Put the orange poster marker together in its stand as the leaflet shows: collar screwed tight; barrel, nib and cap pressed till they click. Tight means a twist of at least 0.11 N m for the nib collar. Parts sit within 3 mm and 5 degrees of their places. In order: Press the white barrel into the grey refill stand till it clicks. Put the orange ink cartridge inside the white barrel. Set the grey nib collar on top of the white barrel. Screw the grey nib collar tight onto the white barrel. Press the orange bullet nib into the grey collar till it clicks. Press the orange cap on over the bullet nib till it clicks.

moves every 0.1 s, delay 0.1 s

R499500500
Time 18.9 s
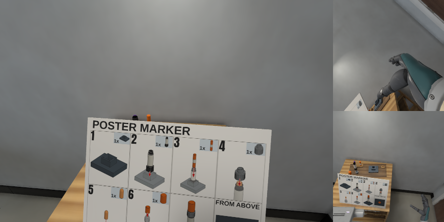C531 R608559284438487577578480560096t515488623i521606624m504606625r487607622l472604602e576629191

Rm500498500
Ri498500500m500481499r500489501l500498501
Ri496500500m500456485r500458494l502476507
Ri495500500m502445462r502437467l506446496
Rm502460457r503450448l507440468
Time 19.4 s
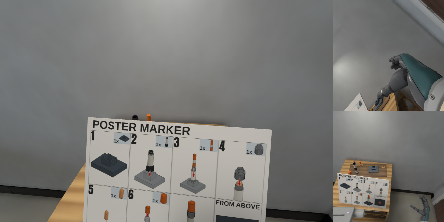C531 R608559284438487577578480560085t515488623i518605624m504571617r487576620l473588608e576629191

Ri498500500m502483470l505462455
Rl501489465
Rm500499494l500500486
Rm500500495r500501495l500501494
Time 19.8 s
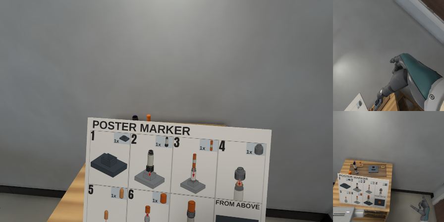C531 R608559284438487577578480559071t515488623i515605624m506543579r490539571l478538564e576629191

R499498501
R499494501e501495501
R499489500e500489501
R498484500e499484500
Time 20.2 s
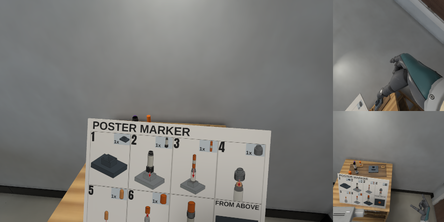C531 R608558284438487577578480560071t515488623i515606624m506543574r490540566l479539560e576629191

R498480500e501480500
R499475500e504478500
R499475500e504478501
R499477501e502479501
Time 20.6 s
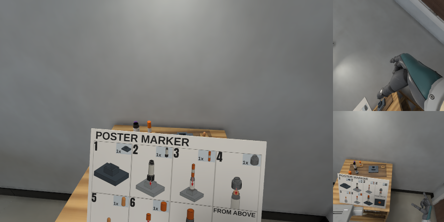C531 R608557284438487577578480560071t515488623i515606624m506543574r490540566l479539560e577629190

R499479501e500479501
R499479500e500479501
R499479500e500480501
R499480500e500480501
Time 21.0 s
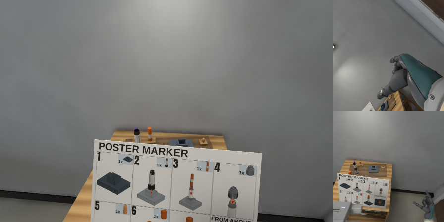C531 R608557284438487577578480560071t515488623i515606624m506543574r490540566l479539560e577629190

R499479501e500480501
R499480501e499480501
R499479500e500479500
R499479500e501479500
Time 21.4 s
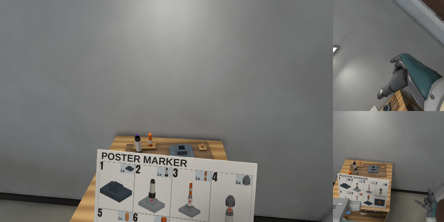C531 R608557284438487577578480560071t515488623i515606624m506543574r490540566l479539560e577629191

R499480500e500480501
R499480500e500480501
R498479500e500480501
R498480501e500480501
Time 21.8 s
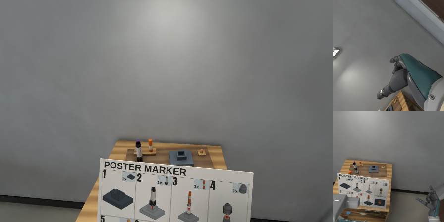C531 R608557284438487577578480560071t515488623i515606624m506543574r490540566l479539560e577629190

R499480501e500480501
R499479500e501479501
R499479500e501480501
R498480500e500481501
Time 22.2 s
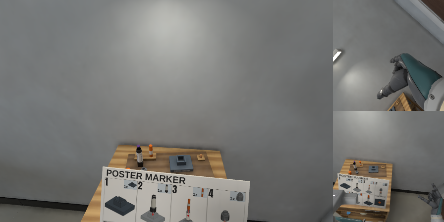C531 R608557284438487577578480560071t515488623i515606624m506543574r490540566l479539560e577629190

R499482501e498482501
R499486501e495483501
R499492500e496489501
R498497500
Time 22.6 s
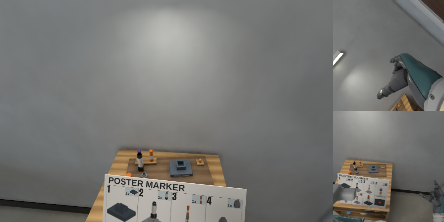C531 R608559284438487577578480559071t515488623i515606624m506543574r490540566l479539560e576629191

hold
hold
hold
R498500506499501500500t500503501i500497501
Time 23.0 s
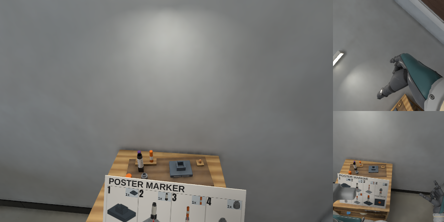C531 R608559284438487577578480560071t515488623i515606624m506543574r490540566l479539560e576629191

R498502514497503499500t500509502i500492502
R498507526494506500500t500511501i500489501
R498512535491510500500t500512500i500487500
R496516541489512500500t500510500i500489500e522482494
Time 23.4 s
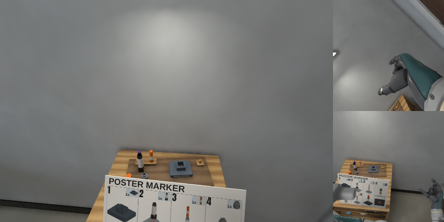C531 R608561292443492582581483556056t515498625i515595626m506543574r490540566l479539560e578626189

R495519542488513500500t500511500i500488500e522490509
R496521540487514500500t500513500i500487500e516502524
R496522536487514500500t500511500i500489500e510510533
R496523531488514500500t500509500i500495500e506513535
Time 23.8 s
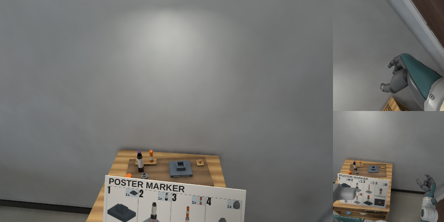C531 R607571310459508591591492542034t515512625i515579625m506543574r490540566l479539560e587623192

R497525526488514500500t500502500i500497500
R497526522487514500500t500502500
R497527519487514499500i500496500
R497527518487514499500t500510498i500489498m500500498r500500498l500501498
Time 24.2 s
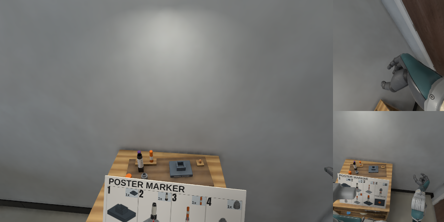C531 R607583321478525594597499524026t515517625i516575625m506543574r490540566l479539560e588628207

R497528519487514500500t500502500i500498500m501500500r500500499l500501500
R497528519487514500500i500503500m500500501r500500501e501503532
R497527519487513500500r500500501e501502532
R497526518488513500500t500498500e498503533
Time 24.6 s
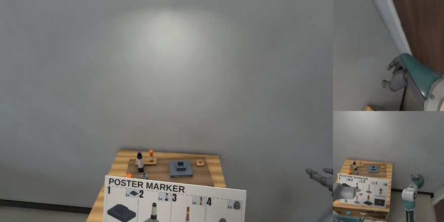C531 R607596329497543590600501503022t515521624i516572625m506543574r490540566l478539560e587631220

R497526518489512500500i499501500e495503532
R497521515490510500500e495502527
R497515510493507500500e496501521
R498509506495505500500e497501513
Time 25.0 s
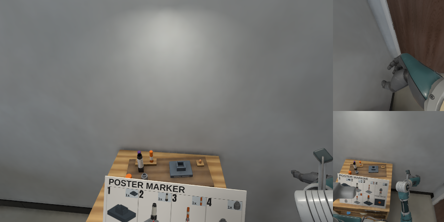C531 R607607336511556582599500486024t515519624i515574625m506543574r490540566l478540560e586632234

R499505503497503500500
hold
R498500500
hold
hold
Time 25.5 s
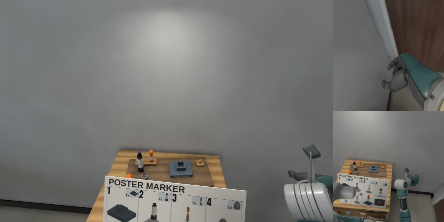C531 R607609337514559580599500483024t515519624i515574625m506543574r490540566l478540560e584633238

R499499499
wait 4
R498499499
R498499498
hold
hold
hold
B499498502
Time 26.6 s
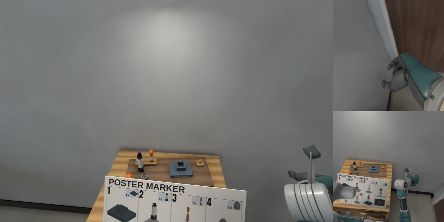C531 R606609337514559580599500483024t515519624i515574625m506543574r490540566l478540560e584633238

B497494508
R499499499 B495487517
B492480526
B489473534
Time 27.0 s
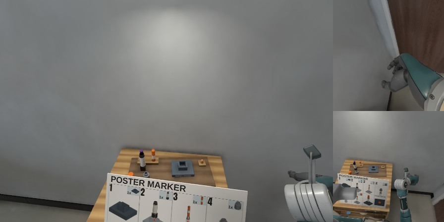C532 R607609337514559580599500483024t515519624i515574625m506543574r490540566l478540560e584633237

B487467542
B485462549
B484457555
B483453560
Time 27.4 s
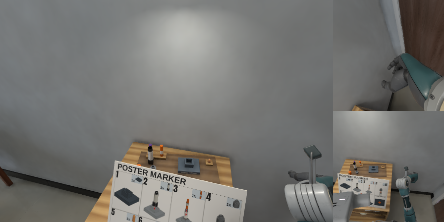C531 R607609337514559580599500483024t515519624i515574625m506543574r490540566l478540560e583633237

B482450564
B481448566
B481447568
B481447568
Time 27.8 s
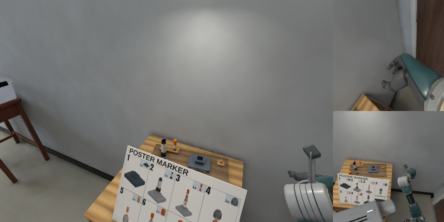C531 R607609337514559580599500483024t515519624i515574625m506543574r490540566l478540560e582633237

B481448567
B481450565
B482452561
B484456557
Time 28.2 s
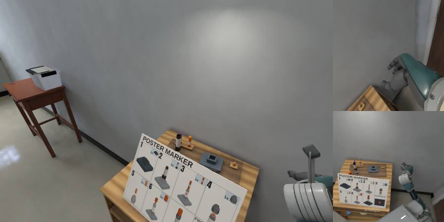C531 R606609337514559580599500483024t515519624i515574625m506543574r490540566l478540560e582633238

B485460551
B487466545
B488471537
B491478529
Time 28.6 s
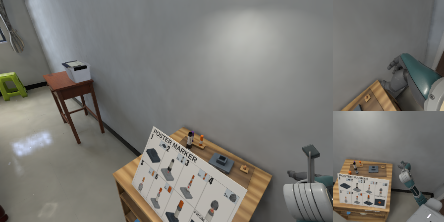C531 R606609337514559580599500483024t515519624i515574625m506543574r490540566l478540560e583633238

B493484521
B496491512
B498496505
B500496505
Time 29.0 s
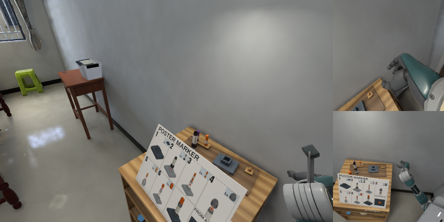C531 R606609337514559580599500483024t515519624i515574625m506543574r490540566l478540560e584633238

B499490512
B498482521
B498476529
B498470536
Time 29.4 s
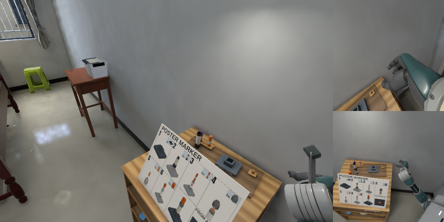C531 R607609337514559580599500483024t515519624i515574625m506543574r490540566l478540560e584633237

B497465542
B497461547
B497457552
B497453556
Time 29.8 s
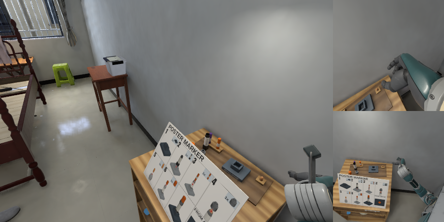C531 R607609337514559580599500483024t515519624i515574625m506543574r490540566l478540560e583633237

B497451560
B497449562
B497448563
B497448563
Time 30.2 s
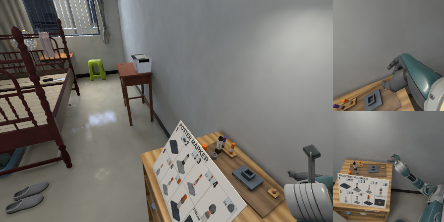C531 R607609337514559580599500483024t515519624i515574625m506543574r490540566l478540560e582633237

B497449562
B497450561
B497452559
B497454555
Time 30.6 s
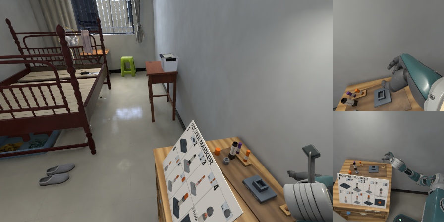C531 R606609337514559580599500483024t515519624i515574625m506543574r490540566l478540560e582633237

B497458550
B497463545
B497468540
B498473533
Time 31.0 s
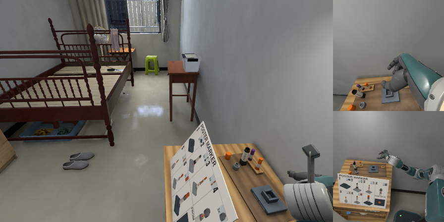C531 R606609337514559580599500483024t515519624i515574625m506543574r490540566l478540560e582633237

B498478526
B498485519
B499491511
hold
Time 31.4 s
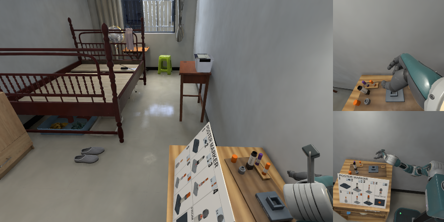C531 R606609337514559580599500483024t515519624i515574625m506543574r490540566l478540560e583633238

hold
hold
hold
hold
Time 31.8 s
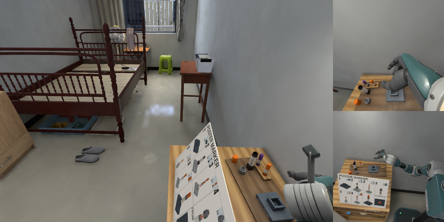C531 R606609337514559580599500483024t515519624i515574625m506543574r490540566l478540560e584633238

R499504504
R497509510
R495518520
R494527528500501500500
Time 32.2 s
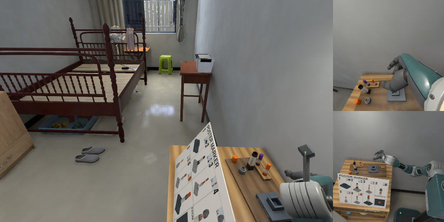C531 R606612340514559580599500483024t515519624i515574625m506543574r490540566l478540560e583633239

R493534534e487504516
R493536537e488502518
R493536537501501500500e487502520
R493534536e486501522
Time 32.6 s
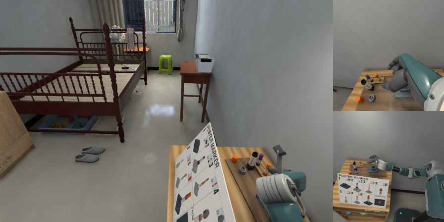C531 R604627356514559579598500482024t515519624i515574625m506543574r490540566l478540560e578635245

R494528530
R495521522
R497513513
R498508507
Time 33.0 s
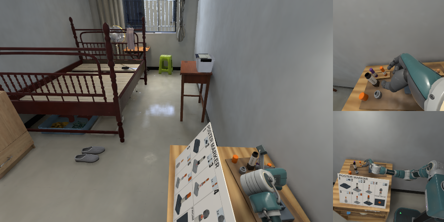C532 R602638367515559580598500481024t515519624i515574625m506543574r490540566l478540560e572635253

hold
R498500500
hold
hold
hold
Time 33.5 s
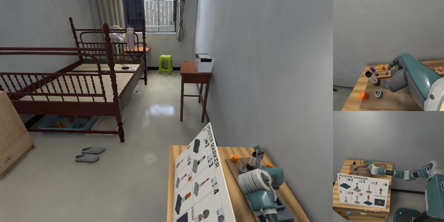C532 R601640369515559580598500481024t515519624i515574625m506543574r490540566l478540560e571635255

R500500504
R502501511
R503503520
R505504528
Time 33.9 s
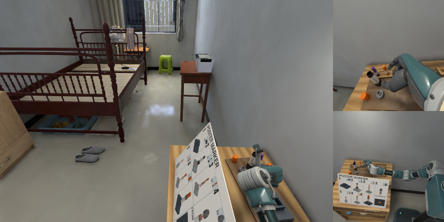C531 R602640373515559580598500481024t515519624i515574625m506543574r490540566l478540560e571634257

R506504533e498485531
R506505533e498483531
R505504528e497484527
R503502521
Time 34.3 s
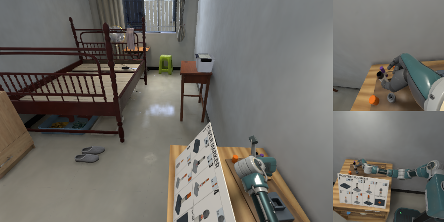C532 R605643386515559580598500481024t515519624i515574625m506543574r490540566l478540560e569629269

R502501513
R500501508
R500500503
hold
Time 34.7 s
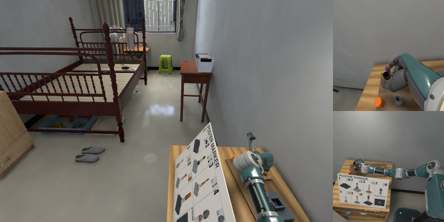C532 R606644392515559580598501481024t515519624i515574625m506543574r490540566l478540560e568625275

hold
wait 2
R499500499t500505500i500496500
R499501499
R498501498t500505500i500496500
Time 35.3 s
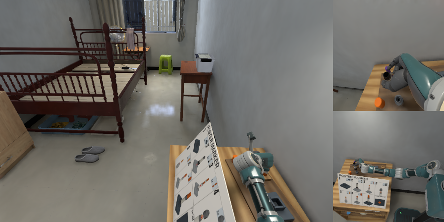C532 R606644392515559580598500481021t515521624i515572625m506543574r490540566l478540560e568625275

Rt500504500i500496500
R499499499t500504500i500496500
Rt500504500i500496500
Rt500504500i500496500
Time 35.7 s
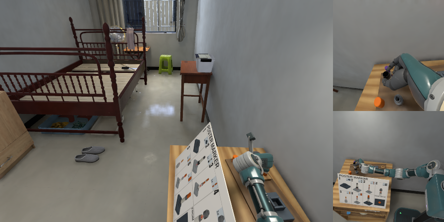C532 R606645392515559580598500481014t515527624i515568625m506543574r490540566l478540560e568625275

Rt500504500i500495500
Rt500504500i500495500
R499498498t499502500i500495500
R498494496t500504499i500496499m500500499l501500499
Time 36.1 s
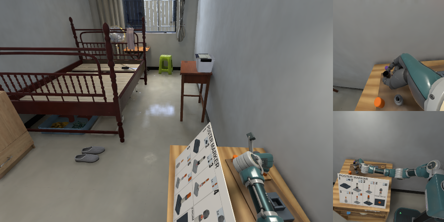C532 R606645392515559580598500481009t515530625i515564626m506543574r490540566l478540560e568625275

R497488491t501510497i501491497m500500497r500500497l501500498
R496483478t502515495i502487495l501500497
R495480463m500500497r500500497
R498480452t501515496i502486496m500500497r500500497l500500498e514516463
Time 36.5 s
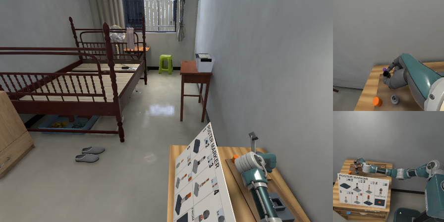C532 R605639385515559580598501481007t515531624i515563625m506543572r490540564l479540557e569627271

R502482447m500500497r500500497l500500498e518513459
R504483446m500500497r500500497l500500498e517511457
R504483446t502514496m500500497r500500497l500501498e515508456
R503484446e514506456
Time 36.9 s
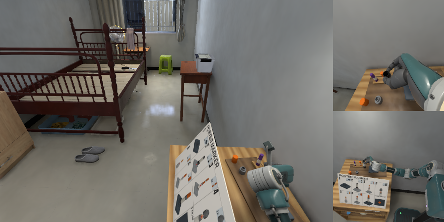C532 R606632364515558580598500481007t515532624i515563626m506544568r490540560l479540555e575633254

R503486448m500500497r500501497l500501498e513503458
R503494460
R502502473m500500497l500501498
R500507487m500501498r499501499
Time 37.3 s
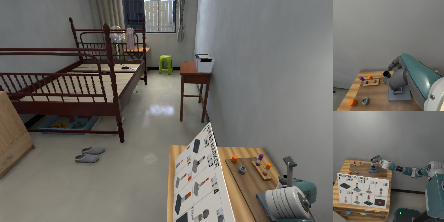C531 R608628345515558580598500482007t515531624i515563626m506544565r490541557l478541552e580635237

R499508495
R499506499
Rr500502499l500500499
hold
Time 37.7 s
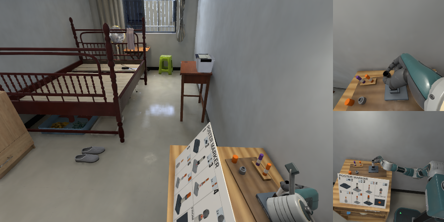C531 R608631343515558580598500481007t515531624i515563626m506545563r490542556l478542551e579636232

hold
hold
R499502499
R499506500
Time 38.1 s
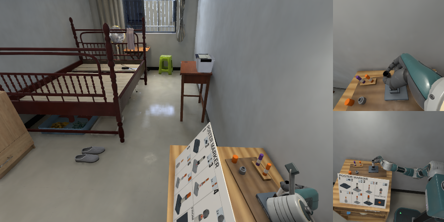C531 R608631343515558580598500481007t515531624i515563626m506545563r490543556l478542551e579636232

R499508500
R499507499
R499506499
R499504499
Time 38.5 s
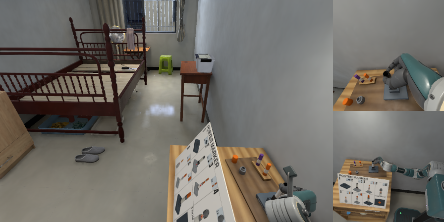C531 R608634343515559580598500481007t515531624i515563626m506545563r490543556l478542551e579637231

R499502499
hold
hold
R499503499t503521493i504479492
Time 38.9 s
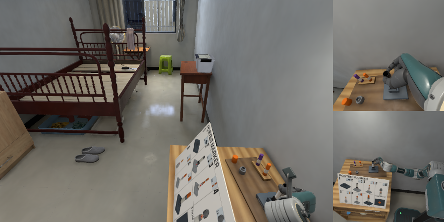C531 R608635343515558580598500481007t515531624i515563626m506545563r490543556l478542551e578637231

R499506499t503523492i504477491
R499509499t502524491i504476490e502499496
R499512499
R499512499
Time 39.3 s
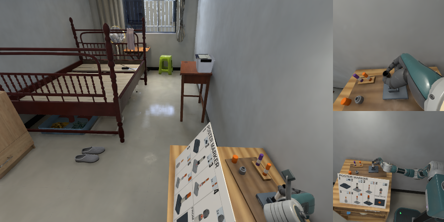C531 R608637343515558580598500482007t516532624i515562625m506545563r490543556l478542551e578637230

R499512499
R499514499
R499517500
R498517500498500501500
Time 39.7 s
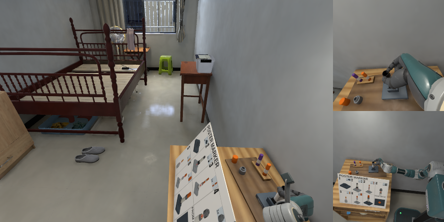C531 R609640343515557581598500482007t518531624i516562625m506545563r490543556l478542551e578637230

R498515500
hold
hold
R498511500t499523492i503479492m500500499
R498507500t498520493i502481494
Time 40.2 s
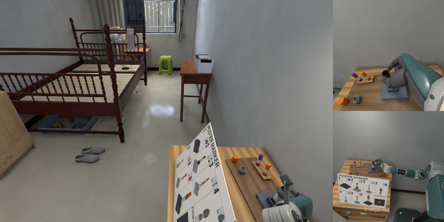C531 R609641343516557581598499482007t519531625i517562625m506545563r490543556l478542551e578638229

R499502500t498518494i501483494
R499497500t497516495i500484495
R499495500t498515495i501485495
R498495499i502486496e505498502
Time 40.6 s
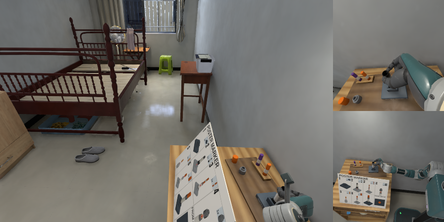C531 R609640343515558580598500482007t517531625i516562625m506545562r490543556l478542551e578637229

R498495499t501514496e505498500
R499496499i502487496e502498500
Rt502513496
hold
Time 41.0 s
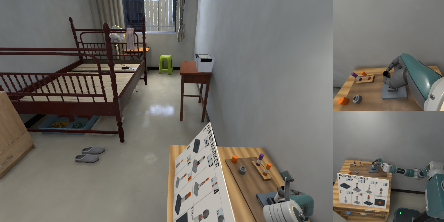C532 R608639343515559579598500482007t516531624i516563626m506545562r490543556l478542551e578637229

hold
R499498499t501507498i501493498
R499499498t500501500i501500500
Rt500499500i500501500
Rt500499500i500502500
R499500499t500498500i499502500
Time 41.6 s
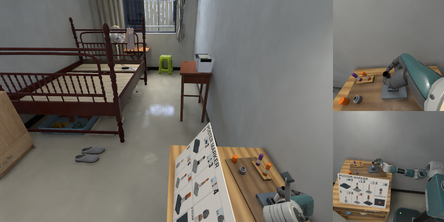C531 R608639343515559580598500481010t515529625i516564626m506545562r490543556l478542551e578637229

Rt501498500i500503500
Rt500493500i500507500m500499504r500498504l500499503
Rt500490500i500510500m500499506r500499504
Rm500501507r500498507l501498506
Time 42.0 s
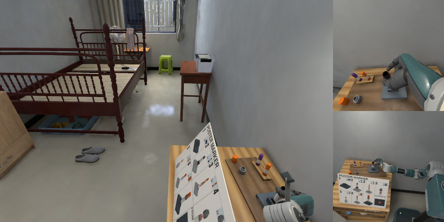C531 R608639343515559580598500482017t516524625i515570626m506544564r490542558l478541552e578637229

Ri500504500m500500506l501499503
Rm500500506r500500503l500501503
Rr500500502l500500502
R498499498t500503499i500497499r500499503l501499503
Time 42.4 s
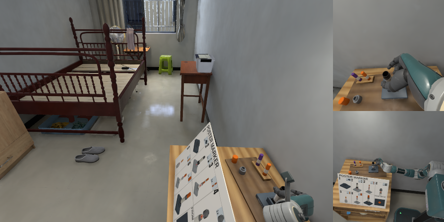C531 R608639343515559580598500482026t516518625i515576626m506544573r490541563l478540557e578637229

R497496493500501500500t500510498i500491498r500499502l501499502
R497490492500503500500t499502500i499498500
R497482497500506500500t500502500i500498500
R499477510500509500500t501514497i502486497m500500498r500501498l500500499
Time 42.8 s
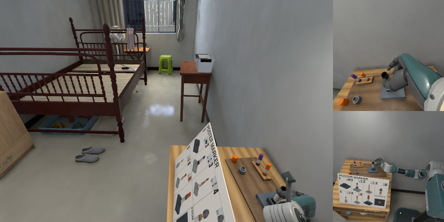C531 R608636341517559579598500479019t515523624i515571625m506544574r490540566l479539559e577637229

R502480530500510500500t500499500i500499500m500500501r500500501l500500501e493497549
R504484544500510499500t499497501m500500501r500500501l500500501e493492560
R505485549500510499500t499493502e490487562
R505487548500511500500e488482560
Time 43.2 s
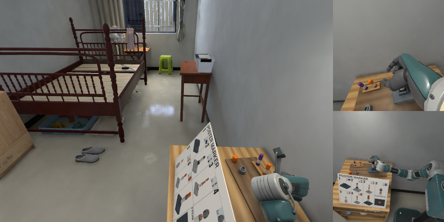C531 R610628354529559576594500465017t515524624i515569625m507544574r490540566l479539560e574636247

R504494545500511500500
R503506538500511500500
R501522523500510500500
R499532510501509500500
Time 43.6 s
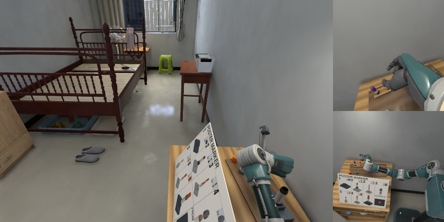C532 R612629372541559570586500450018t515523625i515570625m507544574r490540566l479539560e568628271

R499532502501507500500
R499524499500504500500
R498515499500502500500
R498508499
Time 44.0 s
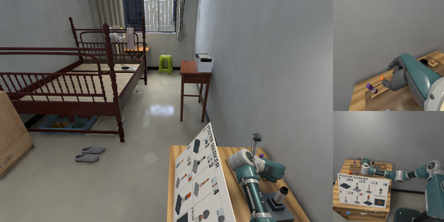C532 R613641373547559566582500442018t515523625i515570625m507544574r490540566l479539560e563627275

R499502499500501500500
hold
R499499499
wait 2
R501505501
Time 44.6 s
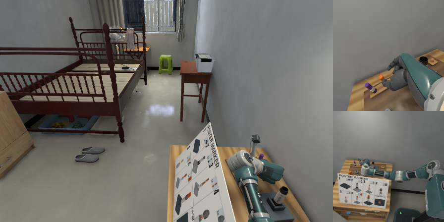C532 R612643374547559566581500441018t515523625i515570625m507544574r490540566l479539560e562627275

R503511504
R507514510
R510513514
R509508512
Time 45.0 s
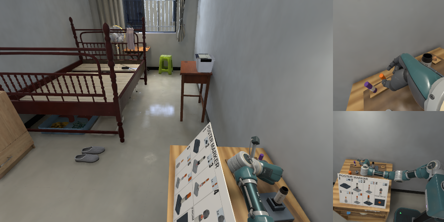C532 R614647376547559565581500441018t515523625i515570625m507544574r490540566l479539560e562626277

R505502508
R502499503
hold
hold
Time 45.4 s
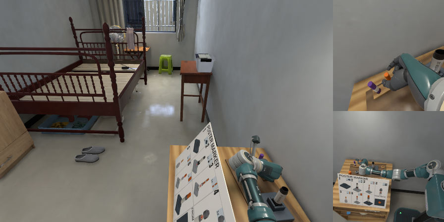C532 R617649380547559566581500441018t515523625i515570625m507544574r490540566l479539560e562622281

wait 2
R499501499t500507500i500496500
R499502499
R498501499t500506500i500495500
Rt500505500i500495500
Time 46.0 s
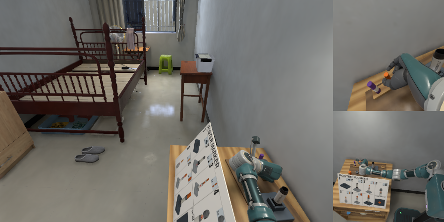C532 R618650380547559566581501441012t515528625i515567625m507544574r490540566l479539560e562622281

Rt500505500i500495500
Rt500505500i500495500
Rt500505500i500495500
Rt500504499i500496499l500500499
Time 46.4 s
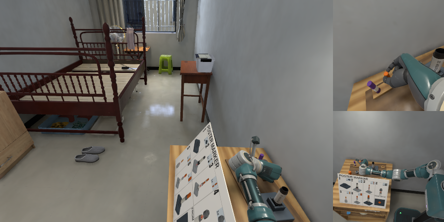C532 R617650380547559566581500441005t515533625i515562626m507544574r490540566l479539560e562622281

Rt500508497i501493497m500500497r500500497l500500498
R499494499t501509497i502492497l501500497
R499487499t501510497i502490498m500500497r500500497
R500479498i501490498m500500497r500500497l501501497e506498500
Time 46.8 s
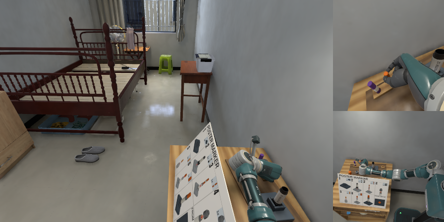C532 R617649380547559566581500441003t515534625i516562625m507544572r490540564l479539557e562622281

R499473497500499499500m500500497r500500497e508499498
R497465488500497499500m500500497r500500497l500500498
R493461476500495500500m500500497r500500497l500500498
R492462464500493500500
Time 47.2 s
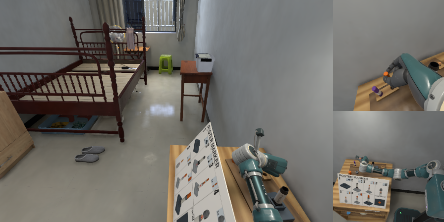C532 R617636377545559567583500444003t515534625i515561626m507544568r490540560l479540555e565623279

R490467457500492500500m500500497r500501497l500501498
R489469454500493500500e514515463
R488469455500493500500m500500497l500501498e515511466
R489469456500493500500r499501499e513509469
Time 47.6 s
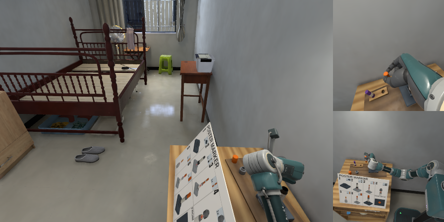C532 R612622359538559571588500453003t515534625i515561626m507544565r490541557l479541552e570631264

R490473458500493500500e511507471
R492483467500494499500e509505474
R494495477500495499500m500501499r500502499e506505478
R497504488500497500500e503504485
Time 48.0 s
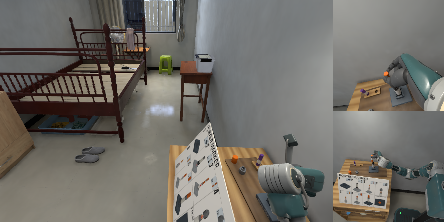C531 R608613344531559575593500462003t515534625i515561626m507544563r490542556l478541551e575634252

R498507496
R499505500
hold
hold
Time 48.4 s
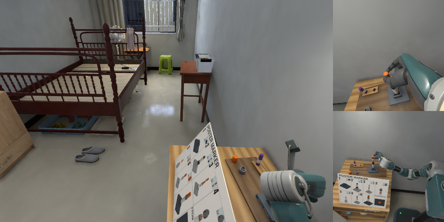C531 R608615342529559575593500464004t515534625i515561626m507545563r490543556l478541551e575635247

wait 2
R499504498
R499508498
R498508498
R498506499
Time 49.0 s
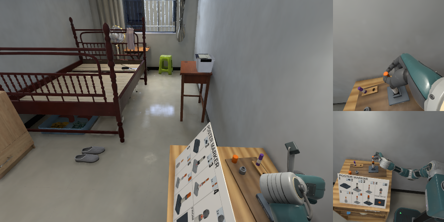C531 R608617342529559575593500464004t515534625i515561626m507545563r490543556l478541551e575636246

R499504500
hold
hold
hold
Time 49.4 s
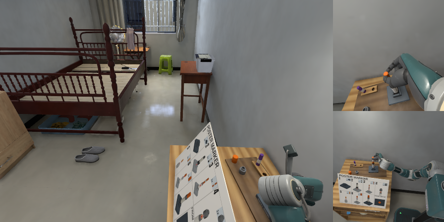C531 R608619342529559575593500464004t515534625i515561626m507545563r490543556l478541551e574637245

R498504498
R498509499
R499516499
R499521500e499502489
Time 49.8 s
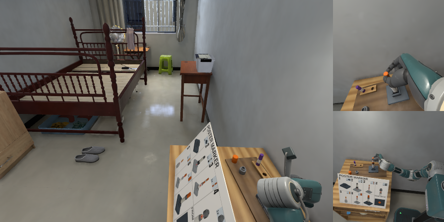C531 R608621342529559575593500464004t515534625i515561626m507545563r490543556l478541551e574637244

R498523499
R499521499
R498519499
R499515500
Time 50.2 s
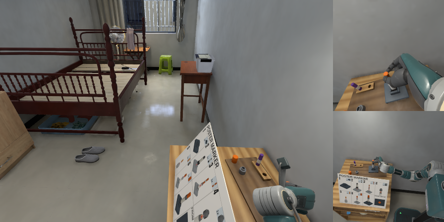C531 R608632342529559575593500464004t515534625i515561626m507545563r490543556l478541551e572638240

R499511499
R499507499
R499503499
hold
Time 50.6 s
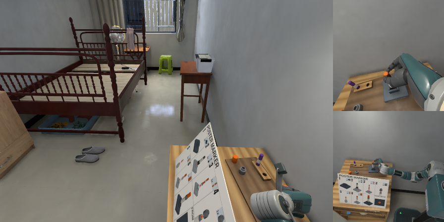C531 R608636342529559575593500464004t515534625i515561626m507545563r490543556l478541551e571639238

hold
R499500499t501507498i501493498
R499501499t500502499i500498499
Rt500499500i500501500
Rt500499500i500501500
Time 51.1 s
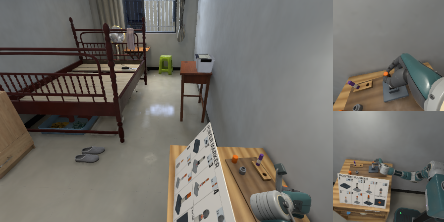C531 R608637342529559576593500464005t515533625i515562626m507545563r490543556l478541551e571639238

Rt500498500i500502500
R499499499t500498500i500502500
R498495497t499494500i499505500m500500502r500499501l500499501
R497489494t499488500i499509500r500499502l501498503e505499498
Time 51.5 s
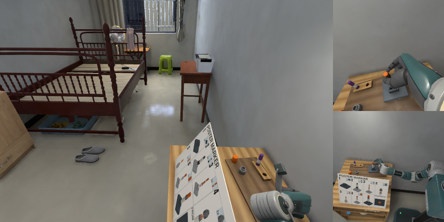C531 R608637342529559575593500464008t515531625i515564626m507545563r490543556l478541551e571639238

R494481487t500491500i500507500m500499507r500498506l501498505e506498495
R492476482t500496500m500497506r500499504e505499493
R492478480m499499508r500499507
R492483482r500499505l500500502
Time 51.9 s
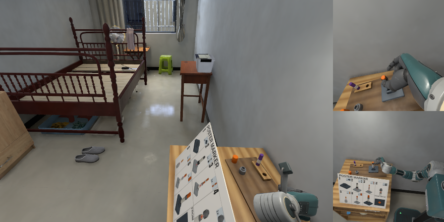C531 R606628337529559576593500464020t515522625i515572626m507543570r490541561l479539556e573639236

R494489488m500500502r500499503
R496493493m500500502r500500501l500500502
R498497496m500500501r500500501
Rl500500502
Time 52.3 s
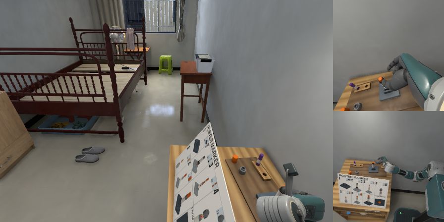C531 R604624332529559576593500464020t515522625i515572626m506543574r490540565l478539558e573639234

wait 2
Rt500499500i500501500m500500501
Rt500492501i501509501m499501511
Rt500480501i503521501m498515535
Rt500471499i507528499m498537547
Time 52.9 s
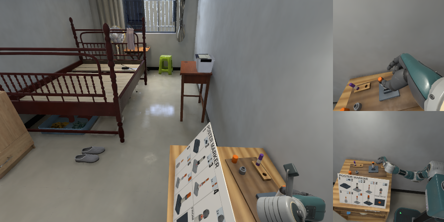C531 R604624332529559575593500464023t515520625i515575626m506543577r490540566l478539559e572639233

Rt500474497i504521497m499557536
Ri505512497m502543515
Rm502527501
Rm502511499
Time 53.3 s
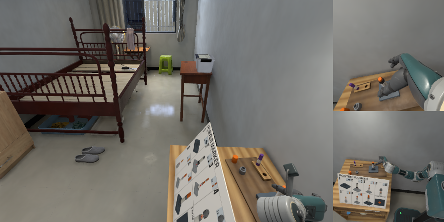C531 R604624332529559575593500464093t515490624i521601626m505595626r490540566l478539559e572639233

hold
hold
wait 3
R498498503499498500500t500509502i501499500m500494501
R498498507497496499500t500514501i501493499m500489500
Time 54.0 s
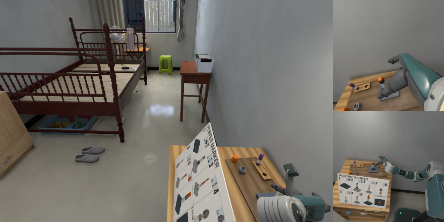C531 R604624332529559575593500464096t515488623i523601626m507606625r490540566l478539559e572639233

R498500514494492498500t500515501i500492499m500488500
R497503520491489498500t500511500m500488500
R496504525489487497500t500511500i500493499m500488500e516490517
R495505527488486497500t500512500i500488500m500488500e517489519
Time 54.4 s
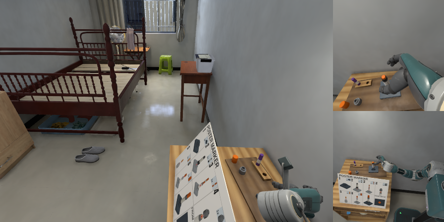C531 R603625338523565573597495474073t515504625i523592625m507592625r490540566l478539559e575638237

R496505528488486497500t500511500i500487500m500488500e515488520
R496505528488486497500t500499500i500499500m500499500
R496505528488486497500t501509499i500495500m500495499r500500499l501500499
R496505527488486497500t500499500i500498500m500498500r499500500l501500500
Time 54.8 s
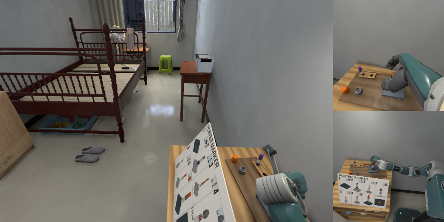C531 R601628350512576563599488496049t515515625i523580625m506579625r490540566l478539559e581633246

R495506528488485497500t500503500i500495500m500495500r499500500
R495506528488485497500t500507499i500496500m500497500r500500499
R495506528489486497500t501522496i499490499m500491498r501500497l500500498
R495506528489486497500t500502500i500498500m500498500r501500500l500500501e506484525
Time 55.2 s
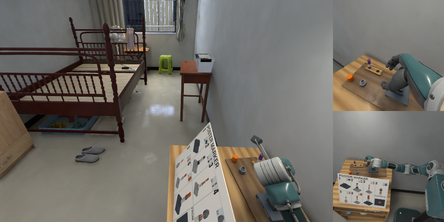C532 R600632362503587550597485520042t515519624i523577625m506575625r490540566l479539559e584627256

R495507529488486497500t500492501i500502500m500502501r500500501l500500501
R496507528488486497500
R495507528489485497500
R495508528489486497500
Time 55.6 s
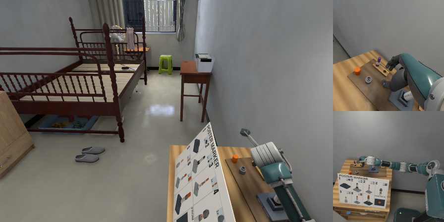C532 R598635374499594533590487542039t515520624i523575625m507574625r490540566l479539560e585620268

R495511524489486497500
R495514519489487497500
R497518512489488497500
R498520506490488498500
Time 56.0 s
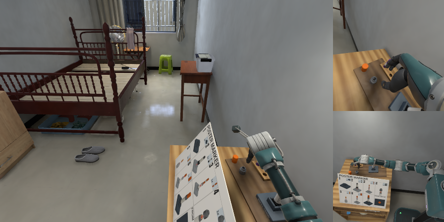C532 R596641384498599516578492562042t515518624i523575625m506575625r490540566l479539560e583613278

R498520502492490498500
R499517500494492498500
R498512500496494499500
R499508500498497499500
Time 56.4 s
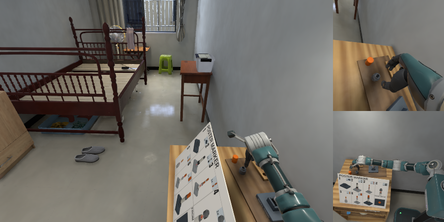C532 R596649385499600502568499573042t515518624i523576625m506575625r490540566l479539560e581611282

R498504499
hold
R499499498500500500500
hold
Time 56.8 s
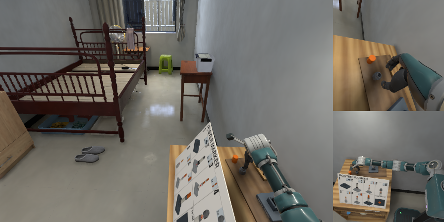C532 R596652386500600500566500575042t515518624i523576625m506575625r490540566l479539560e580611282

hold
hold
R498503500
R496508501
R495516503
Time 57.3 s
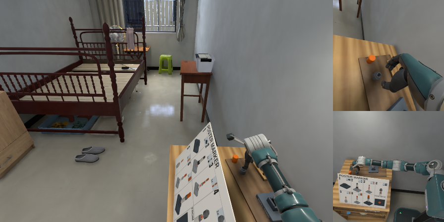C532 R596652386500600500566500575042t515518624i523576625m506575625r490540566l479539560e580611283

R495521503
R496521502
R497517500
R499511499
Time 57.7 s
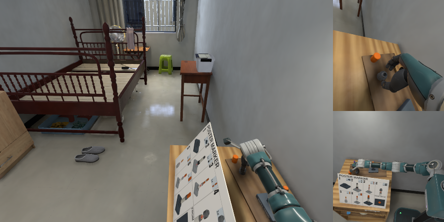C532 R594661387500600500566500575042t515518624i523576625m506575625r490540566l479539560e577612284

R499507499
hold
hold
hold
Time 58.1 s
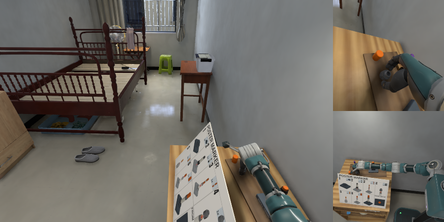C532 R594665387500600500566500575042t515518624i523576625m506575625r490540566l479539560e576612284

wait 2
R499501498t500506500i500496500m500495500
R499502498
R499502499i500496500m500495500
Rt500504500i500496500m500495500
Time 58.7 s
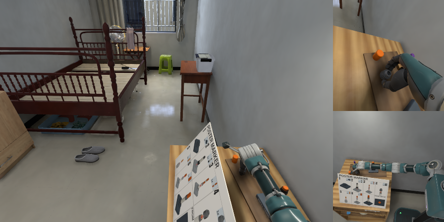C532 R594665387500600500566500575034t515522624i523573625m506571625r490540566l479539560e576613284

Rt500504500i500496500m500495500
Rt500504500i500496500m500495500
Rt500504500i500496500m500494500
Rt499499500i500496500m500499500
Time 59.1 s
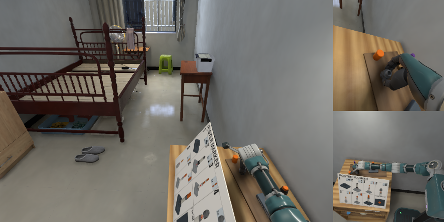C532 R594666387500600500566500575025t516526625i523568625m506566626r490540566l479539560e575613284

R499498499t500502499i501500500m500498499
R499495499t500508498i500499499m500497498r500500499l500500499e502493502
R499489499t501513497i500498499m500495498r500500497l501500497e502487502
R499482498i499496499e500481502
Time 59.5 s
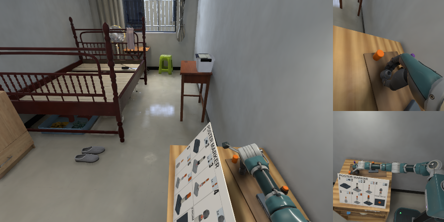C532 R594665387500600500566500575024t515526624i524567625m507565626r490540566l479539560e576612284

R499477498t501510498m499494498r500500497l501501497e499477502
R499473499r500500497l501500497e500476502
R499475499l500500498e500478502
R499478499r500500497l500500498e499479502
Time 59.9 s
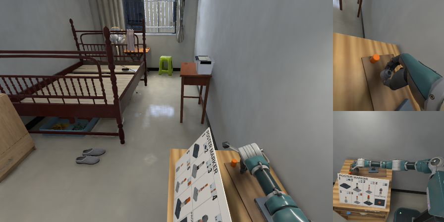C532 R594664387500600500566500575023t516528624i524567625m506565626r490540562l479540556e577612284

R500480498e499479502
R499479498t500509498r500501497l500501498e499478502
R499479499e499477502
R499478499e499477502
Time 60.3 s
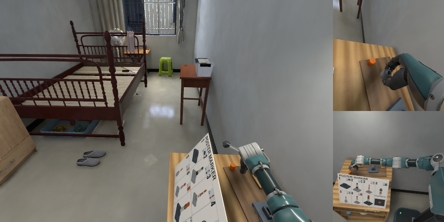C532 R594664387500600500566500575023t516528624i524567625m506565625r490540559l479540553e577612284

R499477499r500501499l500501498e499478502
R499479498e498479502
R499479498e498478502
R498479499r499501499e498477502
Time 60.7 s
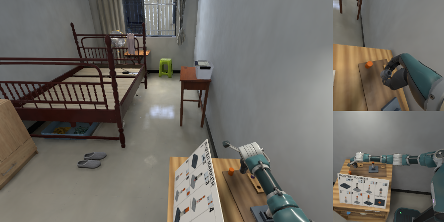C532 R594664387500600500566500575023t515528624i523567625m506565625r490541557l478541551e577612284

R498482499e498477503
R498489499e498482503
Re498491503
R499498499
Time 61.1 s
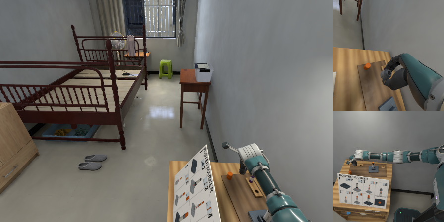C532 R594666387500600500566500575023t515528624i523567625m506565625r490542556l478541551e576612284

hold
hold
hold
R500498494500498500500
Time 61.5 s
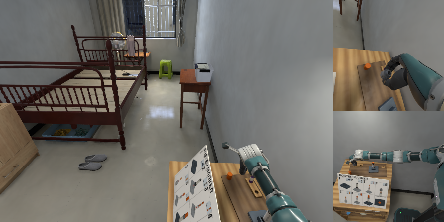C532 R594666387500600500566500575023t515528624i523567625m506565625r490542556l478541551e576612284

R502497488500495500500
R507496478500490500500
R509494470500486500500
R511493464500484500500
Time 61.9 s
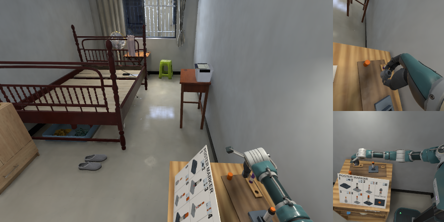C532 R596665381500600500557500582023t515528624i523567625m506565625r490542556l478541551e581615278

R512493461500483501500
R512493460500482501500
R512492460500481500500
R512492460499481500500
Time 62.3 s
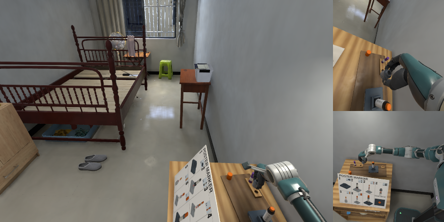C532 R602662365500600500535500594023t515528624i523567625m506565625r490542556l478541551e595617260

R512493460499481501500
R512494461500482501500
R511495464500483501500
R507502476500486501500
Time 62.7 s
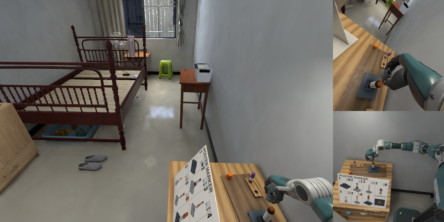C531 R607660349500600500508500600023t515528624i523567625m506565625r490542556l478541551e607610243

R503509488500489501500
R500510496500493500500
R499507499500496500500
R498504499
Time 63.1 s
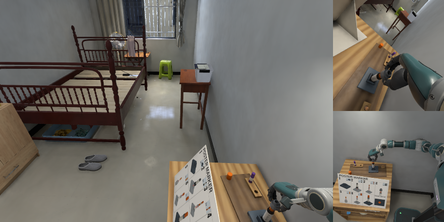C531 R609663344500600500494500600023t515528624i523567625m506565625r490542556l478541551e610607238

hold
R499499498
hold
hold
hold
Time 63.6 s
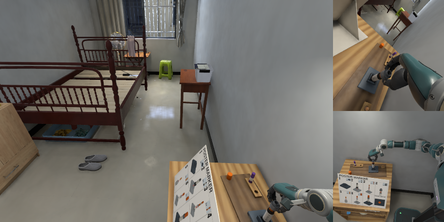C531 R609664344500600500493500600023t515528624i523567625m506565625r490542556l478541551e610607238

R499503500
R499508500
R499510500
R499510500
R498508499
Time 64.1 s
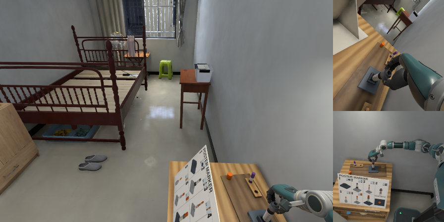C531 R609667344500600500493500600023t515528624i523567625m506565625r490542556l478541551e609609238

R498506499
R499503499
hold
hold
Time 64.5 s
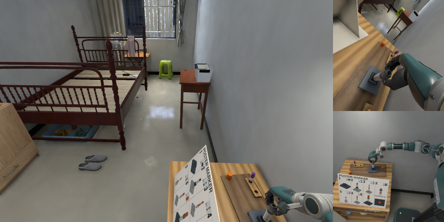C531 R609670344500600500493500600023t515528624i523567625m506564625r490542556l478541551e608610239

R499499499499511499500t499509498m501496499r500501500
R498499500499524499500t499508498
R498499499500534500500
R498499499501541500500t500507498i499497499
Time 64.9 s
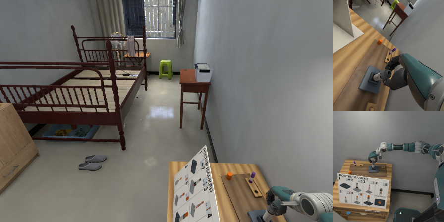C531 R609670345500600499510501600023t514528624i524566625m507565626r490543556l478541551e607612238

R498499499500546499500m500496498
R497499499500549499500t502506499r500500501l500500501
R497498500500550499500t502508498
R498498500499550499500
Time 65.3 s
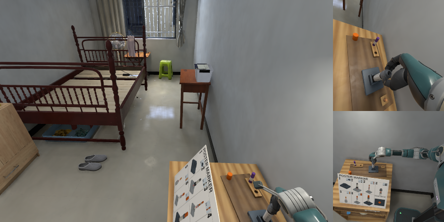C531 R608670344499600500568500573023t514527624i523566625m507565625r490543556l478541551e596623242

R498498500499550499500r500500499e466511542
R497498500499550499500l501500499
R497498500499550499500
R497498500499549499500
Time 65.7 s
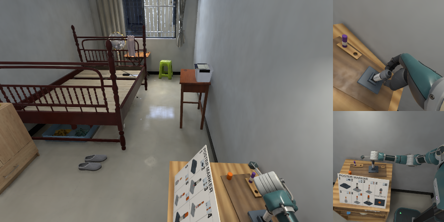C532 R608670344499600501600500507023t515527624i523566625m507565625r490543557l478541551e581628257

R497498500499542499500
R497498500499533500500
R498498500500519500500
R498498499500507500500
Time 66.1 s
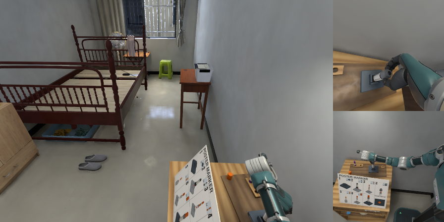C532 R608670344500600500585500448023t515527624i523567625m507565625r490543556l478541551e571624274

hold
hold
R498499499500503500500t502507499
Rt501503500i500499500m500498500
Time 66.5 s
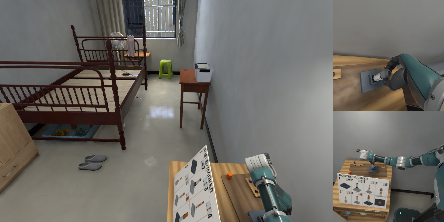C532 R608670344500600500582500443023t515527624i523567625m507565625r490543556l478541551e570623276

R498499498500493500500t500499500i500501500m500501500
R499499498500479500500i500501500m500501500e512508480
R500500498500465500500t499498500i500501500m500502500
R500500498500455501500t499498500i500502500m500503500
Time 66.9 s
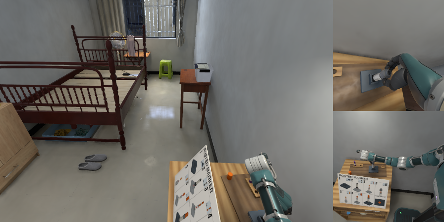C532 R608670344500600500588500452026t516526624i523568625m507566626r490543556l478541551e572625272

R500500498500451501500t499497500i500503500m500503500
R500499498501451500500m500503500r500500501l500500501e534501455
R499500498501451500500t500498500i500501500m500503500r500499502l500499503
R500500499500451501500r500498506
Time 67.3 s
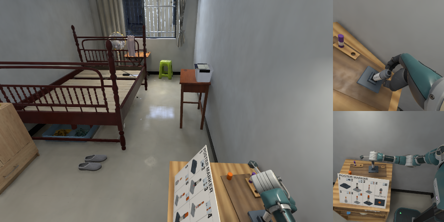C532 R608670344500600499598500519032t515523624i523571625m507570626r490543556l478541551e584628255

R500499499500451501500t500499500r500499504l501498505
R500499499501450501500l500500504
R500499499501450502500r500500502l500500503e536469479
R500499500501453502500l500500502
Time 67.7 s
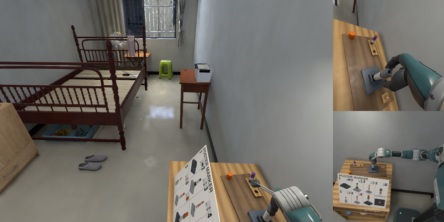C531 R608670344501600499559501581034t515522624i523571625m507572626r490541561l479539556e598622240

R501499500501461501500r500500502
R501498500501470501500r500500502l501500501
R500498500501483501500r500500502l501500501
hold
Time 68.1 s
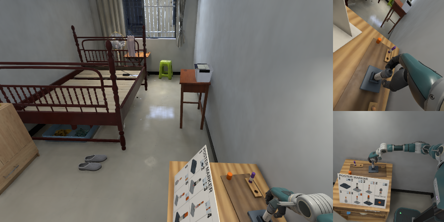C531 R608670344501600499504501600034t515522624i523572625m507572626r490541564l478540558e608611238

Rr500499501
R500498499r500499501l500500501
hold
hold
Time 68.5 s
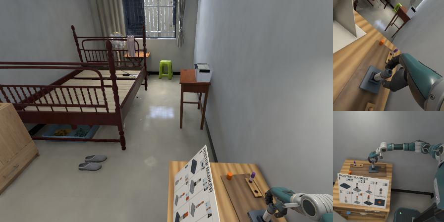C531 R609670344500600500499500600034t515522624i523571625m507572626r490540565l479539559e608610238

R499499500500496500500t500505500i500496500m499494499
R499498500500493500500
R499497500500495500500t500505500i500496500m500495500
R499498500t500501500i500500499m500500499
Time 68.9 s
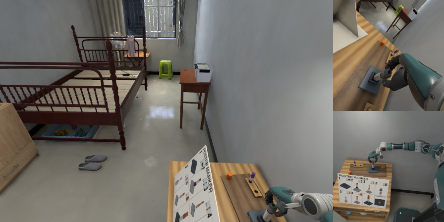C531 R609670344500600500494500600027t515526624i524569625m506568625r490540566l479539560e609609239

Rt501504499i500498499m500499499r500501499l500500498
R498499499501502500500t501507498i500497499m500498499r500500497
R498499499500511500500l501500497
R498499499500522500500m500498500r500500497
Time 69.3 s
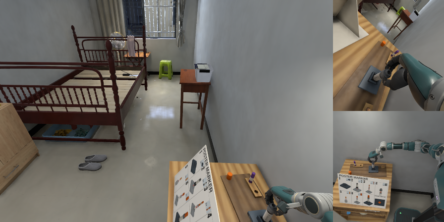C531 R609670344500600500494500600024t515528624i524568625m506566624r490540565l479540558e609609239

R498499499500534499500i499496500m500497500r500500497l501501498
R498498499500542499500t501506499r500500497l500500498
R498498499500547499500m500497499r500500497l500500498
R498499500500549499500t501507499i499495499m500497499r500500497l500500498
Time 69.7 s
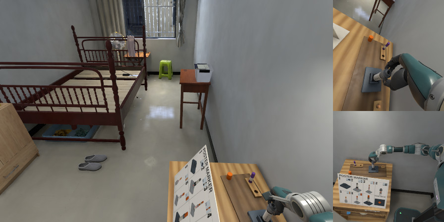C531 R608670344499600500538501592023t515528624i524568625m506565625r490540561l479540555e604616239

R498499500500550499500t502508499l500501498
R498498500499550499500
R498498500499550499500t502509498i500496499m500497499r500501498l500501498
R498499500499550499500e467504545
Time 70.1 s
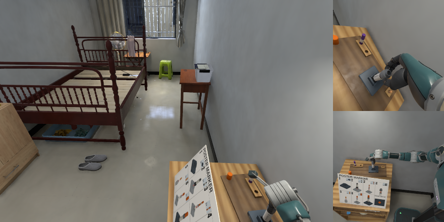C531 R608670344499600500590501543023t514528625i523567625m506565625r490540558l479541553e589626249

R497499500499550499500
R498498500499550499500t502507498r499502500
R497498500499543499500
R497498500499533499500
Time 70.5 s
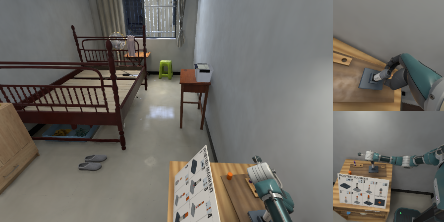C532 R608670344499600501596501471023t514528624i524567625m506565625r490541557l478541551e575627267

R498498499499519499500t503508498
Rr500501499
R498498499500501500500i499495499
hold
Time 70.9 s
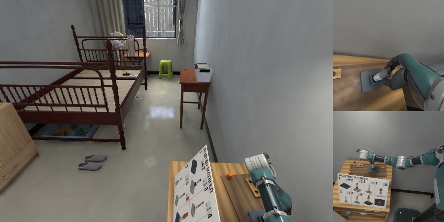C532 R608670344500600500582500443023t515528624i524567625m506565625r490543557l478541551e571623276

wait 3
R499498500
hold
hold
R499498499500503500500t501506499i499495499
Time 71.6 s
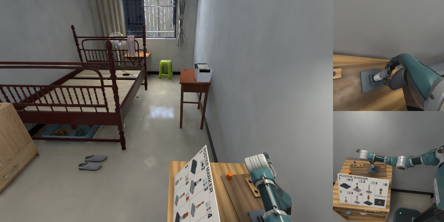C532 R608670344500600500582500443023t515528624i524568625m506565625r490543556l478541551e570623276

R499499498500504500500t500503500i500498500m500499500
R498499498500493500500t500499500i500501500m500501500
R499499498500479500500
R500499497501465500500t500498500i500502500m500502500e520513467
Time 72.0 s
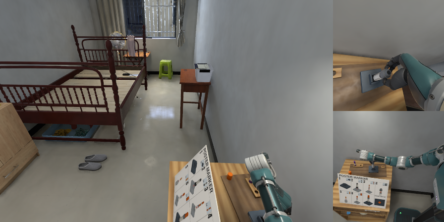C532 R608670344500600499585500448025t515527624i524569626m506566625r490543556l478541551e571623275

R500499497501456500500t500497500i500502500m500503500
R500500498500452501500t500496500i500504500m500504500
R499500498500451501500i500502500m500504500r500499501l500499501e534500457
R499500498500450500500t500498500r500500503l500499504
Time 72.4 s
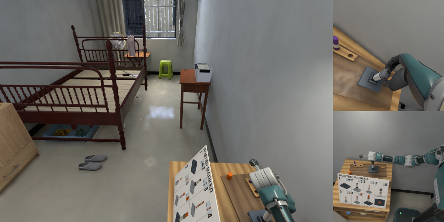C532 R608670344500600500599500510032t515524624i524572626m506570625r490543556l478541551e580628259

R500500498500450500500r500498505l500499503
R500500499501451501500t500499500r500499503l501499506
R500500499501451502500r500497504
R500499499500451501500r500498504l501499504
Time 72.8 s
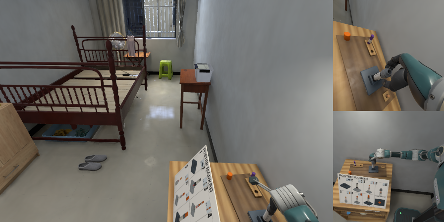C531 R608670344500600499567500575034t515522624i524572626m506571625r490541561l478539557e595623243

R501499499501453501500
R501499500501460502500r500500502
R501498500501470501500r500501501
R500498500501484501500r500501501
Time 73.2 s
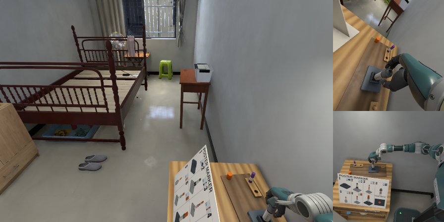C531 R608670344500600499508501600035t515522624i524572626m506572625r490539565l479539559e607612238

hold
hold
hold
hold
hold
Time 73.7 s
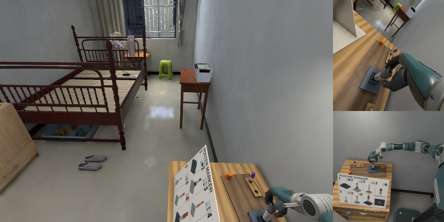C531 R609670344500600500500500600035t515522624i524572626m506572625r490540566l479539559e609609238

R499500499
hold
hold
hold
R499499500500496500500t500505500i500494500m500495500
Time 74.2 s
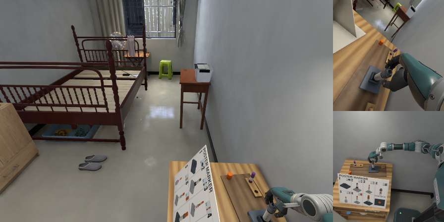C531 R609670344500600500500500600035t515522624i524572626m506572625r490540566l479539559e609609238

R499498500500493500500
R500497500500494500500i500494500m500495500
Ri499498499m500500499
Rt500505499i499497499m500499499r500500499l500501498
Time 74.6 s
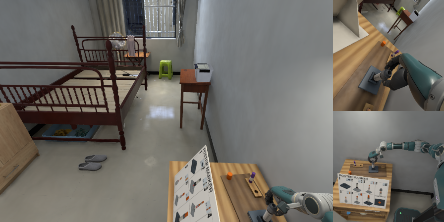C532 R609670344500600499492500600026t515526624i524567626m506567625r490540566l479539559e609609239

R499499499500502499500t501507498i499496499m500498499r500500497l501500497
R499499499500512499500l501500497
R498499499500523500500t500507498i499494498m500496499r500500497l501500497
R497499499500534500500i499494499r500500497
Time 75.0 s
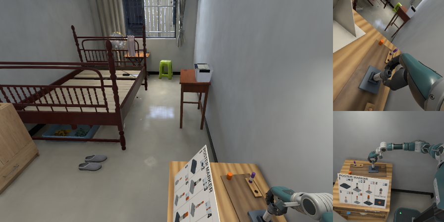C531 R609670344500600499504501600024t515528624i524567626m506567625r490540563l479539556e609609239

R497498499500541499500l500500498
R497498499500546499500t502507499r500500497l500500498
R498498499500549499500
R498498500500550499500r500501497l500501498
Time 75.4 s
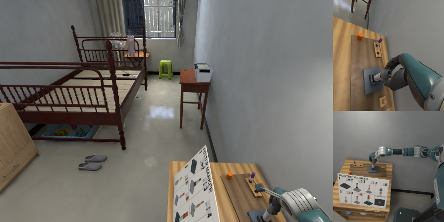C531 R608670344499600500561501579024t514528624i524566626m507566625r490540559l479539554e601618240

R498498500500550499500e466518536
R497498500499550499500
R497499500499550499500r499501499l500501499
R497498501499550499500
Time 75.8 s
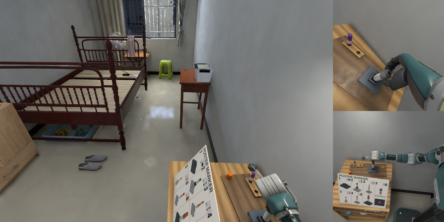C532 R608670344499600501599501517024t514527624i524566626m507566625r490541557l479540552e586627253

R497498501499549499500
R497498500499542499500r500502499l500501499e478485543
R497498500499532500500
R498498499499519500500
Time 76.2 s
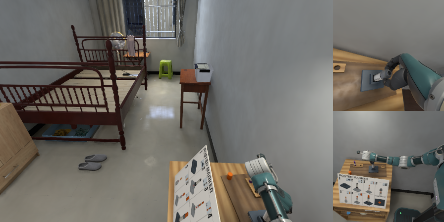C532 R608670344500600500588500453023t515527624i524566626m507566625r490542556l478542551e574625271

Ri500496499
R498498499500501500500t502506499m499498500l500500501
R498498499500500500500t501505499i500497499r500500501l501499501
Rt501504499m500499500
R499499499500502500500t500502500i500499500l501500500
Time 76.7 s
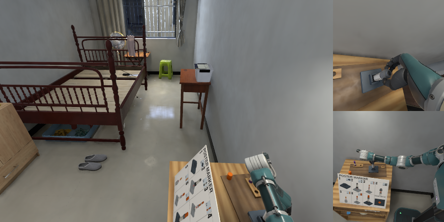C532 R607670344500600500582500443024t515527624i524567626m506566625r490543556l478542551e571623276

R499500498500504500500t500499500i499500500m501500500r500500499l500501499
R499499498500496500500t500499500i500501500m500501500
R499499498500482500500t500498500i500502500m500502500
R500500497500467500500t500498500i500502500m500503500
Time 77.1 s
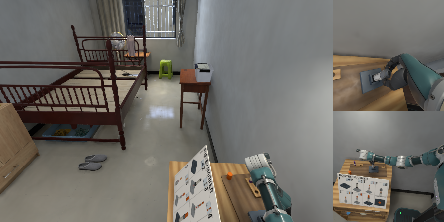C532 R608670344500600500582500443026t515526625i524568626m507567625r490543556l478542551e572623276

R500500497500457500500t500496500i500504500m500504500
R500500498501452501500r500498502l500499501e531507456
R500499498501451501500r500498506l501498505
R500500498500451500500m500501500r500500505l500498504
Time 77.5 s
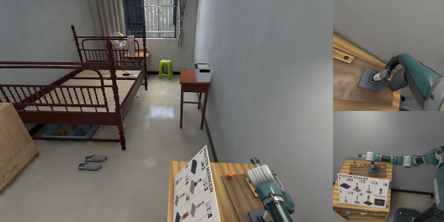C532 R608670344500600500600500498033t515523624i524572626m506571625r490542556l478542551e581628260

R499500499500451500500i500500499r500499503l501498506
R499500499501451501500r500500502e537481465
R500499499501451502500r500500502l501500504
R501499499501450502500r500500502l500500502
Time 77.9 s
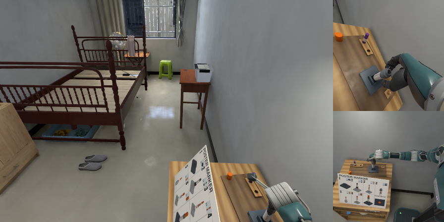C531 R608671344501600499576500565035t515522624i524572625m506572625r490541562l479539557e595623244

R500499500501451501500r500500502
R501499500501459501500r500500502
R501498500501468501500i499499500r500500502
R500498500501481501500
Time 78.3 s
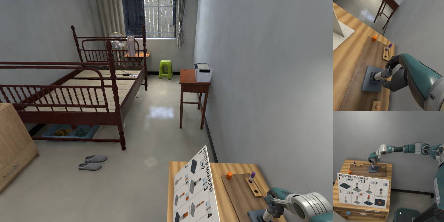C531 R608671344501600499516501599035t515522624i524573625m506572625r490541565l479539559e607611238

Rr500499501
hold
hold
R500498500500496500500t500505500i500497500m500496500
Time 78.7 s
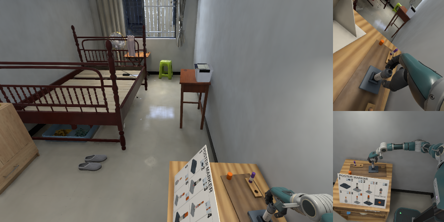C531 R608670344500600500500500600034t515522624i523572625m506572625r490540566l479539559e609608239

R500498500500493500500i500496500m500495500
R500498500500495500500t500505500m500495500
R499498500t500501500i500501500m500500499
Rt501504499i500499500m500499499r500500498l500500499
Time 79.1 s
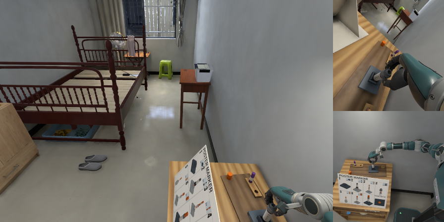C532 R609670345500600500493500600026t515527624i523569625m506567625r490540566l479539559e610607239

R499499499500502500500t501507498i500497499m500498499r500500497l501500497
R498499499500511500500r500500497
R498499499500522500500t500507498i500496499m500497499r500500497l501501497
R497499499500534499500r500500497
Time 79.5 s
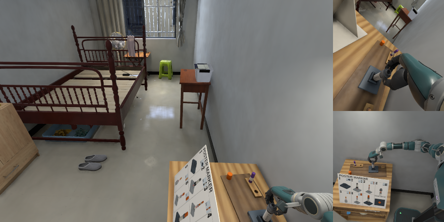C531 R609670345500600499500501600023t515529624i524569625m506566624r490540563l479539557e609608239

R497499499500542499500t501506499r500500497l500500498
R498498499500546499500t502506499m500497500r500500497l500500498
R498498500500549499500l500500498
R498498500500550499500t503507499r500501497l500501498
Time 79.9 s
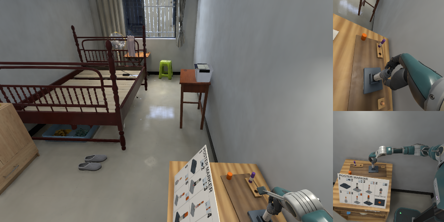C531 R608670344499600500554501584023t514529624i524568625m506566624r490540560l479540554e602617240

R498498500500550499500
R498499500499550499500
R497499501499550499500t502508498i499496500m500497499r499501499l500501499
R497498501499550499500e468498548
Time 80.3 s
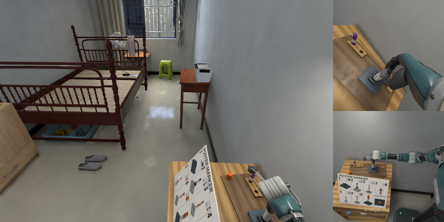C531 R608670344499600500597501526023t515529624i524568625m506565625r491541557l479540552e587627253

R498498501499549499500
R498499500499543499500r500501499l500501499
R497498500499533499500
R497498499499519500500
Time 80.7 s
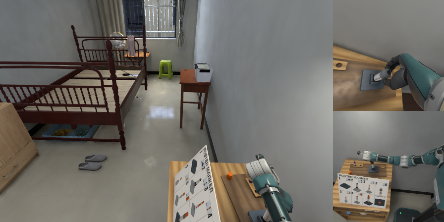C532 R608670344500600500591500458022t515529624i524568625m506565625r490542557l478542551e575624271

R498498499500507500500
Rt502506499i499497499r500501500
hold
R499499499500500500500r500500501l501499501
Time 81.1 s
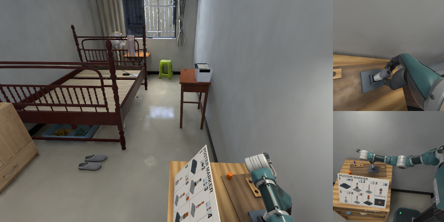C532 R608670344500600500582500443023t515529624i524568626m507565625r490542556l478542551e572622276

Rt502505498m500498499
R499499499500501500500t501503499i500498499m500499499l500500501
R498499499500504500500t500501500i500499500m500499500r500500499l500501499
R498499498500501500500t500499500i500501500m500501500
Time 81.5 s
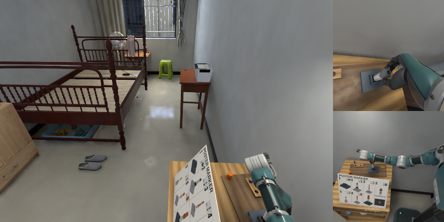C532 R608670344500600500582500442023t515528624i523568625m507565625r490542557l478541552e572622276

R498499498500489500500t500499500i500502500m500502500l500500499
R499500498500474500500t500498500i500502500m500502500
R500500497500462500500t500497500i500503500m500503500e522511464
R500500497500454500500t500496500i500504500m500504500
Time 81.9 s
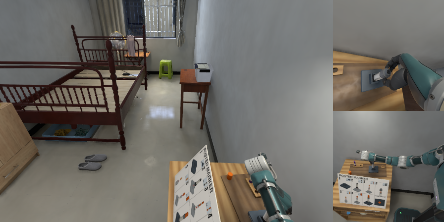C532 R608670344500600500590500456027t515527624i524571625m507567625r490542556l478542551e574625271

R500500498500451501500t500496500i500502500r500500502l500500501
R500500498501451501500i500499500r500499506l501498503
R500499498501451501500r500499505l500499504e537490458
R500499499501450501500m500501500l501498506
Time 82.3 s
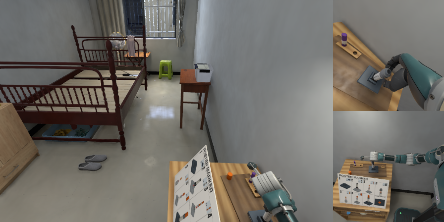C532 R608671344500600499597500525034t515523624i524573625m507571625r490542558l478541552e587627253

R500499499500450501500r500500502
R500499499501451501500r500500502
R500499499501451501500r500500502l500500502
R500499499501454501500i500499500r500500502
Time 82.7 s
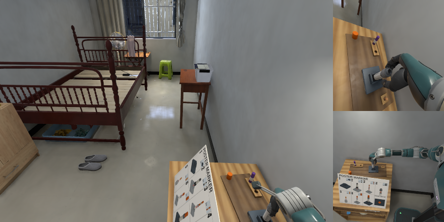C531 R608670344500600499555501584035t515522624i524573625m507572625r490541562l479539558e601618240

R501499500501463501500
R501499500501475501500i500499500r500499501
R500498500501488501500
hold
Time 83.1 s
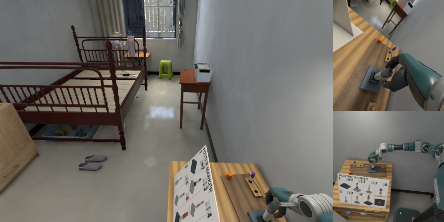C531 R608671344501600499503501600035t515522624i524572625m507572625r490541564l478539559e609608239

Rr500500501
R500499499500500500500
hold
R499499499
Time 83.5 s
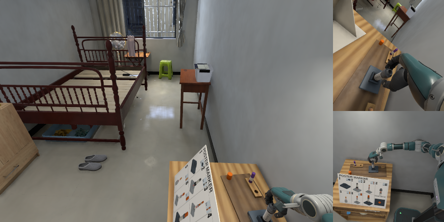C531 R609670344500600500500500600034t515522624i524572625m507572625r490540565l478539559e610608239

R499499499500499500500t500504500i500495500m500496500l501500501
R499499499500495500500t500505500
R499498500500493500500i500499500m500496500
Rt500501500i500499499m500499500
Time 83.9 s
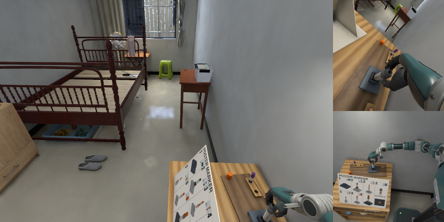C531 R609670344500600500496500600029t515525624i524569626m506569625r490540566l479539560e610607239

R499498500t500503499i500497499l500500499
Rt500505499i500495500m500498500r500500497l500500497
R498499499500504500500t500503500i500496500m500499500
R498499499500514500500r500500497l500500497
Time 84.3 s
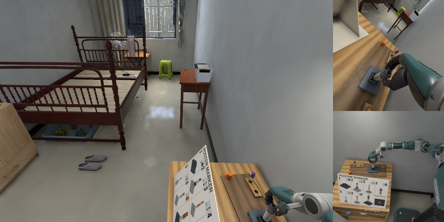C531 R609670345500600499493501600025t515527624i524568625m506568625r490540565l479540559e610607240

R498499498500526500500t500504499i499496499m500499500r500501498
R498499498500537499500t501505499m500498500
R498499499500543499500t502505499i499495499r499501498l500501499
R497499500500547499500t502506499l500501498
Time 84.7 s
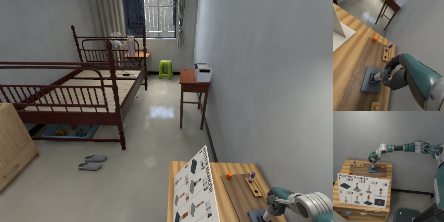C531 R609670344499600499528501596024t514528624i524567626m506566625r490541562l479540556e607611238

R497499500500549499500t502507499m500498499r500501498
R497499500500550499500t502508498i499495499r500501498l500500498e467523531
R497498500499550499500t502509498i499494499m500497499r500501497l500501498
R497498501499550499500t502508498m500498499
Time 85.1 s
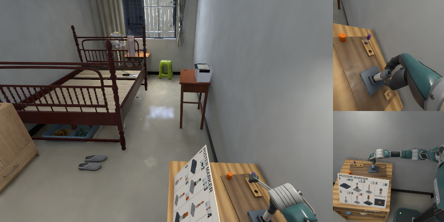C531 R608670344499600500584501555023t515528624i524567626m506566625r490542559l478541554e595623246

R498498501499550499500l500501499
R497499501499550499500t502507498
R497499500499548499500t502506499i499495499e472490547
R497498500499539499500m500499500
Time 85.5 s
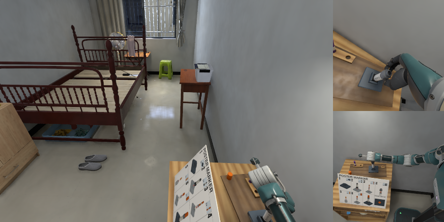C532 R608670344500600501599501483023t514528624i524566626m507566625r490542557l478542552e579626264

R498498500499529500500t503507499l501499500
R498498499500516500500
R498498499500505500500t502506499r500500501
Rt502504499i499495499l500500501
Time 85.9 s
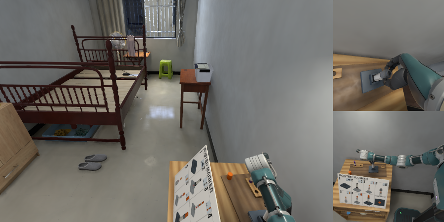C532 R608670344500600500582500443023t515528624i524567626m507566625r490542557l478541552e573622275

Rt501503499i499496499m499500500r500499502l500500502
Rt501502499r500499503l500499503
Ri500497499m500501500r500499503
Rt501504499i499496498m500499499
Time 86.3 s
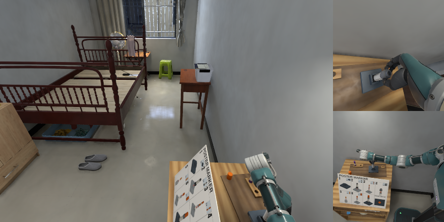C532 R608670344500600500582500443024t515527624i524567626m506566625r490541560l478540555e573622276

Rt501508498i499494498m500497499r500500499l501500500
Rt501509498r500501498l501501498
Rr500501497
Rl500501498
Rt501507498r500500498
R499498499500502500500t500503499i500497499m500499499r500500499
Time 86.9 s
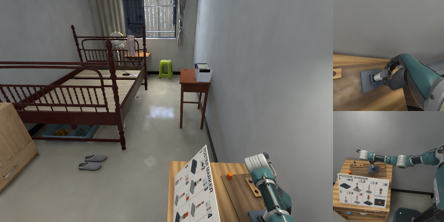C532 R607670344500600500582500443023t515528624i524567625m506566625r490542558l479541553e573622276

R498499498500505500500t500499500i500501500m500501500r500500501l500500501
R498499498500498500500
R499499498500484500500t500498500i500502500m500502500
R500499497500470500500t500498500i500502500m500502500
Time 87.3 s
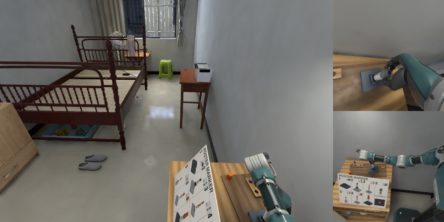C532 R607670344500600500583500445026t515527624i524569626m506567625r490542559l478541553e572622276

R500500497501459500500t500497500i500503500m500503500
R500500497501453500500t500497500m500503500r500500501l501499501e531507456
R500500497500451500500r500500502l500500502
R500500498500450501500t500498500r500500503l500500502
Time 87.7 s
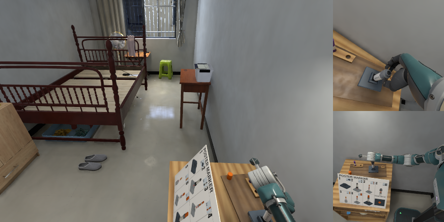C532 R608670344500600500600500503032t515524624i524572626m506570625r490542560l479540554e582627261

R500500499500450501500r500500503l500500502
R500499499501451501500e536480465
R500499499501451501500m500501501r500500502l500500502
R500499499501451501500
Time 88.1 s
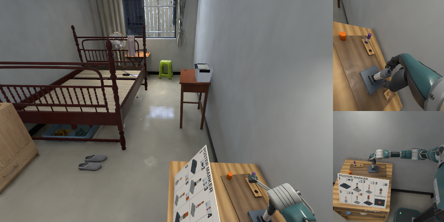C531 R608671344500600499572501569034t515522624i524572626m506571625r490542563l478540556e596622245

R500499499501451501500r500500502
R501499500501457501500r500499501l500499501
R501498500501466501500
R500498500501478501500r500499501
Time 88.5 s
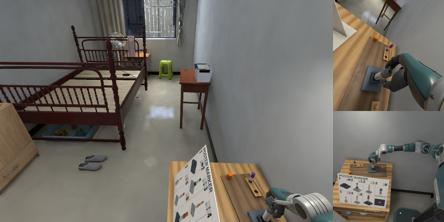C531 R608671344501600499513501599034t515522624i524572626m506572626r490541565l478540558e608610238

Rl501500501
Rl501500501
hold
Rl500499500
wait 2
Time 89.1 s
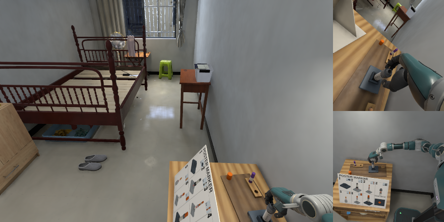C531 R608671344500600500500500600034t515522624i524572626m506572626r490541566l479539559e610607239

R499500499
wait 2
R499499499500499500500i500498500m500499500
R499498500500496500500t500504501i500494500m500494500
R499498500500493500500
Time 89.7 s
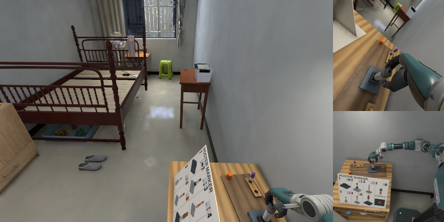C531 R609671344500600500499500600034t515522624i524571626m506571626r490541566l478539559e610607239

R499498500500495500500t500504500i500499499m500495499
Ri499498499m500499499
R499498499t500505498i499496499m500498499r500500499l500501499
R499498499500502500500r500500497l501500497
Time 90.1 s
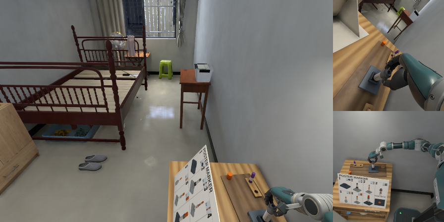C532 R609670344500600500493500600025t515526624i524568625m506566625r490541566l478539559e611606240

R499498499500511500500l501501497
R498499499500522500500i500496499r500500497
R497499499500534499500t501505499r500500497l500500498
R497498499500542499500i499496499m500498499l500500498
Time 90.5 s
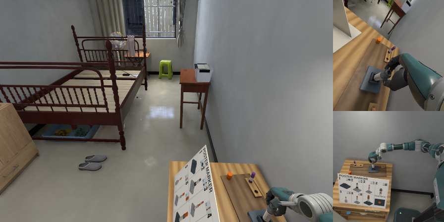C532 R608671344499600499515501599024t514527624i524567625m506565625r490541562l479540556e610608239

R497498499500546499500t502506499i499495499m500497499r500500497l500500498
R498498500500548499500t502507499l500501498
R498498500500550499500r500501497l500501498
R498498500500550499500l500501498
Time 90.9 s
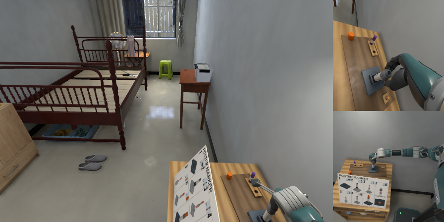C531 R608670344499600500575501567023t514527624i524566625m506565625r491541559l479540553e600619242

R497498500499550499500m500497499e465514541
R497498501499550499500t502508498i499495499r499501499l500501499
R498498501499550499500
R498498500499549499500
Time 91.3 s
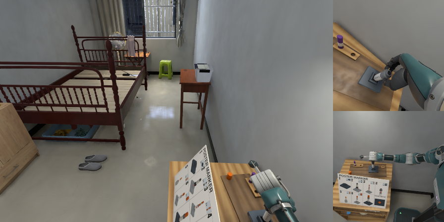C532 R608671344499600501600501498023t514527624i524566625m506565625r490542557l478541552e585626257

R497498500499542499500r500501499
R497498500499533499500
R497498500499520500500
hold
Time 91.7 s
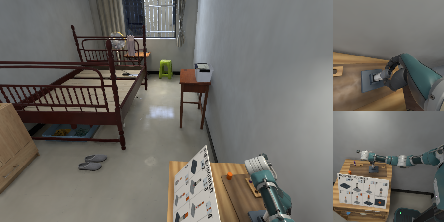C532 R608671344500600500583500445023t515528624i524567625m506565625r490543556l478542551e574623273

R498498499
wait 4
R499497499
hold
hold
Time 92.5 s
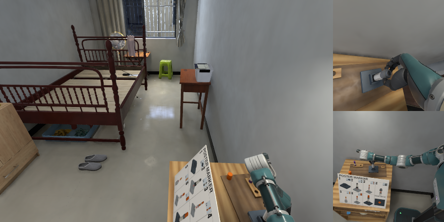C532 R607671344500600500582500443023t515528624i524567625m506565625r490543556l478542551e572622276

R499498499500503499500t502506499
R499499498500504499500t501502500i500498500m500499500
R498499498500493500500t500499500i500501500m500501500e507501494
R499499498500479501500i500501500
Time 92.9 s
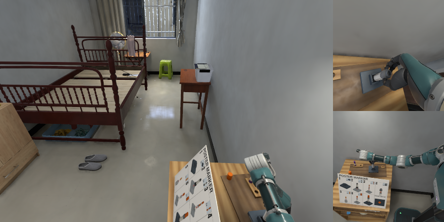C532 R607671344500600500581500441024t515527624i524567626m506565625r490543556l478542551e572622276

R500499497501465501500t500498500i500502500m500502500
R500499497501456500500t500498500i500502500m500503500
R500500497500451500500t500497500i500503500m500504500
R500500498500451500500i500503500r500500501e535497458
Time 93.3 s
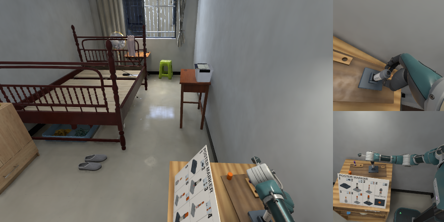C532 R608670344500600500600500492029t515525624i524570626m506568625r490543556l478542551e580626264

R499500498500451501500t500498500m500503500r500499502l501498502
R500500498500451501500r500498506l500499503
R500500499501451501500t500499500r500500504l500498506
R500499499501451501500r500499503
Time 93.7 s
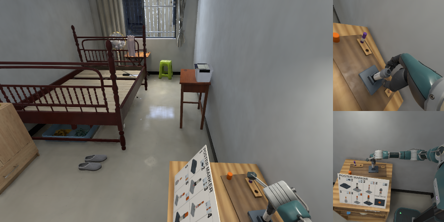C531 R608671344500600499579500561034t515523624i524572626m506571625r490541560l478540554e595623247

R500499499501451501500r500500502l500500503e533467481
R501499500501452501500r500500502l501500502
R502499500501460502500r500500502
R501498500501471502500i499499499r500500502
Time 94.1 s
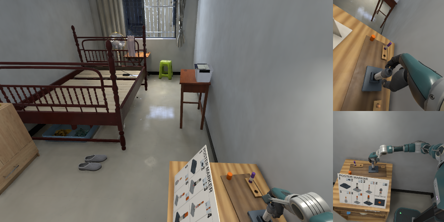C531 R608671344501600499520501598035t515522624i524573626m506572625r490541563l478539558e608610239

R500498500501484501500
Rr500500502
Rr500499501l500500501
Rr500499501
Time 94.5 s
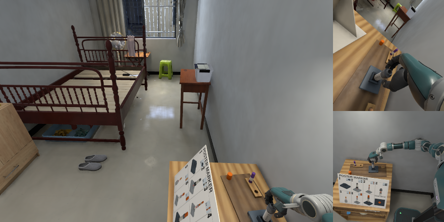C531 R608671344500600500499500600034t515522624i523572625m506572625r490541565l479539559e611606239

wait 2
R499500499
R499500498
R499500498
hold
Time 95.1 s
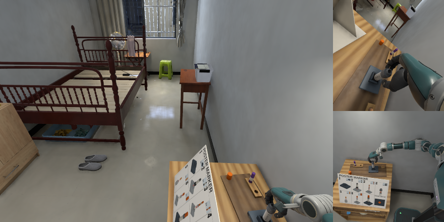C531 R609671344500600500500500600034t515522624i523572625m506572625r490540566l479539560e611606239

hold
R499499500500496500500t500504500i500502500m501496500
R499498500500493500500
R499497500500495500500t500504500m500495500
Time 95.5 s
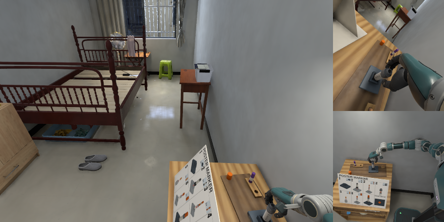C531 R609671344500600500496500600032t515524624i523573625m506570625r490540566l479539560e611605239

R499497500t500503500m500501500
Ri500499500m500499499l500500499
R499499499500501499500t500506499i500496500m500496499r500500497l500500497
R498500499500511499500t500506499l501500497
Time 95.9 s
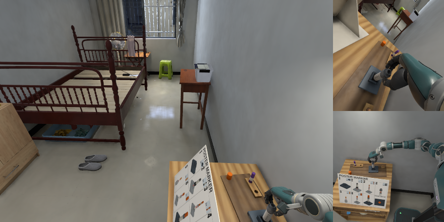C531 R609670344500600500493500600028t515528624i523574625m506568625r490540566l479539559e611605240

R497500499500523500500t500504499i500497500r500500497
R497499499500534500500r500500497l501501498e482527497
R497499499500543499500t502505499i500498500m500497499l500500498
R497499499500549499500t502506499r500500497l500500498
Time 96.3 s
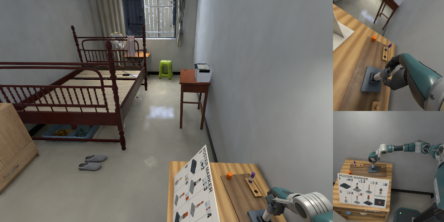C531 R608670344499600499531501595023t514530624i523571625m506566625r490540562l479540556e608610239

R497499500500550499500r500500497l500500498
R498499501500550499500t502507498i500497499m500496499l500501498
R498499501500551499500r500501498l500501498
R497499501500551499500l500501498
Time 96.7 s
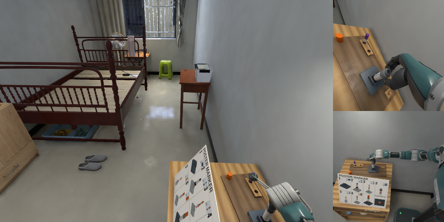C531 R608671344499600500586501550022t515530624i524570625m507565625r490540559l479540553e595623246

R497498501499550499500r500501498
R498498501499550499500r499501499l500501499e468497548
R498498501499549499500r499501499l500501499
R498498500499542499500
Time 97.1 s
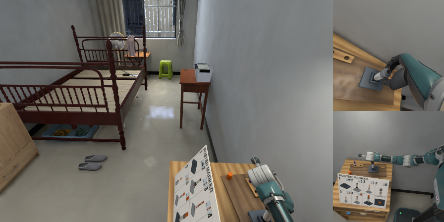C532 R608671344499600500598501479022t515530624i524570625m507565625r490541557l478541551e579627263

R498498500499532499500
R498498499500518499500t502507499i499497500r500502499
R498498499500507500500t502506499i499498500
Rt502504499m500497499r500501500
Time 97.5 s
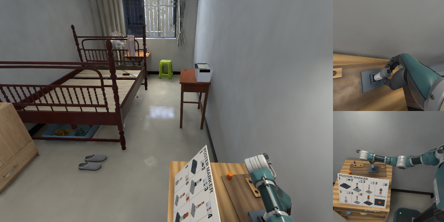C532 R608671344500600500582500443022t515530624i524570625m507565625r490543556l478542551e572623275

Rm500498499r500500501l501499501
Rt501503500i500498500m500498500
R499499499500502499500t500502500i500499500m500499500l500500501
R499500498500504499500t499500500i500501500m500501500r500500499l500501499
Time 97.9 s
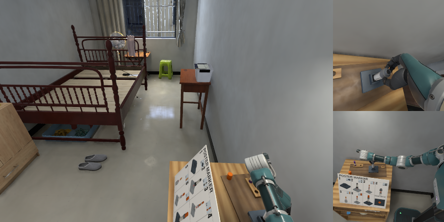C532 R608671344500600500582500442023t516529624i523570625m507565625r490543557l479541552e571622276

R498500498500494500500t500499500
R499500498500480501500t500498500i500502500m500502500l500500499
R500500497500466500500t500497500i500503500m500503500
R500499497501456500500t500497500i500503500m500504500e527511459
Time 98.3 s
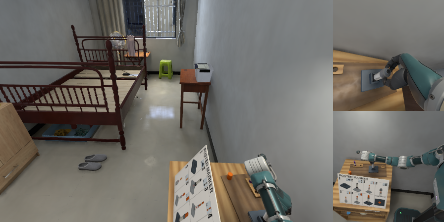C532 R608671344500600500590500457026t515528624i524572625m507567625r490543556l478542551e573624273

R500499497501452501500t500497500i500501500l500500501
R500500498500451501500t500497500i500499500m500503500r500499502l500500503
R499500498500451500500t500497500i500497500r500498506l501499503
R499500498501451500500r500499505l501498505e537486461
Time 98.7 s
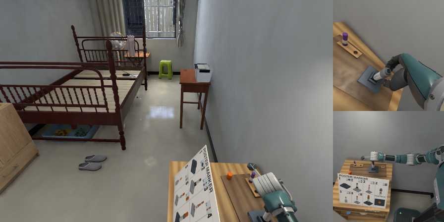C531 R608671344500600499596500527033t515524624i524573625m507571625r490542557l478542552e585627255

R500499499501451501500l501499503
R501499499500451502500t500499500r500500502
R500499499500450502500r500500502l500500502
R500499499501452501500i500498500r500500502
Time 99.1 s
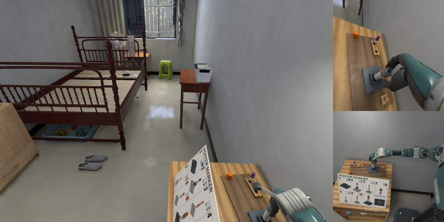C531 R608671344500600498553501584034t515522624i524573625m507572625r490541562l478540556e600620241

R501499499502460501500r500500502
R501498500501469501500l500499501
R500498500501482501500r500499501
R500498500l501499501
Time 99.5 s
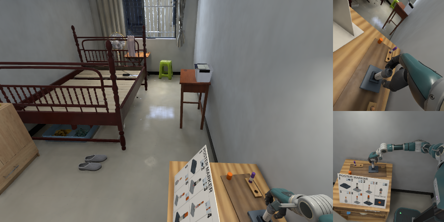C531 R608671344501600499502501600034t515522624i524571626m507572625r490541564l478540558e609609238

hold
Ri500501500
R499499499500500500500t500502500i500497500m500498500r500500501l500500501
R499499500500496500500t500505500i500494500m500495500
R499498500500493500500i500497500r500500501
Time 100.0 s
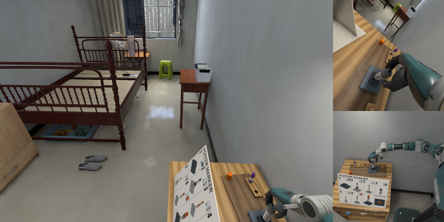C531 R609671344500600500500500600033t515522624i524571626m507571625r490540565l479539559e610608238

R500498500500495500500t500504500i500501499m500496500
Rt500501499i500497499m500500499
R499498499t500505499i499494499m500498499r500500498l500501498
R498498499500501500500t500503499i500495499m500499499r500500497l501500497
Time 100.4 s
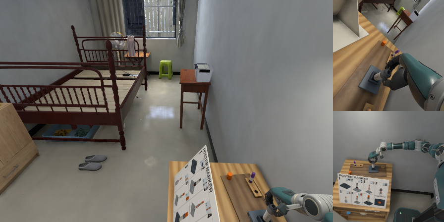C532 R609671344500600500493500600026t515527624i524569625m507567625r490540566l479539560e610607239

R498499499500510500500t500504500r500500497l501500497
R498499499500521500500i500496499m500499500r500500497l501500498
R497499499500533499500t501505499r500500497l500500498
R497499499500541499500t502506499i499495500m500498500r500500497l500500498
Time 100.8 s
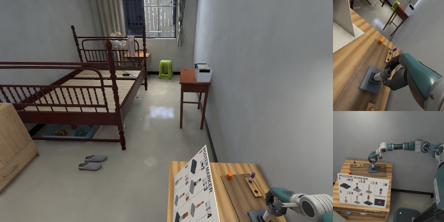C532 R609671344500600500508500600024t514527624i524567625m507566624r490540562l479539556e609609238

R497498500500546499500t502507498m500497499r500500497l500500498
R498499500500549499500t503507498i499494499l501501498
R497499500500550499500t503508498i499493498m500497499r500501498l501501498e468525527
R497498500500550499500r500501498l500501498
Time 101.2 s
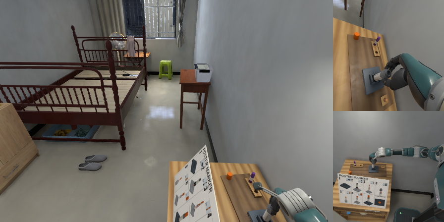C531 R608671344499600500567500574023t514528624i524567626m507565624r490540559l479540554e599620242

R497498501499550499500
R497498501499550499500
R497498501499550499500i499494499r499501499l500501499
R497498501499549499500
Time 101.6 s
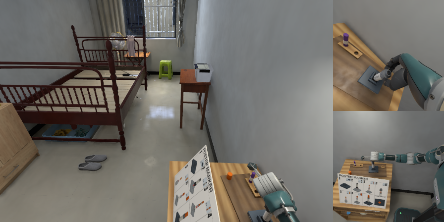C532 R608671344499600500600501509022t514528624i524566625m507565624r490541557l479541552e584627257

R497498501499543499500e476486544
R498498500499534500500t503509498r500502499
R498498500500521500500
Rt503507499m499498500
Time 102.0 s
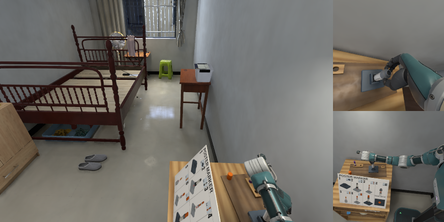C532 R608671344500600500586500449022t515528624i524566626m507565624r490542556l478542551e574623274

hold
Rr500500501
Rt502506499i499494499m500499500l500500501
Rt502504499i499495499m501501500r500499502
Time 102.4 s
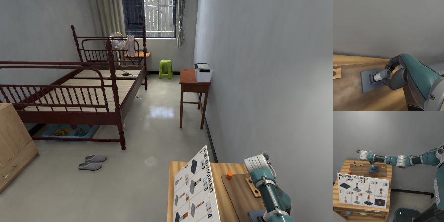C532 R607671344500600500582500443022t515528624i524567626m506564625r490543556l478542551e572622276

Rt502503499r500499502l501499502
Rt501502499i499496498r500499503l501499503
Rt501502500i499496499r500499503l501499503
Rt501503500r500499503
Rt501508499i499493499m500498500r500499501
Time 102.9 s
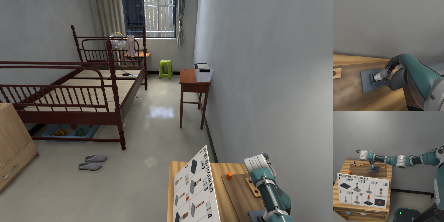C532 R607671344500600500582500443024t515527624i524567626m507565625r490541561l479540555e572622276

Ri499493498r500500498l500500499
R499498499500501500500t501504499i499495499m500499500r500500498
R499499499500504500500t501500500i500499500r500501500l500500499
R498500498500502500500t500499500i500501500m500501500r500500501l500500501
R498499498500490500500t500498500i500502500m500502500
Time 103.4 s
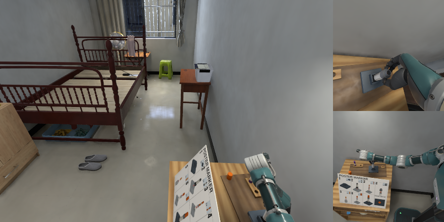C532 R607671344500600500580500440024t515527625i525568626m507565625r490541560l479540554e572622277

R499500497500476500500t500497500i500502500m500503500r500500501
R500500497500463500500t500496500i500502500m500503500
R500500497500454500500t500496500i500504500m500504500r500500502l501500501
R500499497500451500500i499503499r500499503l500500502e534503455
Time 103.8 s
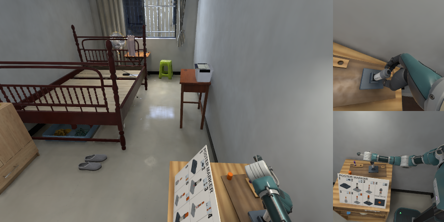C532 R608671344500600500597500478031t515524625i525571626m507569625r490541561l478540555e577626268

R500499498500451501500i499501499r500499503
R500500498500451501500m500501500l500500502
R500500499501451501500i500499500r500500502
R500499499501451501500e536477467
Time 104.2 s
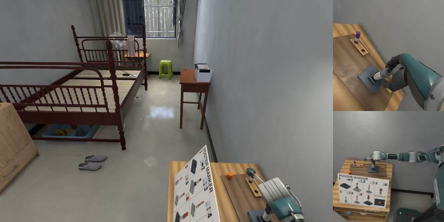C532 R608671344500600499587500549035t515522625i524573625m507571625r490540564l478540558e591625250

R501499499501451501500l500499501
R501500499501451501500
R500499499501454502500
R500499499501462502500i500498500l501500501
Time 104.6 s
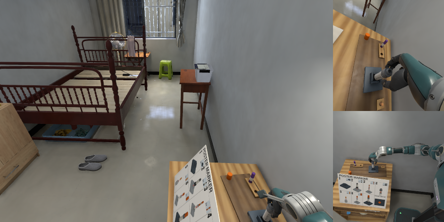C531 R608671344501600499532501595035t515522625i524573626m507572625r490540566l478539559e605615239

R501498500501473501500
R501498500501486501500
Ri500499499
R499499499500500500500
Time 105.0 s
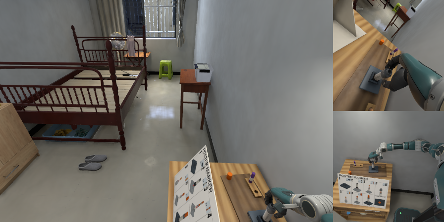C532 R608671344500600500499500600034t515522625i524571626m507572625r490541566l479539560e610607239

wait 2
Ri499500500
hold
R499500498
hold
Ri501500501
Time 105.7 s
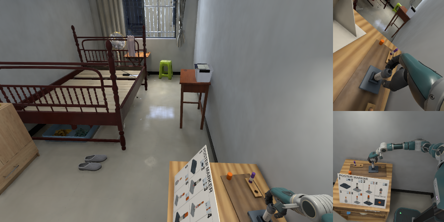C531 R609671344500600500500500600035t515522625i523572625m507572625r490541566l479539560e610607239

hold
hold
R499498499500496500500t500502500i500497500m500499500
R499498500500493500500t500506500i500493500m500495500
R499498500500495500500i500497499m500495500
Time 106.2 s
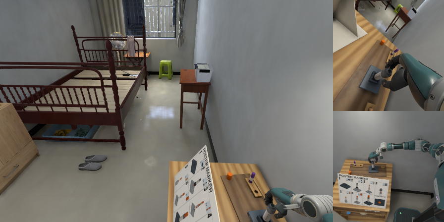C531 R609671344500600500496500600033t515523625i524571626m507571625r490541566l479539560e610607239

R499498500m500495500
Rt500503499i499496499m500500499l500500499
R498498499500502500500t500505498i499494499m500499499r500500497l500500497
R498499499500511500500
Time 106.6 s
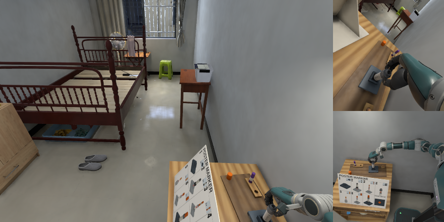C531 R609671344500600500493500600025t515528624i524568625m507567625r490541566l479539559e611606240

R498499499500522500500t501506498i499494499m500498499r500500497l500500497
R497499499500534499500r500500497l501500498
R497498499500541499500t502507499i499494499m500498500l501501498
R497498499500546499500r499500497l500501498
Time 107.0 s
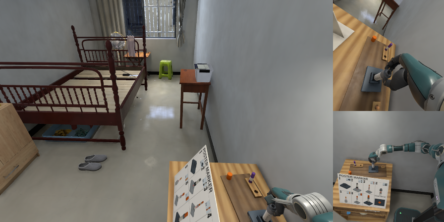C531 R608671344500600499531501595023t514528624i524567625m507566624r491540561l479539555e608610239

R498498500500549499500l500500498
R498498500500550499500r500501497l500500498
R497498500500550499500
R497498501499550499500
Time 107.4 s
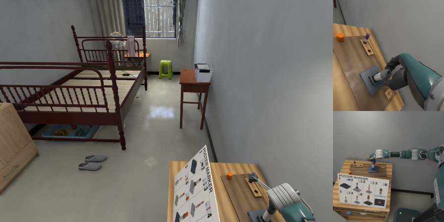C531 R608671344499600500586501551023t514528624i524567626m507566625r490541558l479540553e596622245

R497498501499550499500t503508498r499501498l500501499e466507546
R497498501499550499500
R498498501499549499500
R497498500499542499500
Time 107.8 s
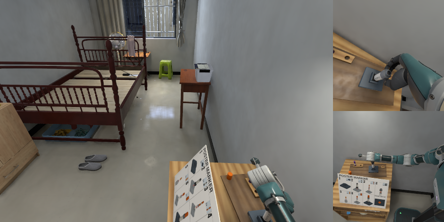C532 R608671344499600501598501480023t513528624i524567626m507566625r490542556l478541552e581626262

R497498500499533499500
R498498499499520500500t507507499m499498499r500501499l500501499
hold
hold
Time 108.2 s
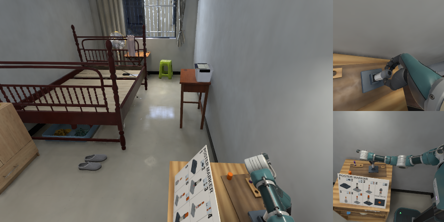C532 R608671344500600500582500443023t514529624i524567626m506567625r490542556l478542551e573622275

R498499499
hold
R498499499500502500500t502504499i499497499m500498499
R498500498500504500500t500501500i500499500m500499500
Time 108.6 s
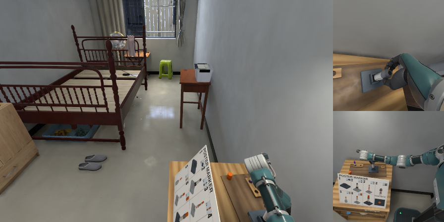C532 R607671344500600500582500443023t515529624i524567626m506567625r490543556l478542551e572622276

R499500498500497500500t500499500i500501500m500501500
R499500497500476500500t500498500i500502500m500502500
R500500497500457500500t500498500i500502500m500502500e526513460
R500500496501450500500t500497500i500503500m500503500
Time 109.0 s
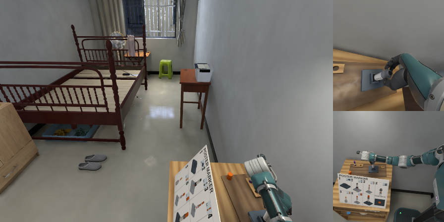C532 R608671344500600500592500462027t514527624i524569626m506569625r490543556l478542551e574624272

R500499497500457500500t500496500i500503500
R499499499500476500500
Rt501498500r500499502l500499501
R498499500t501499500r500498506l501498505
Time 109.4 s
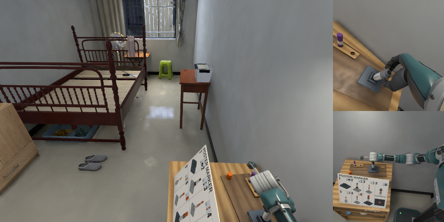C531 R608671344500600500599500510033t514523624i524572626m506571625r490543556l478542551e585626258

Rr500499504l500498503
Rt500499500i499500500r500499507l501498505
Rm501501500l501499504
Rr500499505
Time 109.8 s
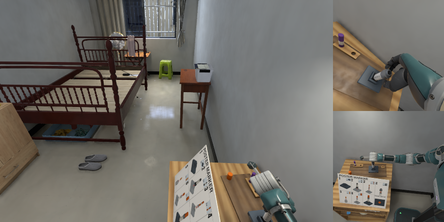C532 R608671344500600500599500510034t515522624i524572626m506571625r490540563l478539556e585627257

R499499500500499500500r500500502
Rl500500502
R499499499500500500500
R499499499500499500500t500504500i500494500m500495500l500500501
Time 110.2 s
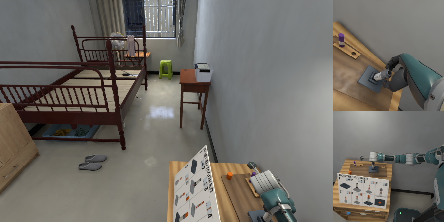C532 R608671344500600500599500511035t515522624i523572626m507572625r490540566l479539559e585626257

R499499499500495500500
R499499499500493500500t500504500i500494499m500495500
Rt500504500i500498499m500495500
Rm500495500
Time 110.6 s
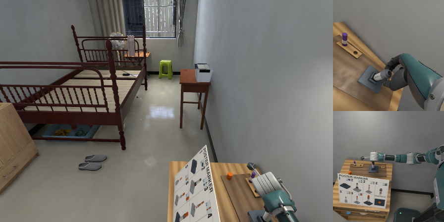C532 R608671344500600499599500517026t515526624i524567626m507567625r490540566l478539560e586626255

Rt500499500i500499500m500495500
Rt500504499i500497500m500498499
Rt501511498i499494499m499496498r500500497l501500497
Rt501513497i499493498m499495497
Rt501513497i499493498m500494498r500500497
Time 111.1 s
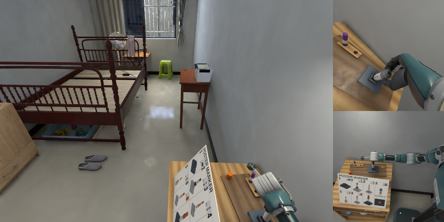C532 R608671344500600499598500517023t515527624i524567626m506565625r490540564l479539558e586626255

Ri499492498m500493498r500500497l501500497
R499499499500505500500t501513497
R499499500500517500500r500500497
R498499501500527500500r500501497l500500498
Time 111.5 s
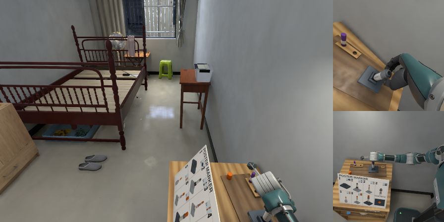C531 R608671344500600500599500511022t514527624i524566625m506564626r490540561l479539555e586626256

R498499501500530499500t503515496m500493497l500500498
R498499500500531499500t506517495i499492498m500491496r500501497l500501498e483493530
R498498500500532500500t509518495m499490496
R498498500500527500500m499489496r500501498l500501499
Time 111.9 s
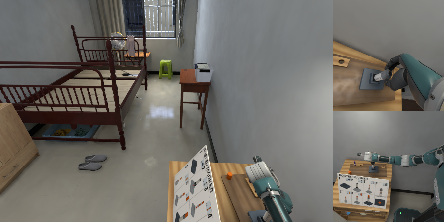C532 R608671344500600500595500467021t509529624i524565625m507565626r490541558l479540552e578626267

R498498500500515499500t511517495i498492497l500501499
Ri497490497m500492497r499501499
hold
Rt512516496r500502499l500501500
hold
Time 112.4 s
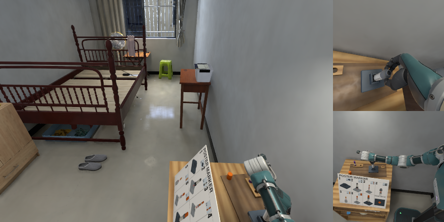C532 R608671344500600500587500450019t510530623i524566625m506563625r490542556l478541551e574623273

Rt513516495
R499499500t508510498i499494498m500495498
R499500500t501502500i500499500m500499500r500499500
R499501500t500499500i500501500m500501500
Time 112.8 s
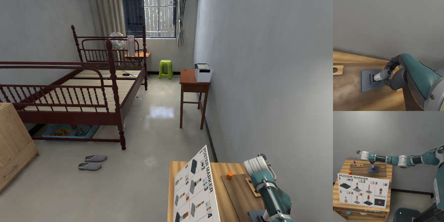C532 R608671344500600500587500451020t510529624i524566625m507563625r490543556l478542551e574623274

Rt500499500i500502500m500502500
Rt501498500i500502500m500502500
R499500499t501498500i500502500m500502500
R499498498t502493500i499506500m500508500r500499502l500499501
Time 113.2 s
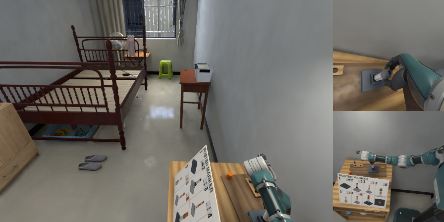C532 R608672345500600500587500450025t509527624i525568626m507566625r490543556l478542551e574623274

R499493498t503491501i499508500m500513500r500499504l501497503
R499487498t504492501m500510500l500499503
R499479499m500504500r500499506l501499505
R499475499t502498500m500499500
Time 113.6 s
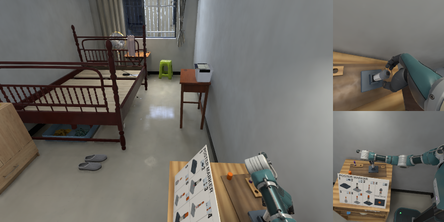C532 R608668344500600500587500450043t513518625i524576626m507578625r490541560l478540554e574623273

R499476499r500499505l501499504
R499481499r500500502l500500502
R499487499r500500502l500500502
R499493498e497499503
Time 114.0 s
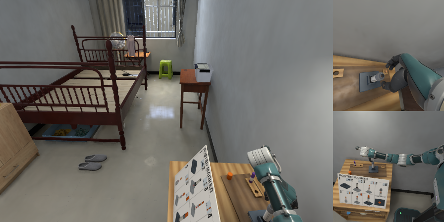C532 R608659344500600500587500450044t514517625i524576626m506576625r490540565l479539559e576622274

hold
R498499499
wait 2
Ri500501500
Rt501495501i499507501m499492496
Rt500485501i496517501m498478483
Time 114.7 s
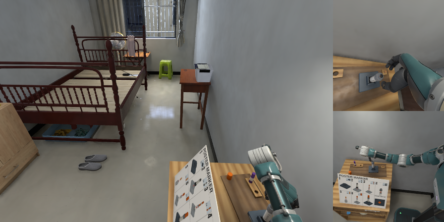C532 R608658344500600500587500450044t514517625i524577626m506576625r490540566l479539560e575622274

Rt500476499i495524499m499470463
Rt500477497i494520497m501478458
Ri495512497m501492473
Rt501493499m501498489
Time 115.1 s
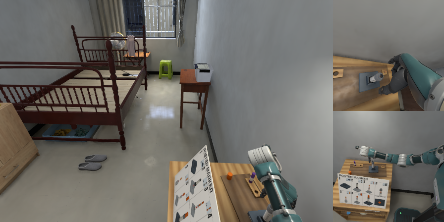C532 R608658344500600500587500450063t515495624i518601625m505545589r490540566l479539560e575622274

Rm500499494
Rt500499500
Rt500505501i500499500m500500497
R500501496500499500500t500512501i500493502
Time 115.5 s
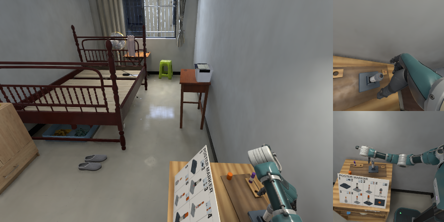C532 R608658344500600500587500450072t515488623i515606624m506543575r490540566l479539560e575622274

R502503491500497500500t500516501i500488502
R506508483500493500500t500513500i500485501
R509513474500489500500t500513500i500488500
R512517466500486500500t500514500i500490500
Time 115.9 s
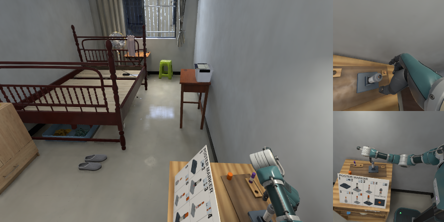C532 R609660341500600500589500455049t515504624i515593626m506543574r490540566l479539560e577624269

R514520462500484500500t500515500i500488500
R515521460500483501500t500512500i500488500
R515522461500482501500t500509500i500489500
R512524467500483500500t500503500i500491500
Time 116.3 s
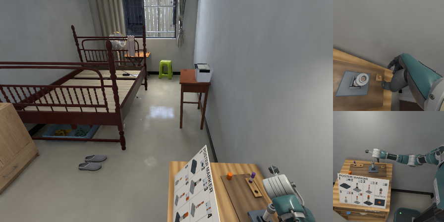C532 R616669326500600500597500476025t515520624i515578626m506543574r490540566l479539560e585630248

R508527476500484500500t500509498i501488498m500500499r500500499l500500499e513497461
R504527487501487500500t499500500i500497500m500500501r499500500l501500500e509497475
R501525495501490500500t500503499i500495499m500500501l501500500
R499518499500493500500t502515496i502484495m500500498r500500498l500500498
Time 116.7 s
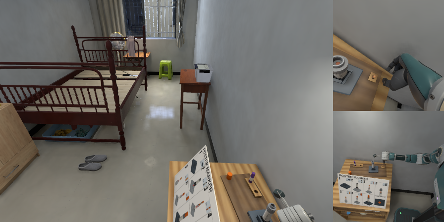C531 R620680316500600500600500500012t515528623i516566625m506543574r490540565l479539559e590629232

R499511499500496500500t500500501i499500500m500501500r500500501l499500500
R499505499t500506499i500495499m500500499r500500499l500500499
Rt499491502i498510503m500500501r500500501l500500501
hold
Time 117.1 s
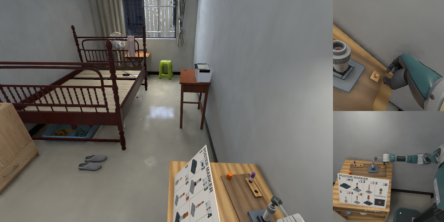C531 R620686316500600500600500507005t516532623i516561624m506544574r490540565l478539559e590630230

Rr500500501
Ri500502500
hold
hold
hold
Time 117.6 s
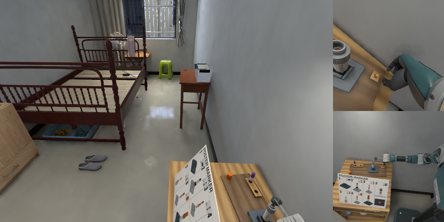C531 R620686316500600500600500507014t515526624i515567625m506544574r490540566l478539559e590630230

R499503501500499500500
R499508503
R499515505
R499520506
R499521504
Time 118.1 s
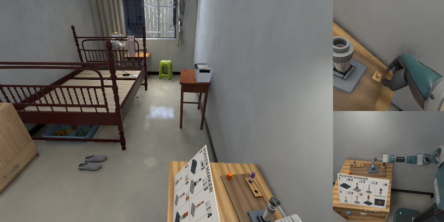C531 R620690317499600500600501508014t515526624i515567625m506544574r490540566l478539559e589630232

R499518501
R499512499
R499507499
hold
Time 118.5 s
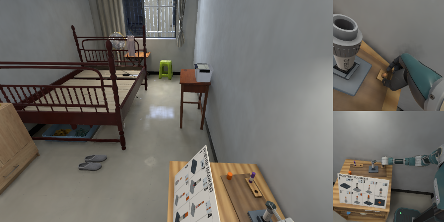C531 R620698318499600500600501508014t515526624i515567625m506544574r490540566l478539559e586632234

hold
hold
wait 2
R499501499t500505500i500496500
R499503499
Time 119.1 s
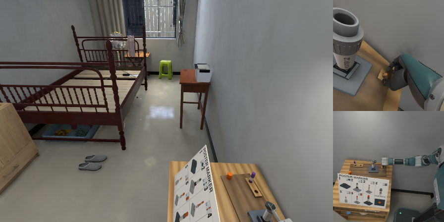C531 R620698318499600500600501508014t515526624i515567625m506544574r490540566l478539559e586632234

Ri500496500
R499500499t500504500i500496500
Ri500496500
Rt500503500i500496500
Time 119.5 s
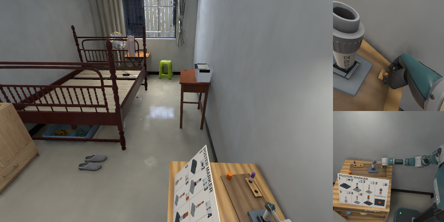C531 R620699318499600500600501508005t515532624i516562625m506544574r490540566l478539559e585632234

Rt500503500i501495500
Rt500504500i501495500
R499498499t499500500i500499500
R499494499t500504498i500496498m500500499r500500499
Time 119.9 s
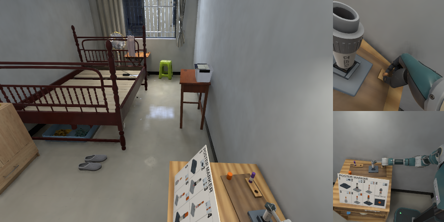C531 R620699318499600500600501508001t515534625i516558626m506544574r490540566l478539559e585632234

R499487499t501507497i501493497m500500497r500500497l501500497
R499477499
R499468499t501508498i501493498m500500497r500500497e511492496
R499457500500499499500m500500497r500500497l501501498e515490496
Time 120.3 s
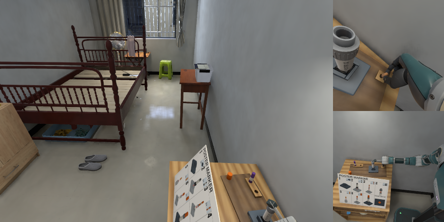C531 R620692318499600500600501508001t515535624i516557625m506544571r490540563l479539557e587632233

R497450503m500500497l501501498e514490499
R494449511500498500500m500500497r500500497l500501498
R490452520i501492497m500500497l500500498
R485460530499497500500m500500497r500501497l500500498
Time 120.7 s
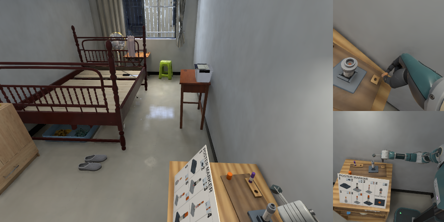C531 R619672322500600500600500510000t515535624i516557625m506544568r490540560l479540554e592628234

R482467538499497500500
R482471541500497500500i501493498m500500497r500501498l500501498
R482475539
R485486529500498500500
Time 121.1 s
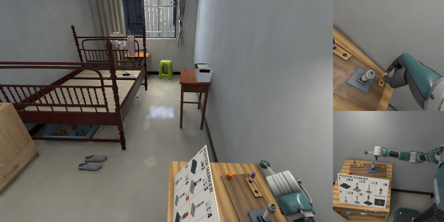C532 R612658337500600500599500514001t515535624i516557625m507544564r490541557l479541552e590626249

R490498519500498500500m500501499r499501499l500501499
R495505508
R498507501501499500500e501499500
hold
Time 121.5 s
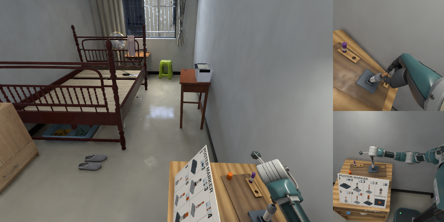C532 R608657345500600499599500516001t515535624i516557625m507545563r490542556l478542551e587625258

R499501499
hold
hold
R499499499
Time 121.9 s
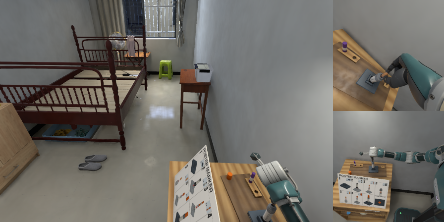C532 R608658345500600500599500516001t515535624i516557625m507545563r490542556l478542551e587625258

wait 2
R499502498501500499500
R499505498
R499507498501500499500
R499507498501500499500
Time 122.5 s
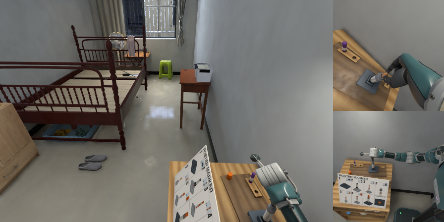C532 R609660345501600501599499516001t515535624i516557625m507545563r490542556l478542551e587625257

R498507498
R498505499
R499503499
hold
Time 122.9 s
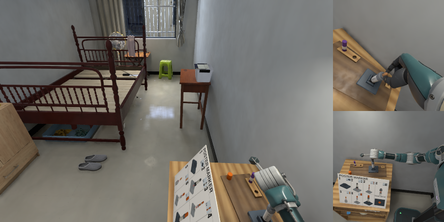C532 R608663344501600502599498516001t515535624i516557625m507545563r490542556l478542551e586626256

hold
hold
Rt503515495i503485494m500500501r500501501l501499501
Rt504526489i505475488
R498502498t504531486i506470484r500501500l500500501
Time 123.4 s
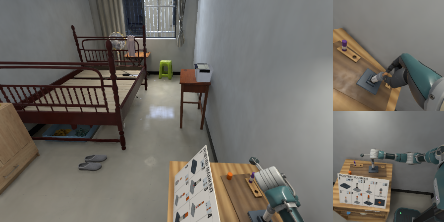C532 R608663344501600502599498516000t516536624i517557625m507545563r490542557l478541551e586626256

R498505498
R498507498t504530486i506470484m500500499l500501499
R498510498r500500499
R498512498
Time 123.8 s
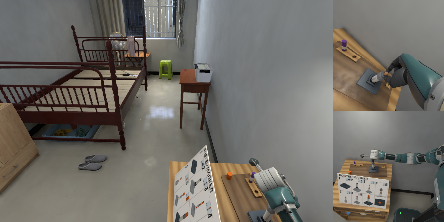C531 R609664345502600502599498516000t516537623i516557625m507545563r490543557l478542551e586626256

R497513498
R497513498
hold
R497512498
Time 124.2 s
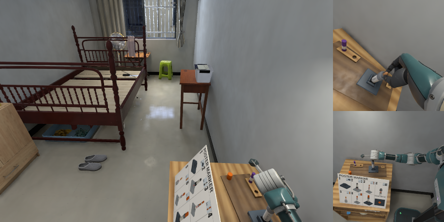C531 R609665345502600503599497516000t516538623i516557625m507545563r490543556l478542551e587627256

hold
R497511499t503526488i505472486
R497507499t502521491i504477489
R497502499t502518493i504480491
R498499499t501515494i502482493
R498497499t502514495i503485494
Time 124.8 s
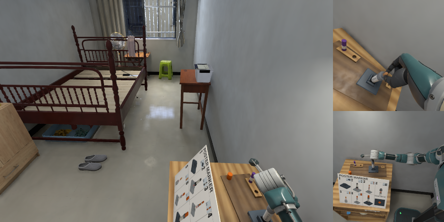C531 R609664345502600502599498516000t515537623i516557625m507545563r490543556l478542551e586627256

R498496498t502513496i503486495
Rt501512496i502487495
Rt501512496i502488495
Ri502489496
Rt501509497i502491497
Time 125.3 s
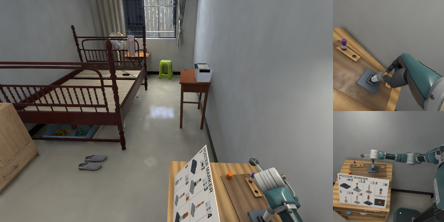C532 R608664344502600501599498516000t515536624i517557625m507545563r490543556l478542551e586627255

R499499500t500503499i500497499
R499500500t500499500i499500500
Rt500499500i499501500
Rt500498500i499502500
Rt500498500i500502500
Rt500495500i499506500m500500502r500499501l500499501
Rt500493500i499508500m500501504r500498504
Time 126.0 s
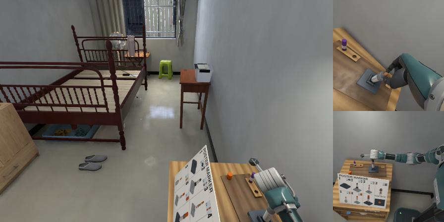C532 R608664344502600502599498516005t515533624i516560625m507545563r490543556l478542551e586627255

Rt500494500m500499506l501498505
Ri500504500m500497506r500499507l501499503
Rt500499500i500501500m500498505l501499506
R498495499501500500500t500494500i500506500m499500505r500500504
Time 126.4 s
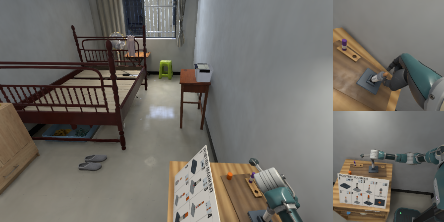C532 R608664344501600502599498516014t515526624i515568625m507543570r490540562l478540555e586627255

R498489499503500501500t500491500i500509500m499500502r500500502l500499504
R498484503507499501500m500500502
R497483508511499502500m500500501r500500501
R493490516514499503500i500501500
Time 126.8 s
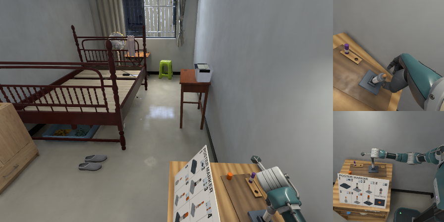C532 R608659346500600509599498517026t515518624i515576625m506543573r490540565l478539559e586627254

R491499524516499504500e496504500
R490504529517498504500e494504501
R489505530518498504500
R489506529518499504500
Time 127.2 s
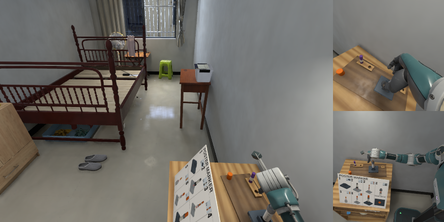C532 R604659357494595532598500519027t515517624i515577625m506543574r490540566l478539560e585628254

R490506528517499503500
R490506529517498503500
R489506530518498503500
R490506529518499504500
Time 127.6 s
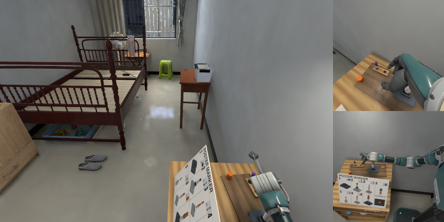C532 R600661371488583554598501521027t515517624i515577625m506543574r490540566l478539560e579631256

R490507529518499504500
R490507529517499503500e486501513
R490506528516499503500
R492504523514499503500
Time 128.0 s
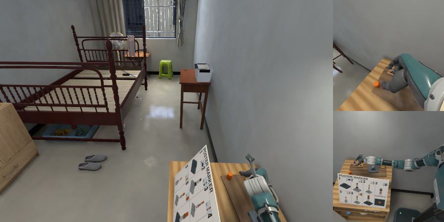C532 R596664385482567572597500523027t515517624i515577625m506543574r490540566l478539560e573632260

R493504516511499502500
R495502510507500501500
R496501506504500501500
R498500502502500500500
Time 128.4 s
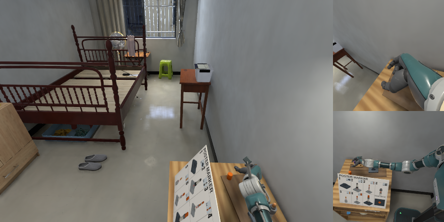C532 R594665392479556581597500524027t515517624i515577625m506543574r490540566l478539560e567632264

R499499500
R499499499
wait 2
R499502499
R499508499e502507502
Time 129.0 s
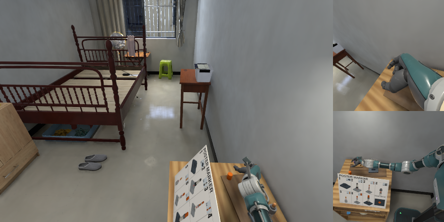C532 R593665392479555581597500525027t515517624i515577625m506543574r490540566l478539560e566632265

R499516499e502516501
R499523499e500521502
R499525499e498521502
R499523499e499520502
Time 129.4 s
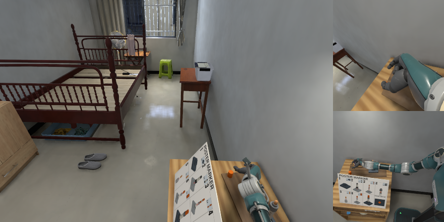C532 R593666393479555581597500525027t515517624i515577625m506543574r490540566l478539560e566632265

R499520499e500520502
R499518499e501520501
R499519499e501520501
R499520499e501520501
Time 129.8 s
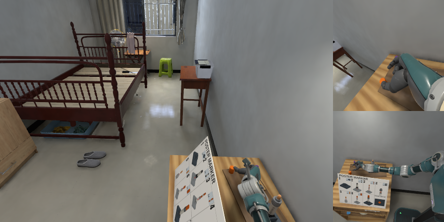C532 R594667393479555581597500524027t515517624i515577625m506543574r490540566l478539560e566632265

R499520499e500520502
R499518499e501520501
R498514499e503520500
Re503512500
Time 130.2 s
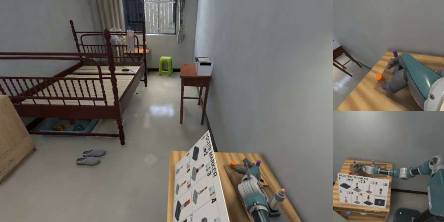C532 R594667393479555581597500525027t515517624i515577625m506543574r490540566l478539560e566632265

hold
R499499499
hold
hold
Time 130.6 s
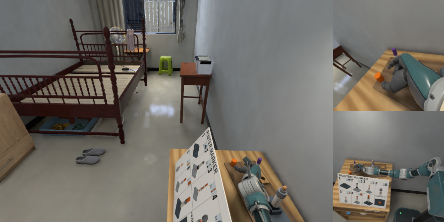C532 R594665392479555581597500524027t515517624i515577625m506543574r490540566l478539560e567632265

R498501502500501500500
R497503506500503500500
R495507513501506500500
R493510517501507500500
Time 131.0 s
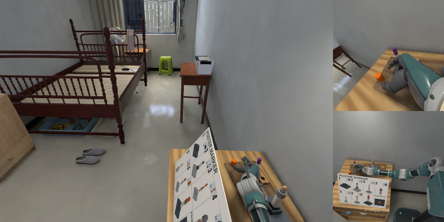C532 R593666394481555582597500523027t515517624i515577625m506543574r490540566l478539560e565631267

R492508518500505500500
R494504516
R496501511
R498500506
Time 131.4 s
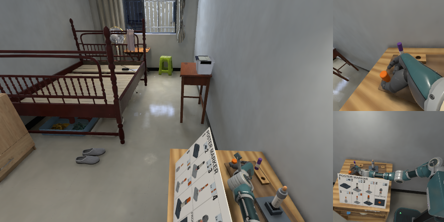C532 R591670402486554583599500516027t515517624i515577625m506543574r490540566l478539560e557627278

hold
hold
hold
hold
hold
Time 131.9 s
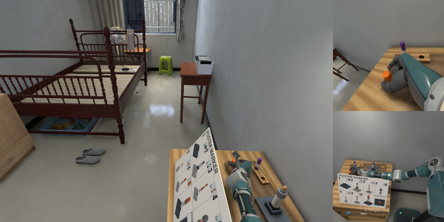C532 R591670404486554583599500516027t515517624i515577625m506543574r490540566l478539560e557625280

R499501499t500505500i500495500
R499503499
Ri500495500
Rt500504500i500495500
Ri500495500
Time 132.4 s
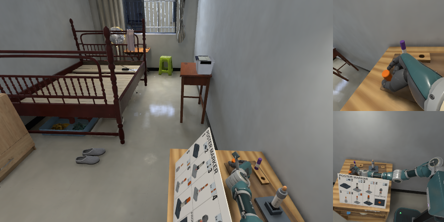C532 R591671404486554583599500516021t515522624i515572626m506543574r490540566l478539560e557624281

Rt500503501i500495500
Rt500503501i500494500
Rt500504500i500494500
Rt500506500i500494500
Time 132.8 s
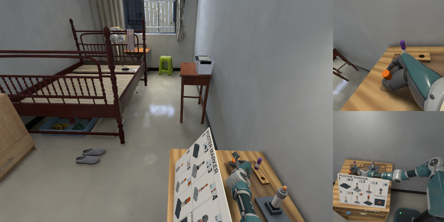C532 R591671404486554583599500516014t515525625i515566626m506543574r490540566l478539560e557624281

R500498498t500505499i500496499
R499492498t501509498i501492497m500500498r500500498l501500498
R499484499500501499500t501513496i502488496m500500497r500500497
R499469499500503499500m500500497l501501497
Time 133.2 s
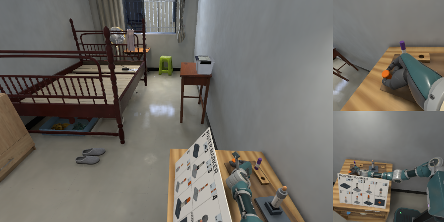C532 R591670403486554583599501516012t515527625i515564626m506543574r490540566l478539559e557625280

R499457498500504500500m500500497r500500497
R500450492500505500500m500500497r500500497l501500497e507505491
R502448485500506500500m500500497l500500498e519503488
R505455473501508500500m500500497r500500497l500500498e522506481
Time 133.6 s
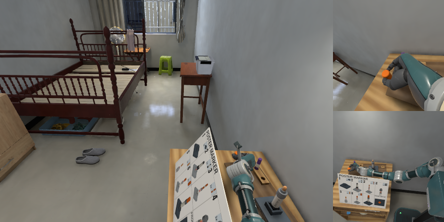C532 R591654402492555583599500510011t515527624i516564625m506543570r490540562l479540556e557627277

R508465461501509500500m500500497l500500498e515512475
R510474453500510500500
R512477450500510500500m500500497r500501498l500501498
R513479449500510500500
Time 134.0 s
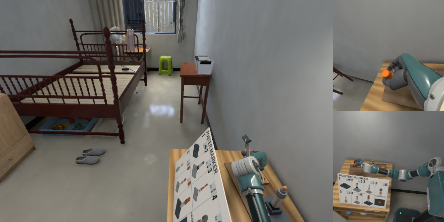C532 R595638387502554584600500497011t515527624i516564625m506544566r490540559l479540553e563632266

R514480449500511499500
R514480449500511499500m500501499r500501498l500501499
R513480449500511500500
R513480449500511500500
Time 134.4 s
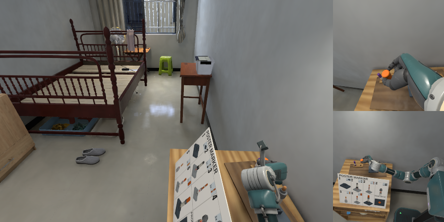C532 R601629366515554583598500482011t515527624i516564625m506544564r490541557l478541552e563638254

R512483452500510499500m500501499r499502499
R509491463500509499500e501505482
R507500475500507500500
R504507488500505500500
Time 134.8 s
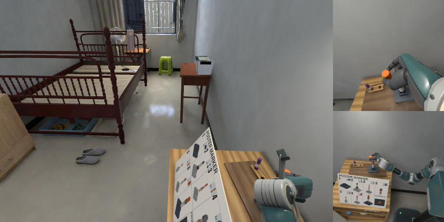C531 R607623347526554580595500469012t515527624i516564625m506545562r490543556l478541551e563641245

R500508496
R498505499
hold
hold
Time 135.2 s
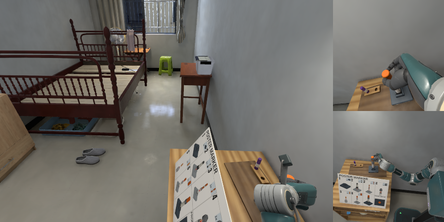C531 R608626344529555578594500465012t515527624i516564625m506545562r490543556l478541551e562642243

hold
hold
R502503500
R504507500
R503510499
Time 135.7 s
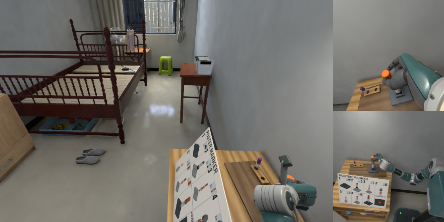C531 R609627344529555578594500465012t515527624i516564625m506545562r490543556l478541551e562642242

R501512498
R499512498
R498511499
R498508499
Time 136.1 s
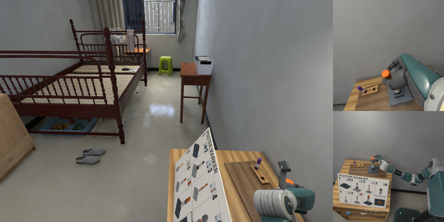C531 R609632344529555578594500465012t515527624i516564625m506545562r490543556l478541551e561642240

R499506499
R499505499500501500500
Re503499499
R498502500t496511497
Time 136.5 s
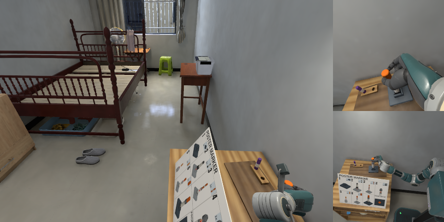C531 R609634344530554579593500464012t518528624i516564626m506545562r490543556l478541551e560643239

hold
R498501500
R498496500
R498491499
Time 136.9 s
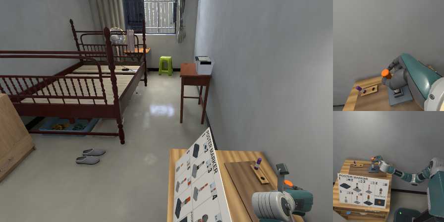C531 R609634344530554578593500464012t517528624i516564626m506545562r490543556l478541551e561642239

R499485499
R499482499
R499484499
R499488499t502511498i502487496
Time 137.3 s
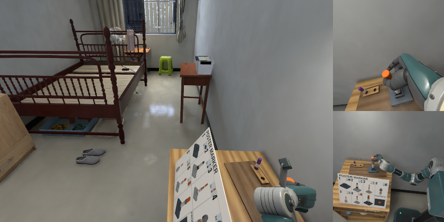C531 R609628343530554578593500464012t513528624i516564626m506545562r490543556l478541551e561642241

hold
hold
R499499499
hold
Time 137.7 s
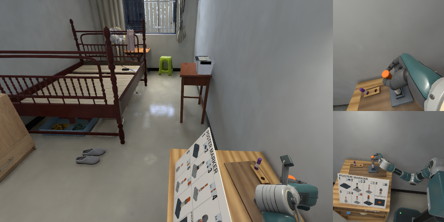C531 R609626344530554578593500464012t514527625i516563625m506545562r490543556l478541551e562642243

hold
R499501499501500501500
R500504499502500502500
R499509499502500502500
R499513499t503512497i501489497
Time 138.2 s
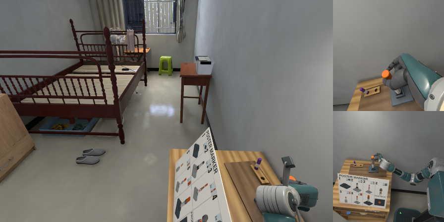C531 R610627343529554579593503464012t514527625i516563625m506545562r490543556l478541551e561642242

R498513499e501501493
R498512499
R499509499
R499507499
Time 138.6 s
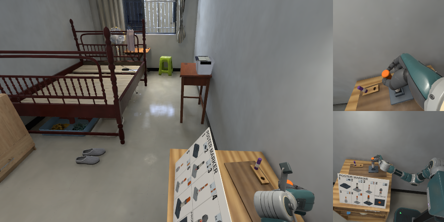C531 R609633344529553579593503464012t516527624i515564625m506545562r490543556l478541551e561642240

hold
Rt498512497
R499499499
hold
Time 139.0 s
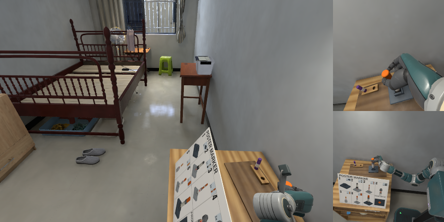C531 R609635344529553579593503464012t516527624i515564625m506545562r490543556l478541551e560643239

hold
Rt500519494i503481493m500500501r500499501
R499500499t502527490i505473489
R499502498t502528490
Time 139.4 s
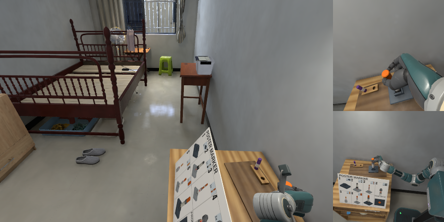C531 R609634343529553579593503464012t515528624i515563625m506545563r490543556l478541551e560643239

R498505498i505472488r500501500
R498507498r500501499
R499509498
R499511499
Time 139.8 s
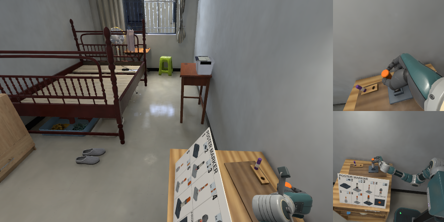C531 R609636343529553580593503464011t517528624i517563625m506545563r490543556l478541551e560643238

R499512500
hold
Rt498529489i502473488m500500499
hold
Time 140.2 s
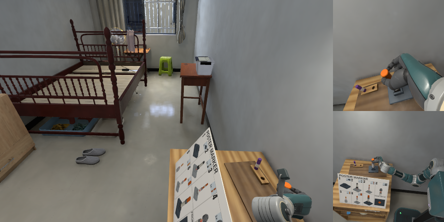C531 R610637344529552580593503464011t519528624i518563625m506545562r490543556l478541551e560643238

hold
R499504500t497525492i501476491
R499499500t496522493i500479492
R499496500t497520494i501481493
R499495500t499518495i503482494
R499496499i503483494
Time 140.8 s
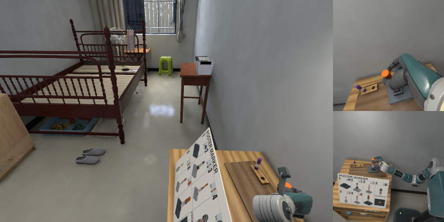C531 R609636343529553580593503464011t515528624i515563625m506545562r490543556l478541551e559643238

R499496499t501517495i502484494
Ri502484495
Rt501516496i502485495
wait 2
R497498498e504499499
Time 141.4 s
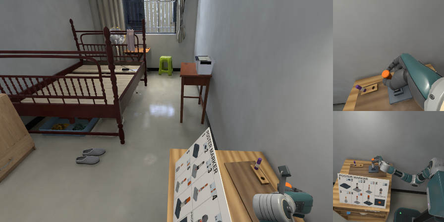C532 R609635343529554579593503464012t514527625i515563625m506545562r490543556l478541551e559643238

R496498498
hold
hold
hold
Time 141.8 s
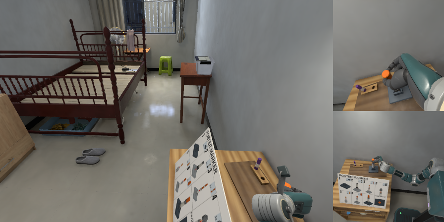C532 R608635343529553579593503464012t514527625i515564625m506545562r490543556l478541551e560643238

R498499499t501508498i501492498
R498500499t501500500i500499500
Rt500499500i500501500
Rt500498500i500501500
R499500499t500498500i500501500
R499500498t500497500i500502500
R498497495t500493500i500509500m500499504r500498504l500500502
R496492492t501491500i500511500r500499503l500499503
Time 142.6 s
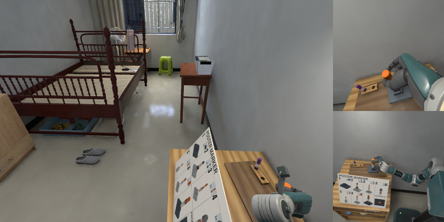C531 R608635343529553580593503464017t514524625i515567626m506545562r490543556l478541551e560643238

R494486487t501494500m500499508r500498507l501497504
R492481482m500499507l501498505
R490478475m500500506r500500504l500500503
R488478469m500500504r500500502l500501503e500502483
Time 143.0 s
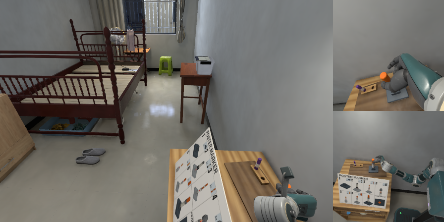C531 R606630338529553580593503464029t515517625i515577626m506544570r490541563l479539556e559643235

R486479466r500500502l501500502e500501479
R486482466l501500502e498501478
R488486471e498500481
R490490478l500500501e506499485
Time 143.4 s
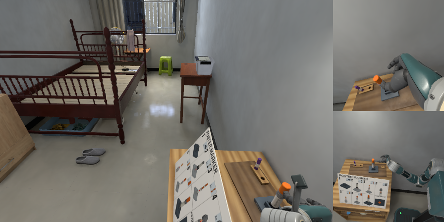C531 R601621324529553580593503464029t515516625i515578626m506543574r490541565l479539559e558644227

R493494486r500499501e508498490
R496496492
hold
hold
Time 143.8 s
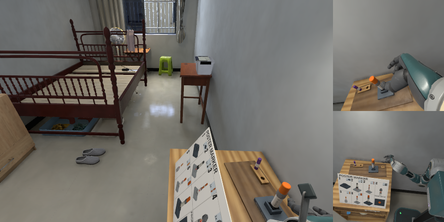C531 R599618317529553579593503464029t515516625i515578626m506544574r490540566l479539560e560644222

hold
hold
hold
hold
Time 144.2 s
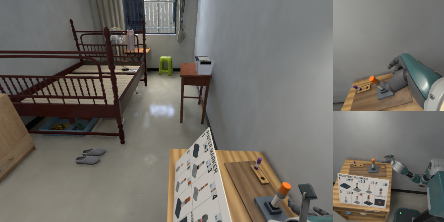C531 R599618317529553579593503464029t515516625i515578626m506544574r490540566l479539560e560644222

hold
hold
hold
hold
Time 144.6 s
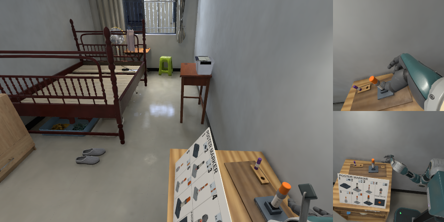C531 R599618317529553579593503464029t515516625i515578626m506544574r490540566l479539560e560644222

done
